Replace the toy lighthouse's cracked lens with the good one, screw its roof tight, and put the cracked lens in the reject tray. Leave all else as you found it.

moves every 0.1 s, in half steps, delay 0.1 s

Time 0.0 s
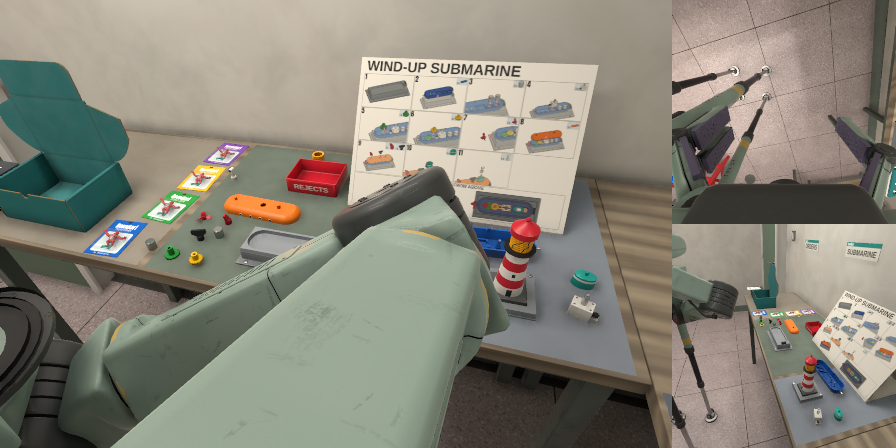C539 R482574230500600500583500445120e511550308

hold
R507500512e494496519
R521500532e484490549
R536502555500498500500e468482584
R548502574500496500500e457486602
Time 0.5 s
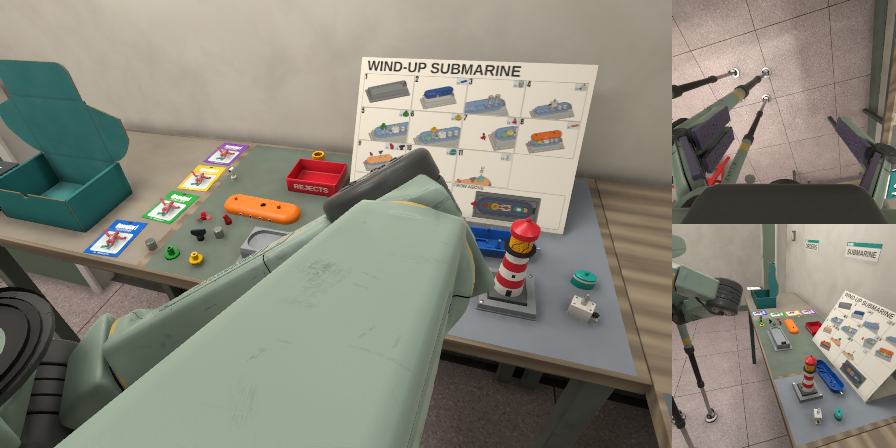C539 R486574237500600500584500445120e507548318

R554502585502488499500e446486608
R557502590502476499500e445496599
R557502590503470500500e439492591
R557502590504468499500e436490581
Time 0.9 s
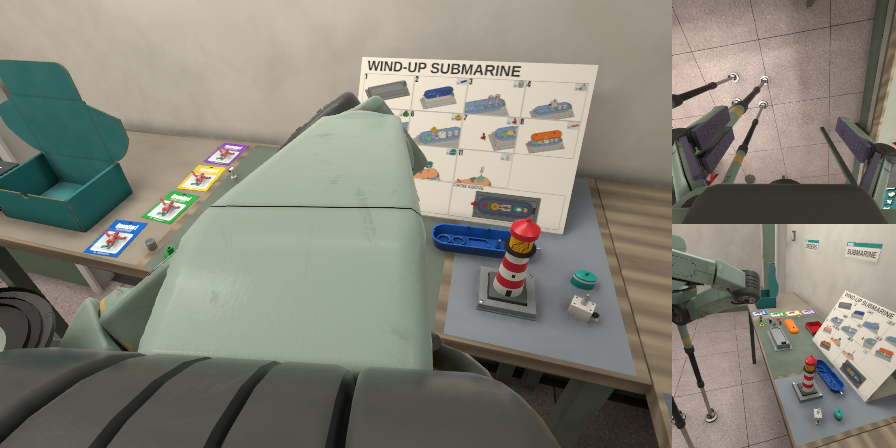C539 R497575254500600500590500456120e498547335

R557502590503468498500e444500565
R556502588503468498500e439494558
R557502590504468499500e436484551
R557502590504468499500e447494542
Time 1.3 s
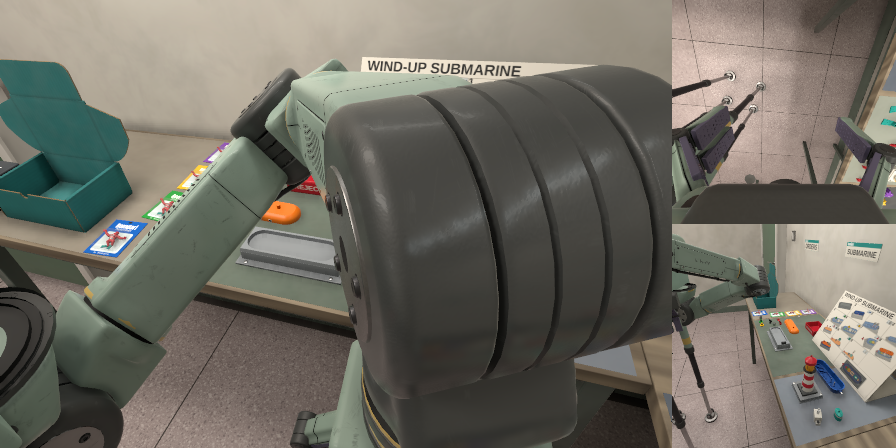C539 R511575276500600503598500482120e481545354

R559502588504468499500
R560502590504468499500
R557502590504468499500e460488520
R556502588504470499500e458476514
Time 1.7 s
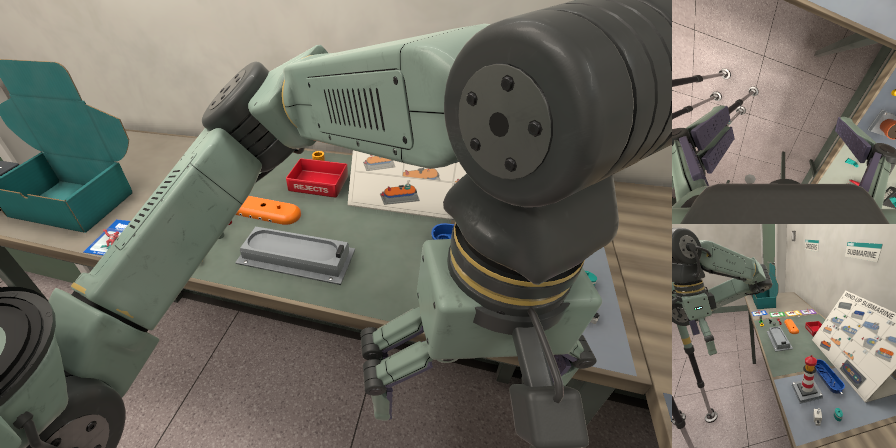C539 R524576296499600505600501506120e472546360

R559502588506470498500e472484509
R559502588504468499500
R559502588504468499500
R559502588504468499500
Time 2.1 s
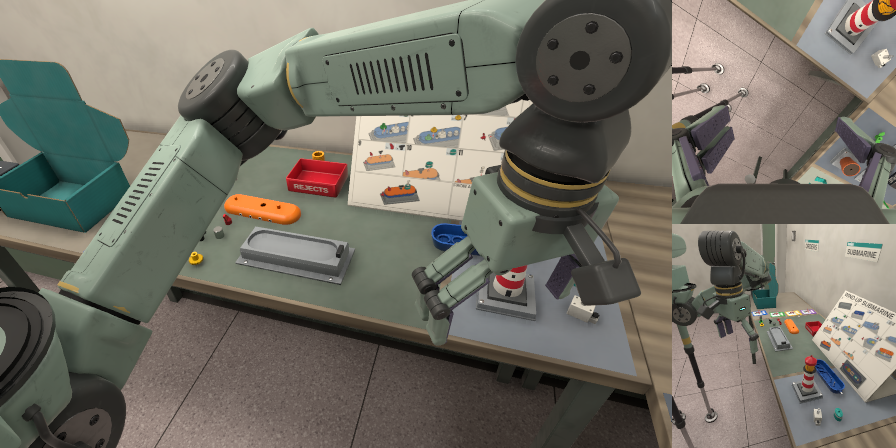C539 R535576313497600507596501527120e469544362

R559502588504468499500
R559504586504470499500
R561504587504468499500
R559502586504468499500
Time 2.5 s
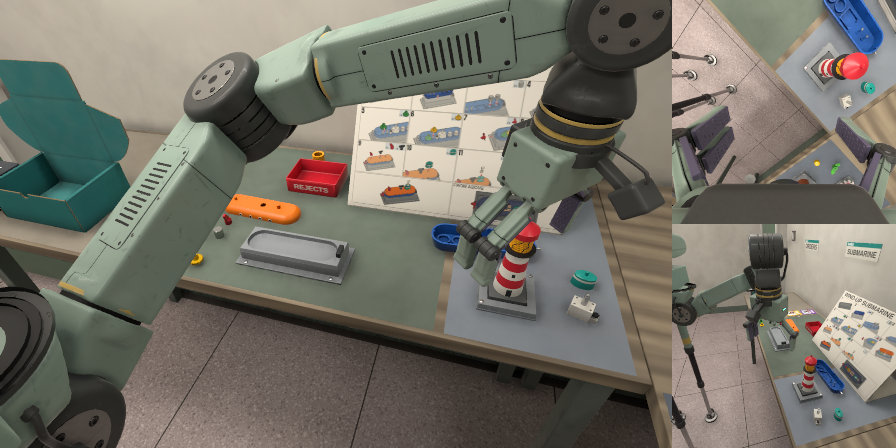C539 R547577333495600508587501549120e470544361

R558502584504470499500
R559502586503470500500
R550502573503476500500
R538502551504486499500
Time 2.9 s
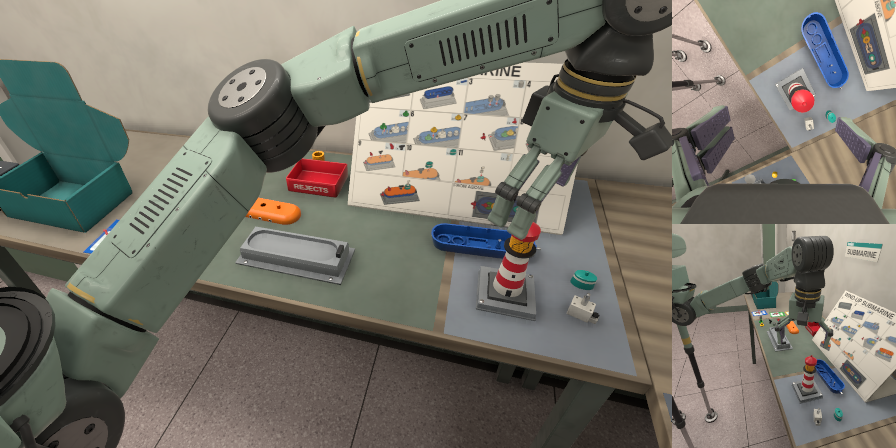C539 R559577353491599507573501568120e478545356

R526502531504492499500
R512502509
hold
hold
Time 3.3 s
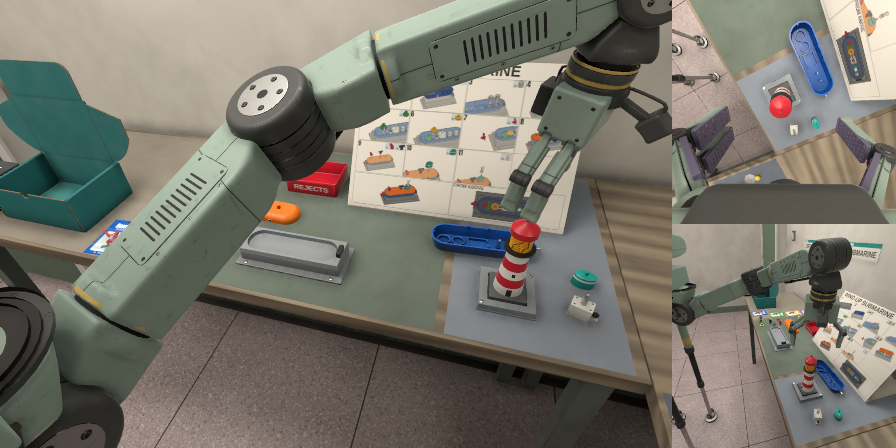C539 R563578358491599508570500572120e483546352

hold
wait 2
R502500499
hold
R502500499
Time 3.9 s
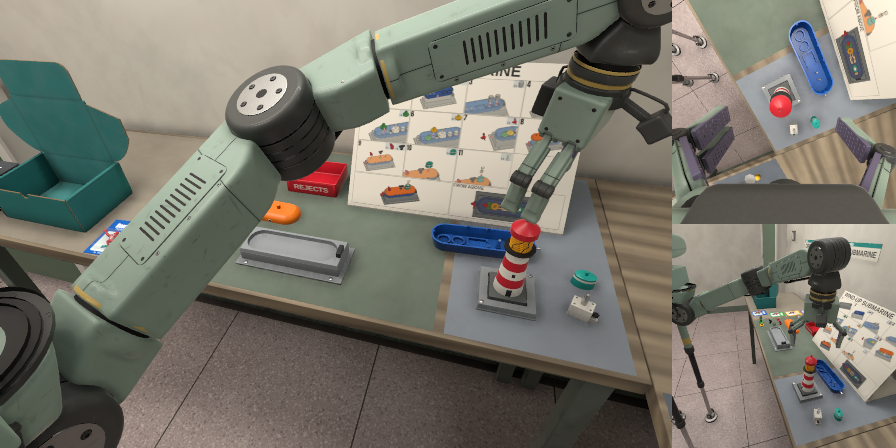C539 R563578358491599509570500572120e483546352

hold
hold
R496508498496536498460
R492514499495572496460
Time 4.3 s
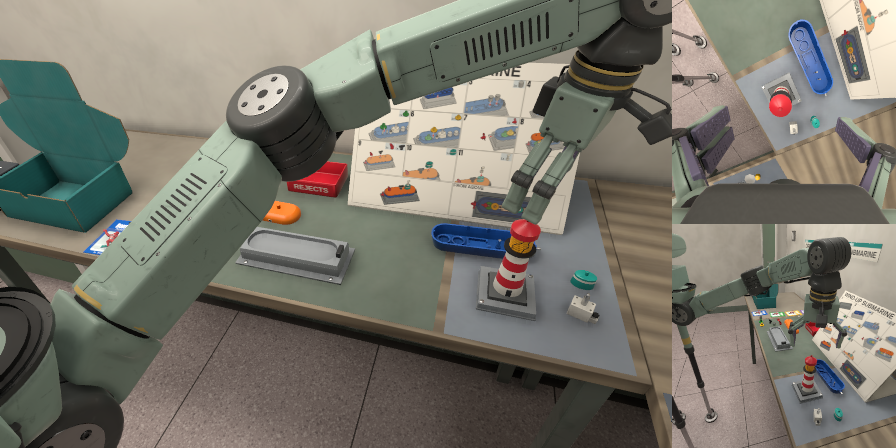C539 R563578358492599509573500569120e483546352

R491518502495584496460
R494518499493586498460
R497520500493586500460
R499520498493584500460
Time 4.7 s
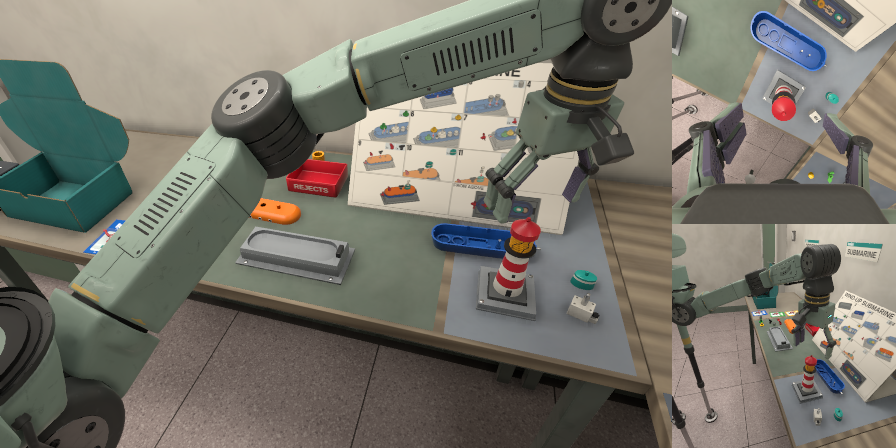C539 R562582358500600506600500504087e477550360

R499520498494584502467
R500520500494586502500
R500520500494584502500
R500522500495580504500e500506503
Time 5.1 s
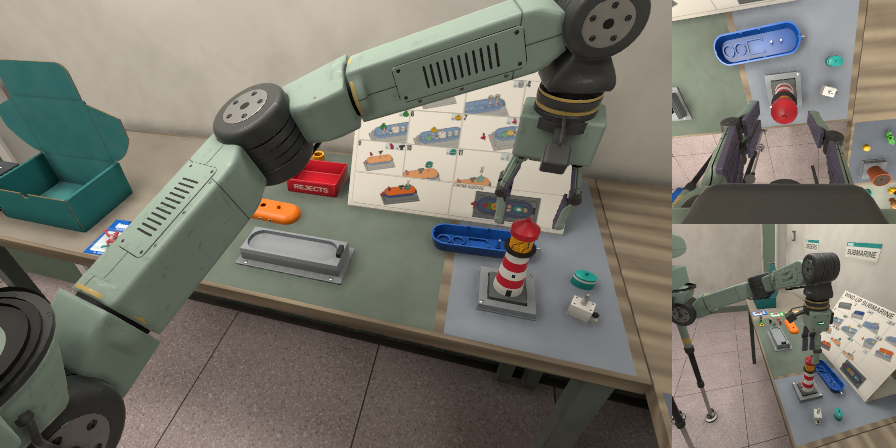C539 R562586358501600502586500449055e476553362

R500522500497554502500e494498502
R500520500498526501500
R500512500
R500504500
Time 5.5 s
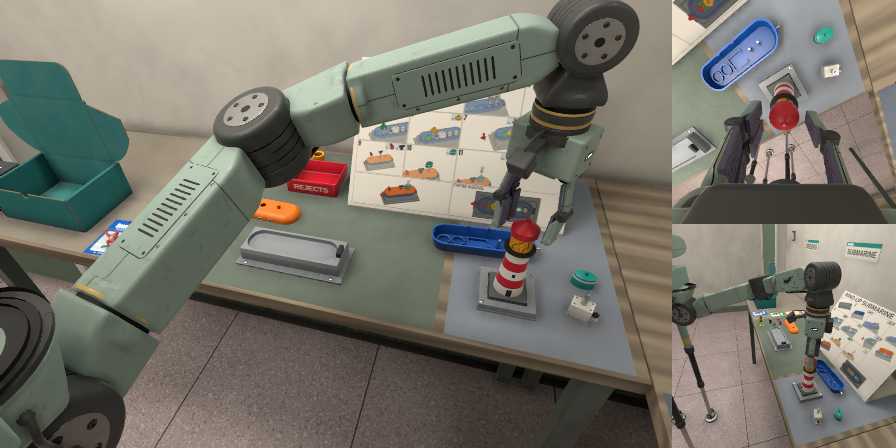C539 R562591358500600500564500423054e475555363

hold
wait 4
R498500501
hold
hold
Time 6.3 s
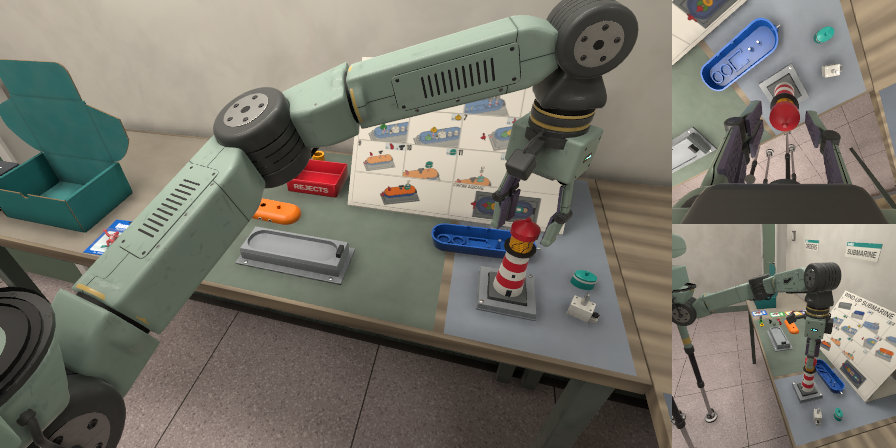C539 R561591358500600500565500424054e475555363

hold
R500500500500500500460
R500500500500500500460
R500500500500500500460
R500500500500500500460
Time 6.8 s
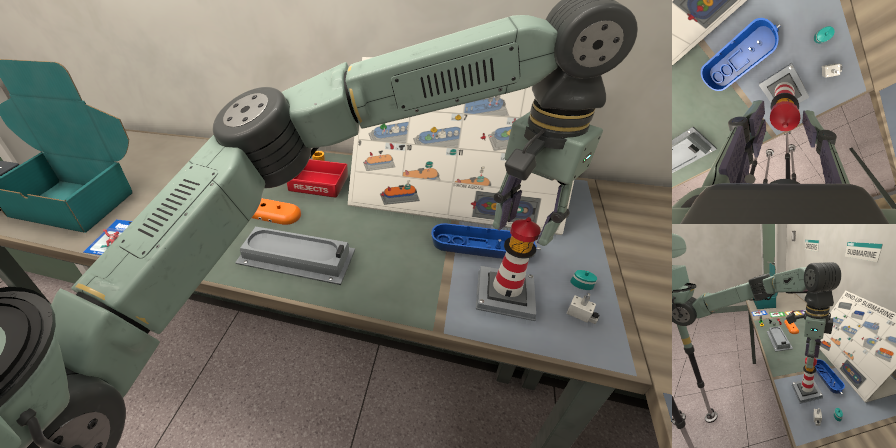C539 R561591358500600500565500424044e475555363

R500500500500500500460
hold
hold
hold
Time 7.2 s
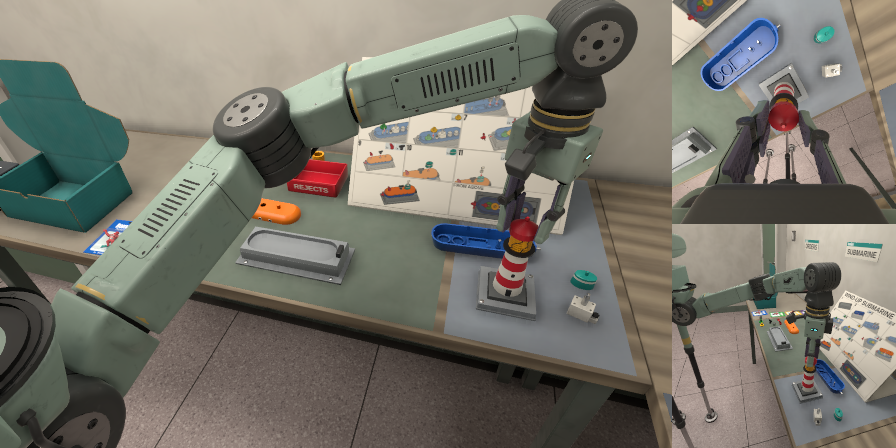C539 R561591358500600500565500424036e475555363

R500500500500488500500
R500500500500468500500
R500500500500440500500
R500500500500414500500
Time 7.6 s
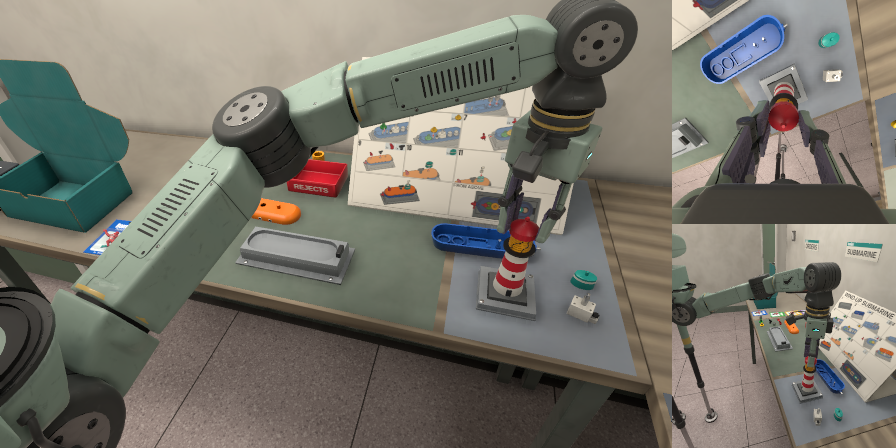C539 R561591358500600500577500436036e475555363

R501500502500400500500
R500500503500396500500
R498500501503394500500
R500500500501396502500
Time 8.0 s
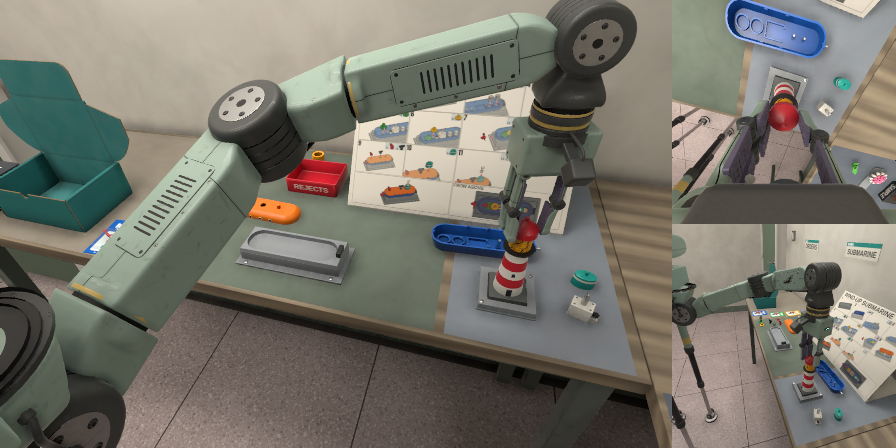C539 R562591358500600500599500516036e474552362

R500500500500396500500
R498500501500394500500
R498500501500394500500
R500500500501394502500
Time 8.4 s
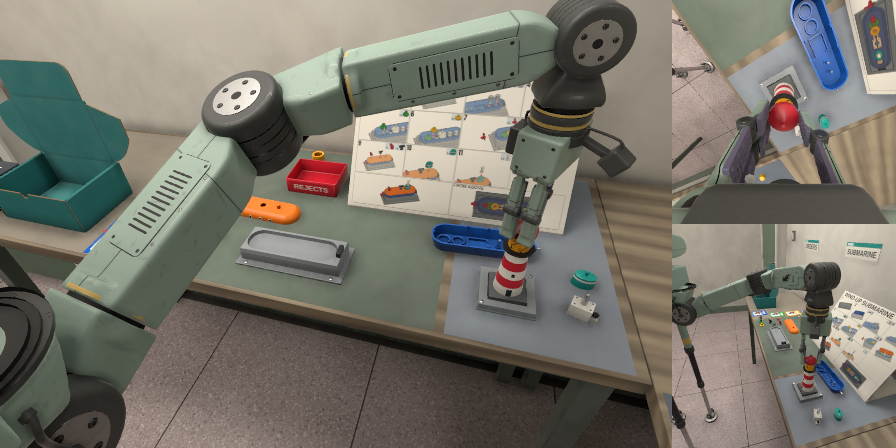C539 R561591358500600500558500582036e473549362

R500500500501394502500
R500500500500392500500
R500500500500392500500
R500500500500396500500
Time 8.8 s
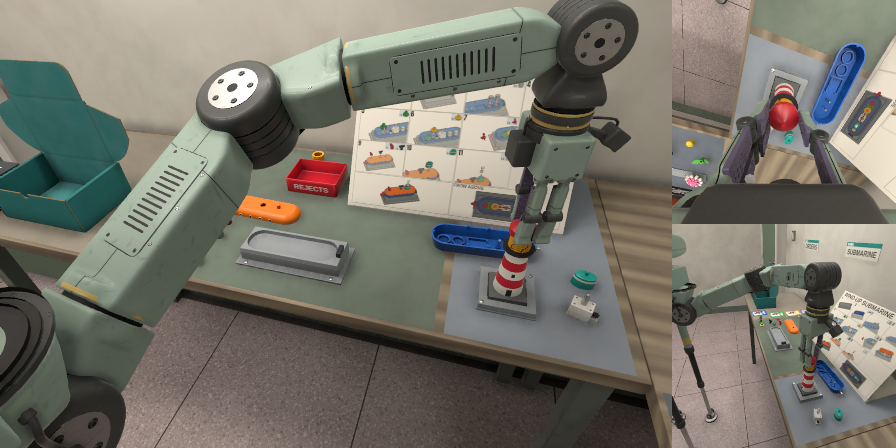C539 R561590358500600499491501600036e473547361

R500500500503396500500
R500500500503396500500e499498498
R500500500501394502500
R500500503500394500500
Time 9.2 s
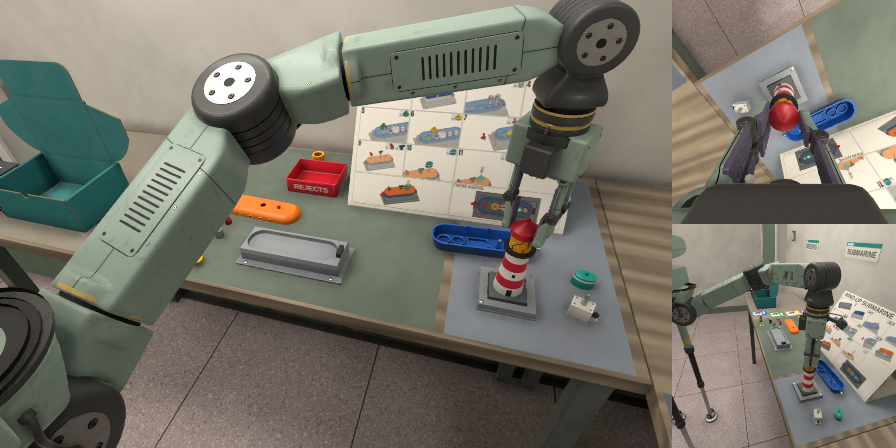C539 R562590357500600500423500563036e472544360

R498500501501394502500e501504502
R498500501501394502500
R500500500501396502500e500496497
R500500500501394502500e503506500
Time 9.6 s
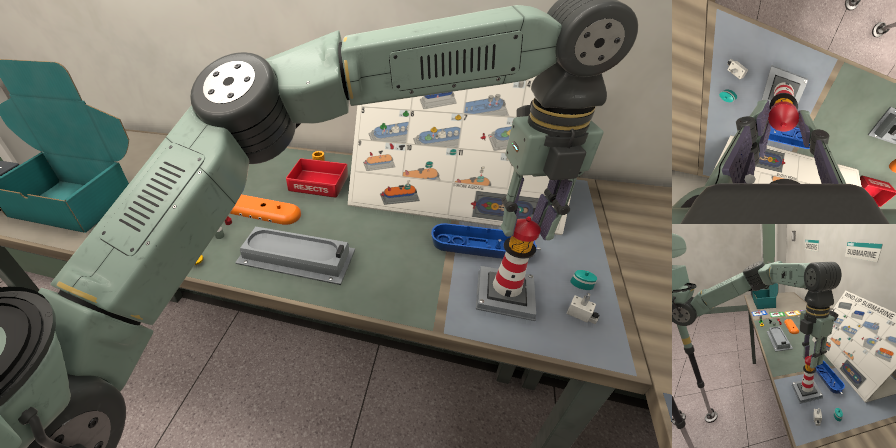C539 R562590358500600500402500480036e472544360

R500500500501392502500
R500500500500394500500
R499500498500418500500
R500500500500462500500
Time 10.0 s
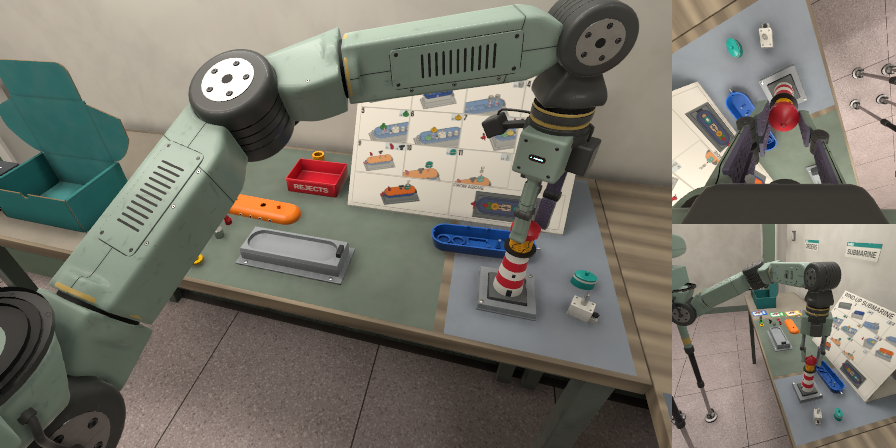C539 R562590358500600500437500422036e472543359

R500500500
hold
hold
R500500500500500500511
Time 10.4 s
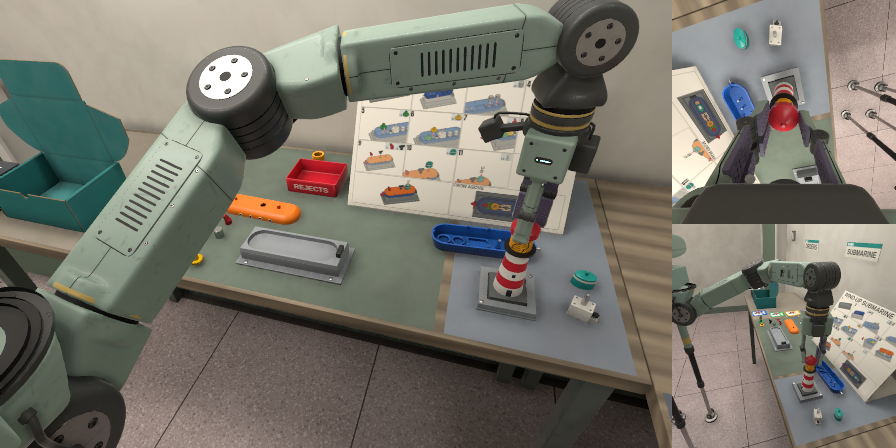C539 R562590358500600500445500417036e472542359

hold
hold
hold
R500500500498522501500
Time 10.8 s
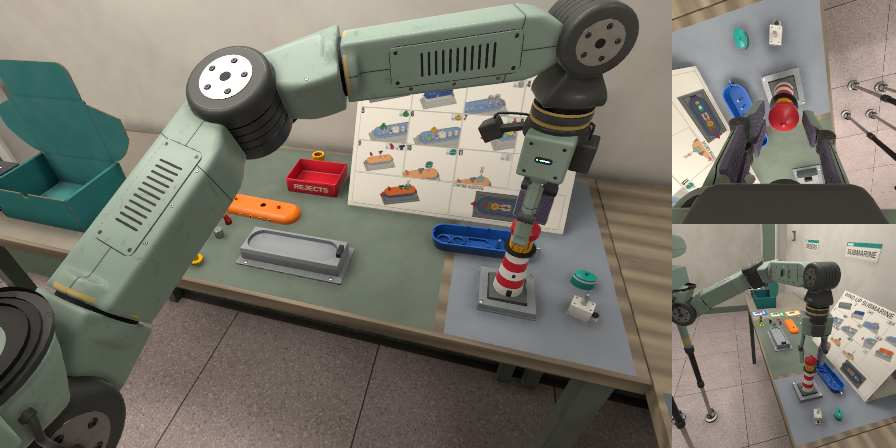C539 R562590358500600500445500417047e472542359

R500500500498564501500
R500500500500592500500
R500500500502602499500
R500500500500602500500
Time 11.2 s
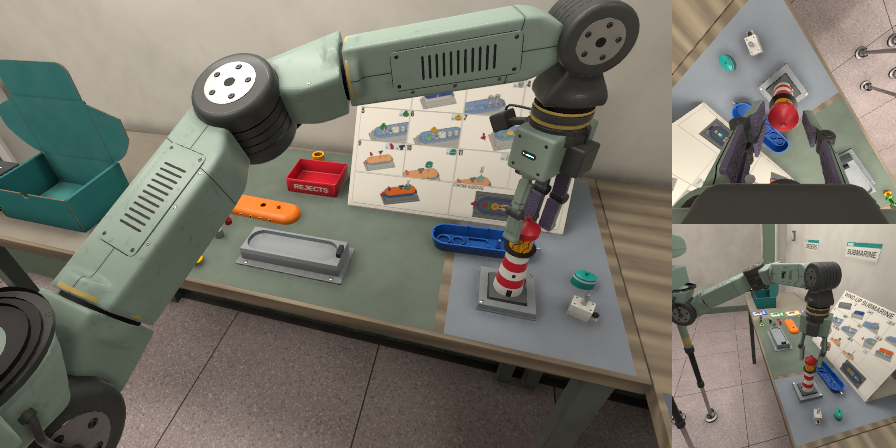C539 R561590358500600500411500454047e472544360

R500500500500604500500
R500500500500602500500
R500500500500600500500
R502500499500602500500
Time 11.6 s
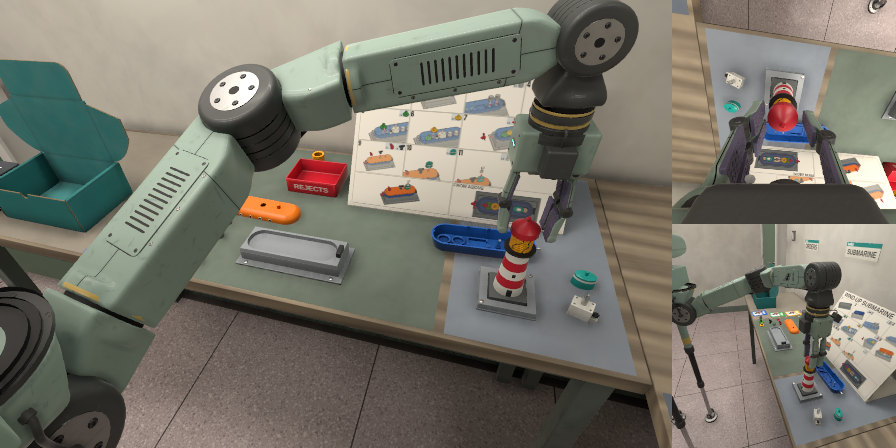C539 R561590358500600500404500530047e473548361

R500502500500602500500
R500502500500604500500
R500500500500602500500
R500498500500602500500
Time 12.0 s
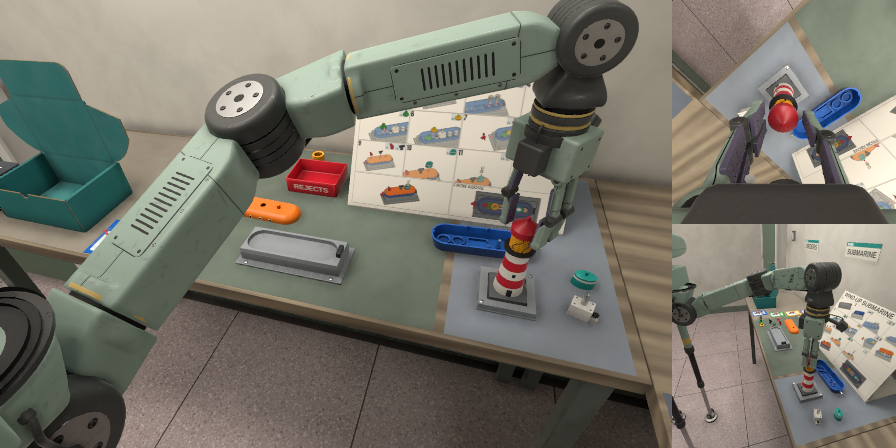C539 R562591358500600500452500588047e474551362

R500500500500604500500
R500502500500602500500
R502500499500600500500
R500500500500604500500
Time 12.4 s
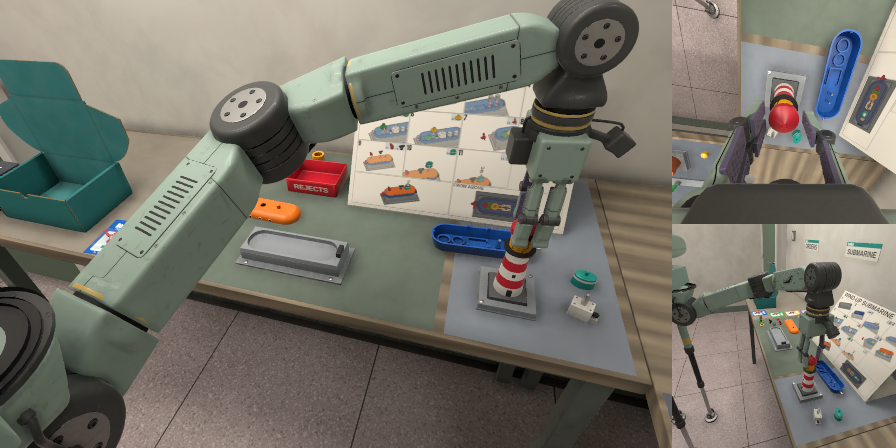C539 R562590358500600500527500596047e475553362

R500500500500602500500
R500500500500602500500
R500500500500602500500
R500500500500602500500
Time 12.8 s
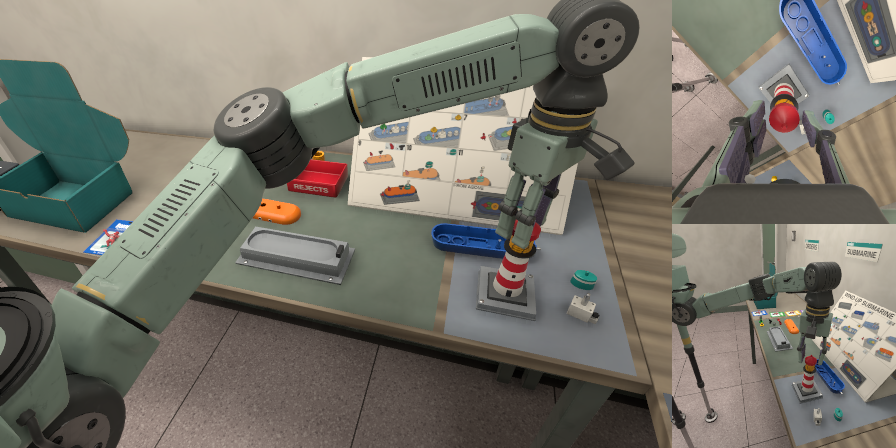C539 R562590358500600500591500541047e475556363

R502500499500602500500e499494498
R502500499500602500500
R500500500500604500500
R500500500500604500500
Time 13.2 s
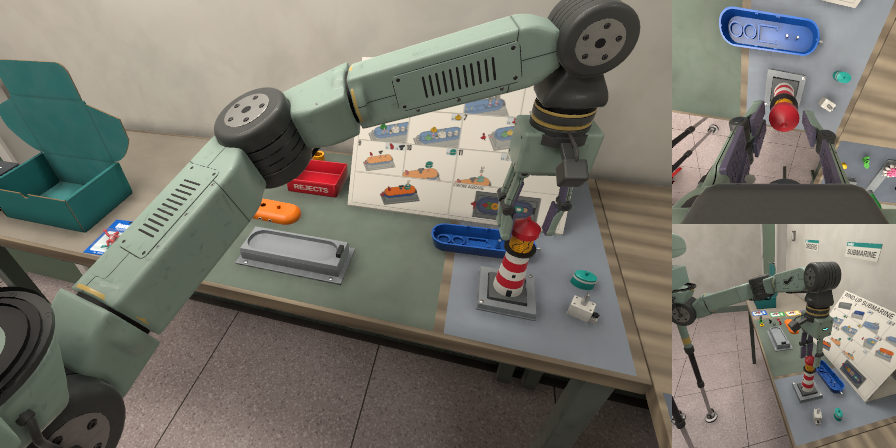C539 R562590358500600500597500475047e475555363

R500500500500602500500
R500500500500578500500
R500500500500538500500
R500500500
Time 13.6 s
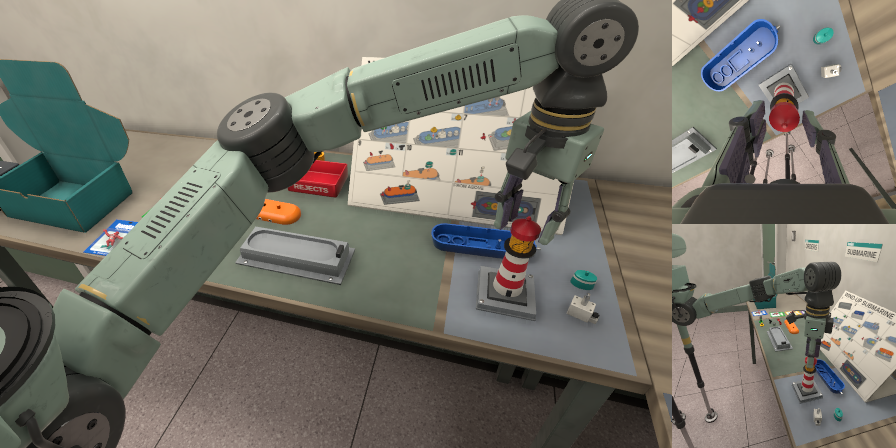C539 R562590358500600500562500422047e476557363

hold
hold
R500500500500500500460
R500500500500500500460
R500500500500500500460
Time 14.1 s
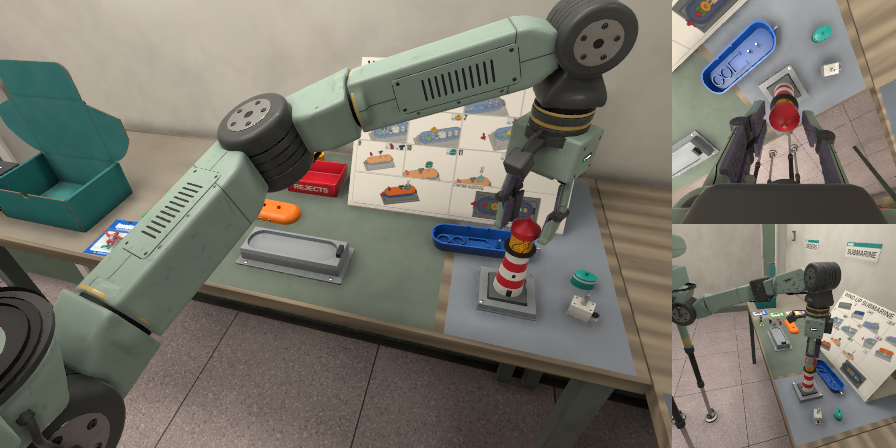C539 R562590358500600500562500421044e476557363

R500500500500500500460
hold
hold
hold
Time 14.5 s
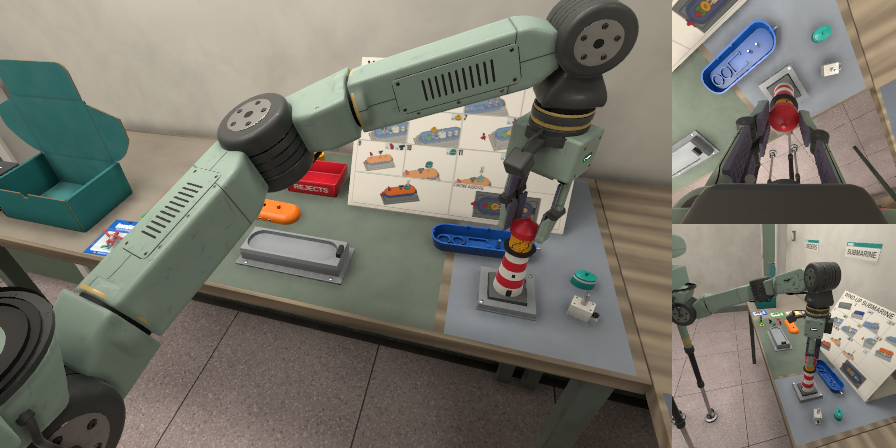C539 R562590358500600500562500421036e476557363

hold
R500500500500474500500
R500500500500430500500
R500500500500400500500
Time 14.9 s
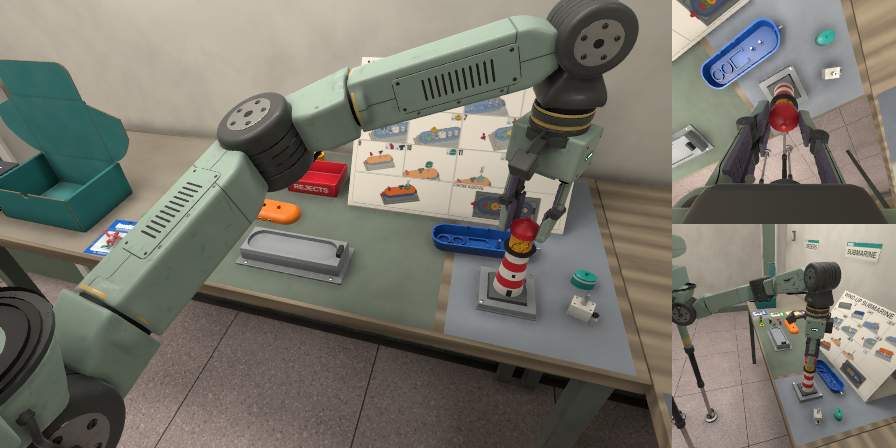C539 R562590358500600500573500431036e476557363

R500500500500392500500
R500500500500390500500
R500500500500390500500
R500500500500388500500
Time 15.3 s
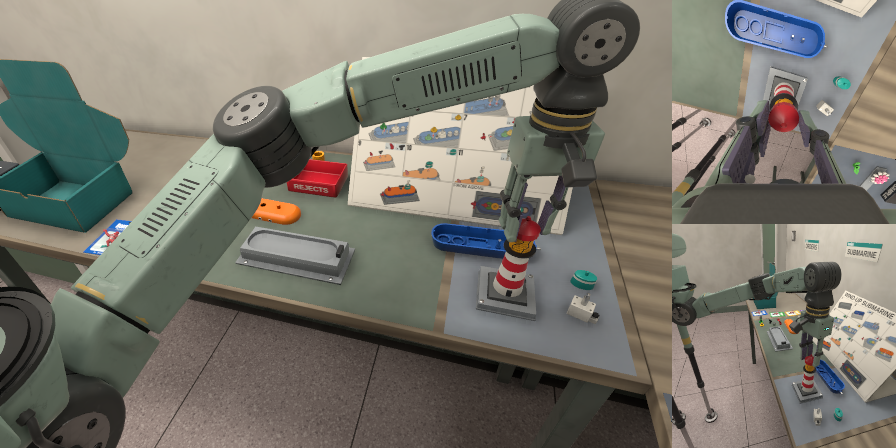C539 R562590358500600500600500505036e475555363

R500500500500390500500
R500500500500390500500
R498500501500390500500
R500500500500390500500
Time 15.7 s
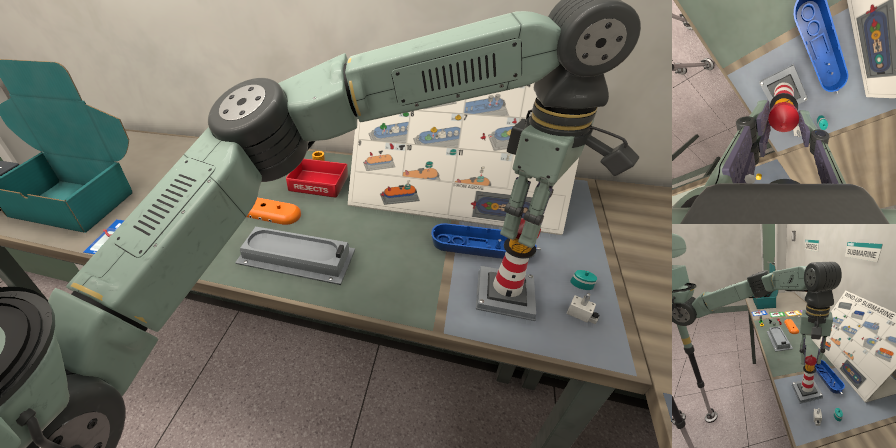C539 R562590358500600500563500578036e474552362

R500500500500390500500
R500500500500388500500
R498500501500390500500
R500500500500392500500
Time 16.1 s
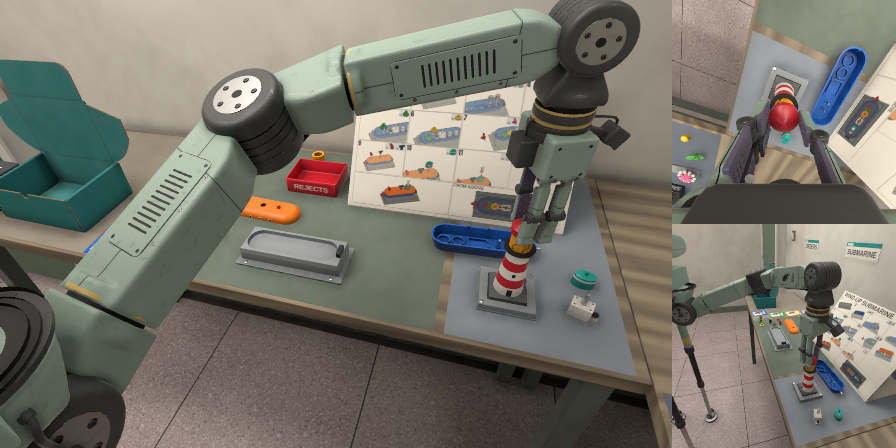C539 R562590358500600500484500599036e474549361

R500500500501392502500
R500500500501390502500
R498500501500388500500
R498500501500390500500
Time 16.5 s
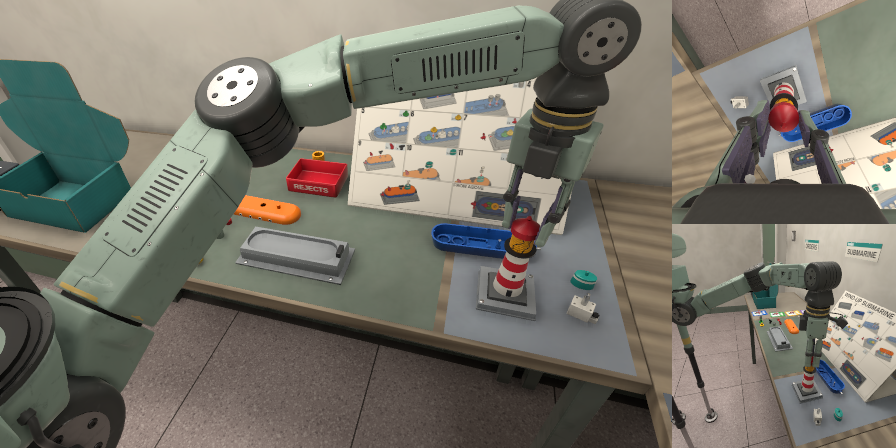C539 R562590358500600500412500547036e472545360

R500500500501388502500e503500498
R500500500501388502500
R500500500500392500500
R500500500500390500500e501504502
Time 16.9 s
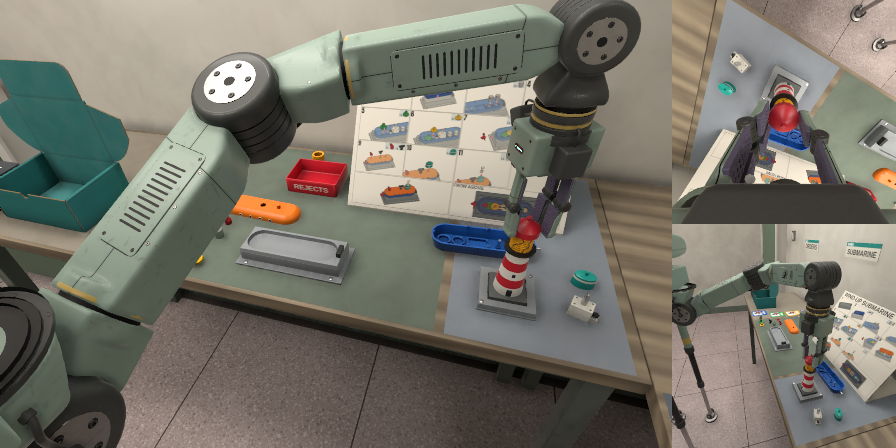C539 R562590358500600500403500475036e472544359

R500500500500390500500
R500500500498416501500
R500500500500460500500
R500500500500488500500
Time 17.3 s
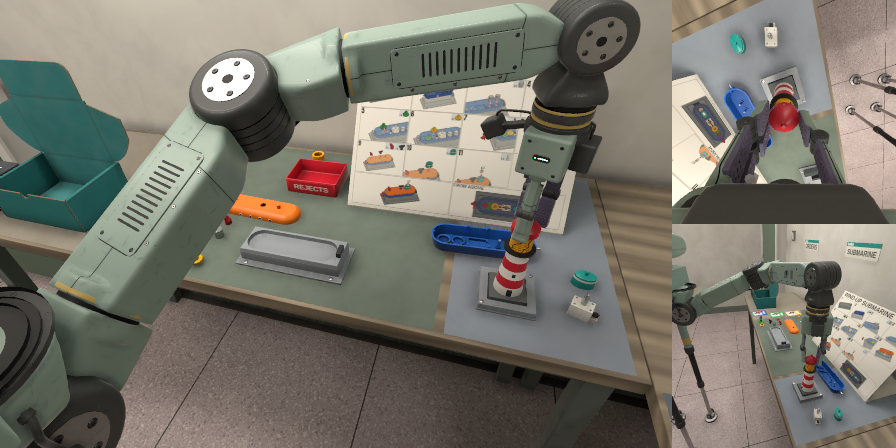C539 R562590358500600500442500419036e472543359

hold
hold
R500500500500502500511
hold
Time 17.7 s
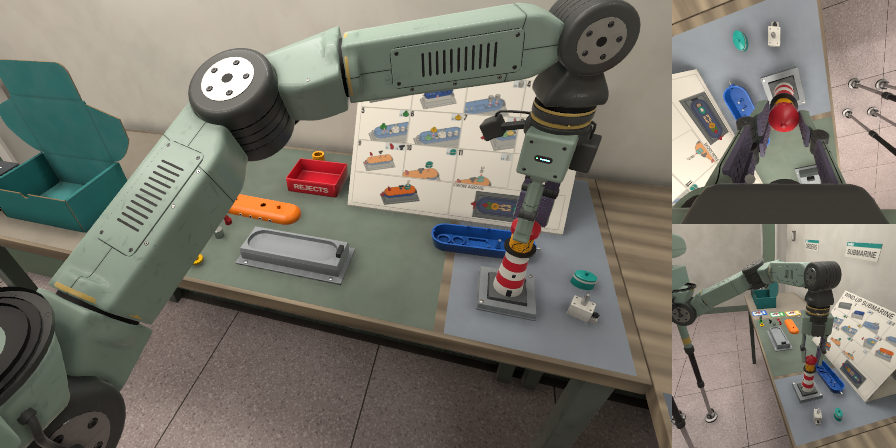C539 R562590358500600500442500418036e472543359

hold
hold
hold
hold
R500500500500524500500
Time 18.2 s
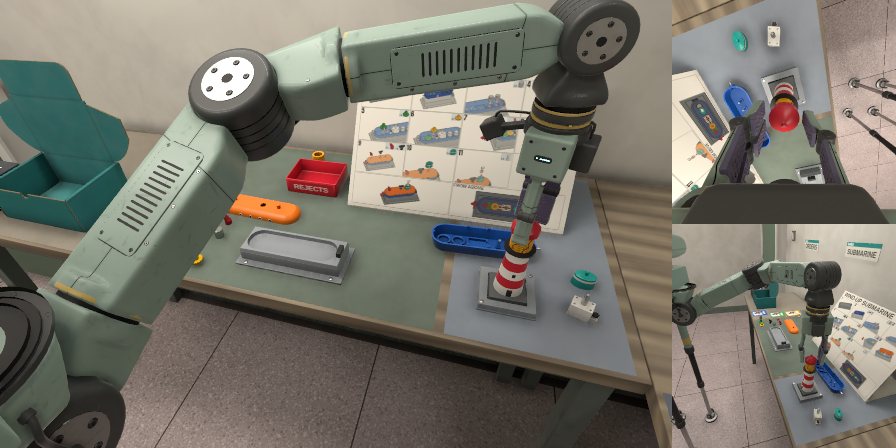C539 R562590358500600500442500419047e472543359

R500500500500568500500
R500500500500600500500
R500500500501610502500
R500500500500610500500
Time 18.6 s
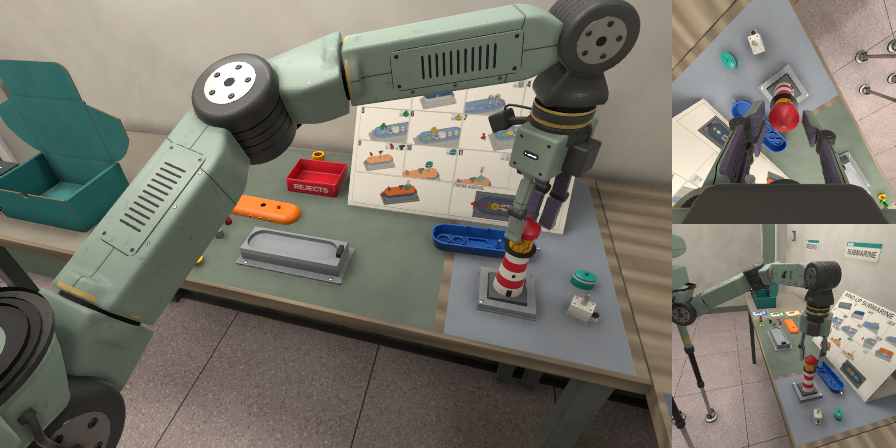C539 R562590358500600500408500461047e473546360

R500500500500610500500
R498500501500612500500
R500500500500612500500
R500500500500610500500
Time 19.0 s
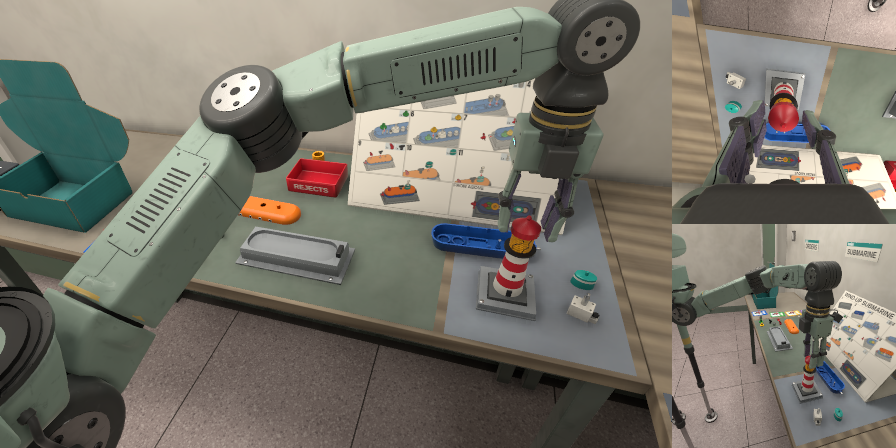C539 R562590358500600500405500532047e473548361

R502500499500610500500
R500500500500610500500
R500500500500610500500
R500502500500612500500
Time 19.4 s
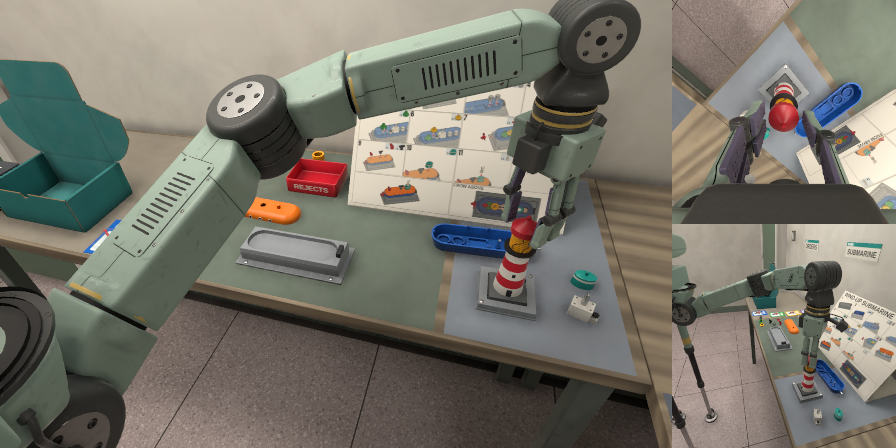C539 R562590358500600500459500591047e474551362

R500500500500612500500
R500500500500608500500
R500500500500610500500
R502500499500608500500
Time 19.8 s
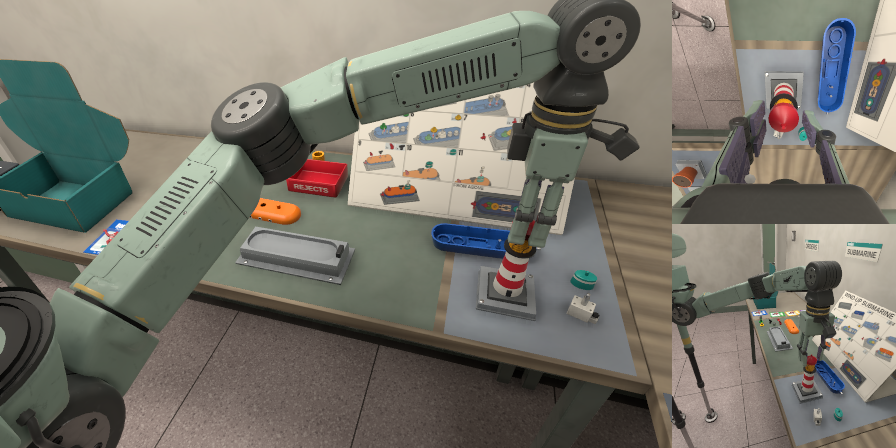C539 R562590358500600500541500591047e475554362

R502500499500610500500
R500500500500612500500
R500500500500610500500e497496500
R500502500500610500500
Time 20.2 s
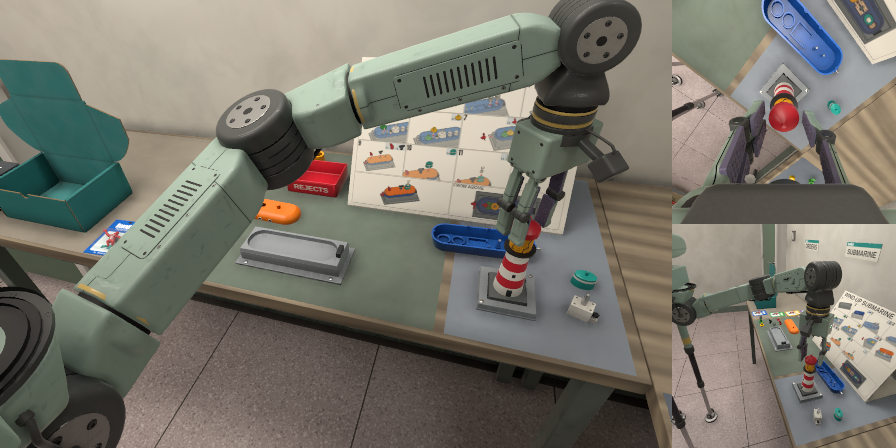C539 R562590358500600500595500531047e476556363

R500500500500610500500
R500500500500610500500
R500500500500612500500
R500500500500584500500
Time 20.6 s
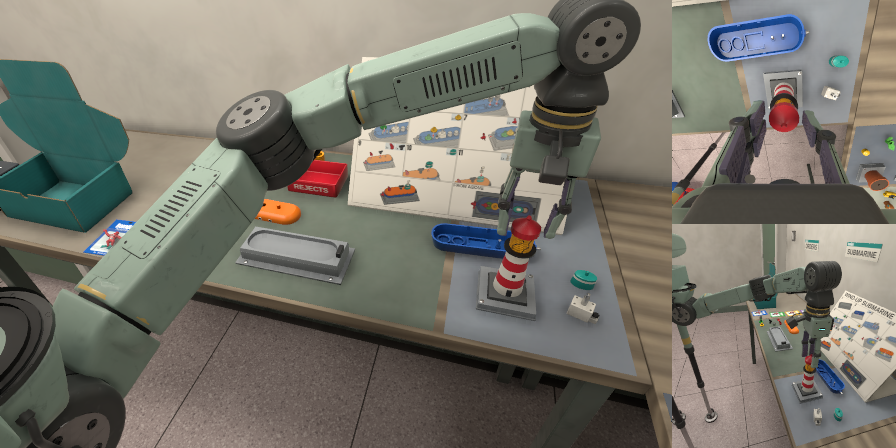C539 R562590358500600500587500451047e476556363

R500500500500542500500
hold
hold
R500500500500500500460
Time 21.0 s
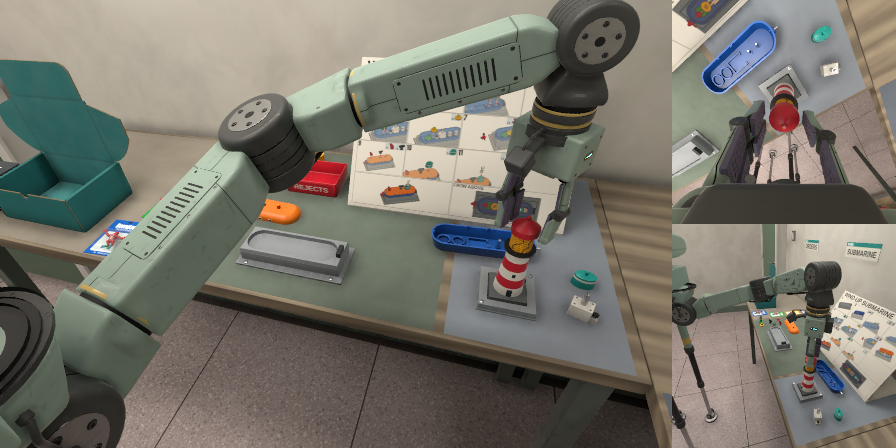C539 R562590358500600500562500421047e476557363

R500500500500500500460
R500500500500500500460
R500500500500500500460
R500500500500500500463
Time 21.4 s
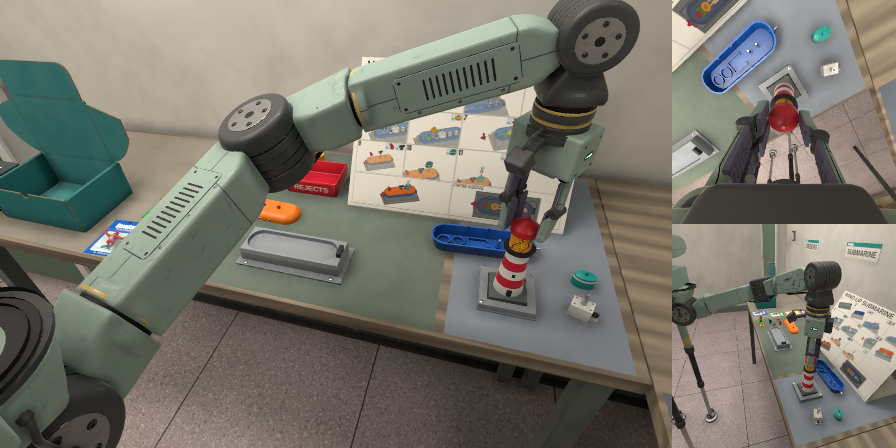C539 R562590358500600500562500421037e476557363

hold
hold
hold
R500500500500492500500
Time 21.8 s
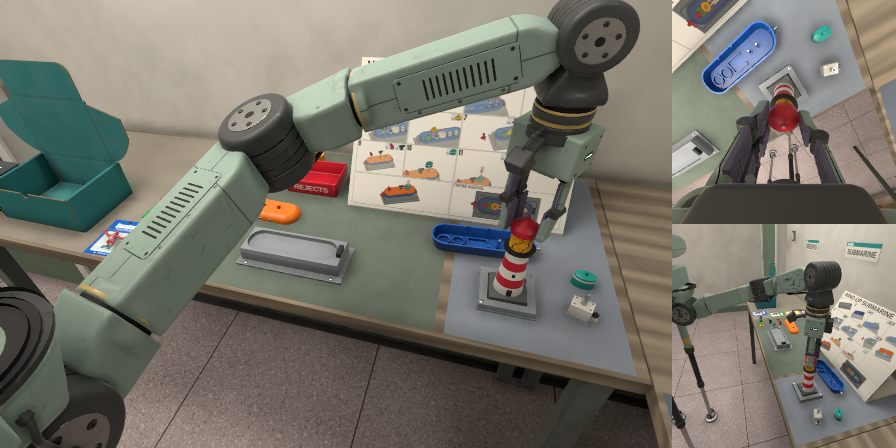C539 R562590358500600500562500421036e476557363

R500500500500454500500
R500500500500412500500
R500500500500392500500
R500500500500390500500
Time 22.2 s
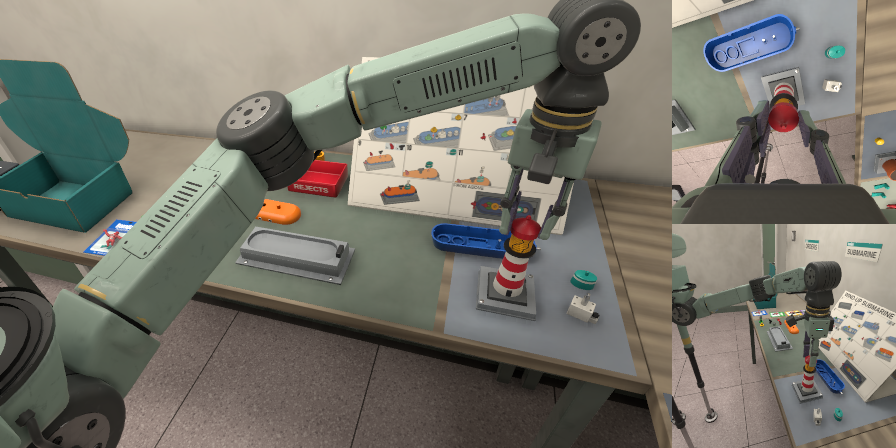C539 R562590358500600500589500455036e476556363

R500500500500388500500
R500500500500388500500
R500500500500392500500
R500500500500392500500
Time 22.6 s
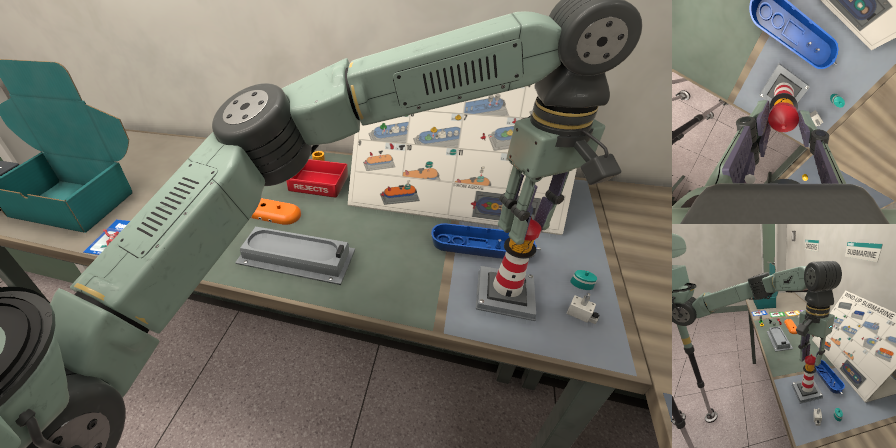C539 R562590358500600500589500545036e475553362

R500500500500388500500
R500500500500390500500
R500500500500392500500
R500500500500390500500
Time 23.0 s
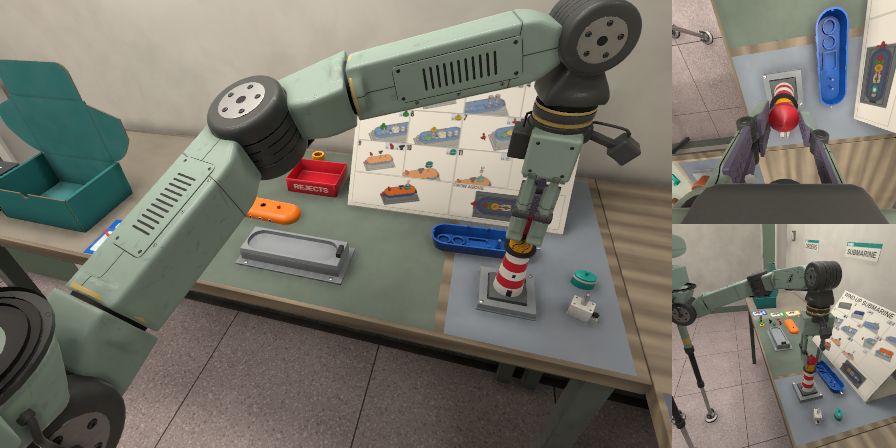C539 R562590358500600500536500593036e474551362

R500500500500390500500
R500500500500388500500
R500500500500388500500
R500500500500388500500
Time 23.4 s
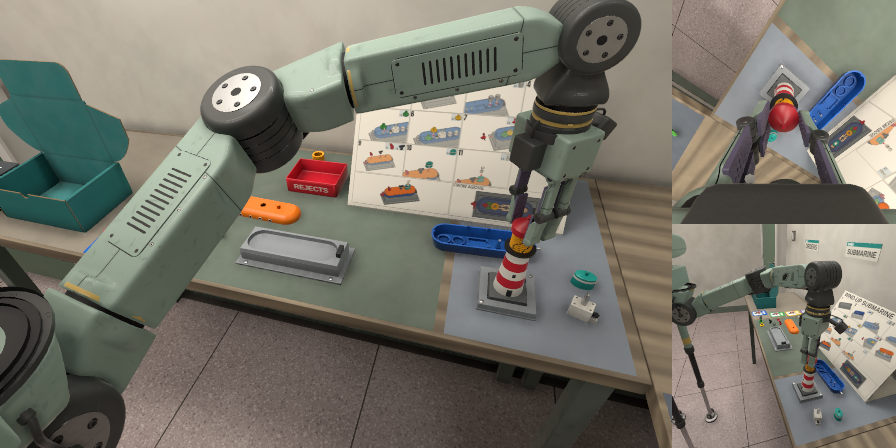C539 R562590358500600500454500589036e474548361

R500500500500392500500
R500500500500392500500
R500500500500390500500
R500500500500390500500e502500499
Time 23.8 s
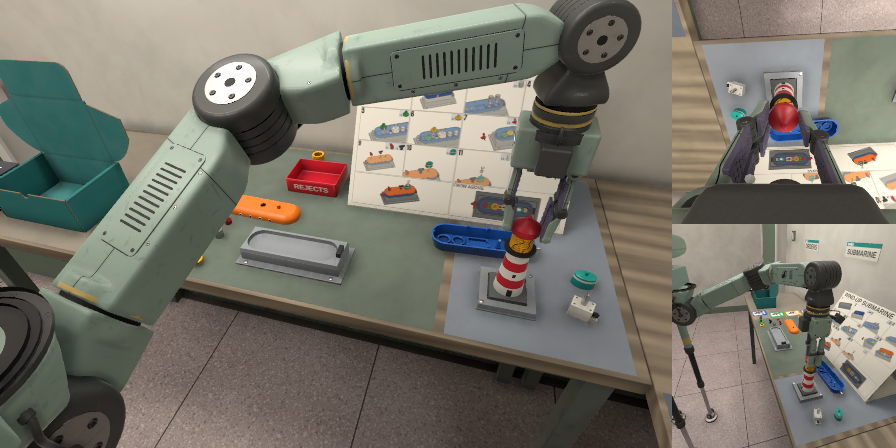C539 R562590358500600500404500527036e473544359

R500500500500388500500
R500500500500388500500
R500500500500388500500e504504502
R500500500500396500500
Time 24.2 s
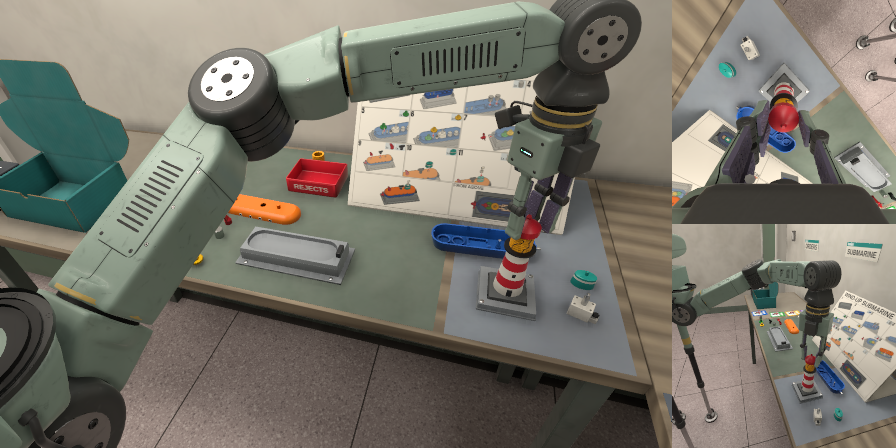C539 R562590358500600500415500447036e472543359

R500500503498436501500
R498500501498476501500
R500500500
hold
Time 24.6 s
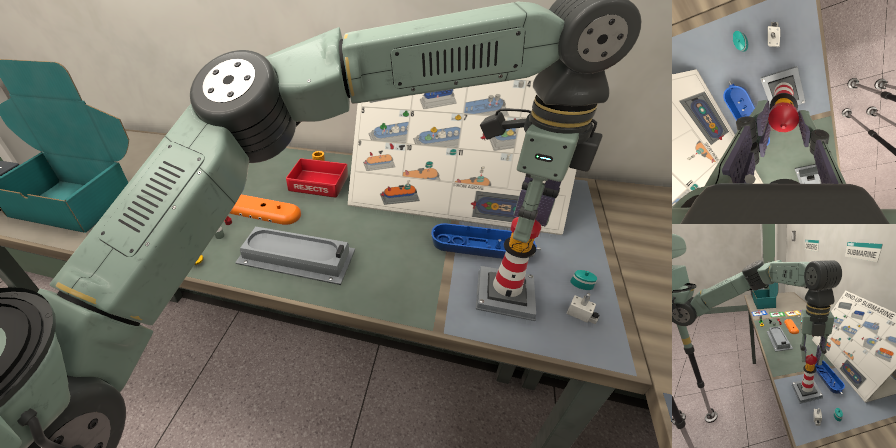C539 R562590358500600500442500418036e472543359

R500500500500500500511
hold
hold
hold
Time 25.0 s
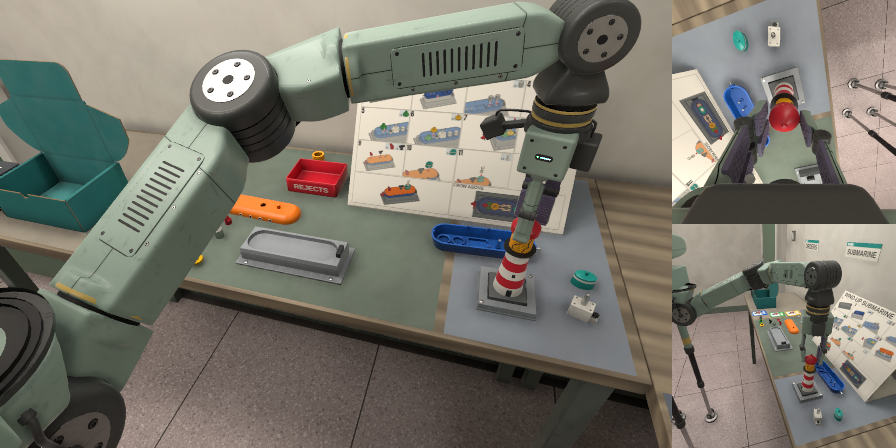C539 R562590358500600500442500418043e472543359

R500500500500508500500
R500500500500546500500
R500500500500586500500
R500500500500606500500
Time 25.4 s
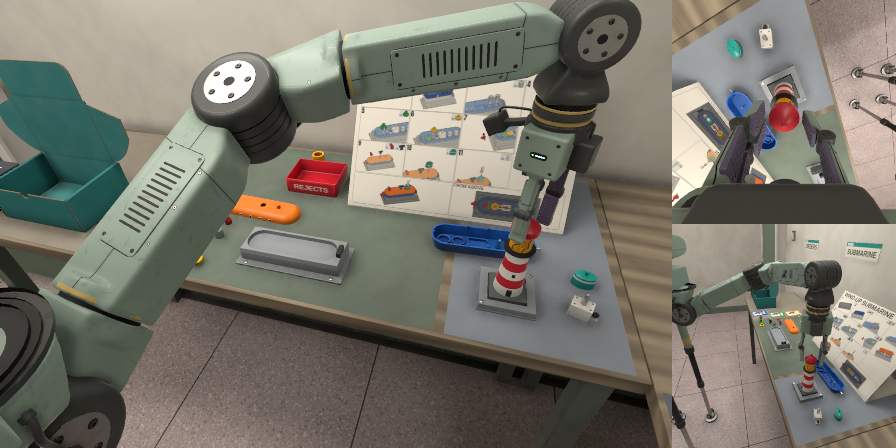C539 R562590358500600500425500434047e473544359

R500500500500608500500
R500500500500608500500
R500500500500610500500
R500500500500608500500
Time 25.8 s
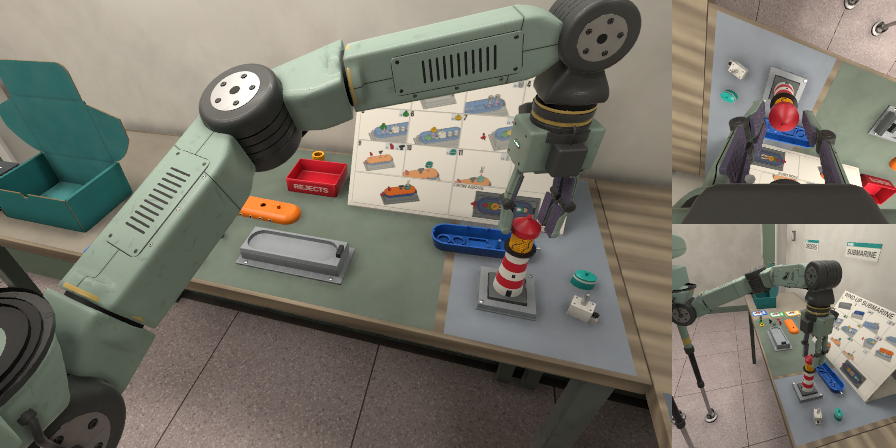C539 R562590358500600500401500510047e473547360

R500500500500610500500
R502502499500610500500
R500502500502610499500
R500500500500610500500
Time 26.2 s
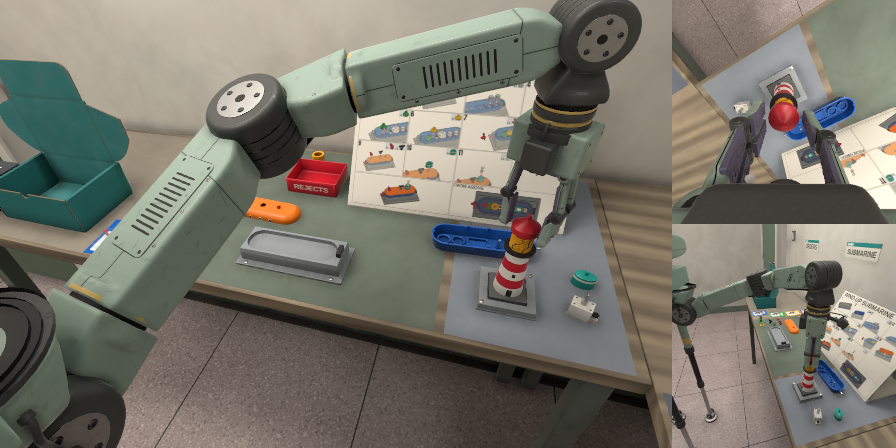C539 R562590358500600500449500586047e474551362

R500500500500608500500
R502500499500608500500
R500500500500610500500
R500500500500608500500
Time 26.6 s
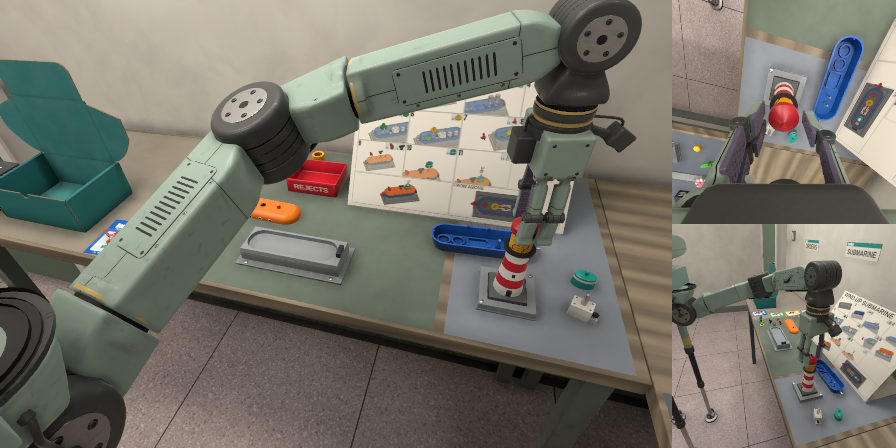C539 R562590358500600500519500598047e475553362

R500500500500608500500
R500500500500608500500
R500500500500608500500
R500500500500610500500e497494500
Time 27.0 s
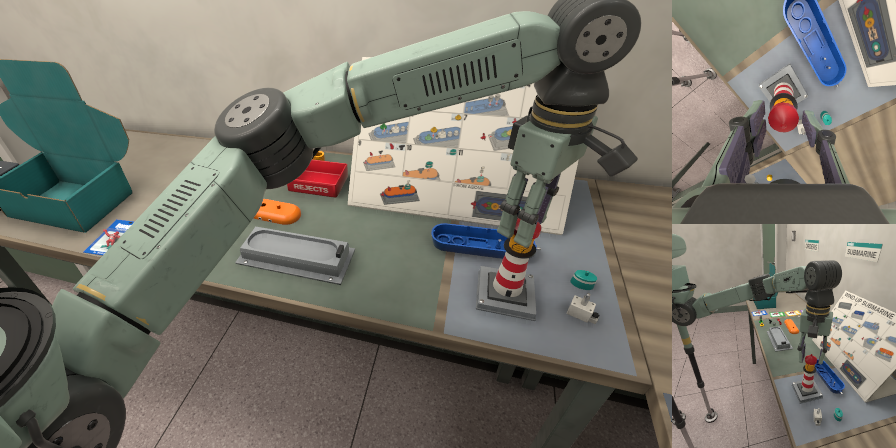C539 R562590358500600500585500553047e475555362

R500500500500610500500
R500500500500610500500
R500500500500608500500
R500500500500608500500
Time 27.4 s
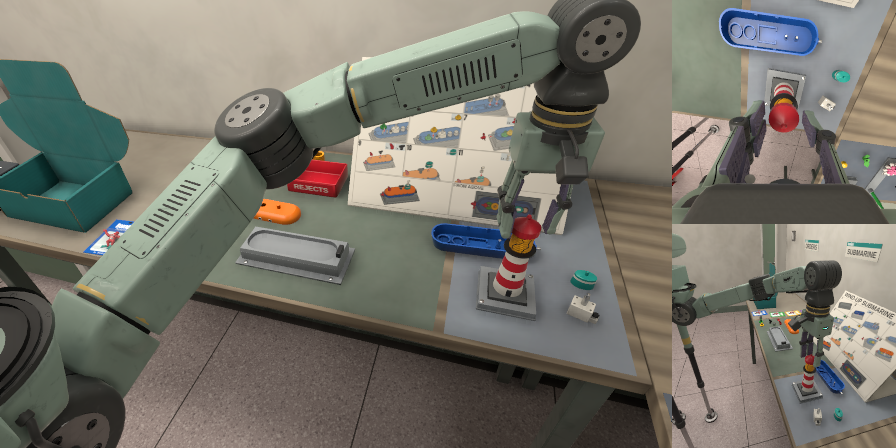C539 R562590358500600500597500475047e475555363

R500500500500604500500e500500500
R500500500500562500500
R500500500500520500500
hold
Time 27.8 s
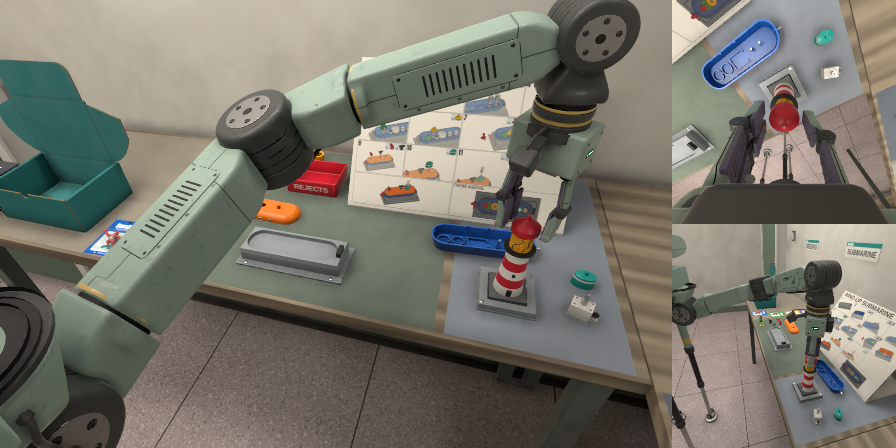C539 R562590358500600500566500425047e476556363

hold
R500500500500500500460
R500500500500500500460
R500500500500500500460
R500500500500500500460
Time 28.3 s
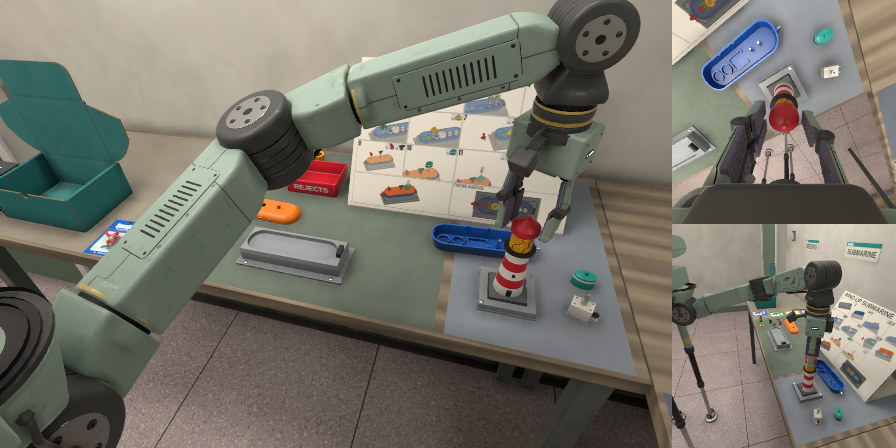C539 R562590358500600500565500424043e476556363

R500500500500500500463
hold
hold
hold
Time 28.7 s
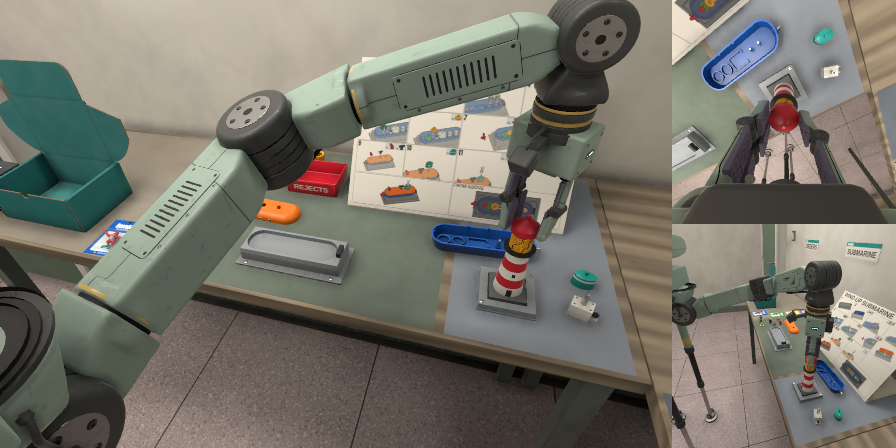C539 R562590358500600500565500424036e476556363

R500500500500492500500
R500500500500454500500
R500500500500414500500
R500500500500394500500
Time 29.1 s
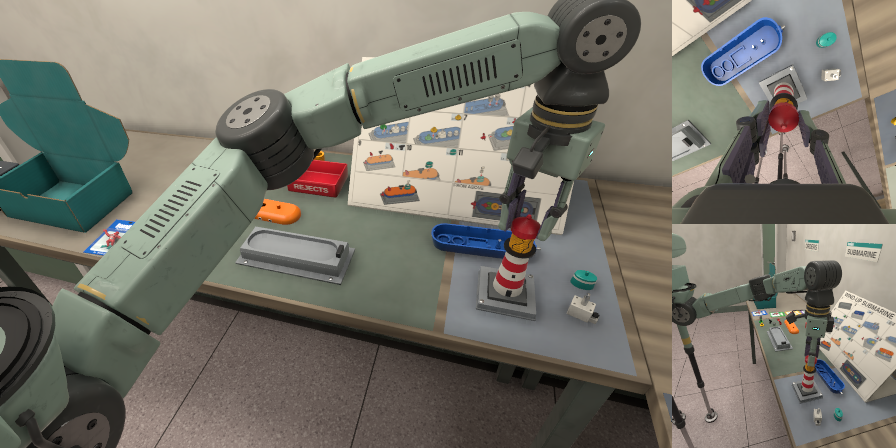C539 R562590358500600500576500435036e476555363

R500500500500392500500
R500500500500392500500
R500500500500390500500
R500500500500390500500
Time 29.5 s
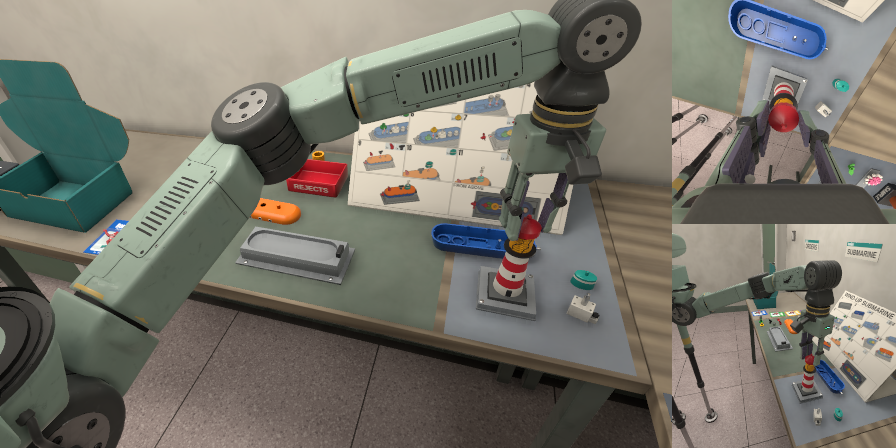C539 R562590358500600500600500509036e475553362

R500500500500392500500
R500500500500392500500
R500500500500390500500
R500500500500390500500
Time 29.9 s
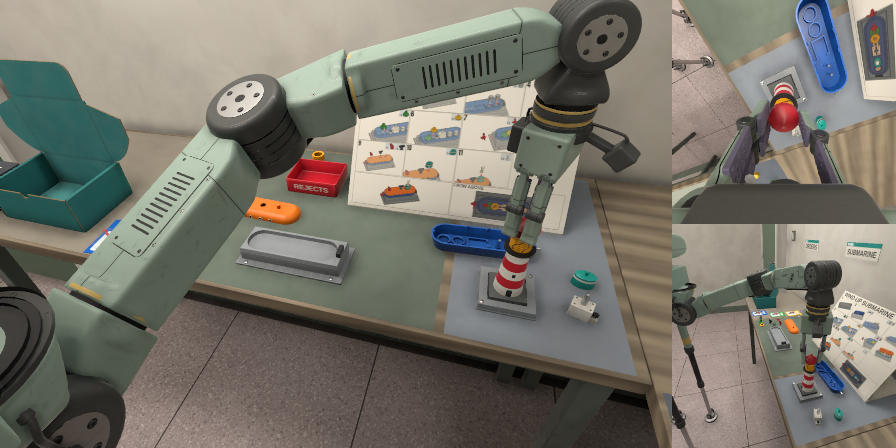C539 R562590358500600500560500580036e474550361

R500500500500390500500
R500500500500392500500
R500500500500392500500
R500500500500392500500
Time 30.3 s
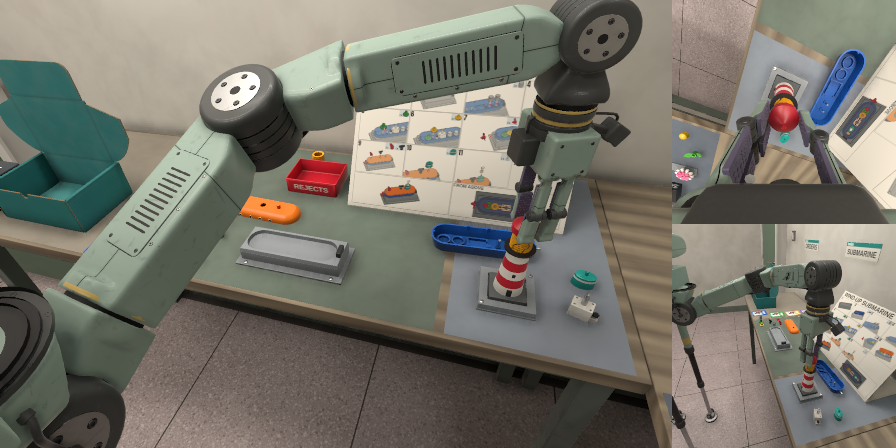C539 R562589358500600500473500596036e473546360

R500500500500390500500
R500500500500392500500
R500500500500390500500e502498499
R500500500500392500500
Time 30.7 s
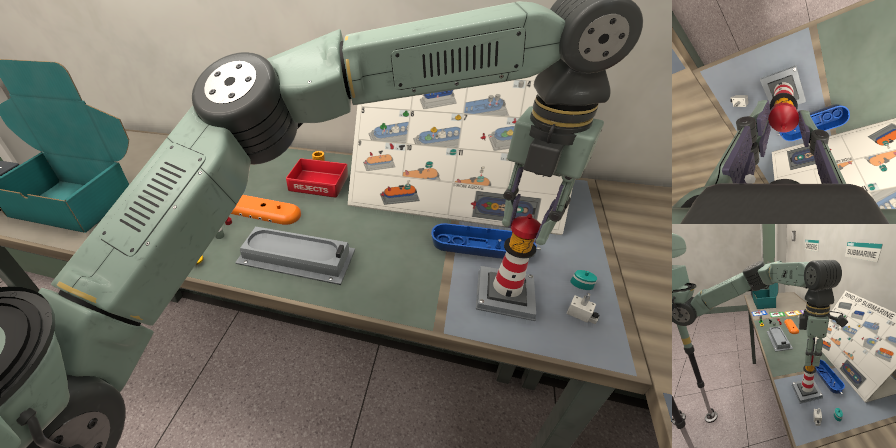C539 R562589358500600500410500544036e473544359

R500500500500392500500e502500499
R500500500500390500500e501504502
R501500502500390500500
R500500500500390500500
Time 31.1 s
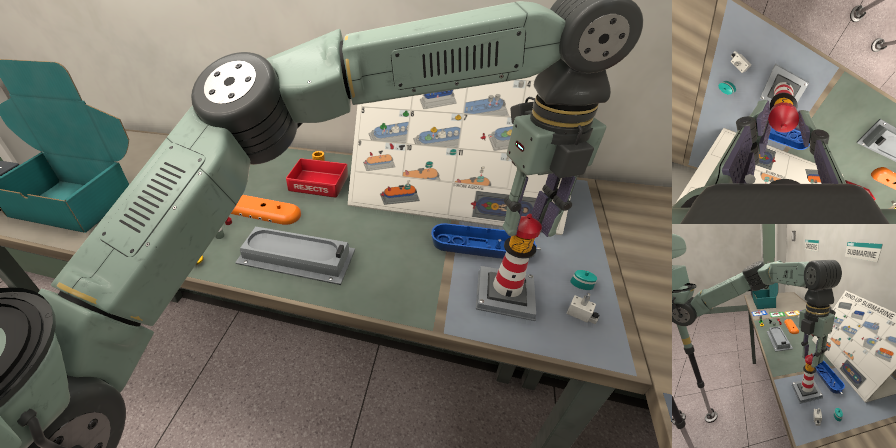C539 R562589358500600500403500475036e473544359

R500498500500400500500
R500494500500436500500
R500490500
R500492500500496500500
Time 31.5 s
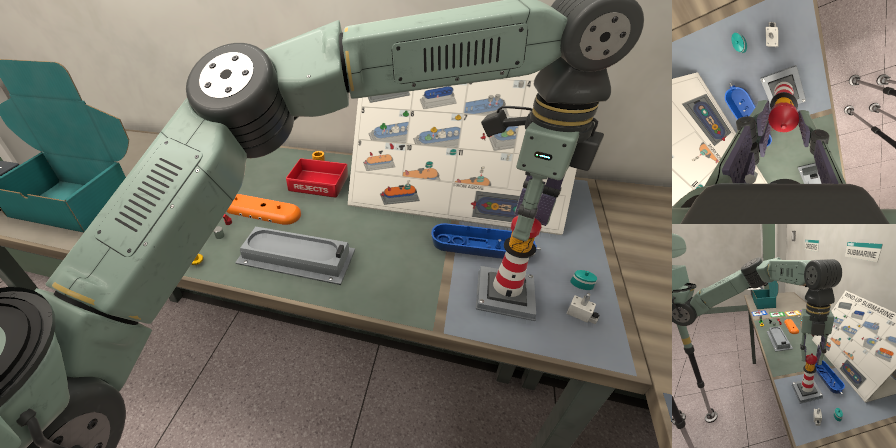C539 R562589358500600500442500419036e472541357

R500496500500500500500
hold
hold
R497480500500504500500
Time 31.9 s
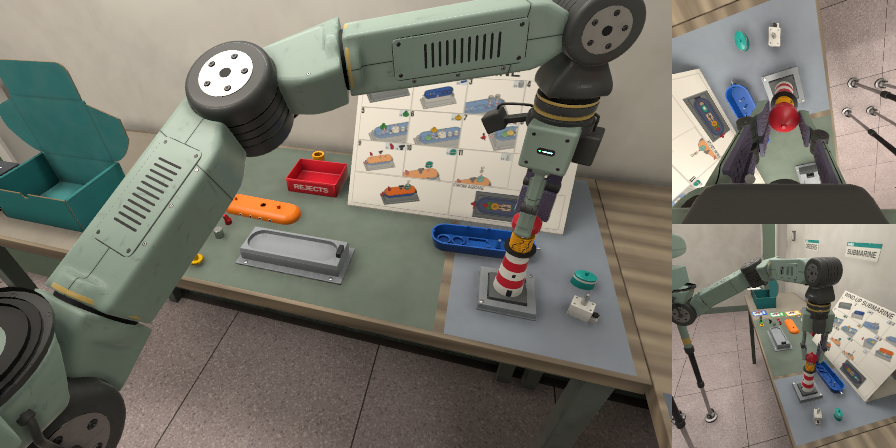C539 R562588358500600500442500418036e472541357

R487466500500508500500
R466472501500512500500e472500519
R442492506500516500500e448510537
R422512509498522501500e424508545
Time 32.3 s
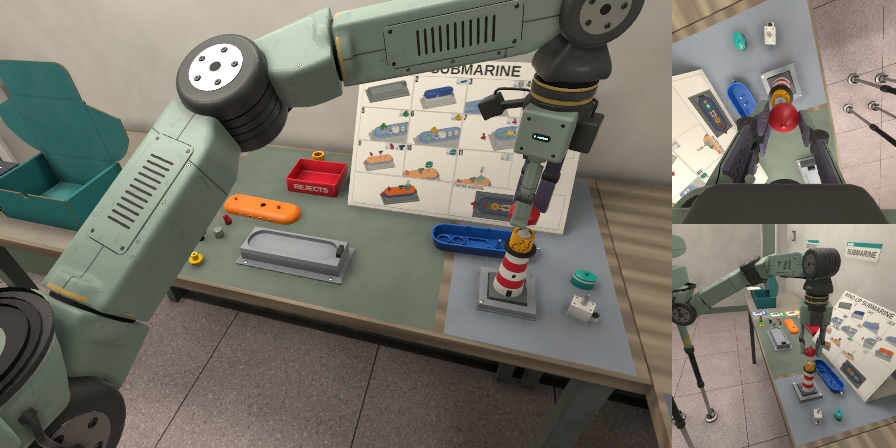C539 R558583358500600500438500422036e469539359

R409528509498528501500e412512546
R409546509498530501500e414538552
R420564507498528501500e426554548
R436582505500528503500e440552537
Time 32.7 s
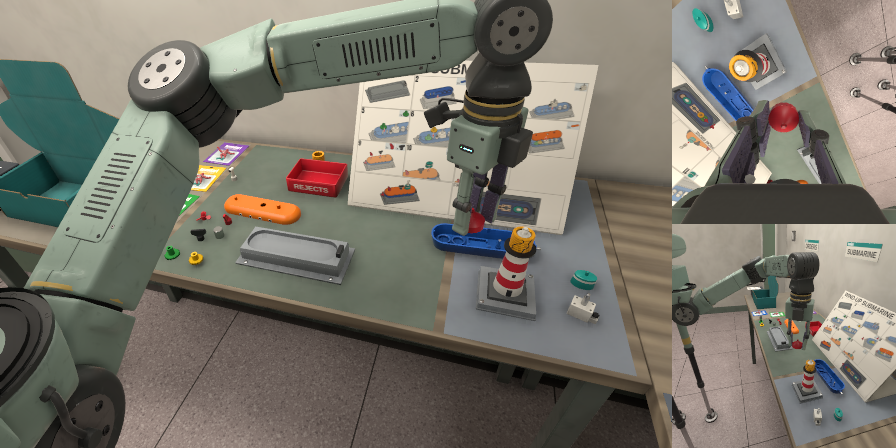C539 R538590360501600500422501437036e447547372

R457590502500528503500e458548527
R471596502498528501500e472552523
R481598502500528500500
R491584502500522500500
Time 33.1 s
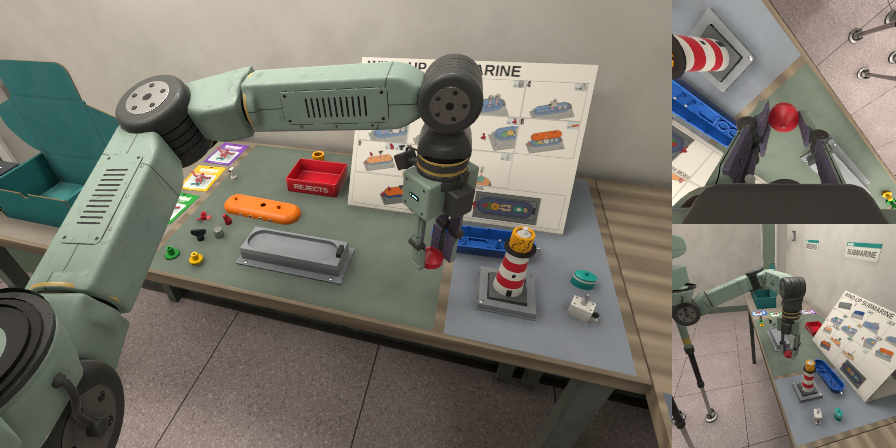C539 R529607360500600500412500453036e441555376

R497566500500514500500
R500548500
R500528500
R499514498
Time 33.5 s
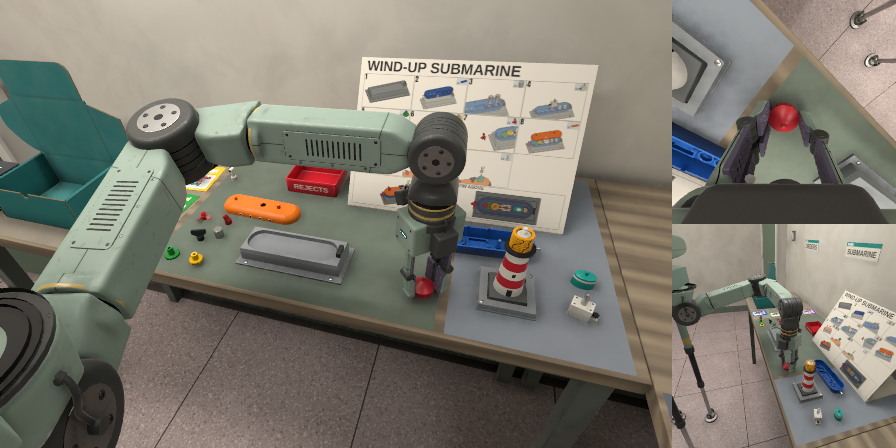C539 R528623360500600500407500463036e440562378

hold
hold
R500500500500500500514
hold
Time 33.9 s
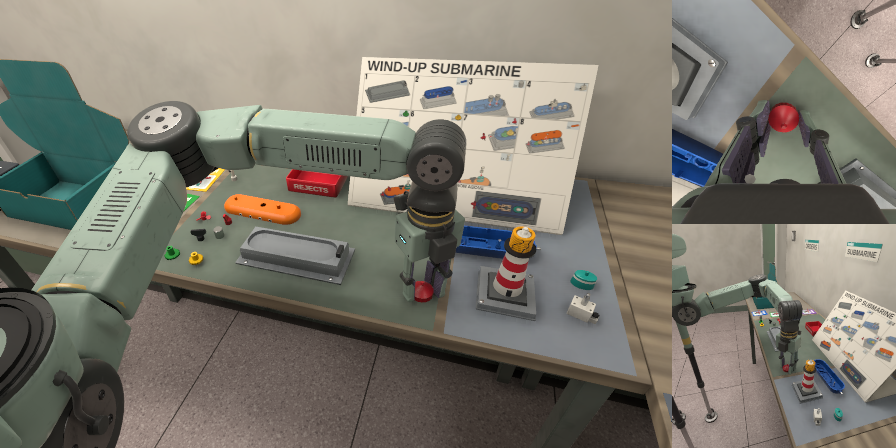C539 R528624360500600500407500463036e440563378

hold
hold
hold
hold
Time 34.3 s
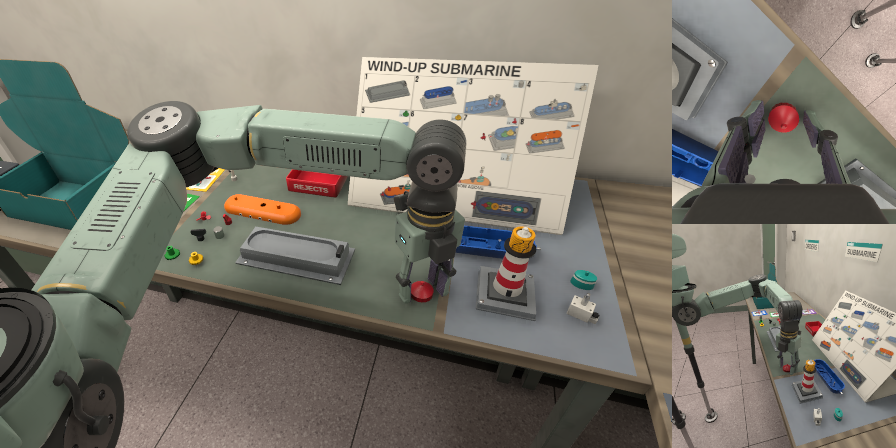C539 R528624360500600500407500463050e440563378

R500488500
R500464500
R503436500500506500500
R506412501500518500500
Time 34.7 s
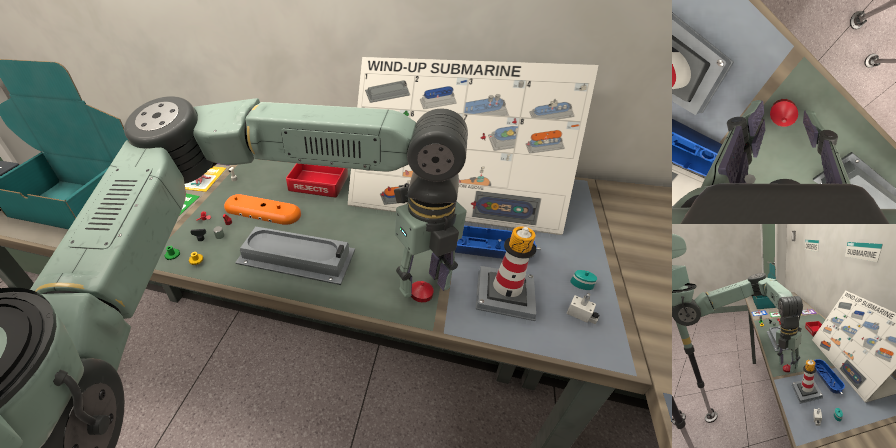C539 R528619360500600500407500464050e439561378

R514400499500526500500
R523396498500530500500e531464484
R539404496500530500500e550470480
R561418494498528501500
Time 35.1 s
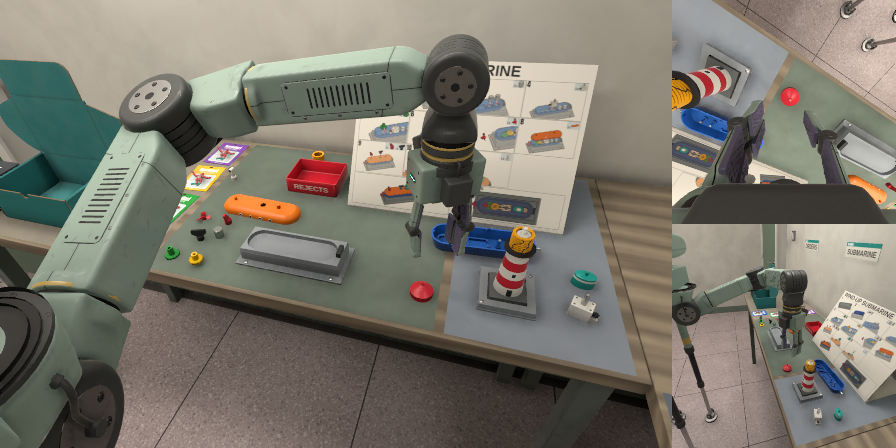C539 R533595360500600500401500485050e446552374

R584434492501530502500
R598458491501530502500
R598482491500528500500
R588504494502524499500
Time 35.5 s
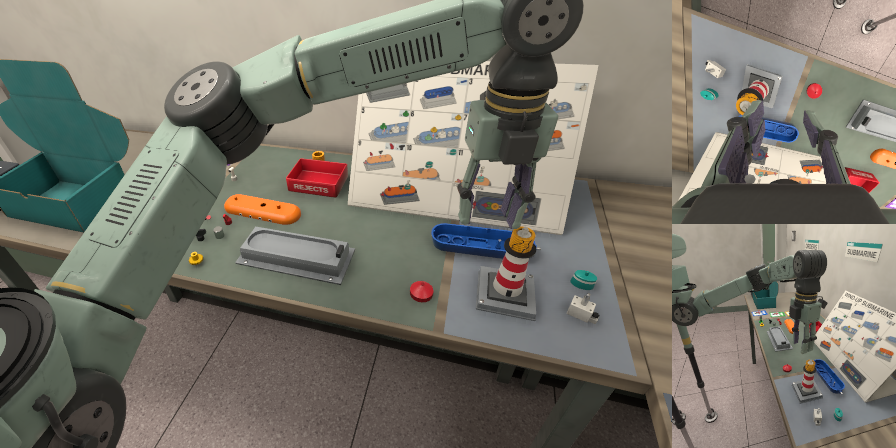C539 R553584358499600499400499507050e467548365

R565526496502518499500
R533546498502512499500
R513554500
R503546500
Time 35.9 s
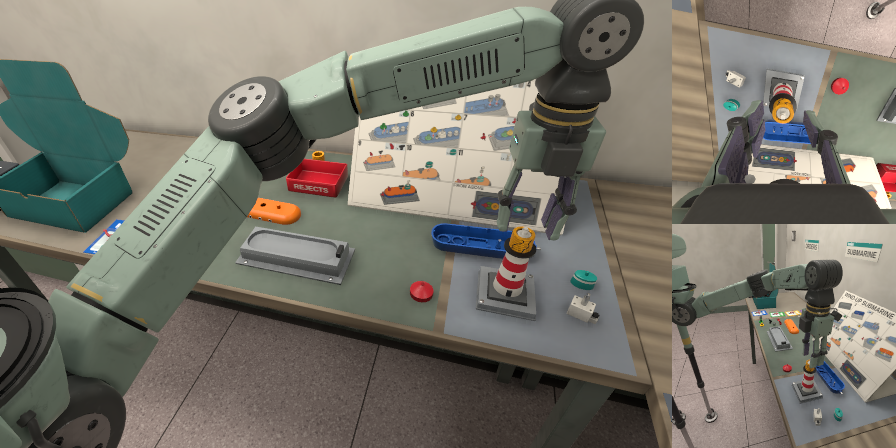C539 R562592358499600500402499517050e475553362

R500528500
R500514500
hold
hold
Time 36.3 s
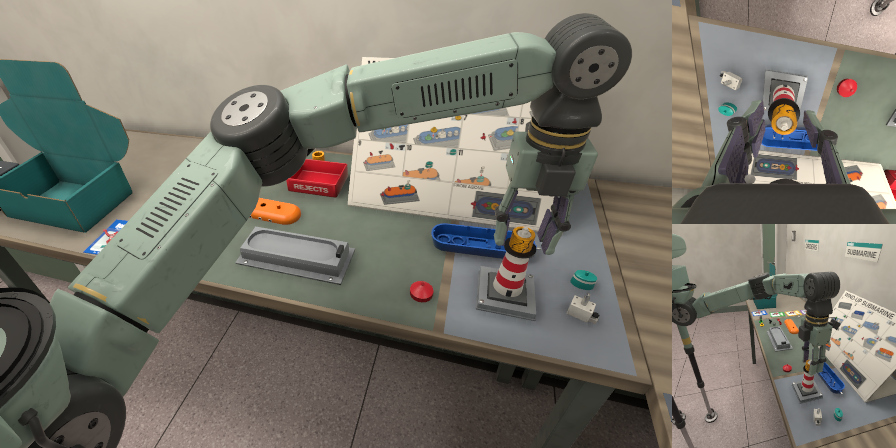C539 R562596358499600500401499517050e474554363

hold
R500500500500502500476
hold
hold
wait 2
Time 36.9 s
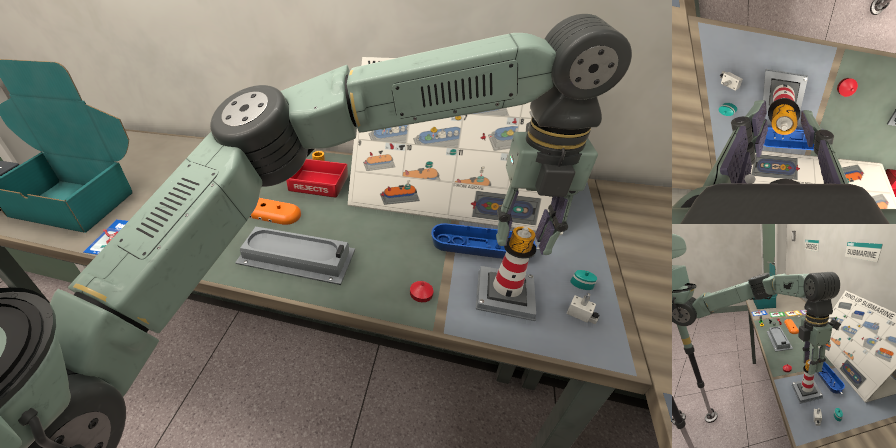C539 R562596358500600500402500518040e474555363

hold
R500500500500500500495
hold
R500490500
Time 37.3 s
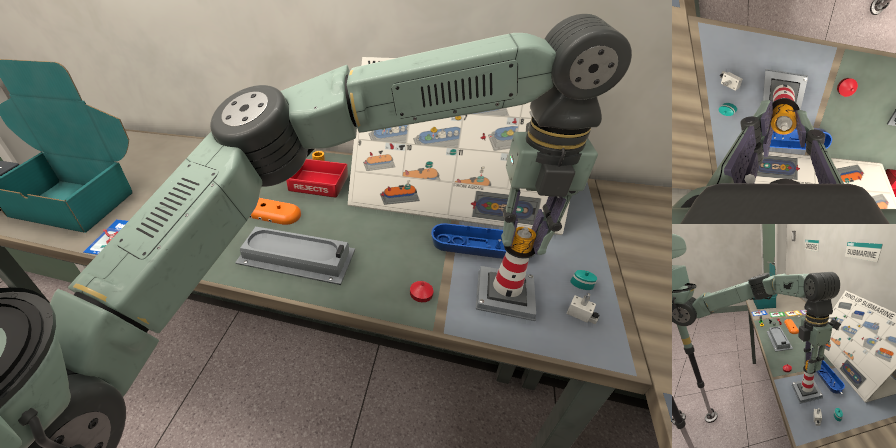C539 R562596358500600500402500518029e474555363

R500474500
R500456500
R498440501500502500500
R489444506500506500500
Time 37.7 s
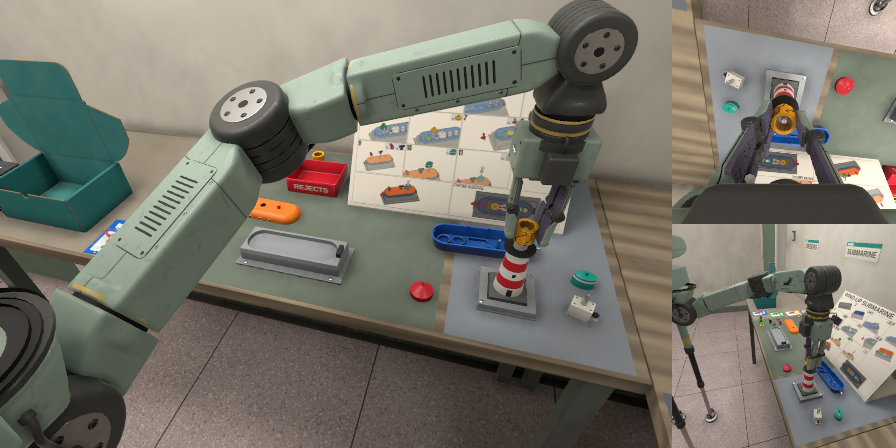C539 R562591358500600500402500518029e475552362

R472460513500510500500
R454488525500514500500
R435518534500520500500
R424540539500522500500
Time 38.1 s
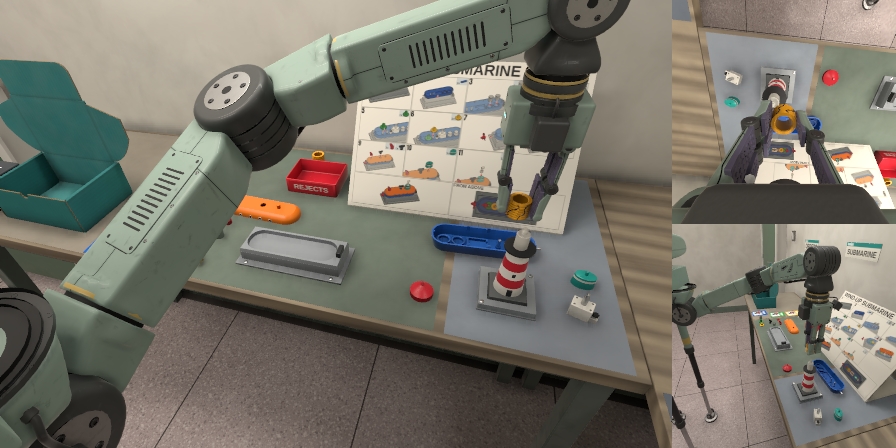C539 R556582360500600500403500525029e470548363

R420550540498522501500e419534549
R423552538498524501500
R424556539498524501500
R424556539498524501500
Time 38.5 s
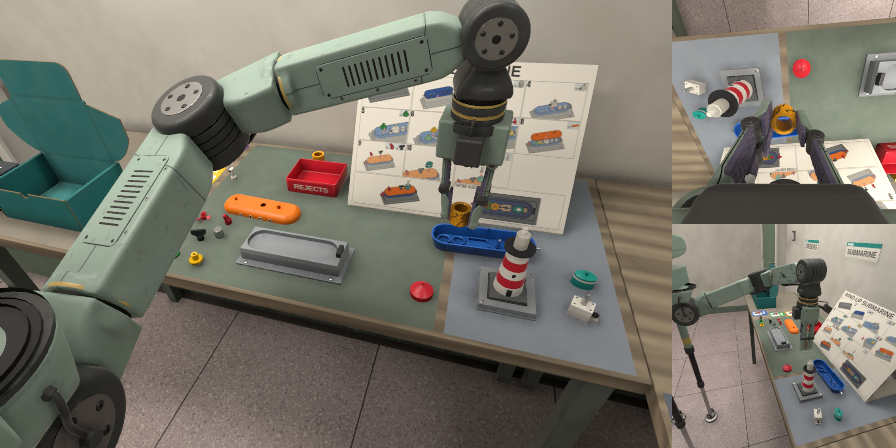C539 R537594370501600500410500544029e447556375

R424558539498524501500
R434564535501522502500e427512513
R443576530501522502500e432516509
R458576521500520500500e452528509
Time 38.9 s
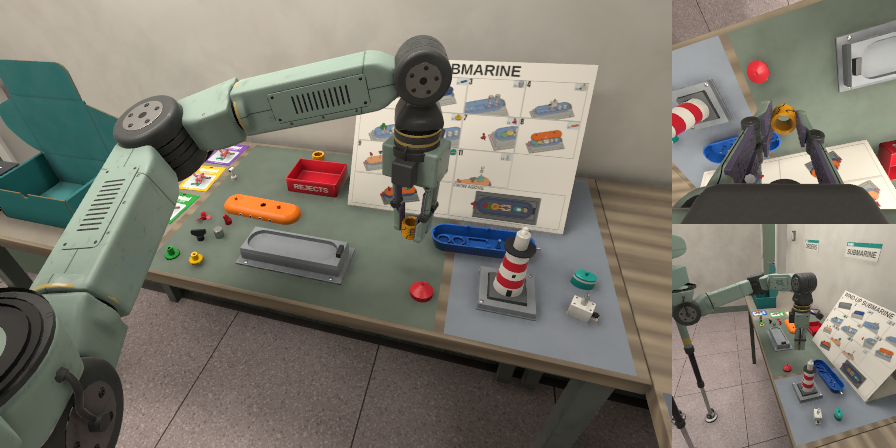C539 R523606377500600500418500557029e434561378

R478568511500514500500e473534508
R491552504500508500500
R497536500
R500520500
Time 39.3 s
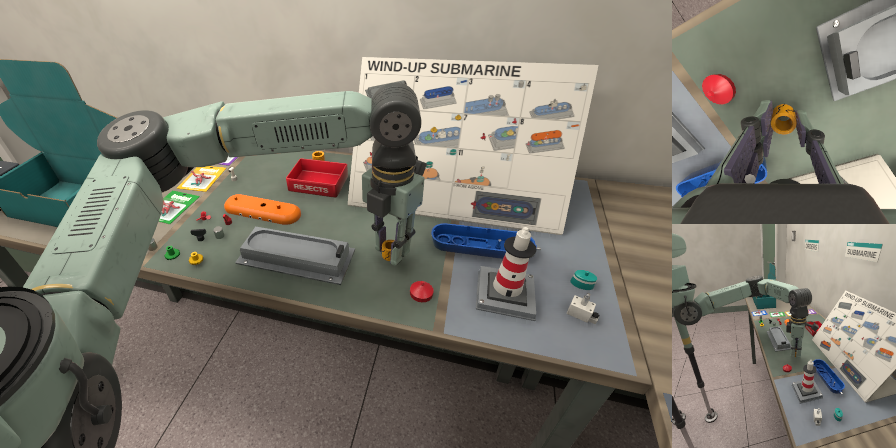C539 R517621380500600500425500566029e427568380

hold
hold
hold
R500498500500500500540
R500498500500500500540
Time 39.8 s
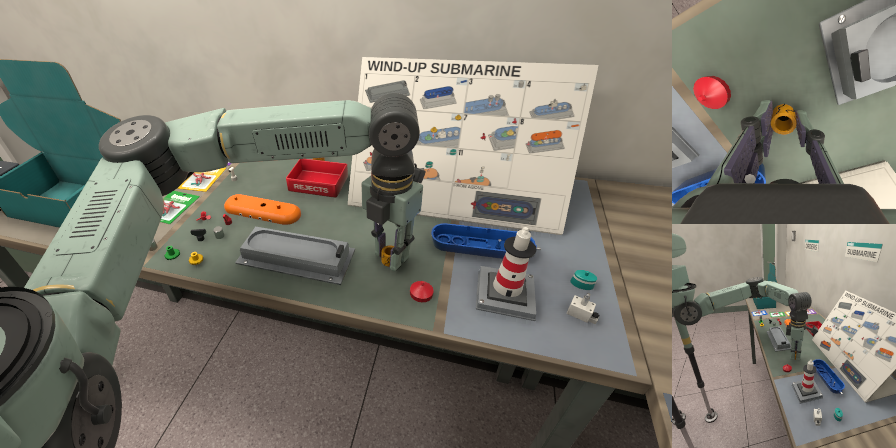C539 R517623380500600500425500566029e427568380

R500496500500500500540
R500492500500500500540
R500474500500500500540
R500452500500502500540
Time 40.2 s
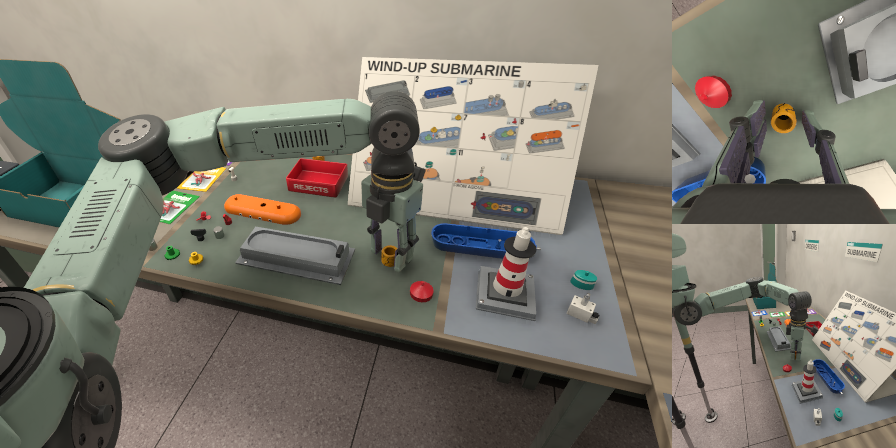C539 R517622380500600500425500566055e427567380

R492426506498512501540
R480410513500522503540
R460416523500534503540
R440422533497544502534e460462487
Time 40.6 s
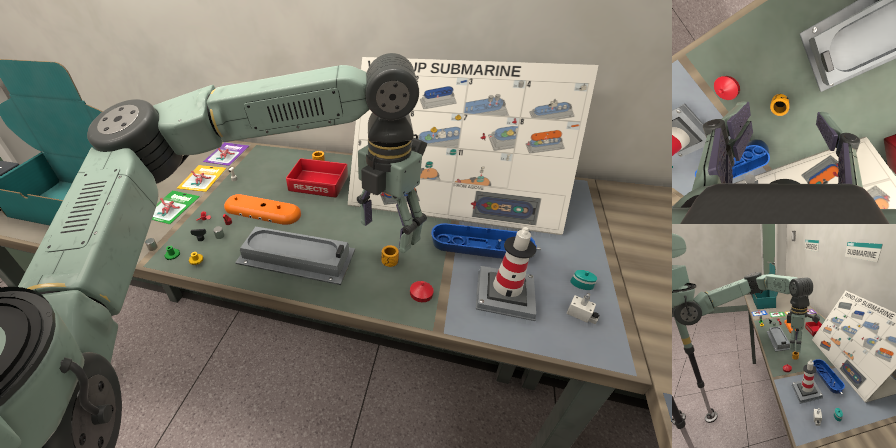C539 R514605382499600500434500575091e425559378

R426434541496546505500e450456483
R421444545496548505500
R416454545498548504500
R414462549499548506500e444472479
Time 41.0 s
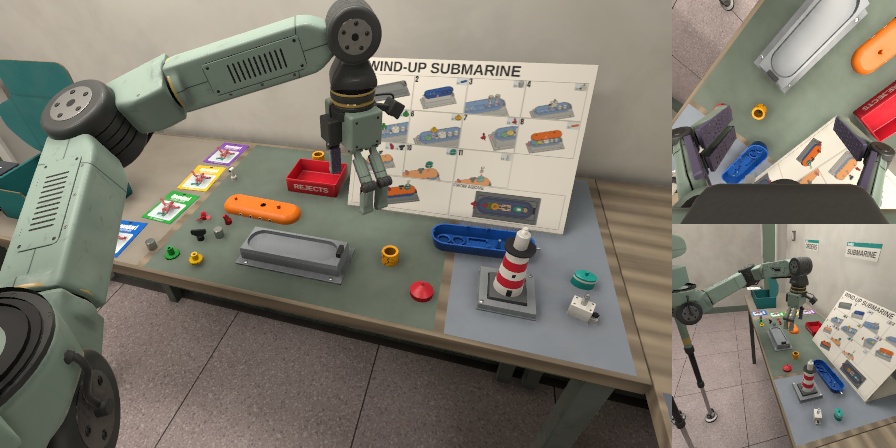C539 R500592390497600498460500592120e416553375

R413464551500548507500e446468475
R412464549499548506500e451486482
R412468549499548506500e454494485
R411466552499548506500e454476475
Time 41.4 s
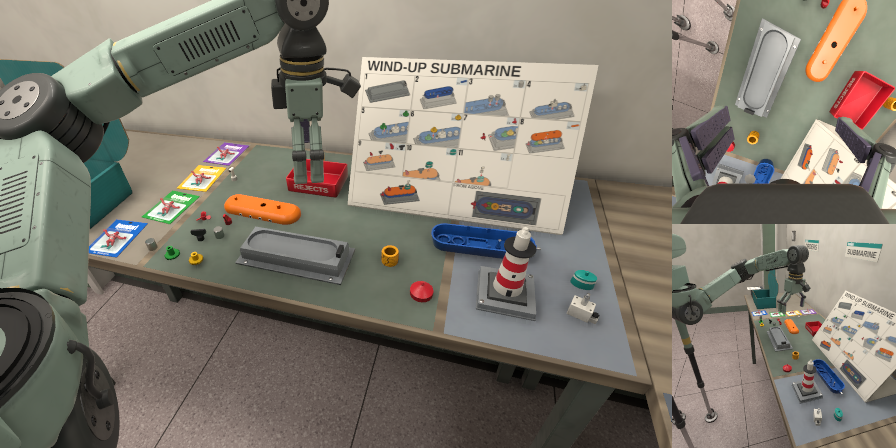C539 R478583402493600500500500600120e401549370

R416466548502546506500e460474473
R421468545502542506500e464488479
R435476537501532504500
R453482528502522503500
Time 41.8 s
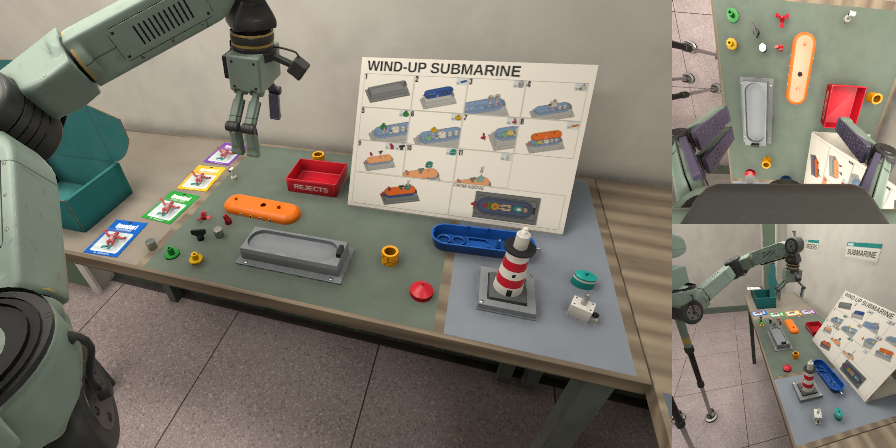C539 R462577411490599503530500595120e394546366

R476490515501512502500
hold
hold
hold
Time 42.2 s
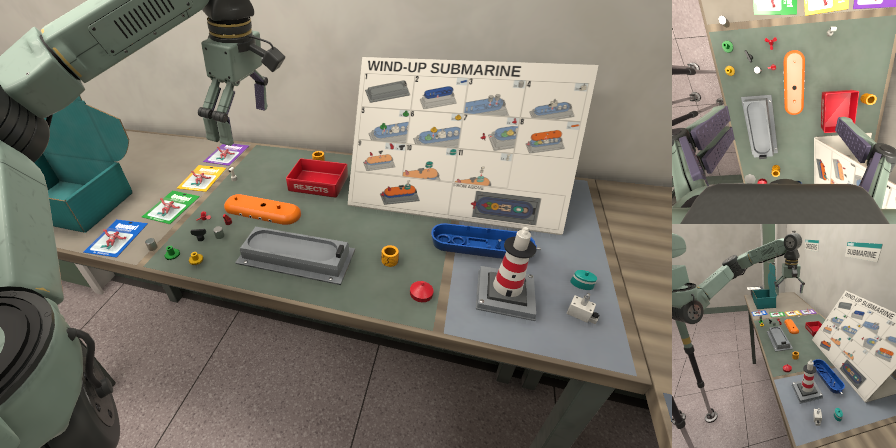C539 R456574414489599504540500592120e392546365

hold
R509508518501512502460
R519518538502526503460
R529528558504538505460
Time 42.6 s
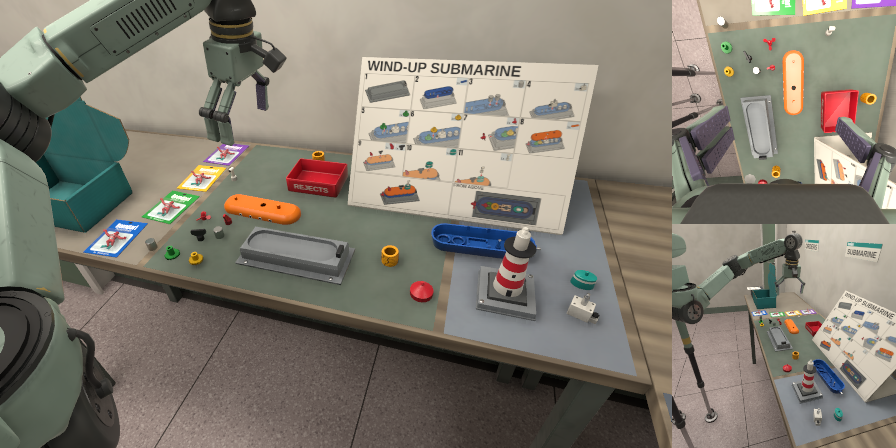C539 R456575416489599505543500590120e393546366

R538534574504548505460
R541538582505554504460
R542540586506556505460
R542540586508556504460
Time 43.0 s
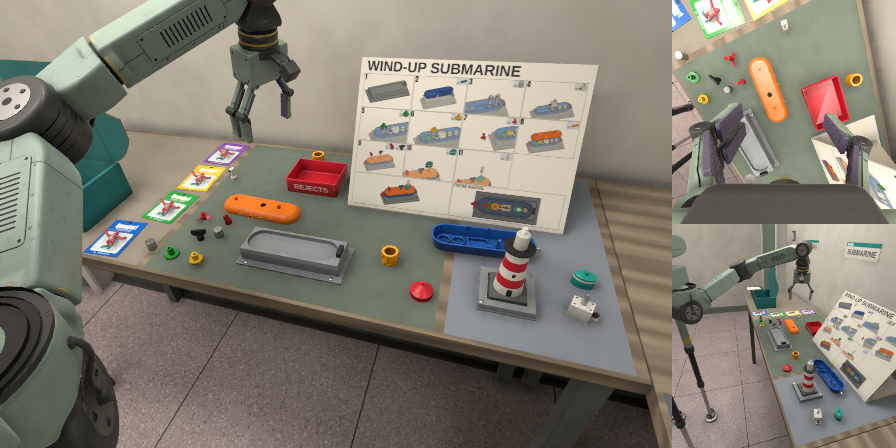C539 R464582431488599511571500571092e403550371

R544538585510556503461
R544540585508556501500
R543546583508558501500
R540552580508558501500
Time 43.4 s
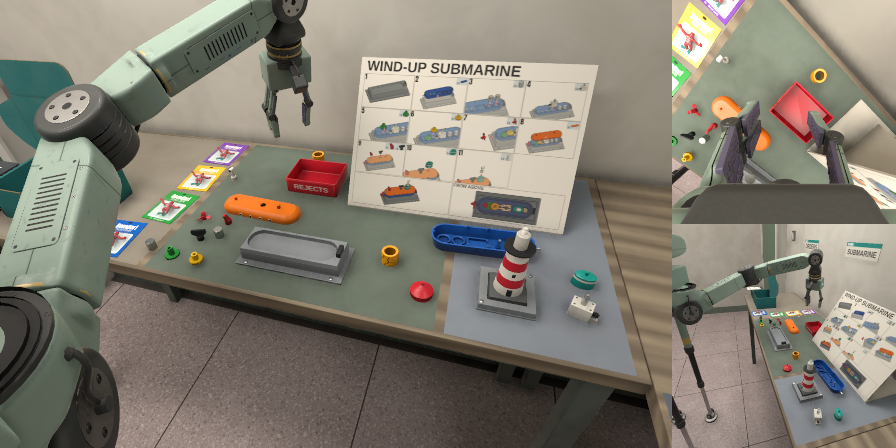C539 R473590450492598519594500535055e416556376

R537560575510558500500
R531570562510554500500
R523576548509552498500
R516566528508540497500
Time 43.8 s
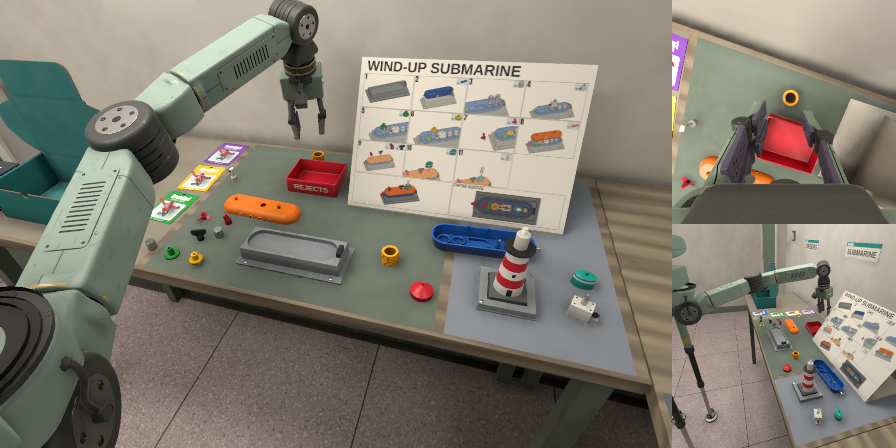C539 R481603465501597526600501494044e426563379

R507548512506526498500
R502526503504514499500
hold
hold
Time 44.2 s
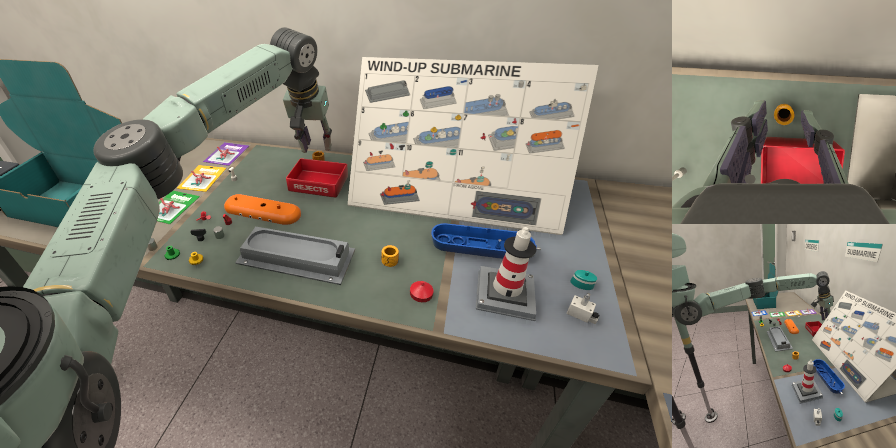C539 R483614469508596528596500472044e424570380

hold
R501520502
R500538503
R498540501
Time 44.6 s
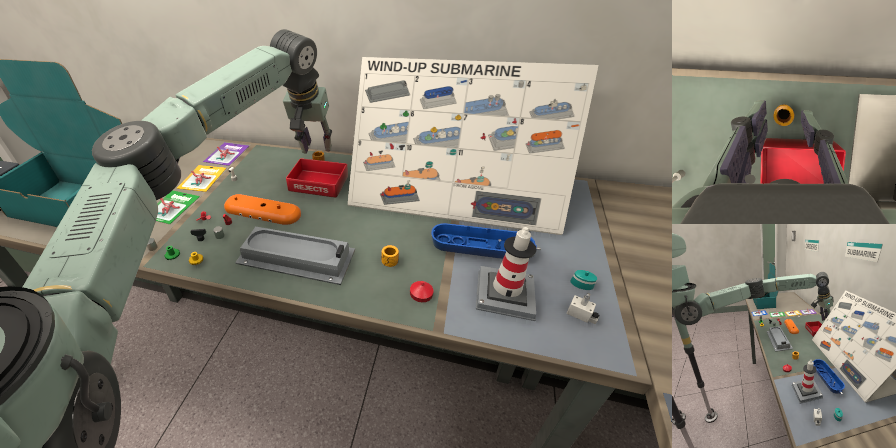C539 R483616469508595529596500472044e423571380

R500526500
R500514500
hold
hold
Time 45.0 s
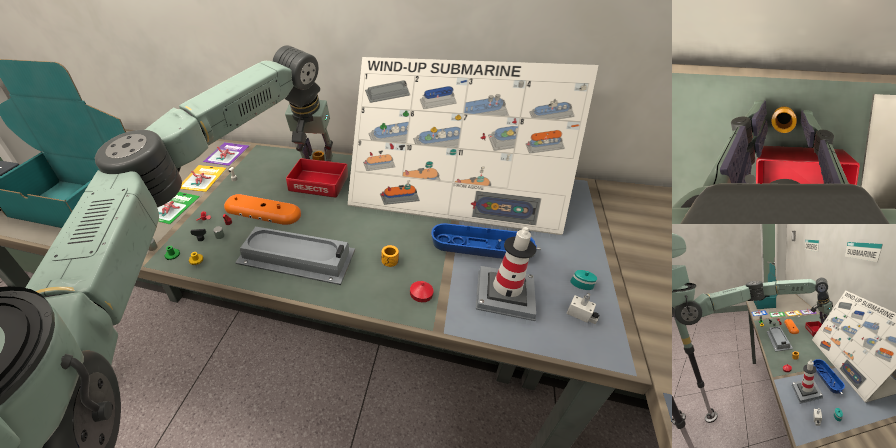C539 R483622469508595529596500472044e423574380

hold
R500500500500500500482
hold
hold
hold
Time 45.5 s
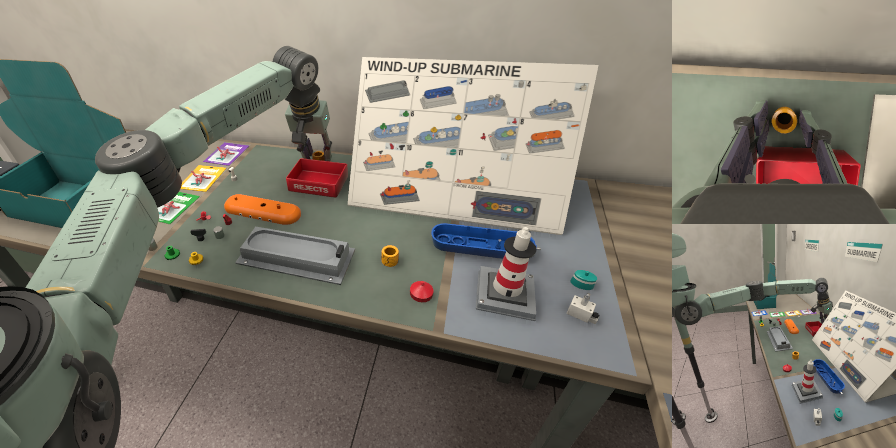C539 R483622469508595529596500472033e422574380

hold
hold
R500486500
R500464500500500500495
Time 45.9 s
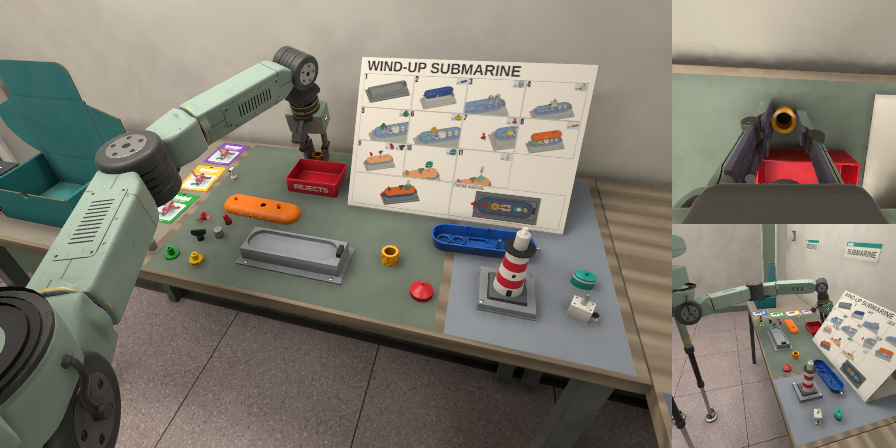C539 R483622469508595529596500472029e422574380

R500440490500498500500
R498424477500494500500
R494424455500476500500
R489436428497448500500
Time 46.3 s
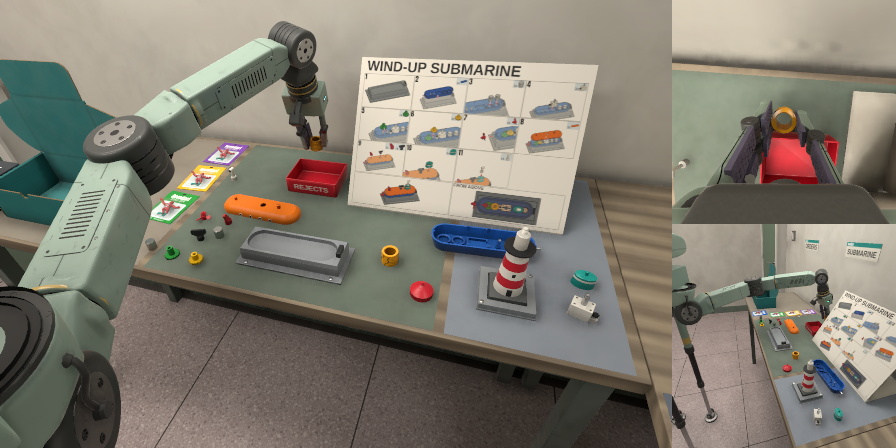C539 R482608466507595530597500476029e422568380

R489450408497430500500e463464488
R488460401497426500500
R497464400498426501500
R511466399498424501500
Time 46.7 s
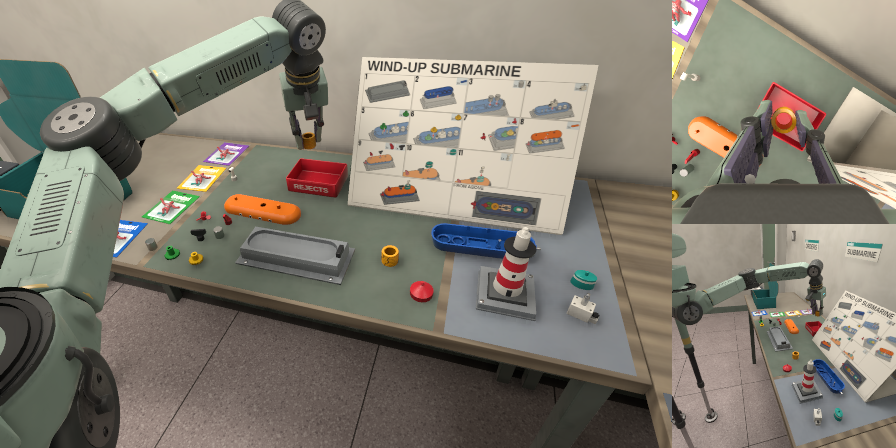C539 R480598446493595529596499527029e413559377

R530470400497424500500
R545474406497426500500
R556476408498424501500
R565478411498422501500e577462489
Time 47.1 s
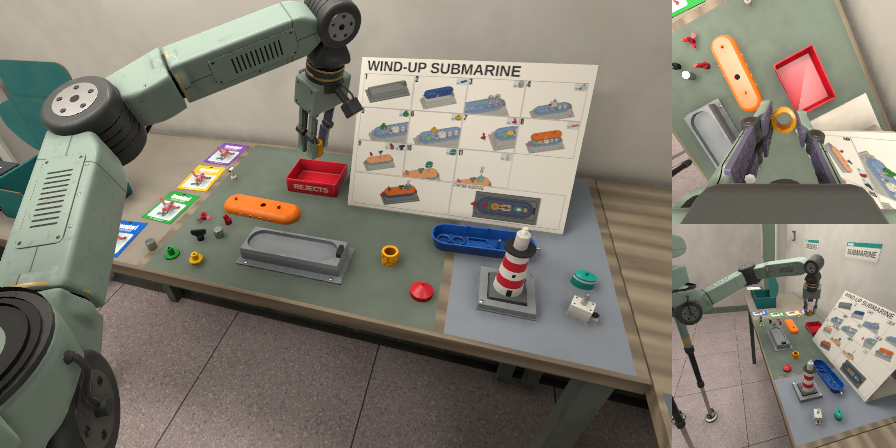C539 R489590422477595519561499579029e422551375

R570482417497424500500e580466487
R574484422499426498500
R579486425500426500500e584486485
R581488429500424500500e583478477
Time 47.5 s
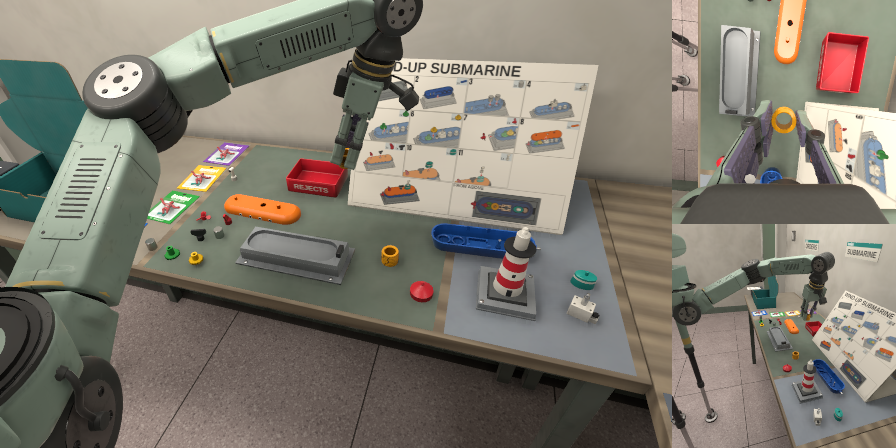C539 R503587407471596505516500599029e435546373

R581488429500426500500e575480473
R583488430502426499500e571488474
R584488432502426499500e565496476
R585490431499424498500e560500477
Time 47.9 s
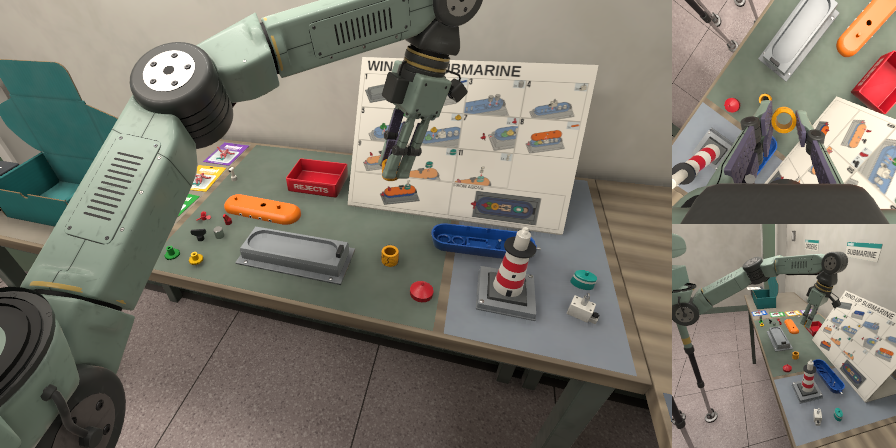C539 R523584389473595487454499589029e456542367

R585490431499424498500e556502478
R584490432500426500500e550508480
R585490431500426500500e543508480
R585490431500424500500
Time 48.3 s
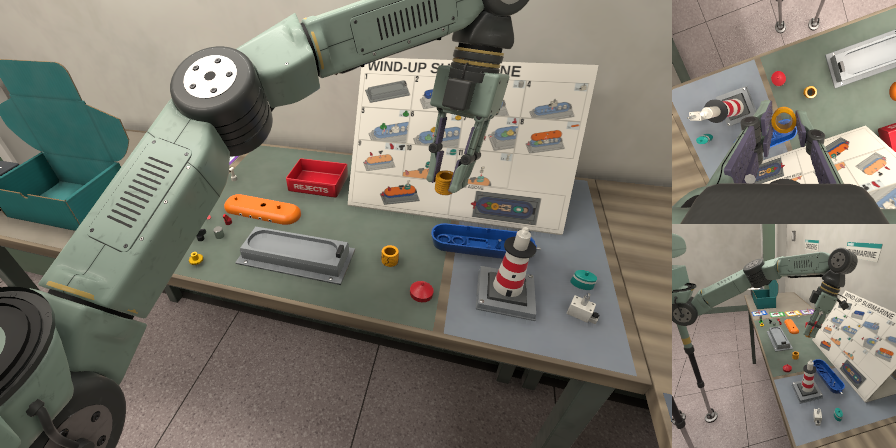C539 R540582376483595475417500556029e466543363

R584492432502424499500
R580498437502428499500
R563510450499444498500
R540524467499464498500
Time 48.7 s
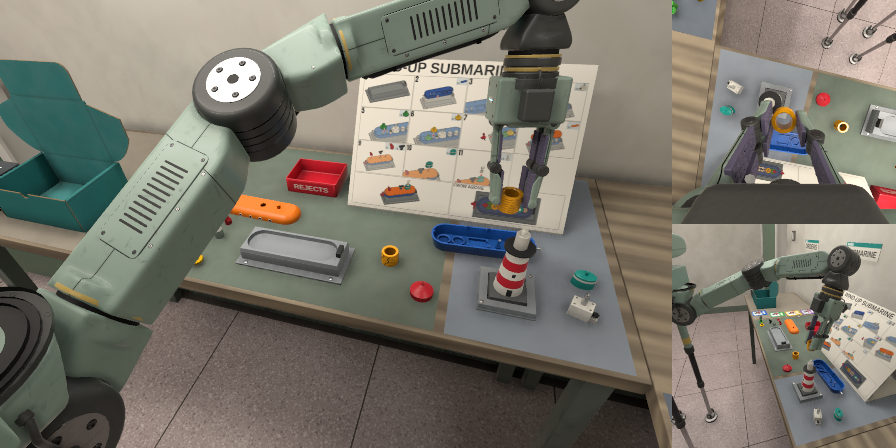C539 R558581361498596471400499506029e473543358

R519528486502480499500
R506514498
hold
R500500500
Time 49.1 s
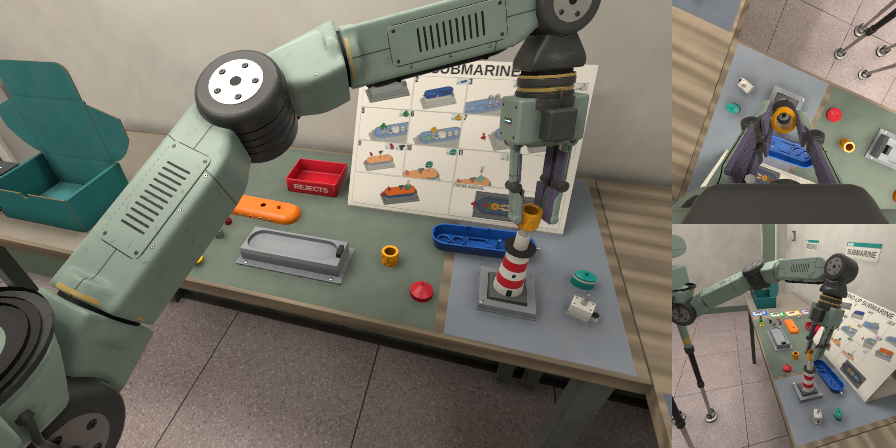C539 R562585358502596471400500493029e474543358

hold
R500506500
R500516500
R500524500
R500526500
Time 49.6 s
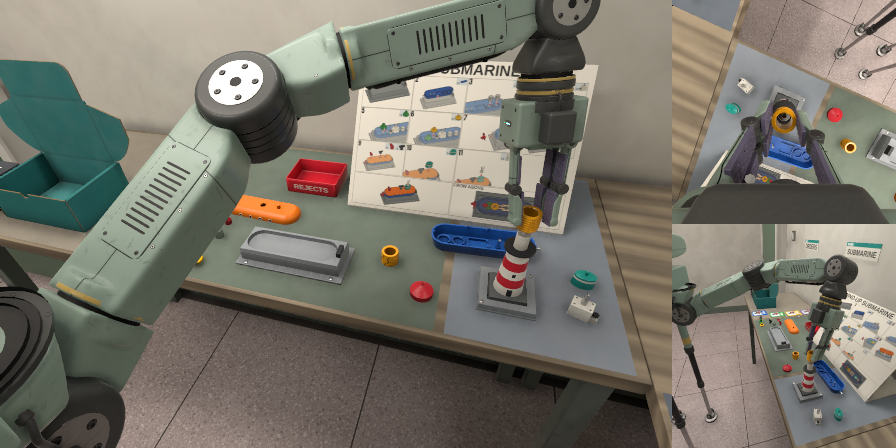C539 R562587358502596471400500493029e473544359

R500524500
R499526498
R500526500
R500522500
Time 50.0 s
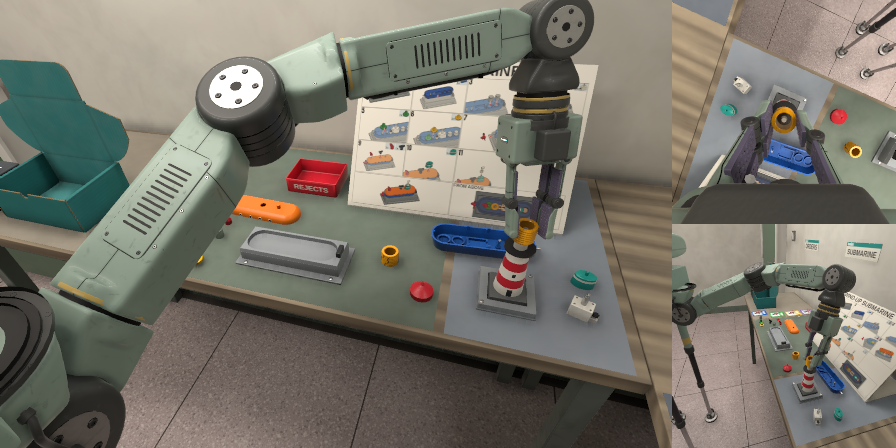C539 R562592358502596471400500493029e472546360

R500514500
hold
hold
R500502500500500500523
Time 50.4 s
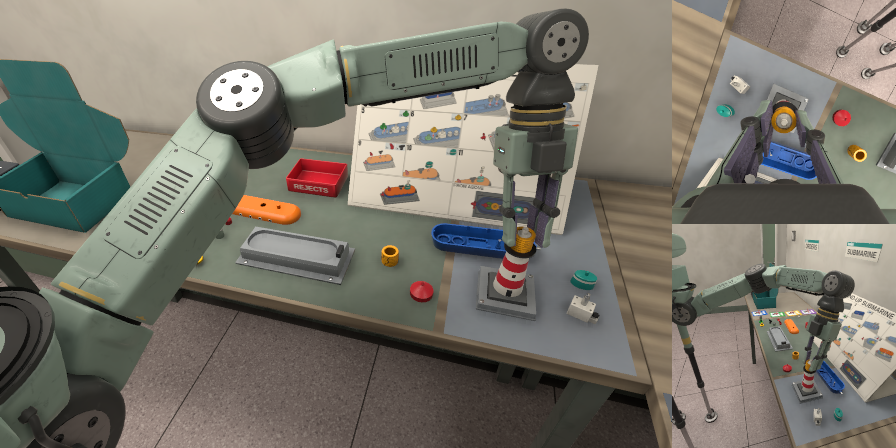C539 R562595358502596471400500493029e472547361

hold
hold
hold
hold
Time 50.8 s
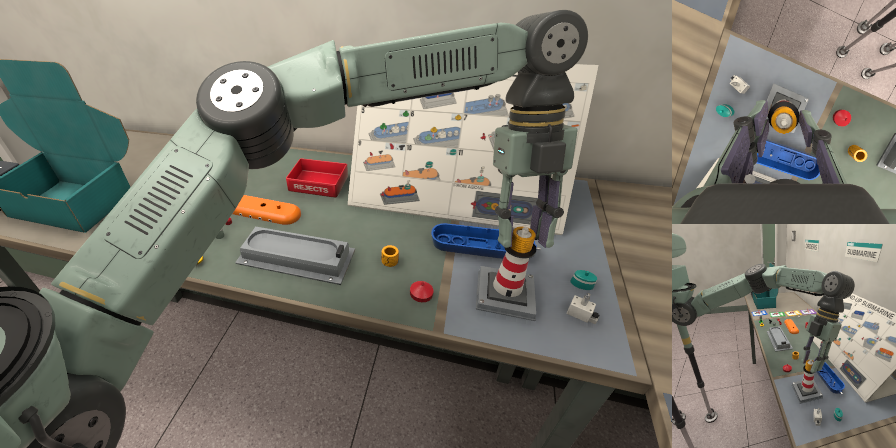C539 R562596358502596471400500493048e472547361

hold
R500496500
R500476500
R498454501
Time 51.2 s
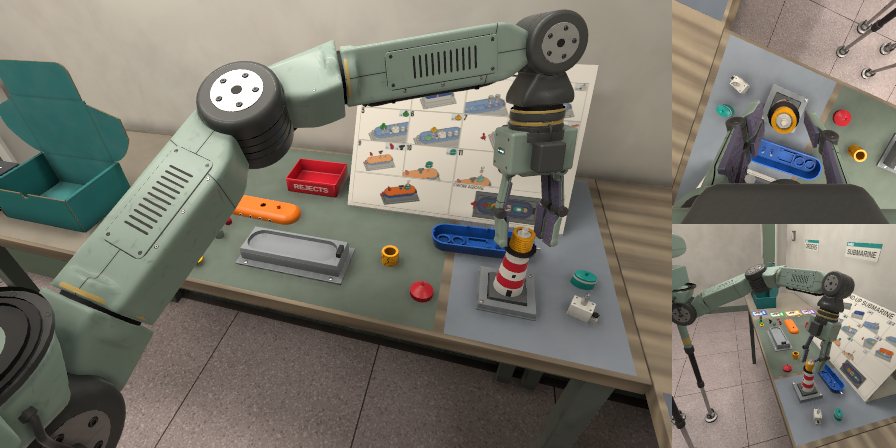C539 R562595358502596471400500493052e472547361

R488444501503496500500e494484495
R474448502508492501500e475484506
R445472504511488502500e442492529
R422502503511486502500e415506547
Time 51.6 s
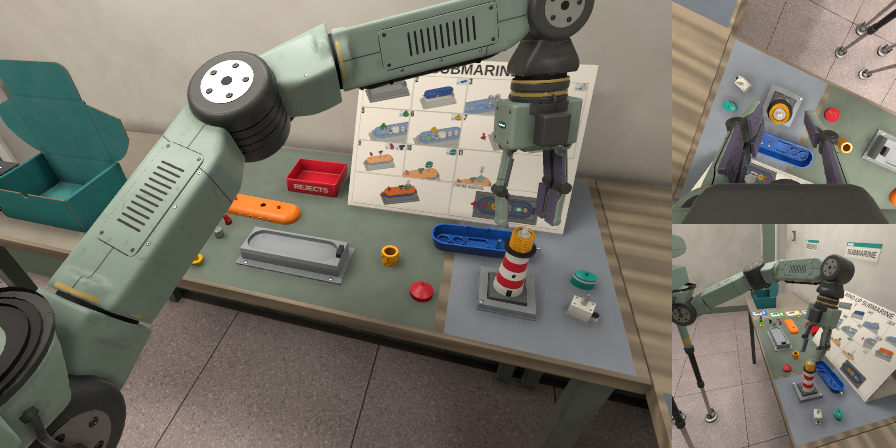C539 R559585359503596474401500490052e470543361

R409528506512484503500e403520551
R409546506515484504500e405522544
R416566505516484505500e414518532
R430580503515484506500e432528526
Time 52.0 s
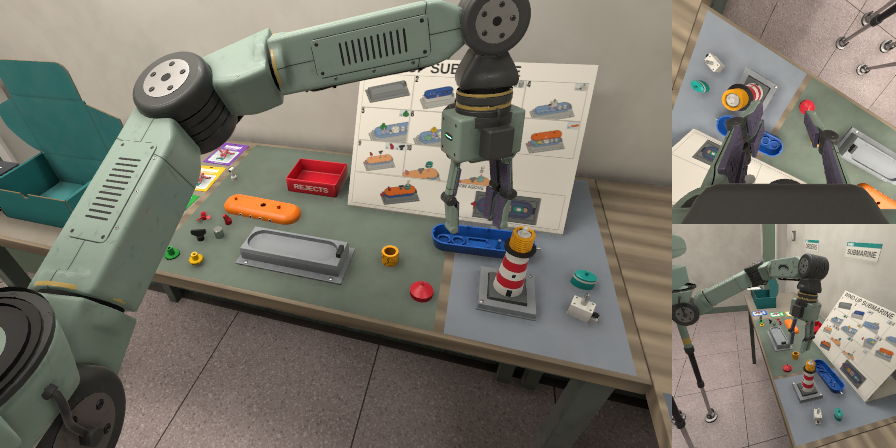C539 R541589359504599485402500478052e450546370

R447592502515484506500e458542524
R470590503514486505500e478536517
R486576501510490503500
R493556500507492502500
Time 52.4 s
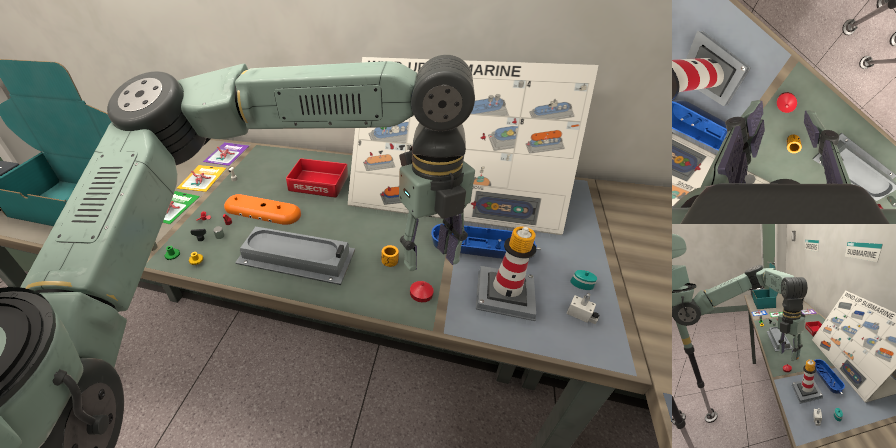C539 R529608360502600497406500467052e439553375

R496530501
R500510500
hold
R500500500
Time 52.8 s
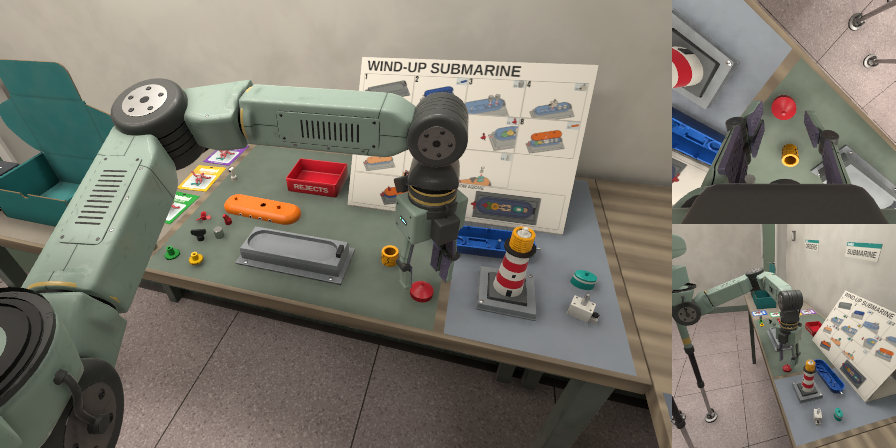C539 R528616360501600500407500464052e439555376

R500504500
R500522500
R500540500
R500540500
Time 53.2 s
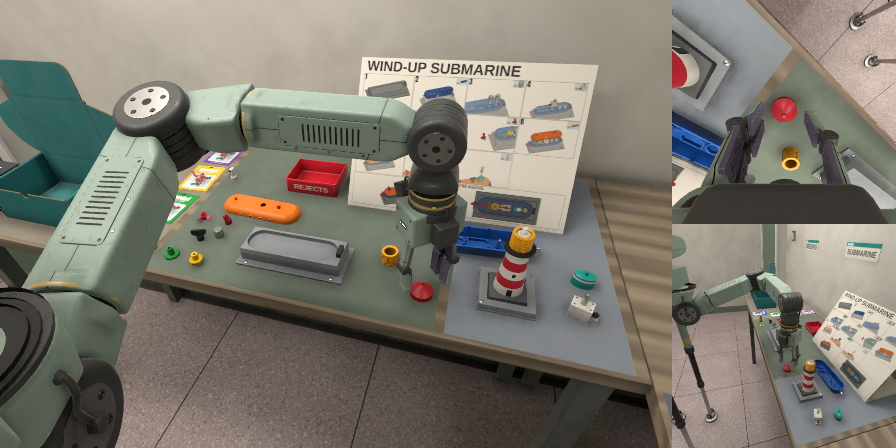C539 R528620360500600500407500464052e439557377

R500530500
R500516500
hold
hold
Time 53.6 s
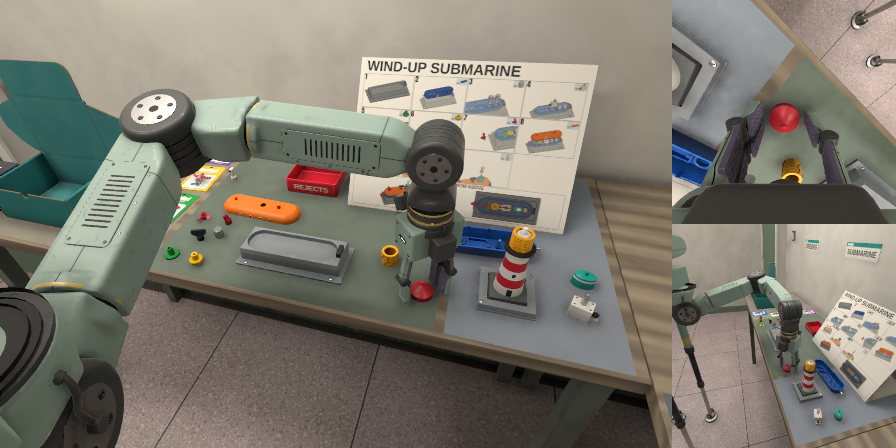C539 R528624360500600500407500464052e439559377

hold
R500500500501500502460
R500500500501500502460
R500500500500500500460
R500500500500500500460
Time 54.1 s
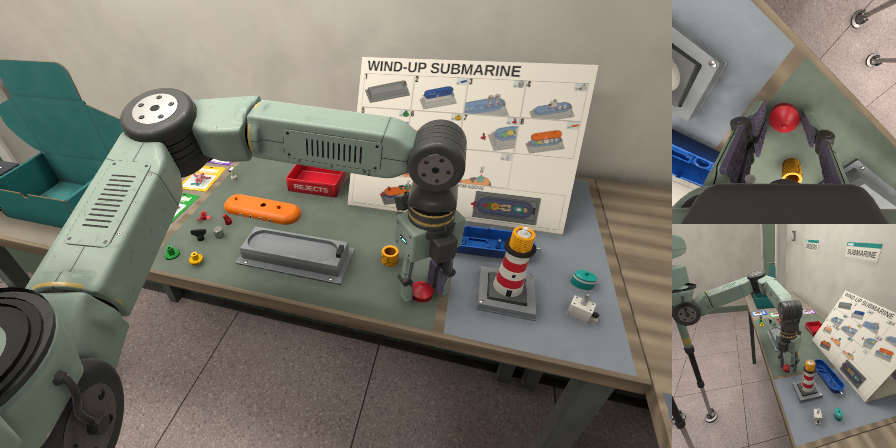C539 R528624360500600500407500464042e440558377

R500500500500500500462
hold
hold
hold
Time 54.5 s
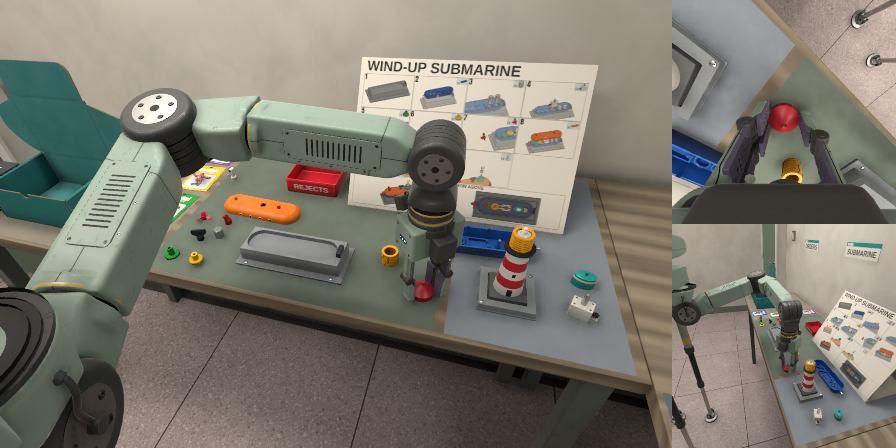C539 R528624360500600500407500464036e440558377

R500488500500498500500
R500466500500496500500
R502440499500490500500
R507416500500482500500
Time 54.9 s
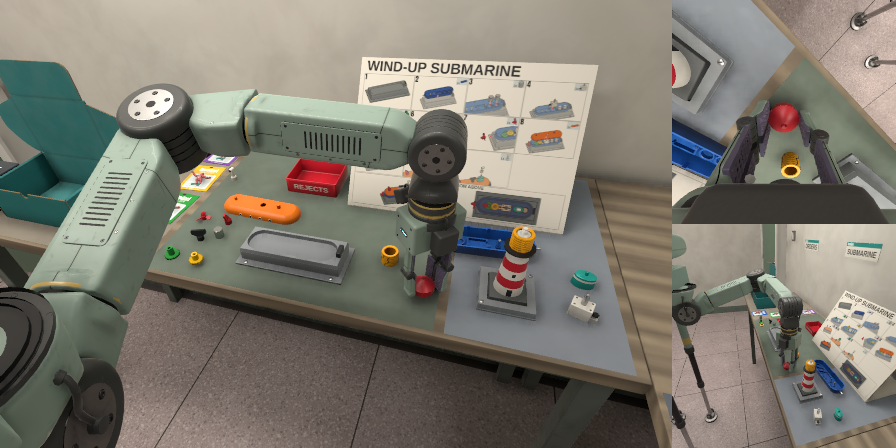C539 R528619360500600500408500461036e439557376

R514402499498476501500
R526400498498474501500e528462481
R542408496500474500500e549486486
R559418496500474500500e566490481
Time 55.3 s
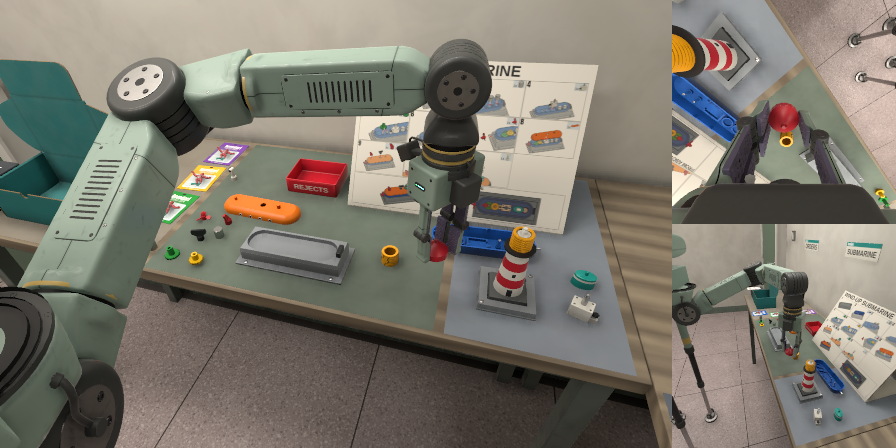C539 R533598360500600499416500445036e442548373

R574434495501476502500e579482468
R588448491503474500500
R590468493502476499500
R585482493502478499500
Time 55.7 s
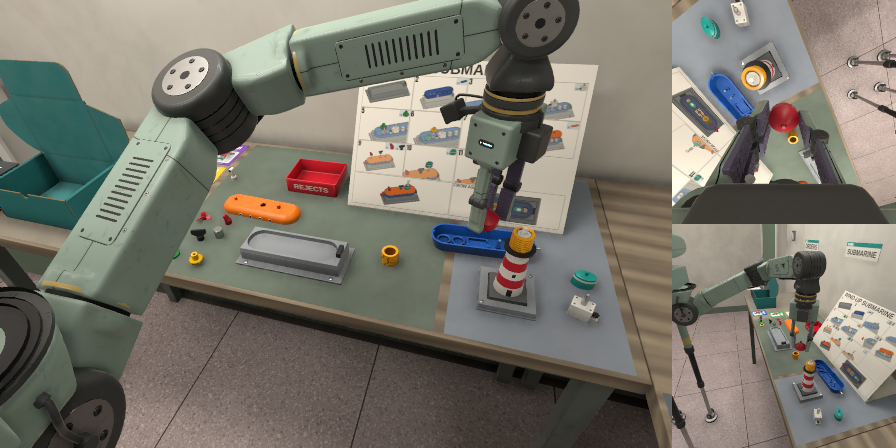C539 R549585358499600499428499430036e460544366

R568500494502482499500
R540522497502488499500
R518528501500492497500
R506516501
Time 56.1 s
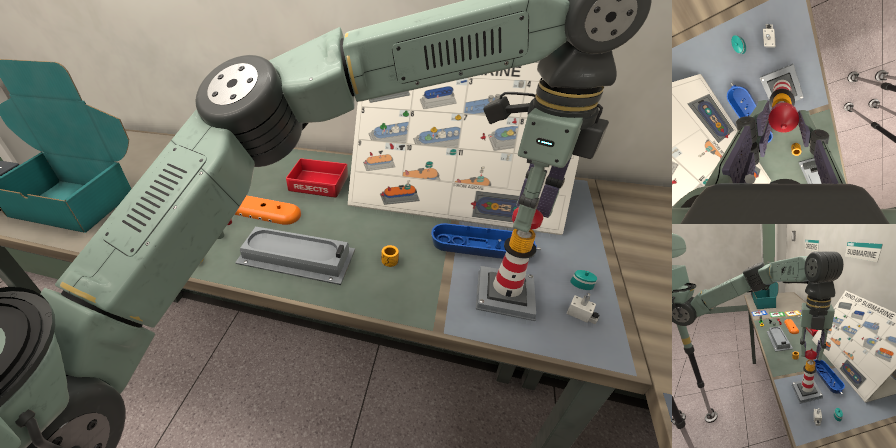C539 R562586357499600499437499422036e474545359

hold
hold
R500508500
R500514500
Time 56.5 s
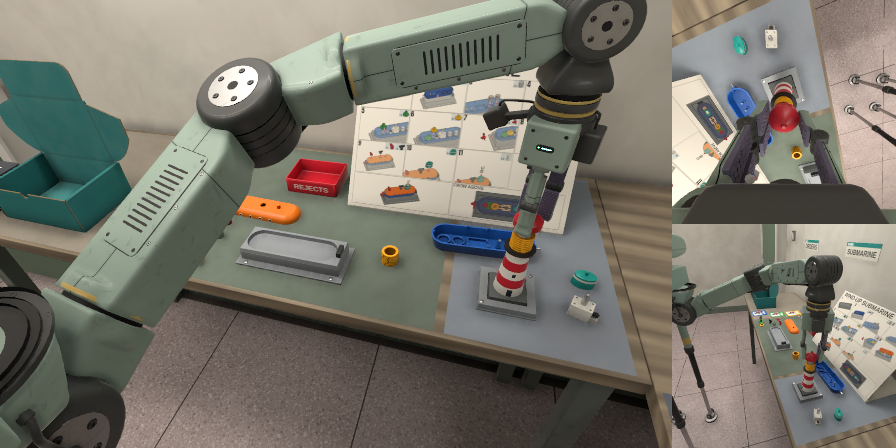C539 R562587357500600500438500422036e473546360

R500514500
R500510500501504502500
R500506500500522500500
R500504500500544500500
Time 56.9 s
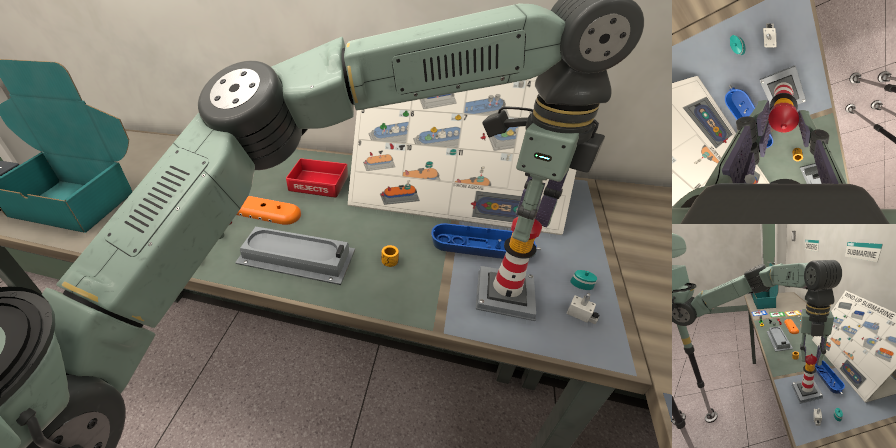C539 R562589357500600500432500426036e473547360

R500504500500572500500
R500504500500594500500
R500504500500604500500
R500504500500606500500
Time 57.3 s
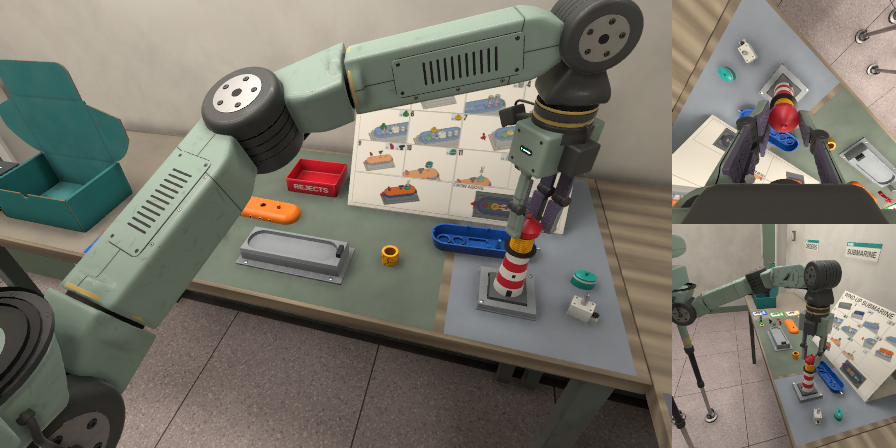C539 R562589357500600500404500472036e474548361

R500504500500604500500
R501504502500604500500
R501504502500606500500
R500504500500606500500
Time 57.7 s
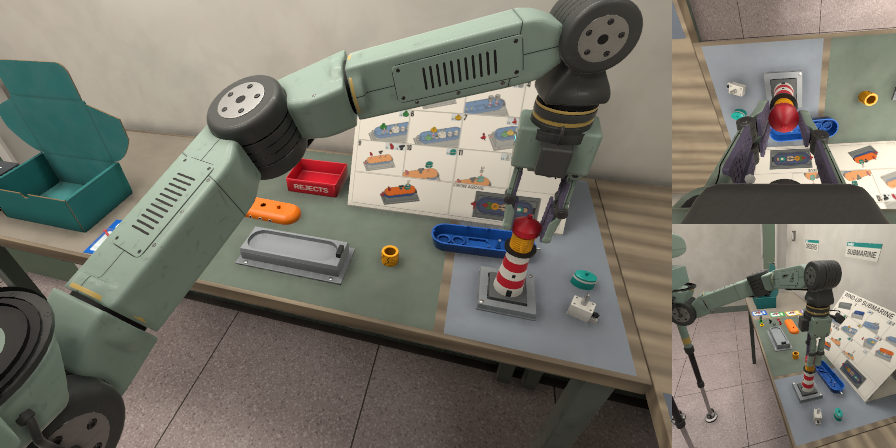C539 R562590357500600500412500547036e474551362

R502504499500606500500
R502504499500604500500
R500504500500604500500
R500504500500604500500
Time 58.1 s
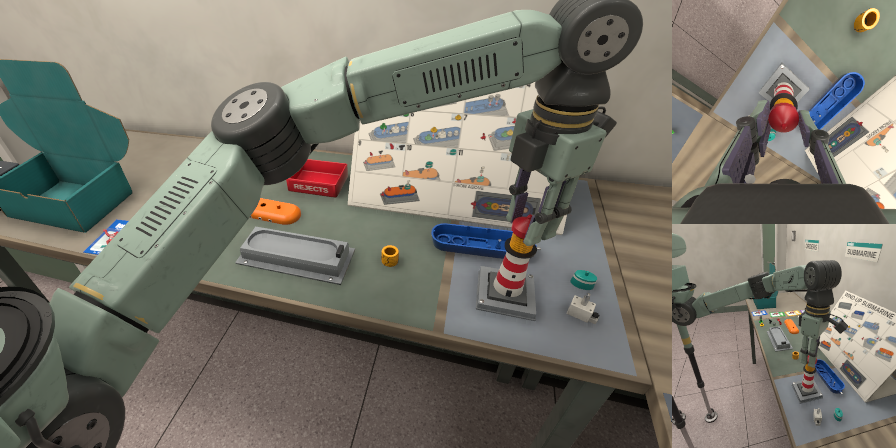C539 R562590358500600500471500596036e475553362

R502504499500604500500
R502504499500606500500
R502504499500606500500
R502504499500606500500e497496500
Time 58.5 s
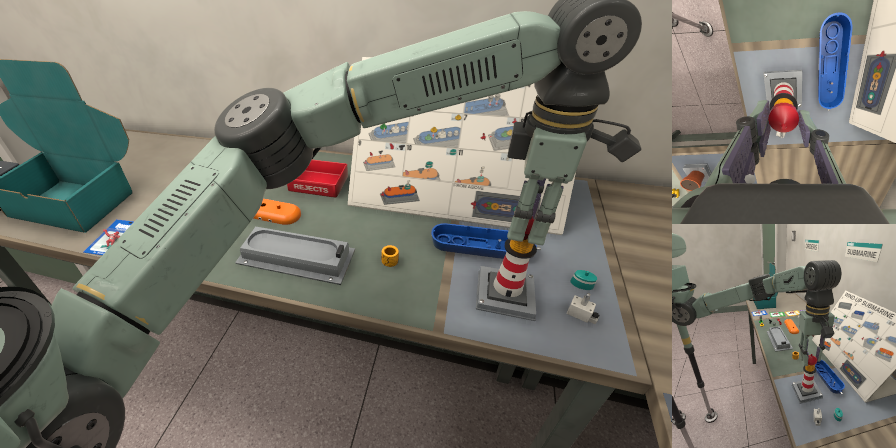C539 R562590358500600500547500588036e476555363

R502504499500604500500
R500504500498604501500
R500504500498604501500
R500504497500606500500
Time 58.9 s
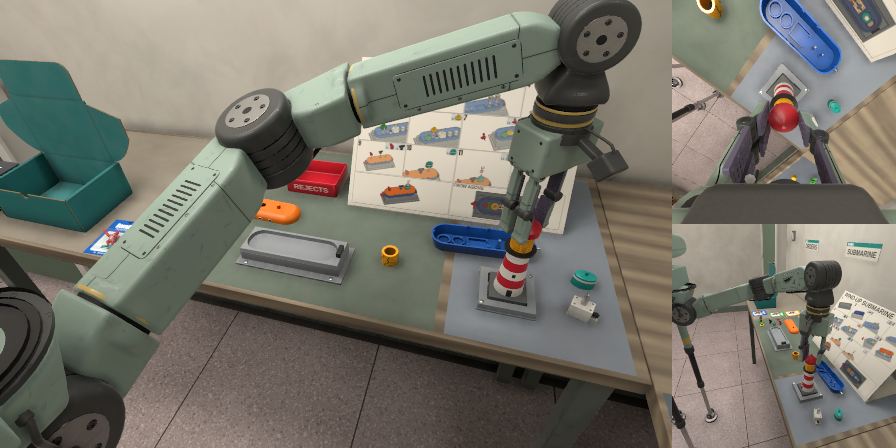C539 R562590358500600500596500529036e476555362

R500504497500604500500e497496500
R500504500500606500500
R500504500498604501500e500498500
R500504500500596500500
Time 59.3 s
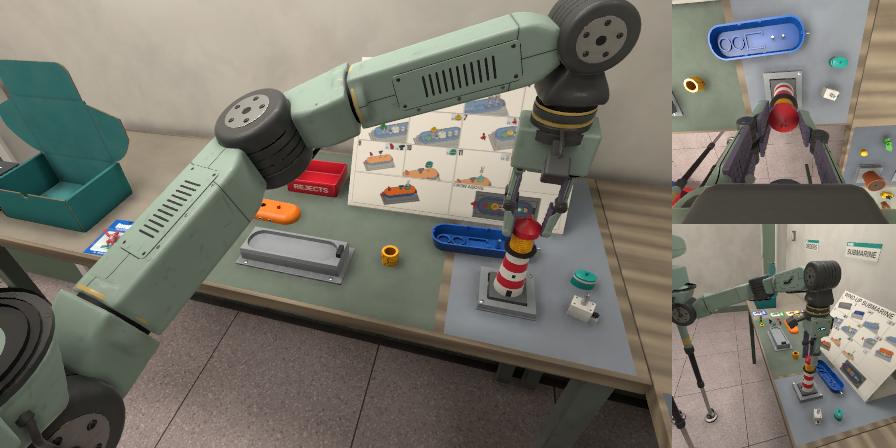C539 R562590358500600500588500453036e475555363

R499504498500560500500
R500504500500522500500
hold
hold
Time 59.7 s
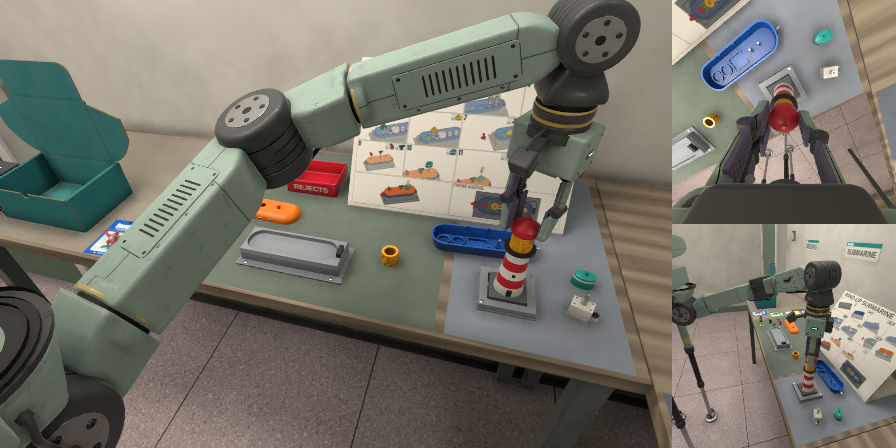C539 R562590358500600500565500424036e475555363

R500504500500500500511
hold
hold
hold
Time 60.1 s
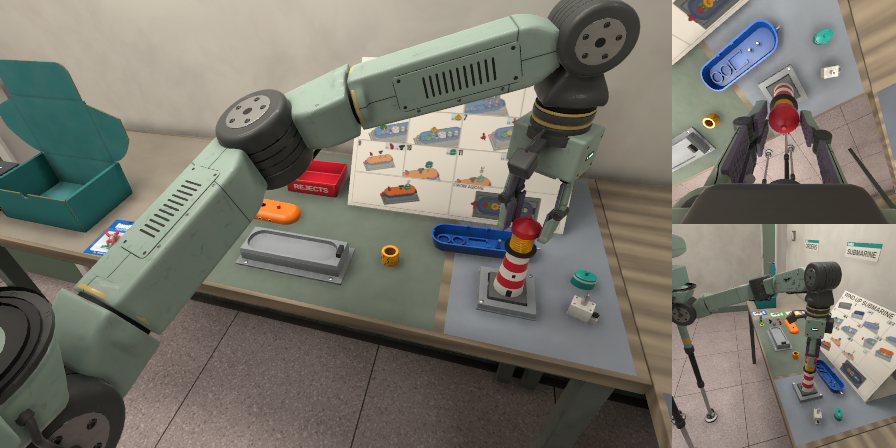C539 R562590358500600500565500424047e475556363

R499498498500492500500
R499498498500454500500
R500500500500414500500
R500500500500396500500
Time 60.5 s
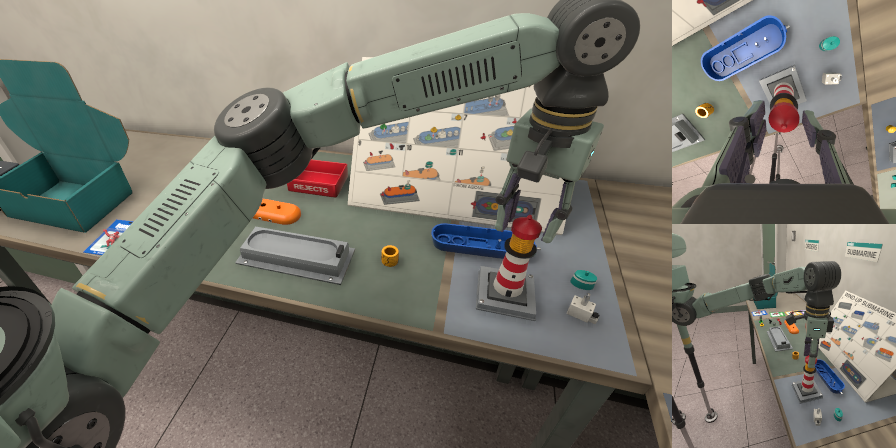C539 R562590357500600500587500450047e475555363

R500500500500392500500
R500498500500392500500
R500498500500392500500
R500500500500390500500
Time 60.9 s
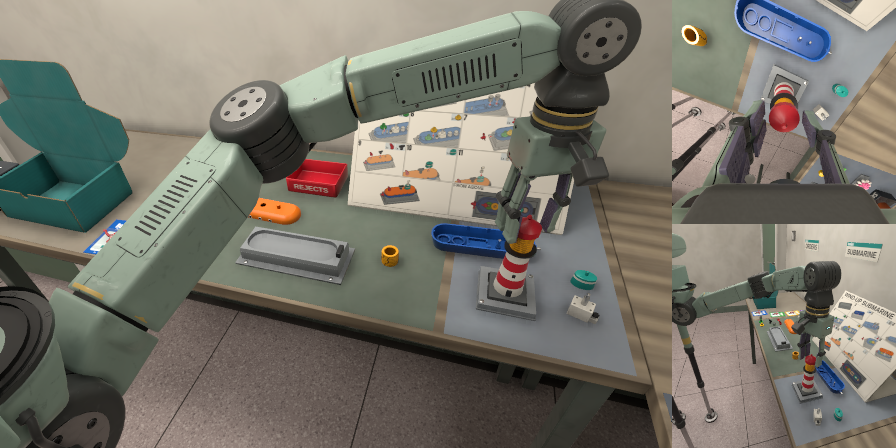C539 R562590357500600500598500519047e475553362

R500500500500392500500
R500500500500392500500
R501500502500390500500
R500500500500394500500
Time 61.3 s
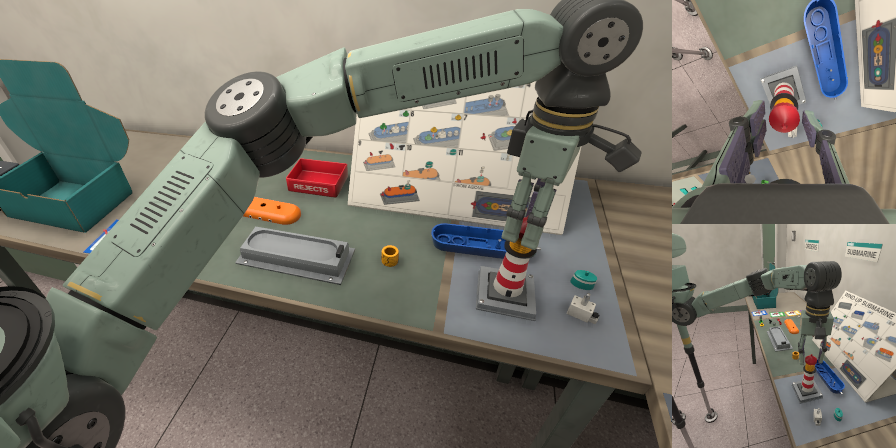C539 R562590357500600500552500585047e474550361

R500500500500394500500
R500500500500392500500
R500498500502392499500
R500498500502390499500
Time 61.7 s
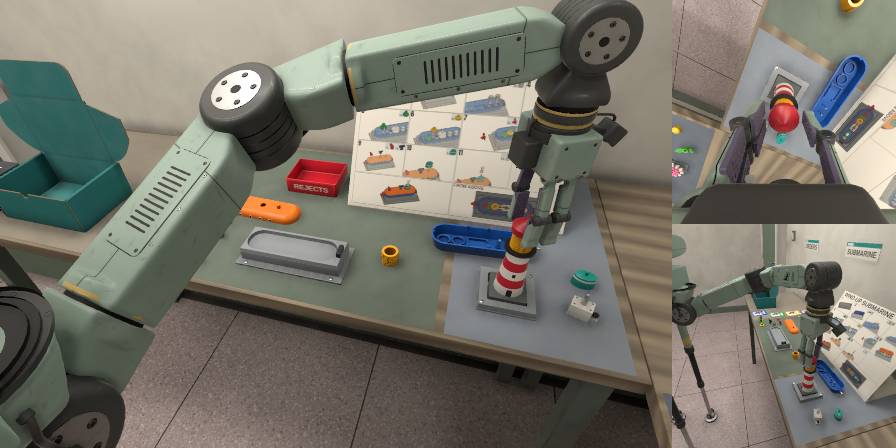C539 R562590357500600500473500596047e474547360

R500500500500392500500
R500500500500390500500
R500500500500392500500e497502500
R500500500500392500500
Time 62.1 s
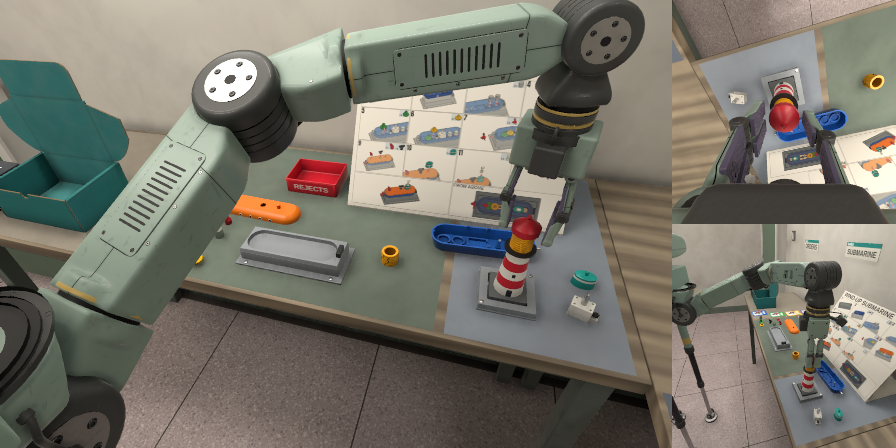C539 R562590357500600500407500537047e473544359

R501500502500394500500e499498498
R500498500500392500500e500506503
R500500500500392500500
R500502500500390500500
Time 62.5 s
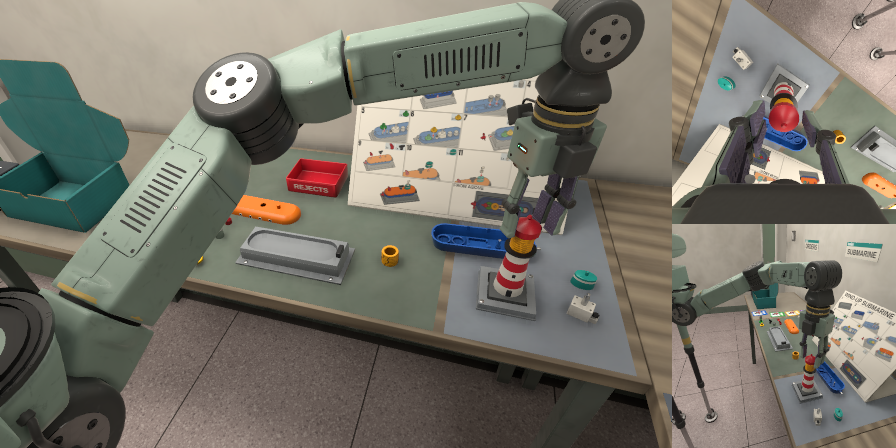C539 R562590357500600500406500467047e473544359

R500498500500400500500
R499498498500438500500
R500500500500478500500
hold
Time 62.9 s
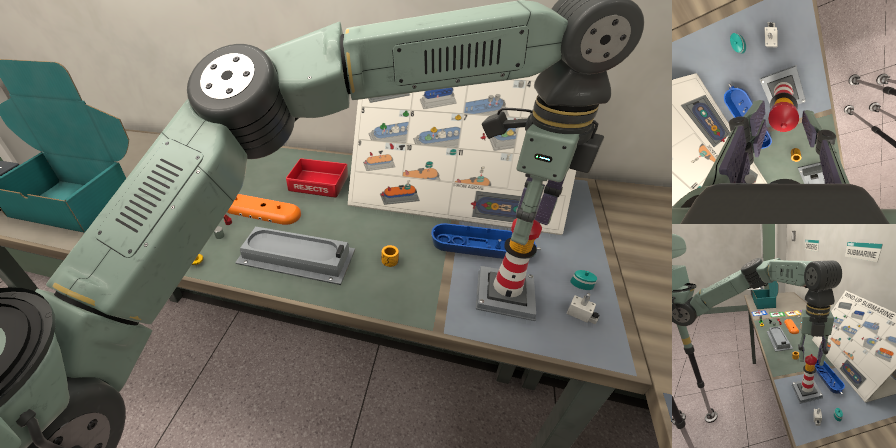C539 R562590357500600500440500420047e473541358

R500500500
R500500500500500500460
R500500500500500500460
R500500500500500500460
R500500500500500500460
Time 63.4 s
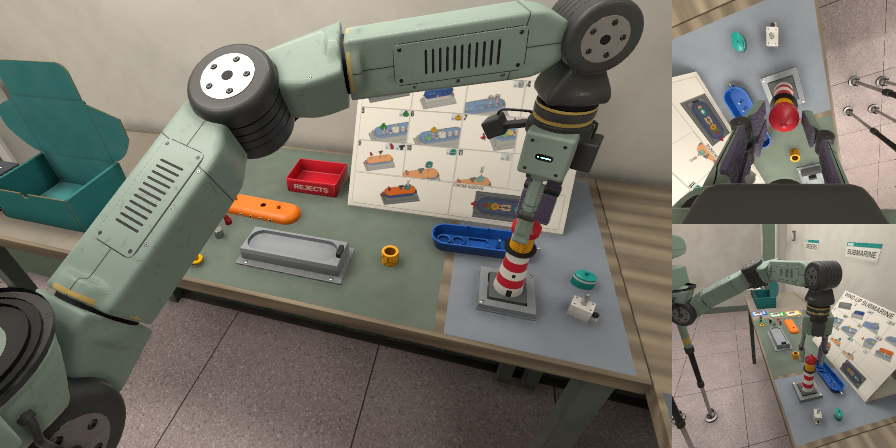C539 R562590358500600500440500420043e473541358

R500500500500500500463
hold
hold
hold
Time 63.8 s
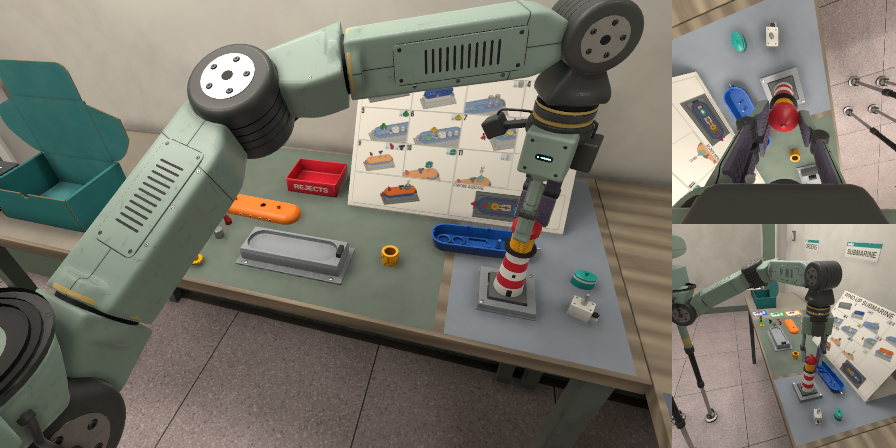C539 R562590358500600500440500420036e473541358

R500500500500508500500
R500500500500546500500
R500500500500586500500
R500500500500604500500
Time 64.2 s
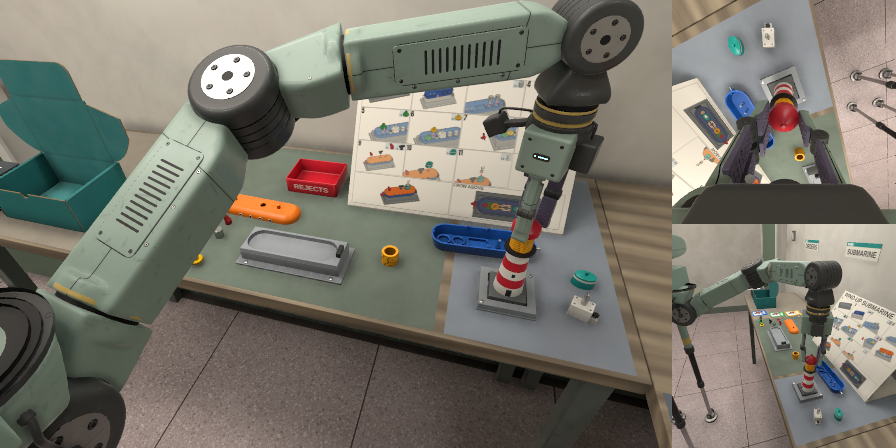C539 R562590358500600500429500430036e473542358

R500500500499606498500
R500500500499608498500
R500500500500608500500
R502500499500608500500
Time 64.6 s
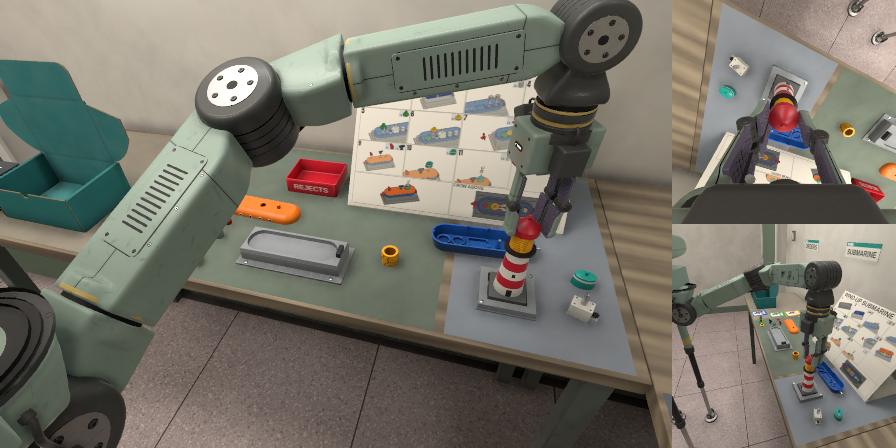C539 R562590358500600500401500512036e473547360

R502500499500608500500
R500500500500608500500
R500500500499608498500
R500500500499608498500
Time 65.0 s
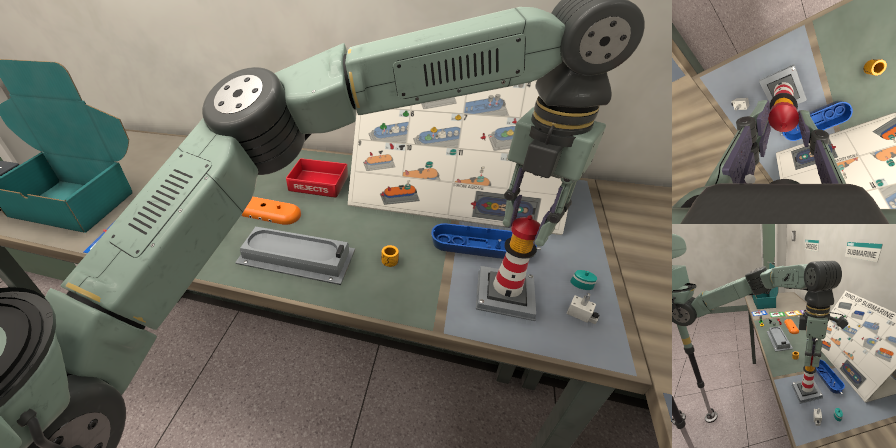C539 R562590358500600501433499574036e474549361

R500500500500610500500
R500500500500608500500
R500500500500606500500
R500500500500606500500
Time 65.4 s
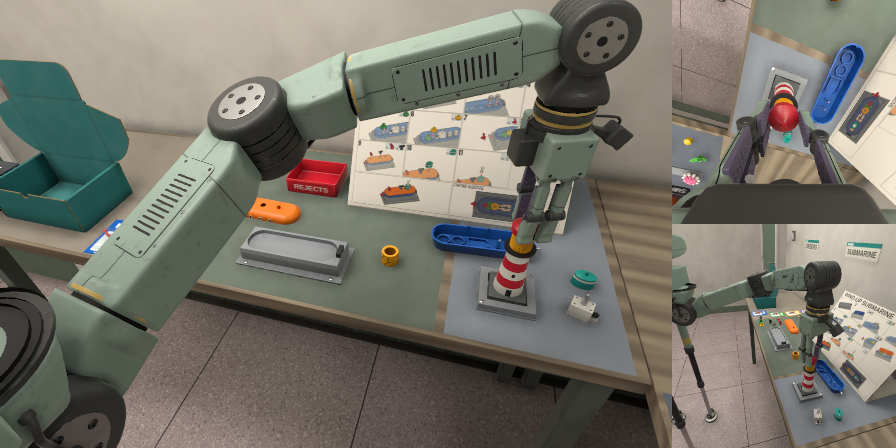C539 R562590358500600500518500598036e475552362

R500500500500608500500
R500500500500606500500
R500500500500608500500
R502500499500608500500
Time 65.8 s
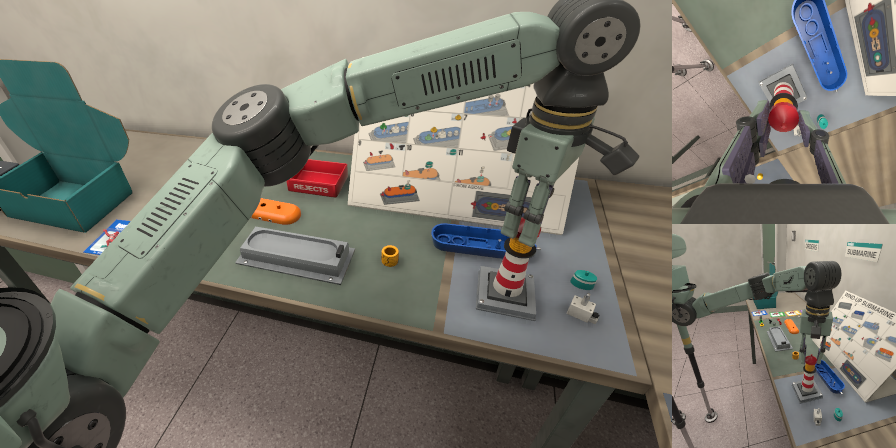C539 R562590358500600500578500562036e475554363

R500500500500608500500
R500500500500608500500e497496500
R500500500500606500500
R500500500500606500500
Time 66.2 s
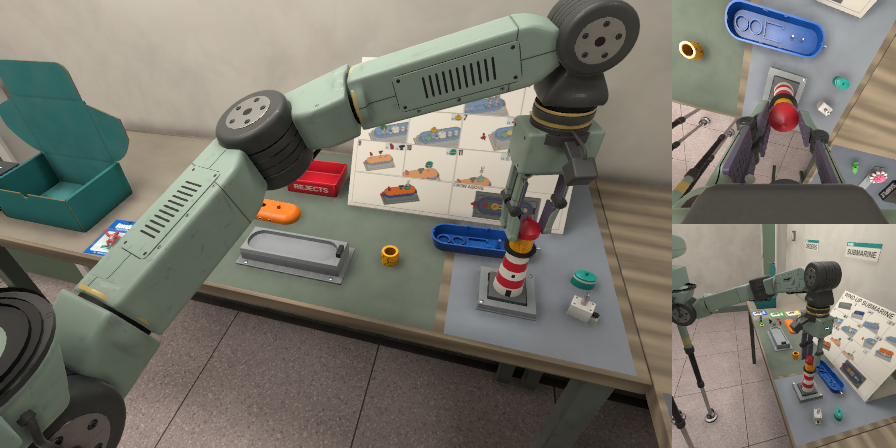C539 R562590358500600500597500476036e475555363

R500500500500602500500
R500500500500564500500
hold
hold
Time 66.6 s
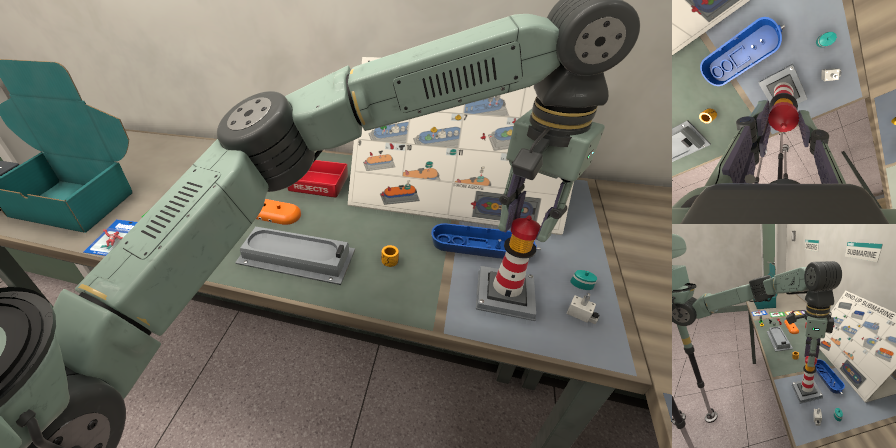C539 R562590358500600500569500427036e476556363

R500500500500500500500
hold
R500500500500500500511
hold
hold
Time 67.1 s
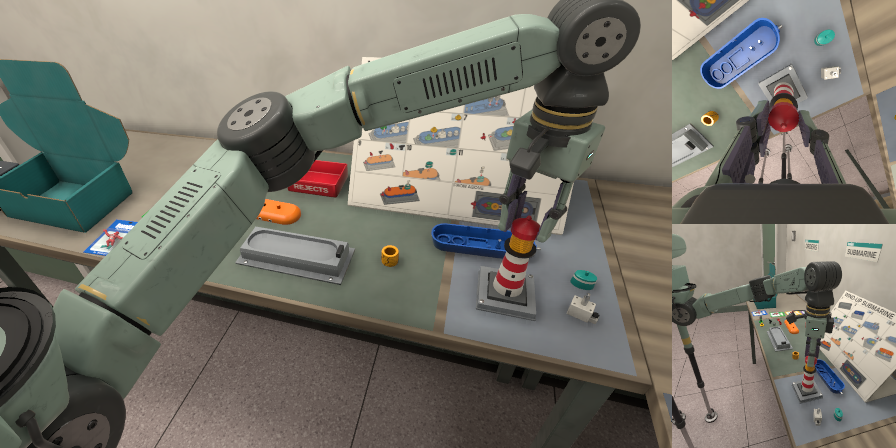C539 R562590358500600500568500426037e476556363

hold
R500500500500492500500
R500500500500454500500
R500500500500414500500
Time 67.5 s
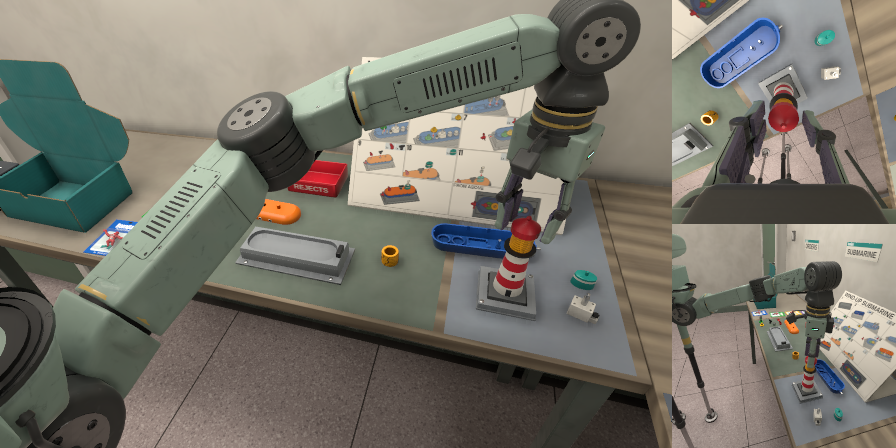C539 R562590358500600500573500431047e476556363

R500500500500398500500
R500500500500394500500
R500500500500394500500
R500500500500394500500
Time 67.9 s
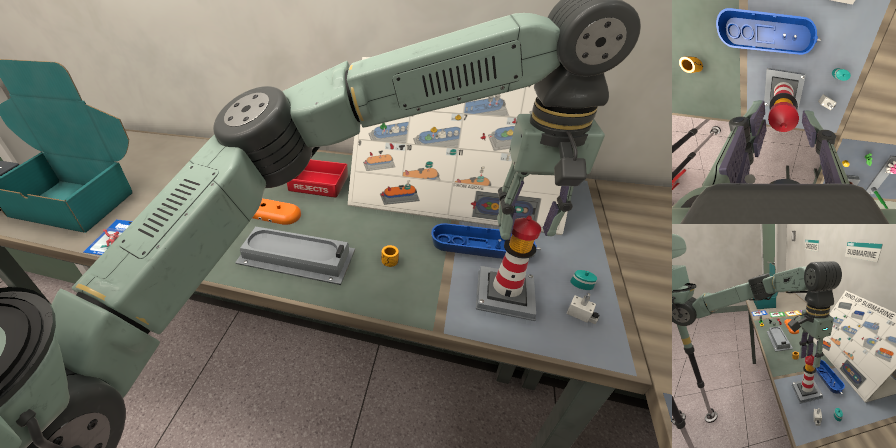C539 R562590358500600500600500501047e475554362

R500500500500390500500
R500500500500390500500
R500500500500392500500
R500500500500392500500
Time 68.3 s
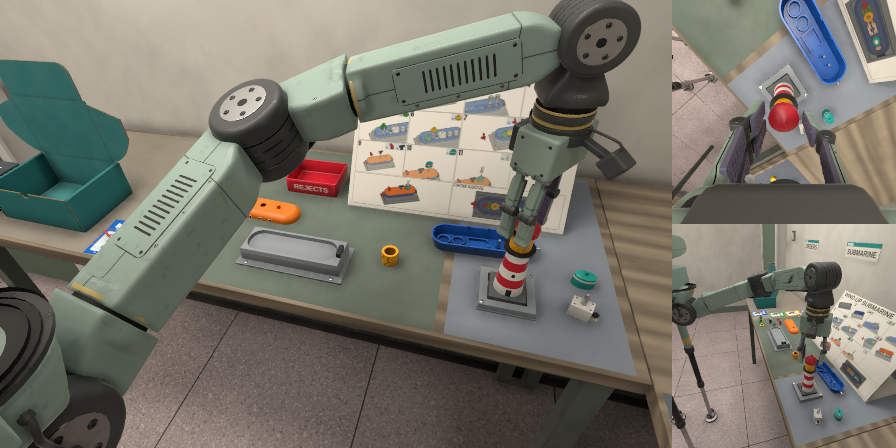C539 R562590358500600500575500567047e474552362

R500500500500392500500
R500498500500392500500
R500498500500390500500
R500500500500394500500
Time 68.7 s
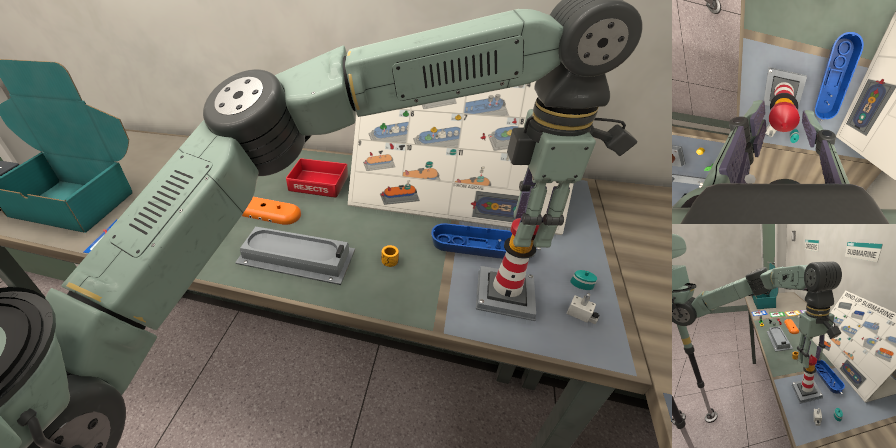C539 R562590358500600500502500600047e474549361

R500502500500394500500
R500500500500392500500
R500500500500392500500
R499498498500392500500
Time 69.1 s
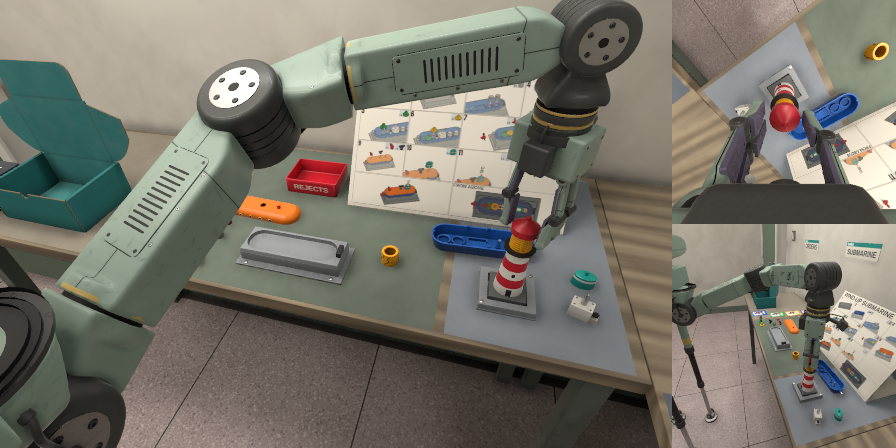C539 R562590358500600500429500571047e473546360

R500500500500390500500e499496498
R500500500500390500500
R500500500500392500500e501502502
R500500500500394500500e502506503
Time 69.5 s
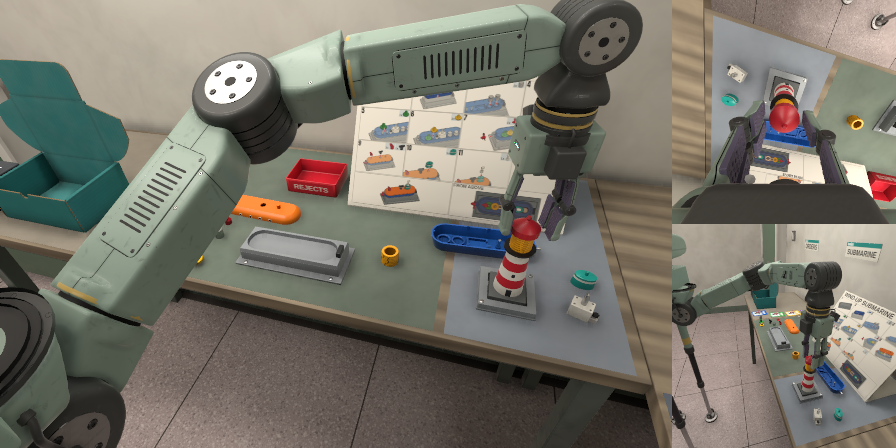C539 R562590357500600500400500496047e473544359

R500500500500390500500
R500500500500400500500
R500500500500438500500
R500500500
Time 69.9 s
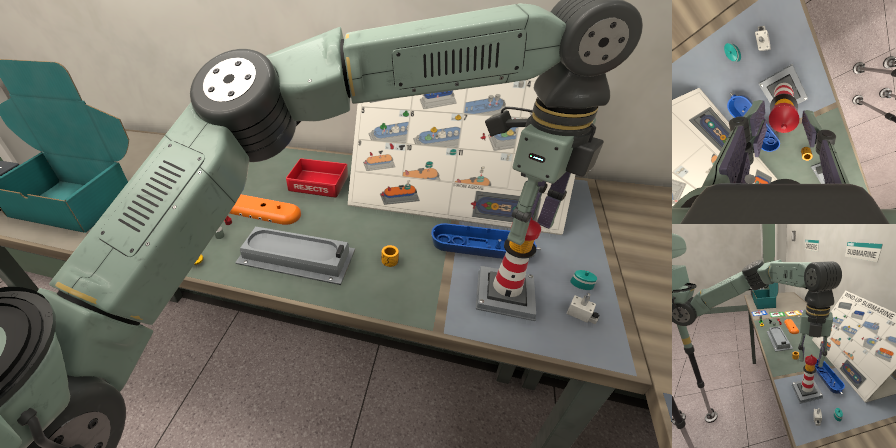C539 R562590358500600500433500426047e473543358

hold
hold
R500500500500500500460
R500500500500500500460
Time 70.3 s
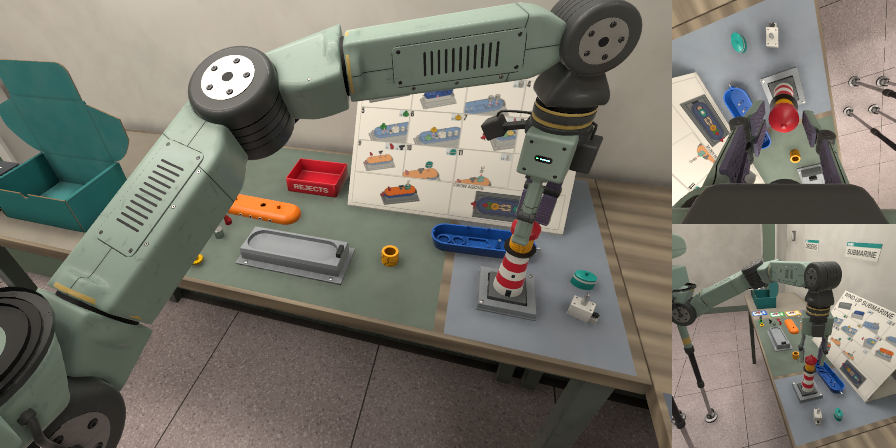C539 R562590357500600500440500420047e472542358

R500500500500500500460
R500500500500500500460
hold
hold
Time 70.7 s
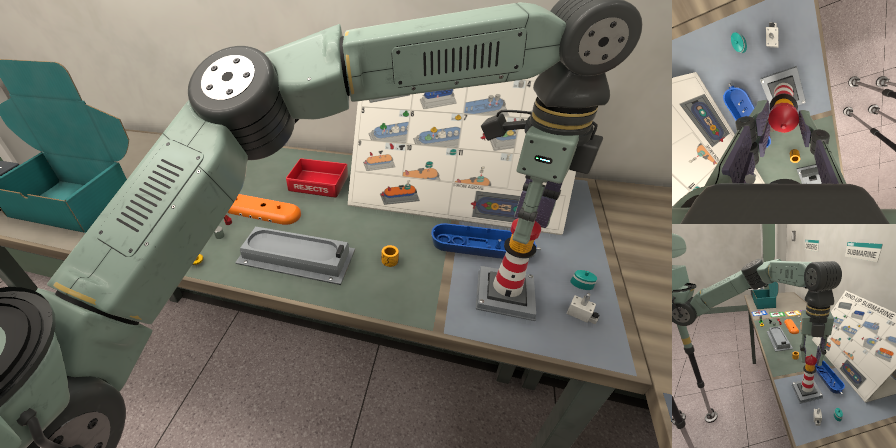C539 R562590357500600500440500420037e472542358

R500500500500508500500
R500500500500546500500
R500500500500586500500
R500500500500604500500
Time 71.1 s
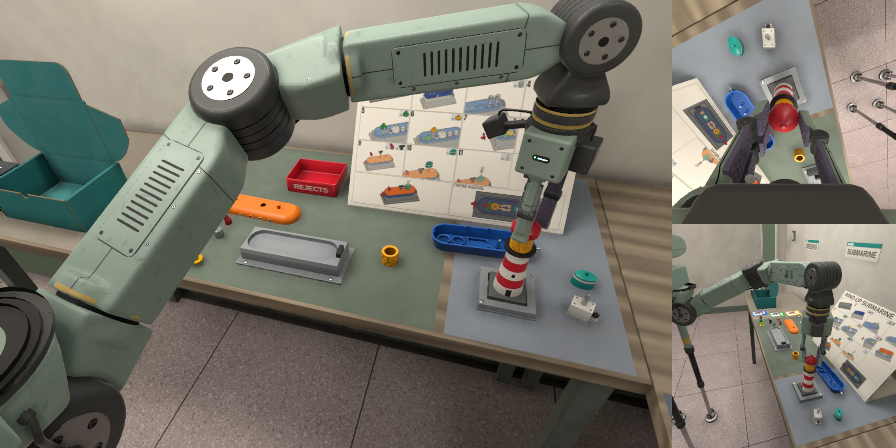C539 R562590357500600500429500429036e473543359

R500500500500608500500
R500500500500608500500
R500500500500610500500
R500500500500608500500
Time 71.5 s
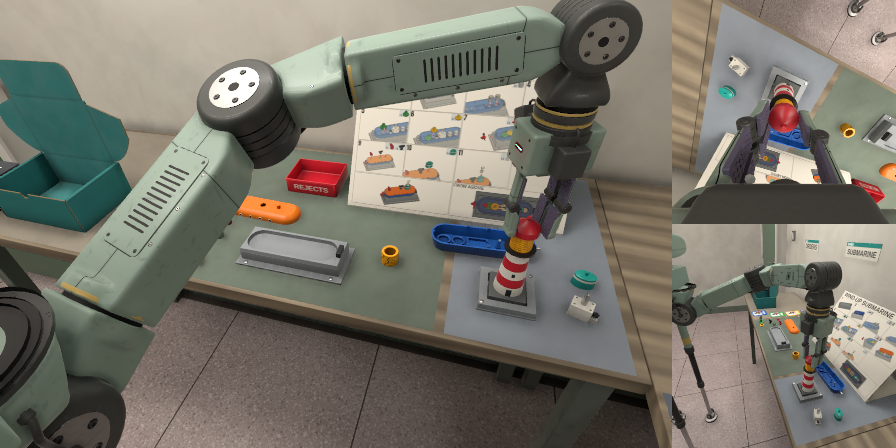C539 R562590357500600500400500502036e473546360

R500500500500608500500
R500500500500608500500
R500500500499606498500
R502500499499610498500
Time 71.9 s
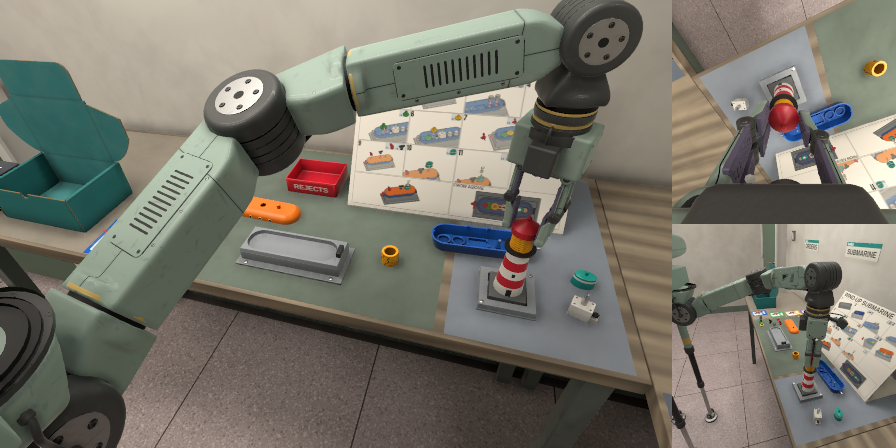C539 R562590358500600500441500580036e474550361

R502500499500608500500
R502500499500608500500
R500500500499610498500
R500500500499608498500
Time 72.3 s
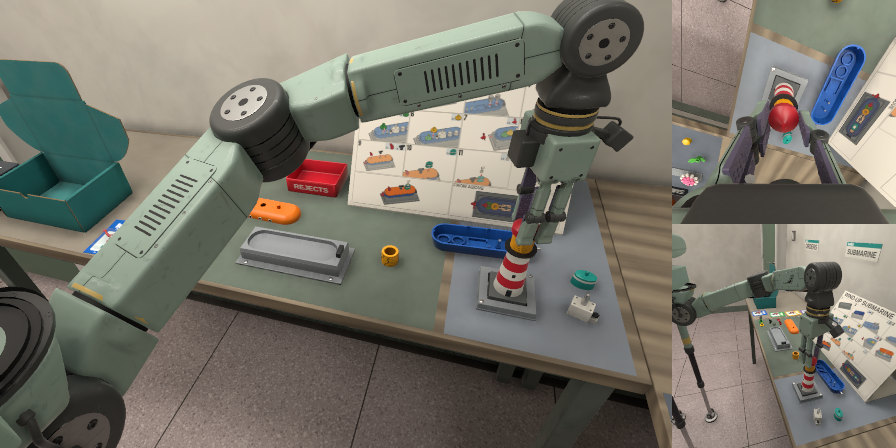C539 R562590357499600500508500600036e475552362

R500500500500608500500
R500500500500608500500
R500500500500608500500
R500502500500610500500
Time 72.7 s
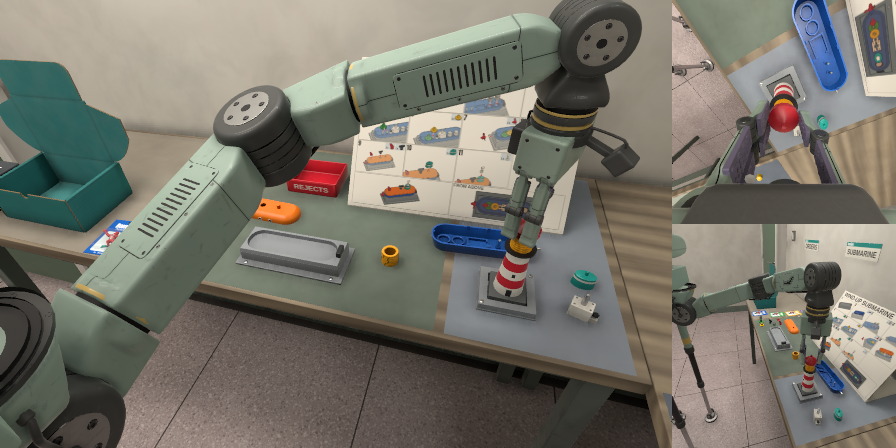C539 R562590358500600500578500563036e475555362

R500500500500608500500
R500500500500608500500e499494498
R500500500500608500500
R500500500500608500500
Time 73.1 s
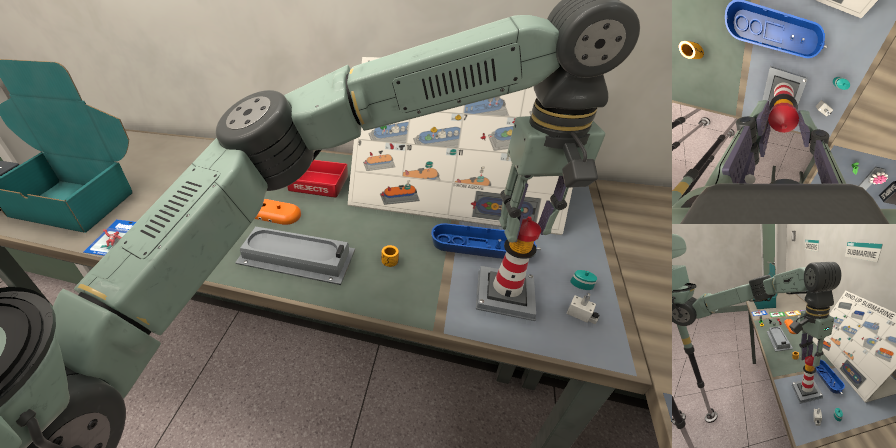C539 R562590358500600500597500476036e475555363

R500500500500600500500
R500500500500560500500
R500500500500524500500
hold
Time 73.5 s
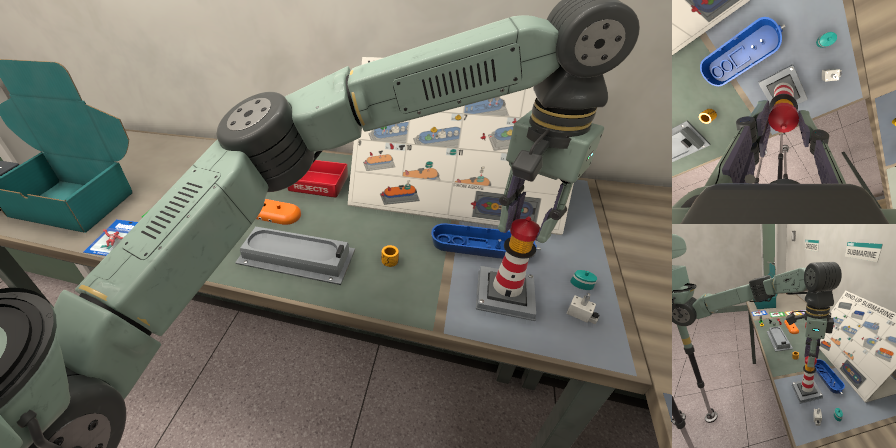C539 R562591358500600500568500426036e476557363

hold
R500500500500498500511
hold
hold
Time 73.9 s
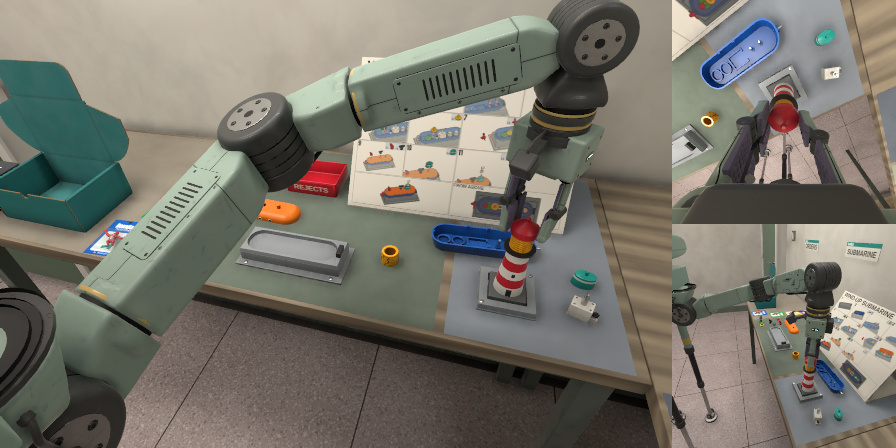C539 R562591358500600500567500426037e476557363

hold
R500500500500494500500
R500500500500456500500
R500500500500416500500
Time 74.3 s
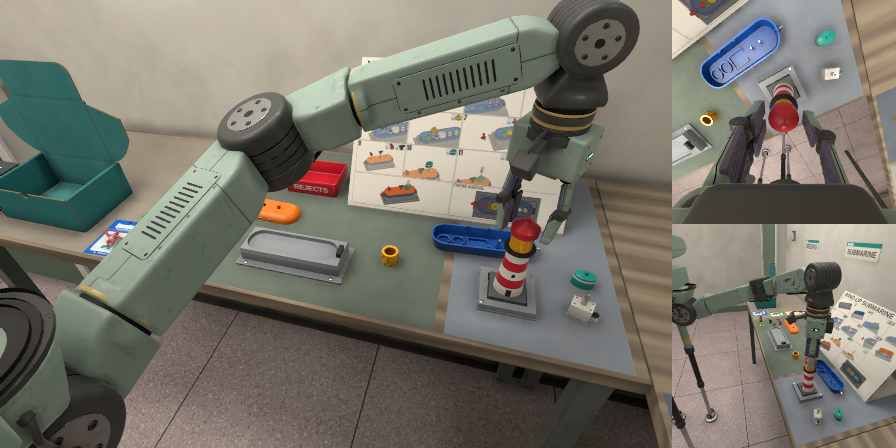C539 R562591358500600500569500428047e476556363

R500500500500396500500
R499500498500394500500
R500500500500392500500
R500500500500394500500
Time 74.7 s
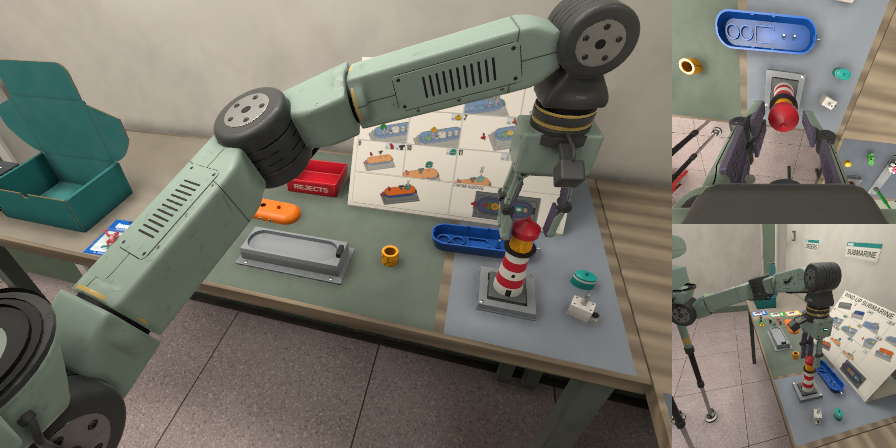C539 R562591357500600500600500490047e475555363

R500500500500392500500
R500500500500392500500
R500500500500394500500
R500500500500392500500
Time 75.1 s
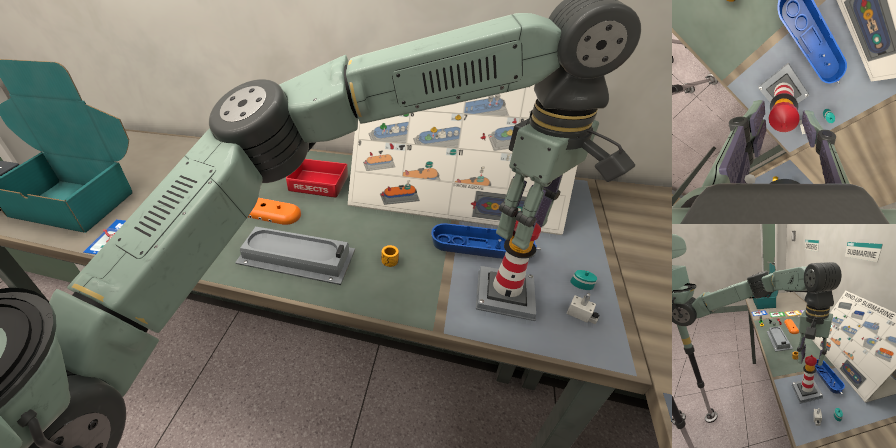C539 R562591357500600500569500573047e474551362

R500500500500396500500
R500498500500392500500
R500498500500392500500
R500500500500394500500
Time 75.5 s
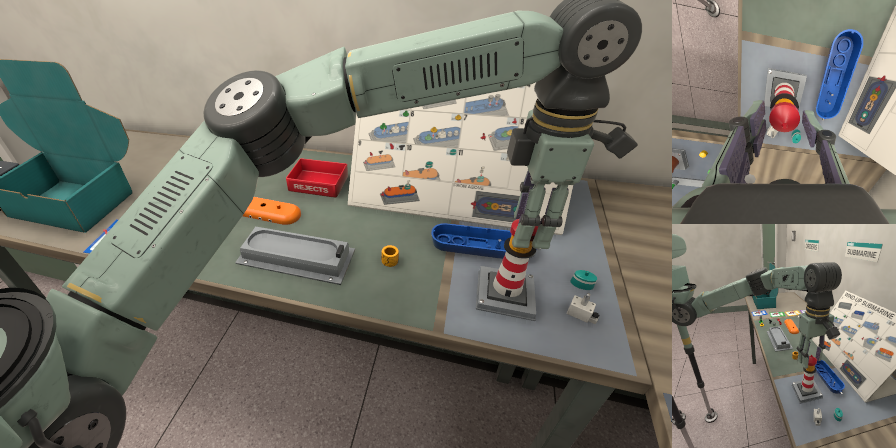C539 R562590357500600500495500600047e474548361

R500502500500394500500
R500500500502392499500
R500500500502392499500
R500498500500394500500
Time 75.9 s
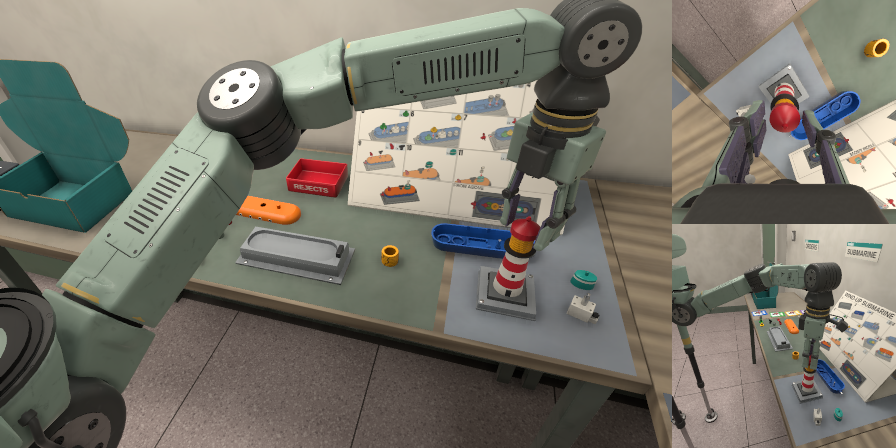C539 R562591357500600500432500573047e473546360

R500500500500394500500e500500500
R500500500500394500500
R500500500500392500500
R500500500500394500500e500504503
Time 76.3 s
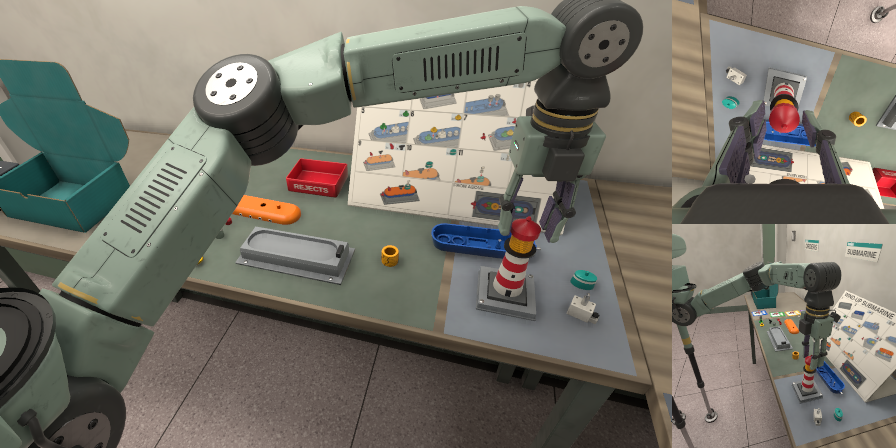C539 R562591358500600500400500491047e473543359

R500500500500394500500
R500502500500402500500
R500500500500440500500
R500498500500478500500
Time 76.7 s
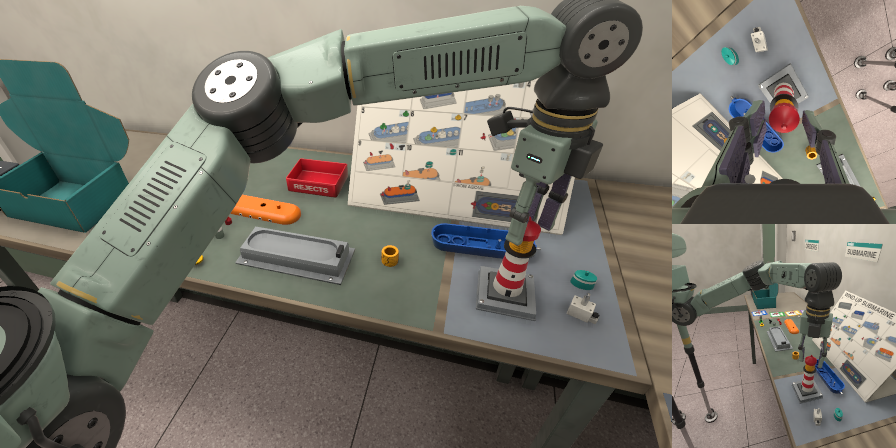C539 R562591357500600500432500426047e473543359

hold
hold
R500500500500502500460
R500500500500500500460
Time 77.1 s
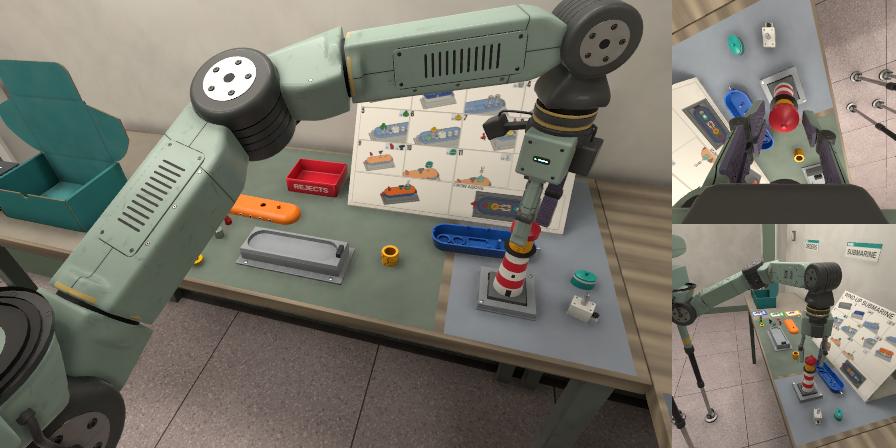C539 R562591357500600500436500424047e473543358

R500500500500500500460
R500500500500500500460
hold
hold
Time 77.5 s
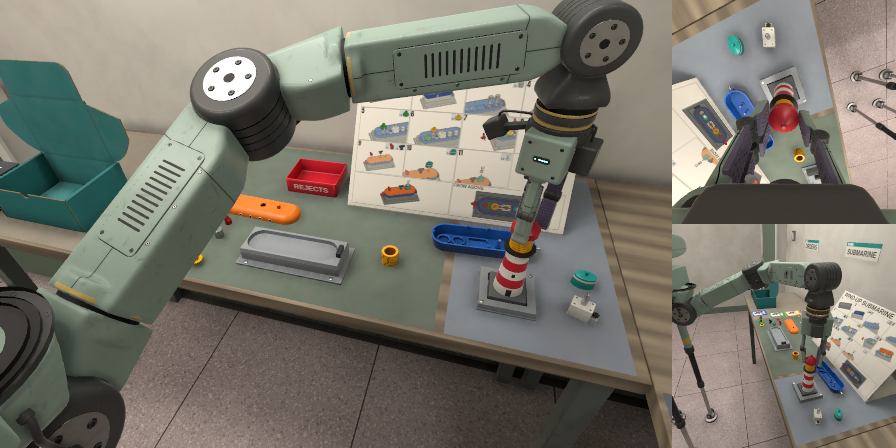C539 R562591357500600500435500424036e473543358

R500500500500508500500
R500500500500546500500
R500500500500588500500
R500500500500608500500
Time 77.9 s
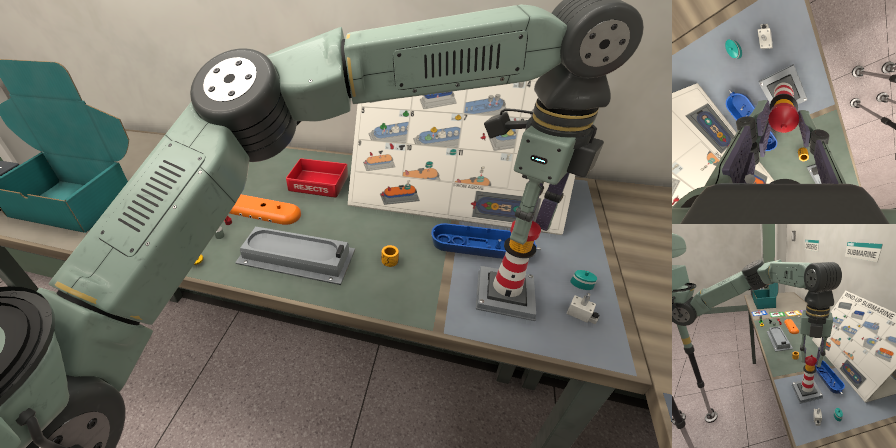C539 R562591357500600500425500434036e473543359

R500500500499608498500
R500500500499610498500
R500500500500608500500
R500500500500608500500
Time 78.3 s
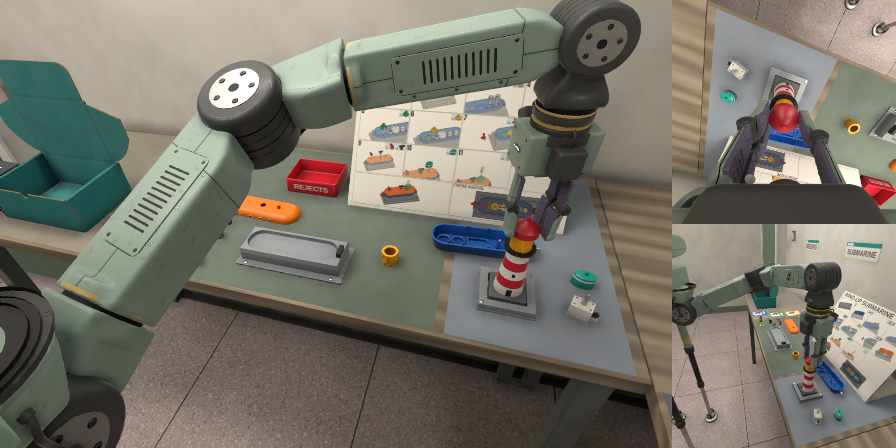C539 R562591358500600500400500510036e473547360

R502500499500612500500
R500500500500612500500
R500500500500608500500
R500500500500608500500
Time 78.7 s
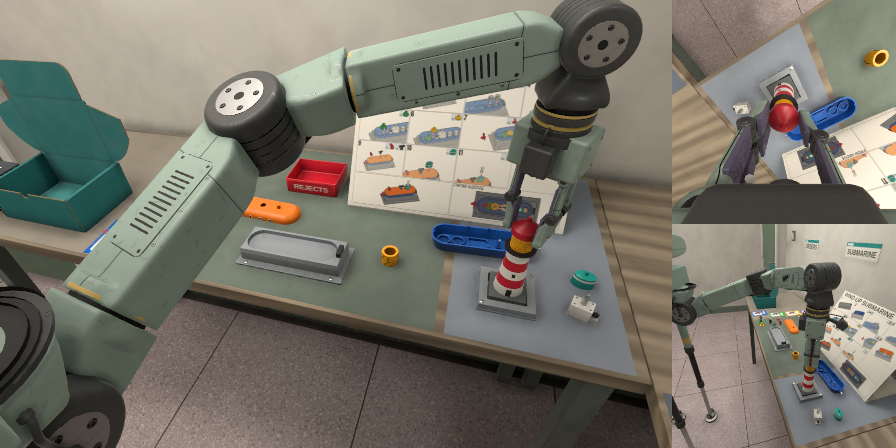C539 R562591357500600501440499580036e474550361

R500500500500610500500
R500500500500612500500
R500500500498610501500
R502500499498610501500
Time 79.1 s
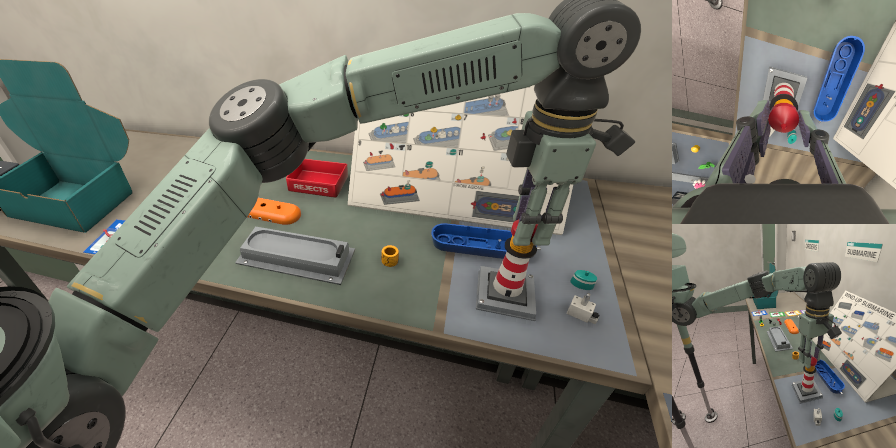C539 R562591357500600501518499598036e475553362

R500500500500608500500
R499500498500608500500
R500500500500610500500
R500500500498610501500
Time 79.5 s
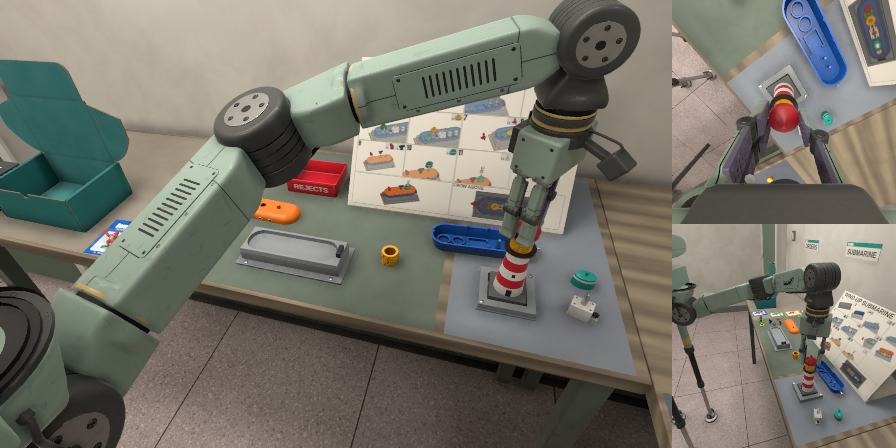C539 R562591357500600501590500544036e475555363

R500500500498608501500e499496498
R500500500500592500500
R500500500500580500500
R500500500500562500500
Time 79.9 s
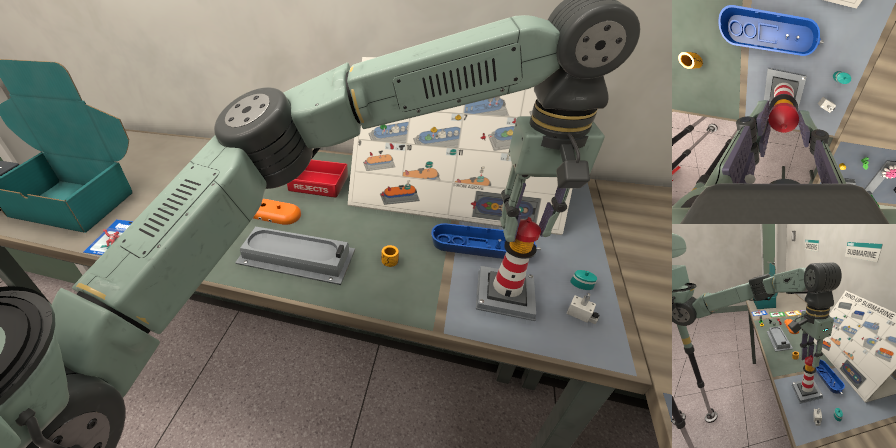C539 R562591358500600500598500478036e475555363

R500500500500548500500
R499500498500530500500
hold
hold
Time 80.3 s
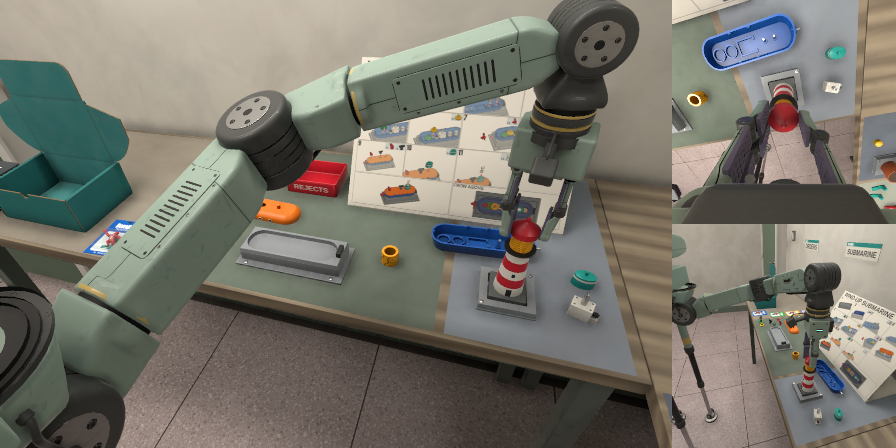C539 R562591357500600500584500446036e475556363

R500500500500504500511
hold
hold
hold
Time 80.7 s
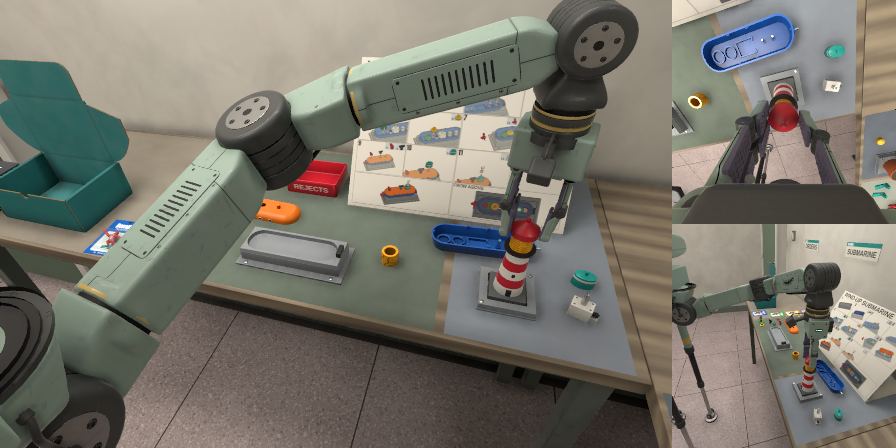C539 R562591357501600500584500445040e475556363

R500498500
R500490500
R500476500
R496454501500498500500
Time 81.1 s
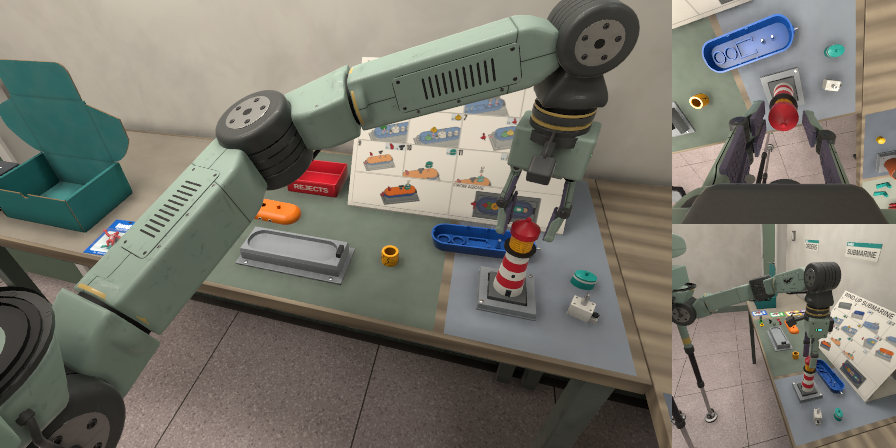C539 R562590357500600500583500445047e475556363

R489440506
R469448516500496500500
R448466527
R429494539498496501500
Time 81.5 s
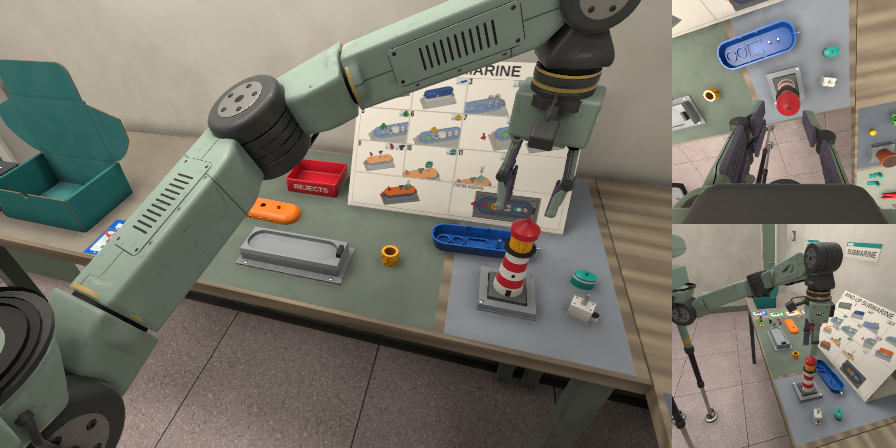C539 R559579359501600500584500446047e474550362

R417518543498494501500
R415534544500494500500e407506543
R417542543501494502500e404498532
R417550543500494503500e406508528
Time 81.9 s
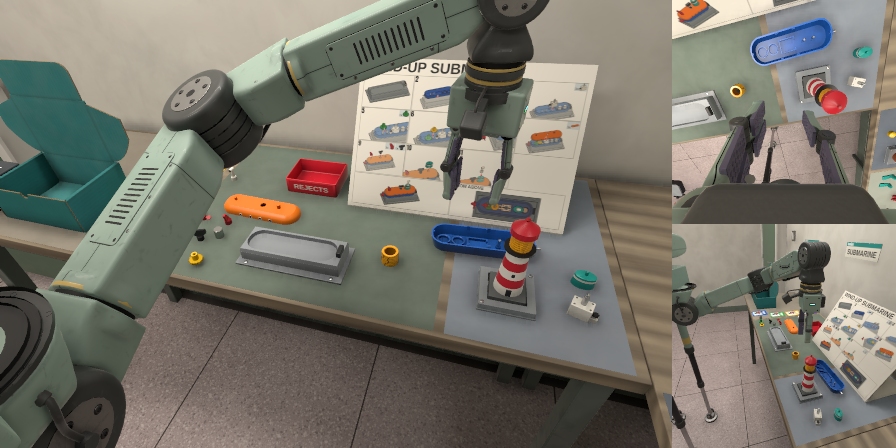C539 R542581368501600500586499450047e456551371

R423560541498494501500e416528528
R432572536498494501500
R440580530498494501500
R454586522500494500500
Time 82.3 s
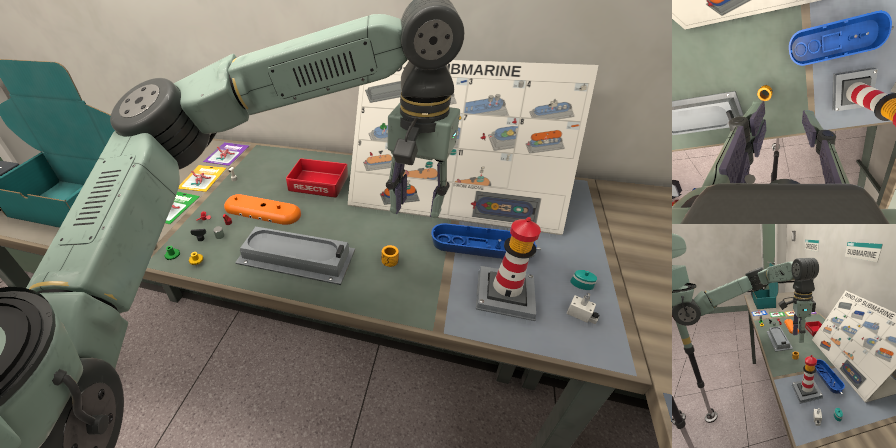C539 R525594376500600500589500454047e437556377

R469586516500494500500
R484572509
R495552504500498500500
R497530500
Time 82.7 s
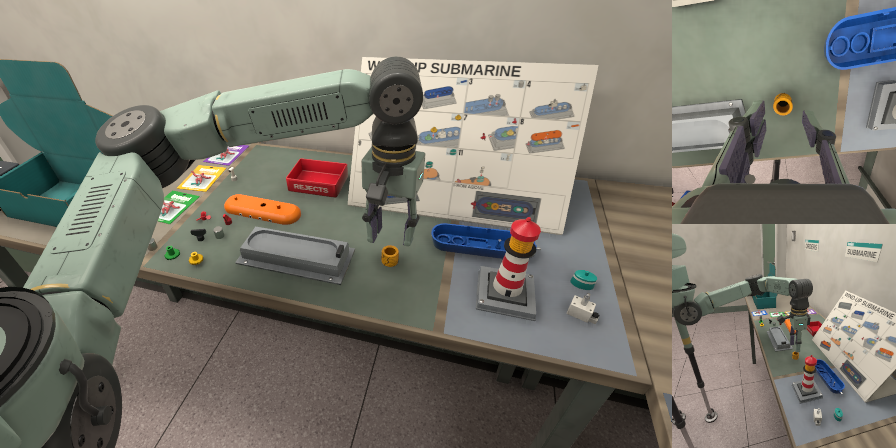C539 R517614380500600500590500457047e428566380

hold
hold
hold
R501516502
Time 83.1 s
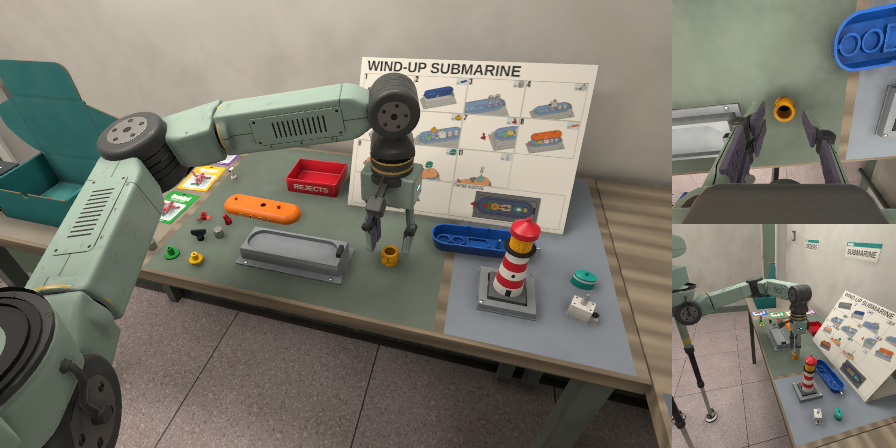C539 R517616380501600500591500458047e427567380

R502534503
R501536502
R500524500
R500512500
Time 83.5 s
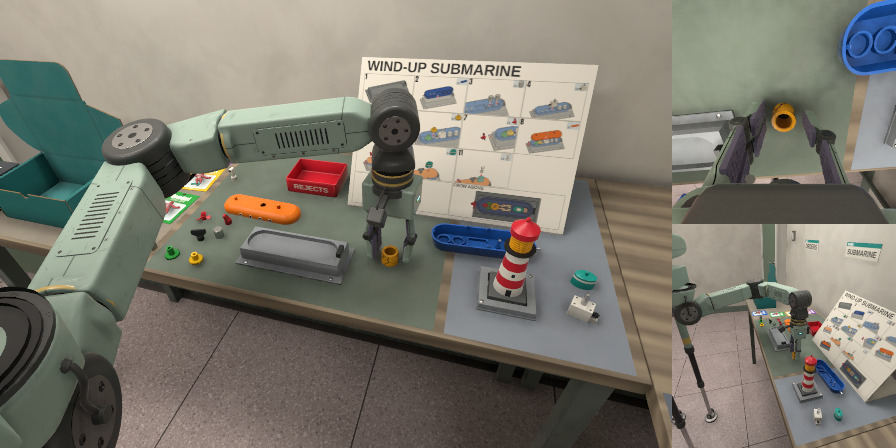C539 R517622380500600500591500457047e427570380

hold
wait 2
R499500498500500500478
hold
R500500500
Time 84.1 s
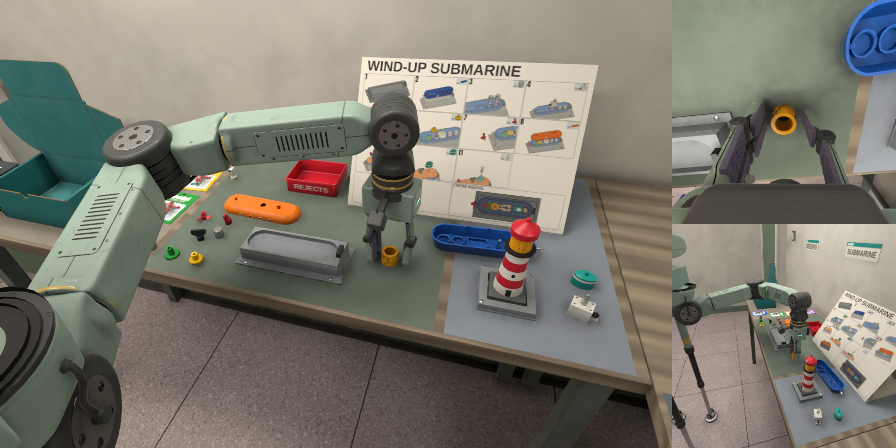C539 R517623380500600500591500458047e427570380

hold
hold
hold
hold
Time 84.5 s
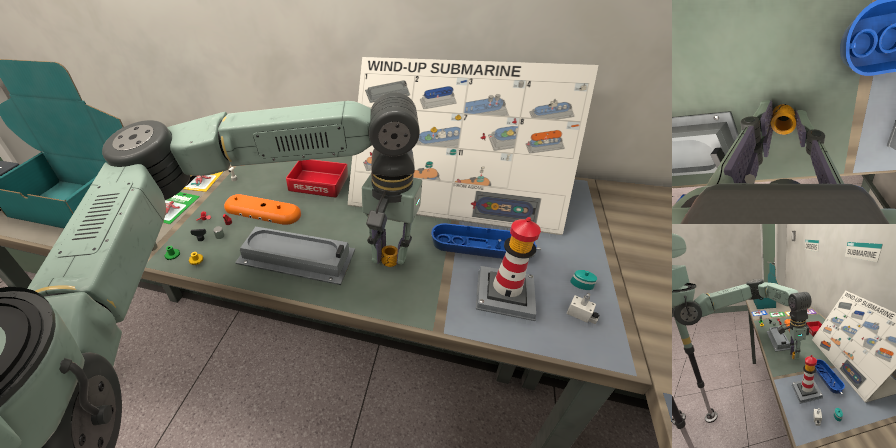C539 R517623380500600500591500458029e427570380

R500500500500500500495
R500488500
R498466501
R491448512500498500500
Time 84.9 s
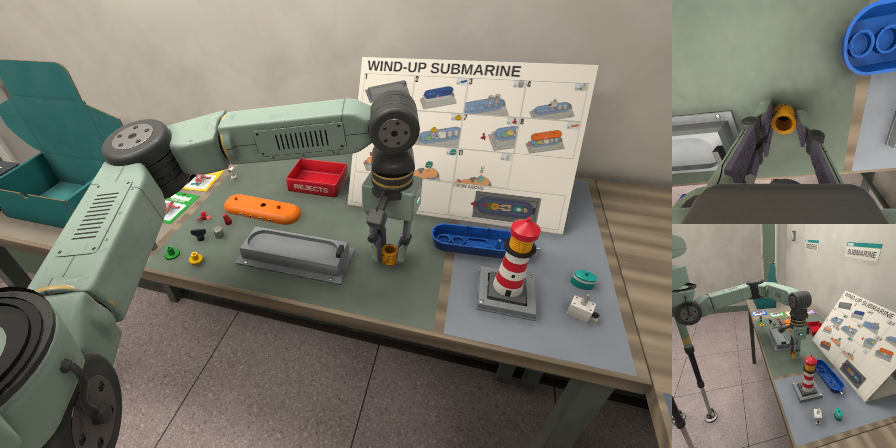C539 R517621380500600500591500458029e427570380

R479438528500496500500
R463446548498494501500
R449462566498494501500
R441478577500494500500
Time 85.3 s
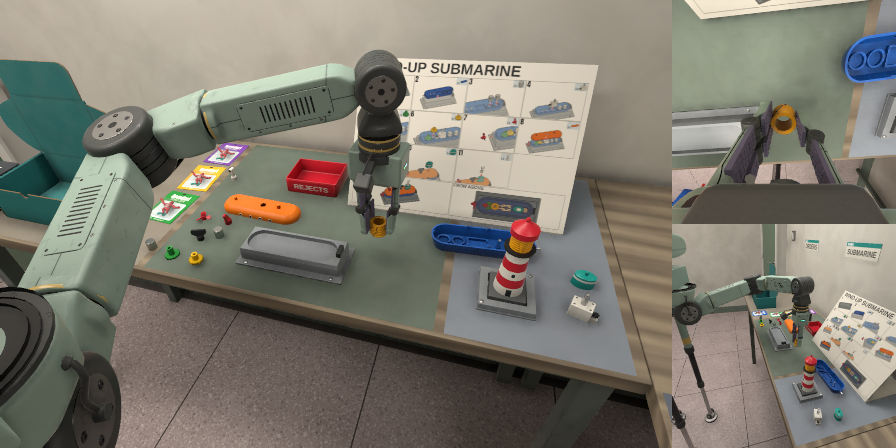C539 R510608390500600499592500461029e421564379

R435488584503494500500
R438494584501494502500e461486492
R440496583500492500500e467476490
R442496586500492500500e473482490
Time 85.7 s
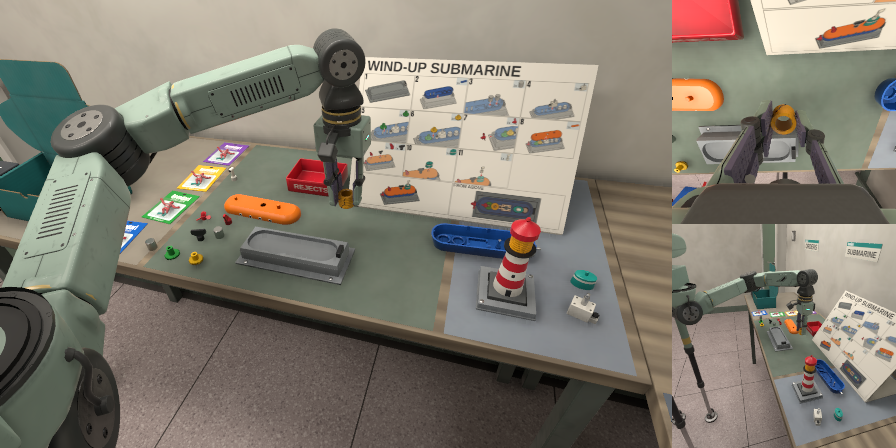C539 R496607408500600499594499466029e413561377

R446496588503494500500e488496497
R453498593501494502500
R461500597501494502500
R473504598503494500500
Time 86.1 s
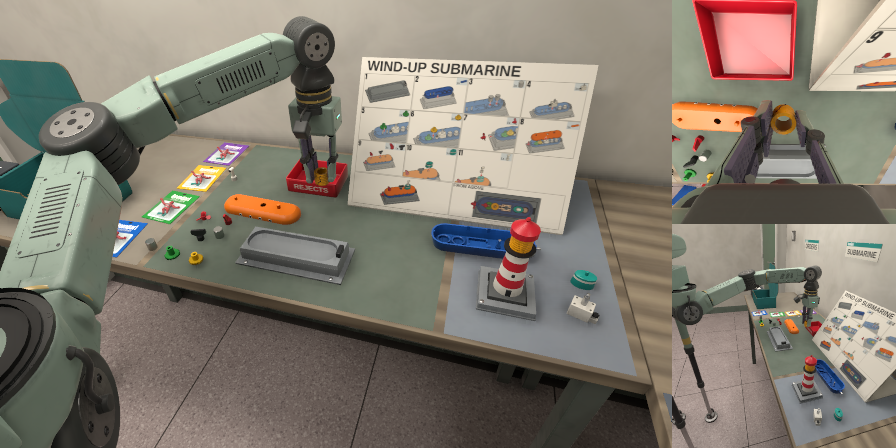C539 R486606426500600499595500470029e412561377

R485510596503494500500
R495516579503496500500
R498526551503498500500
R500524527503498500500
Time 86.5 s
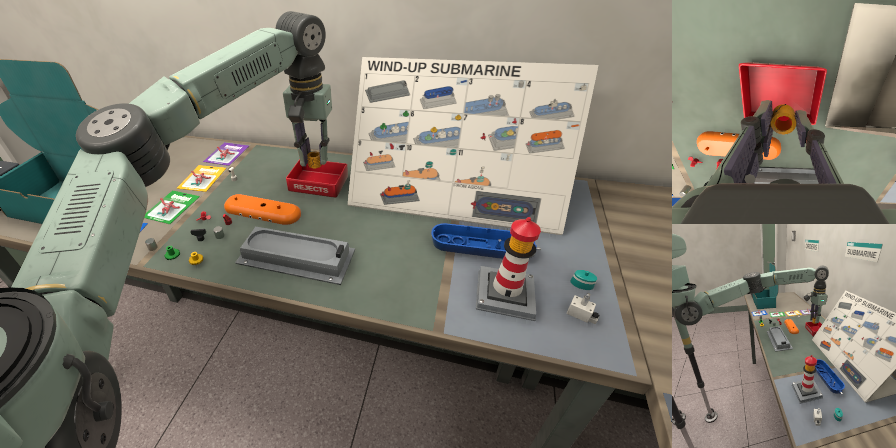C539 R483609444500600499596500473029e422563379

R503512510
hold
hold
hold
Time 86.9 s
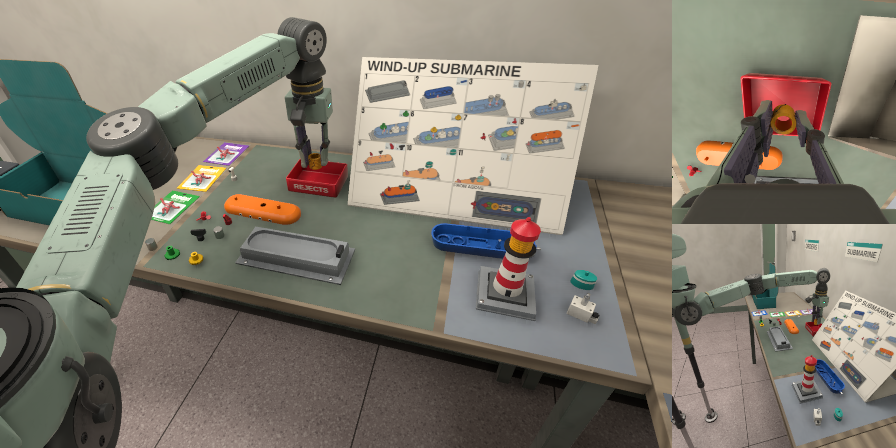C539 R483611447500600500596500474029e424565379

R500516500
R500534500
R500542500
R502540499
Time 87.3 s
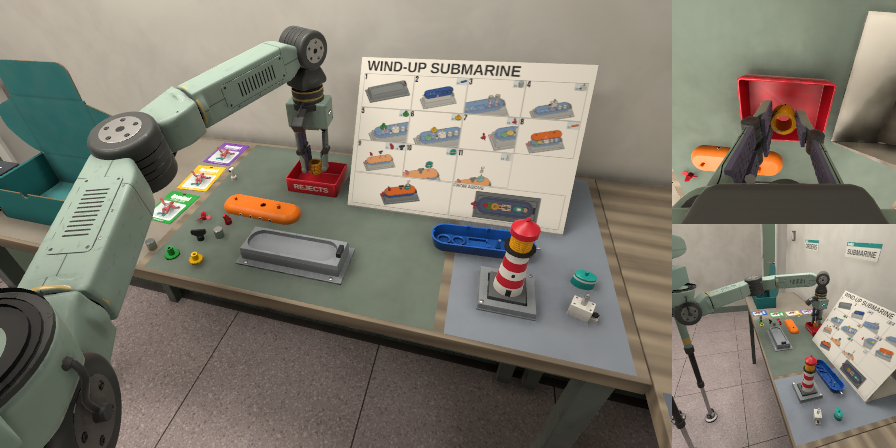C539 R483617447500600500596500474029e423568380

R502532499
R500524500
hold
hold
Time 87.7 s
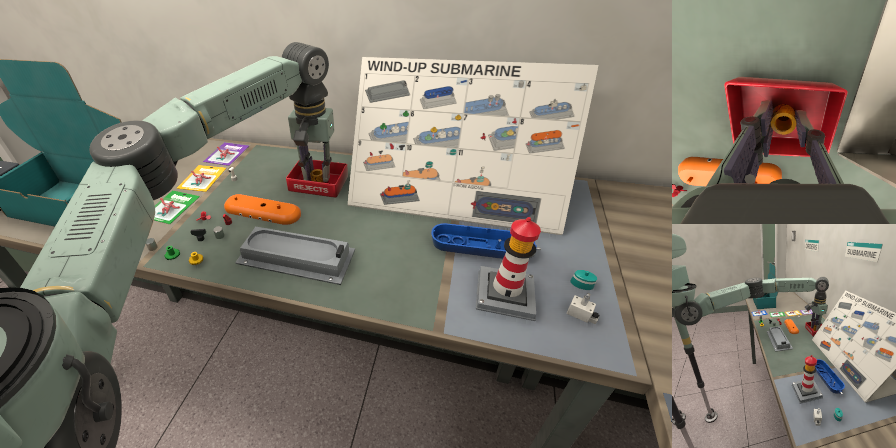C539 R483622447500600500596500474029e422570380

R500500500
hold
R500500500500500500519
hold
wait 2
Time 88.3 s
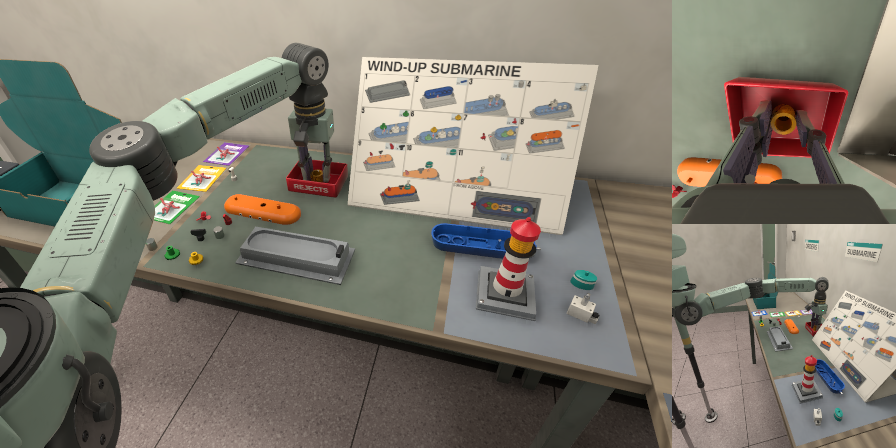C539 R483622447500600500597500474034e422570380

hold
hold
R500498500
R500486500
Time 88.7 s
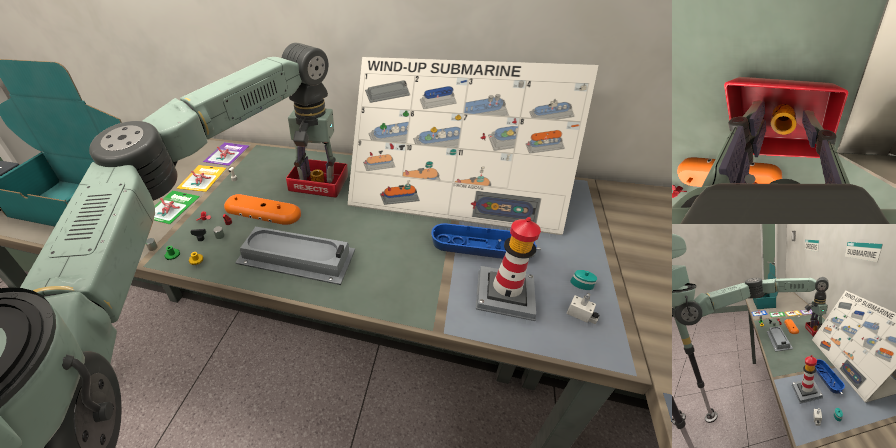C539 R483622447500600500597500474048e422570380

R500468500
R500442500
R500422500
R502408499
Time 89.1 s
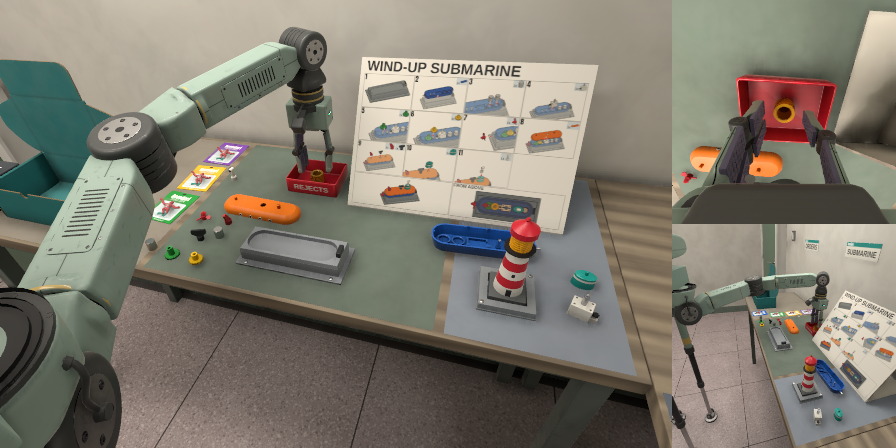C539 R483613447500600500597500474048e423567379

R502406499
R500422500
R500444500
R500470500
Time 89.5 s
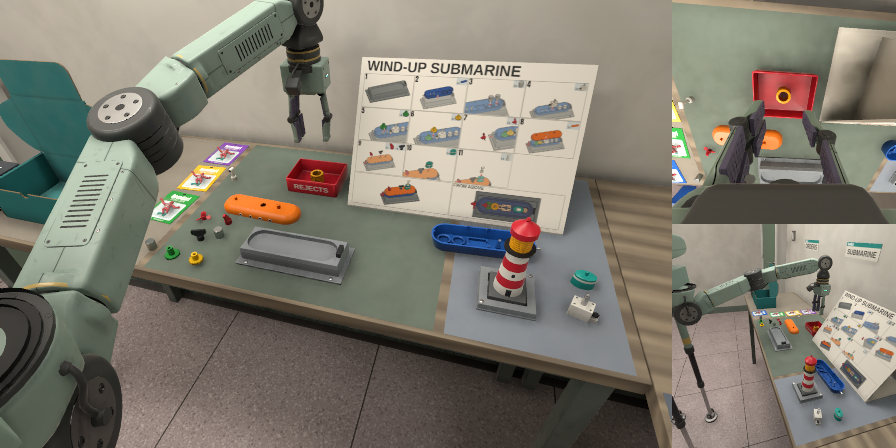C539 R483594447500600500597500474048e429557377

R500492500
hold
hold
hold
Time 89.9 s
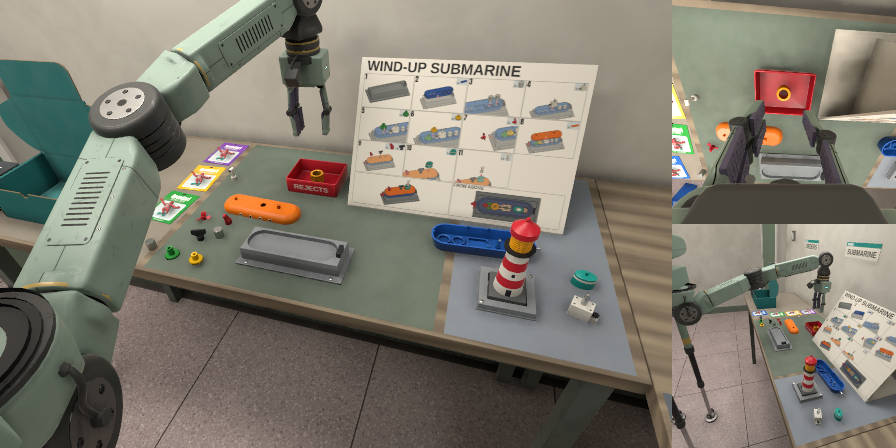C539 R483592446500600500596500474048e431556377

hold
hold
hold
hold
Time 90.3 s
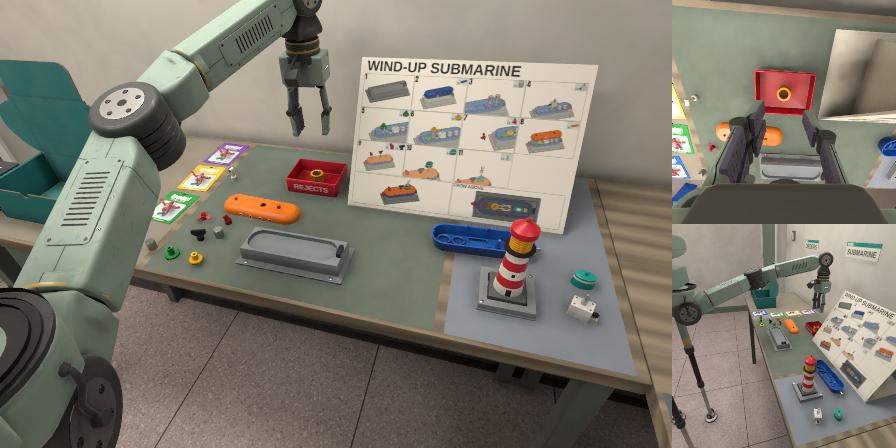C539 R483592446500600500597500474048e431556377

hold
hold
hold
hold
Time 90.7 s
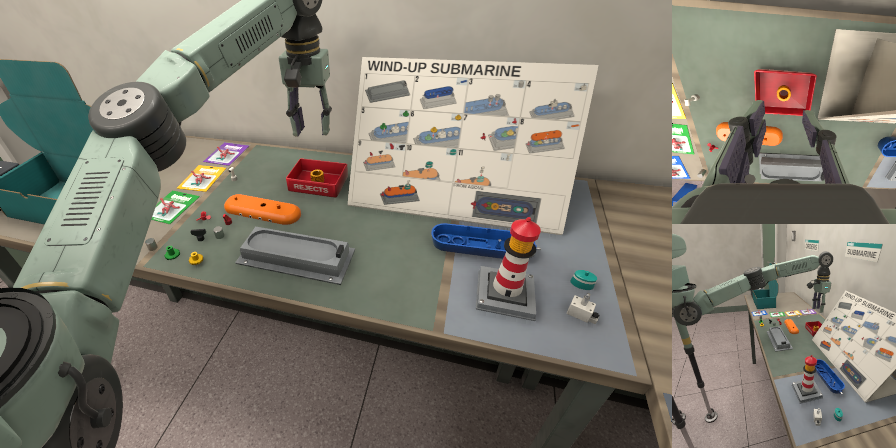C539 R483592446500600500597500474048e431556377

done
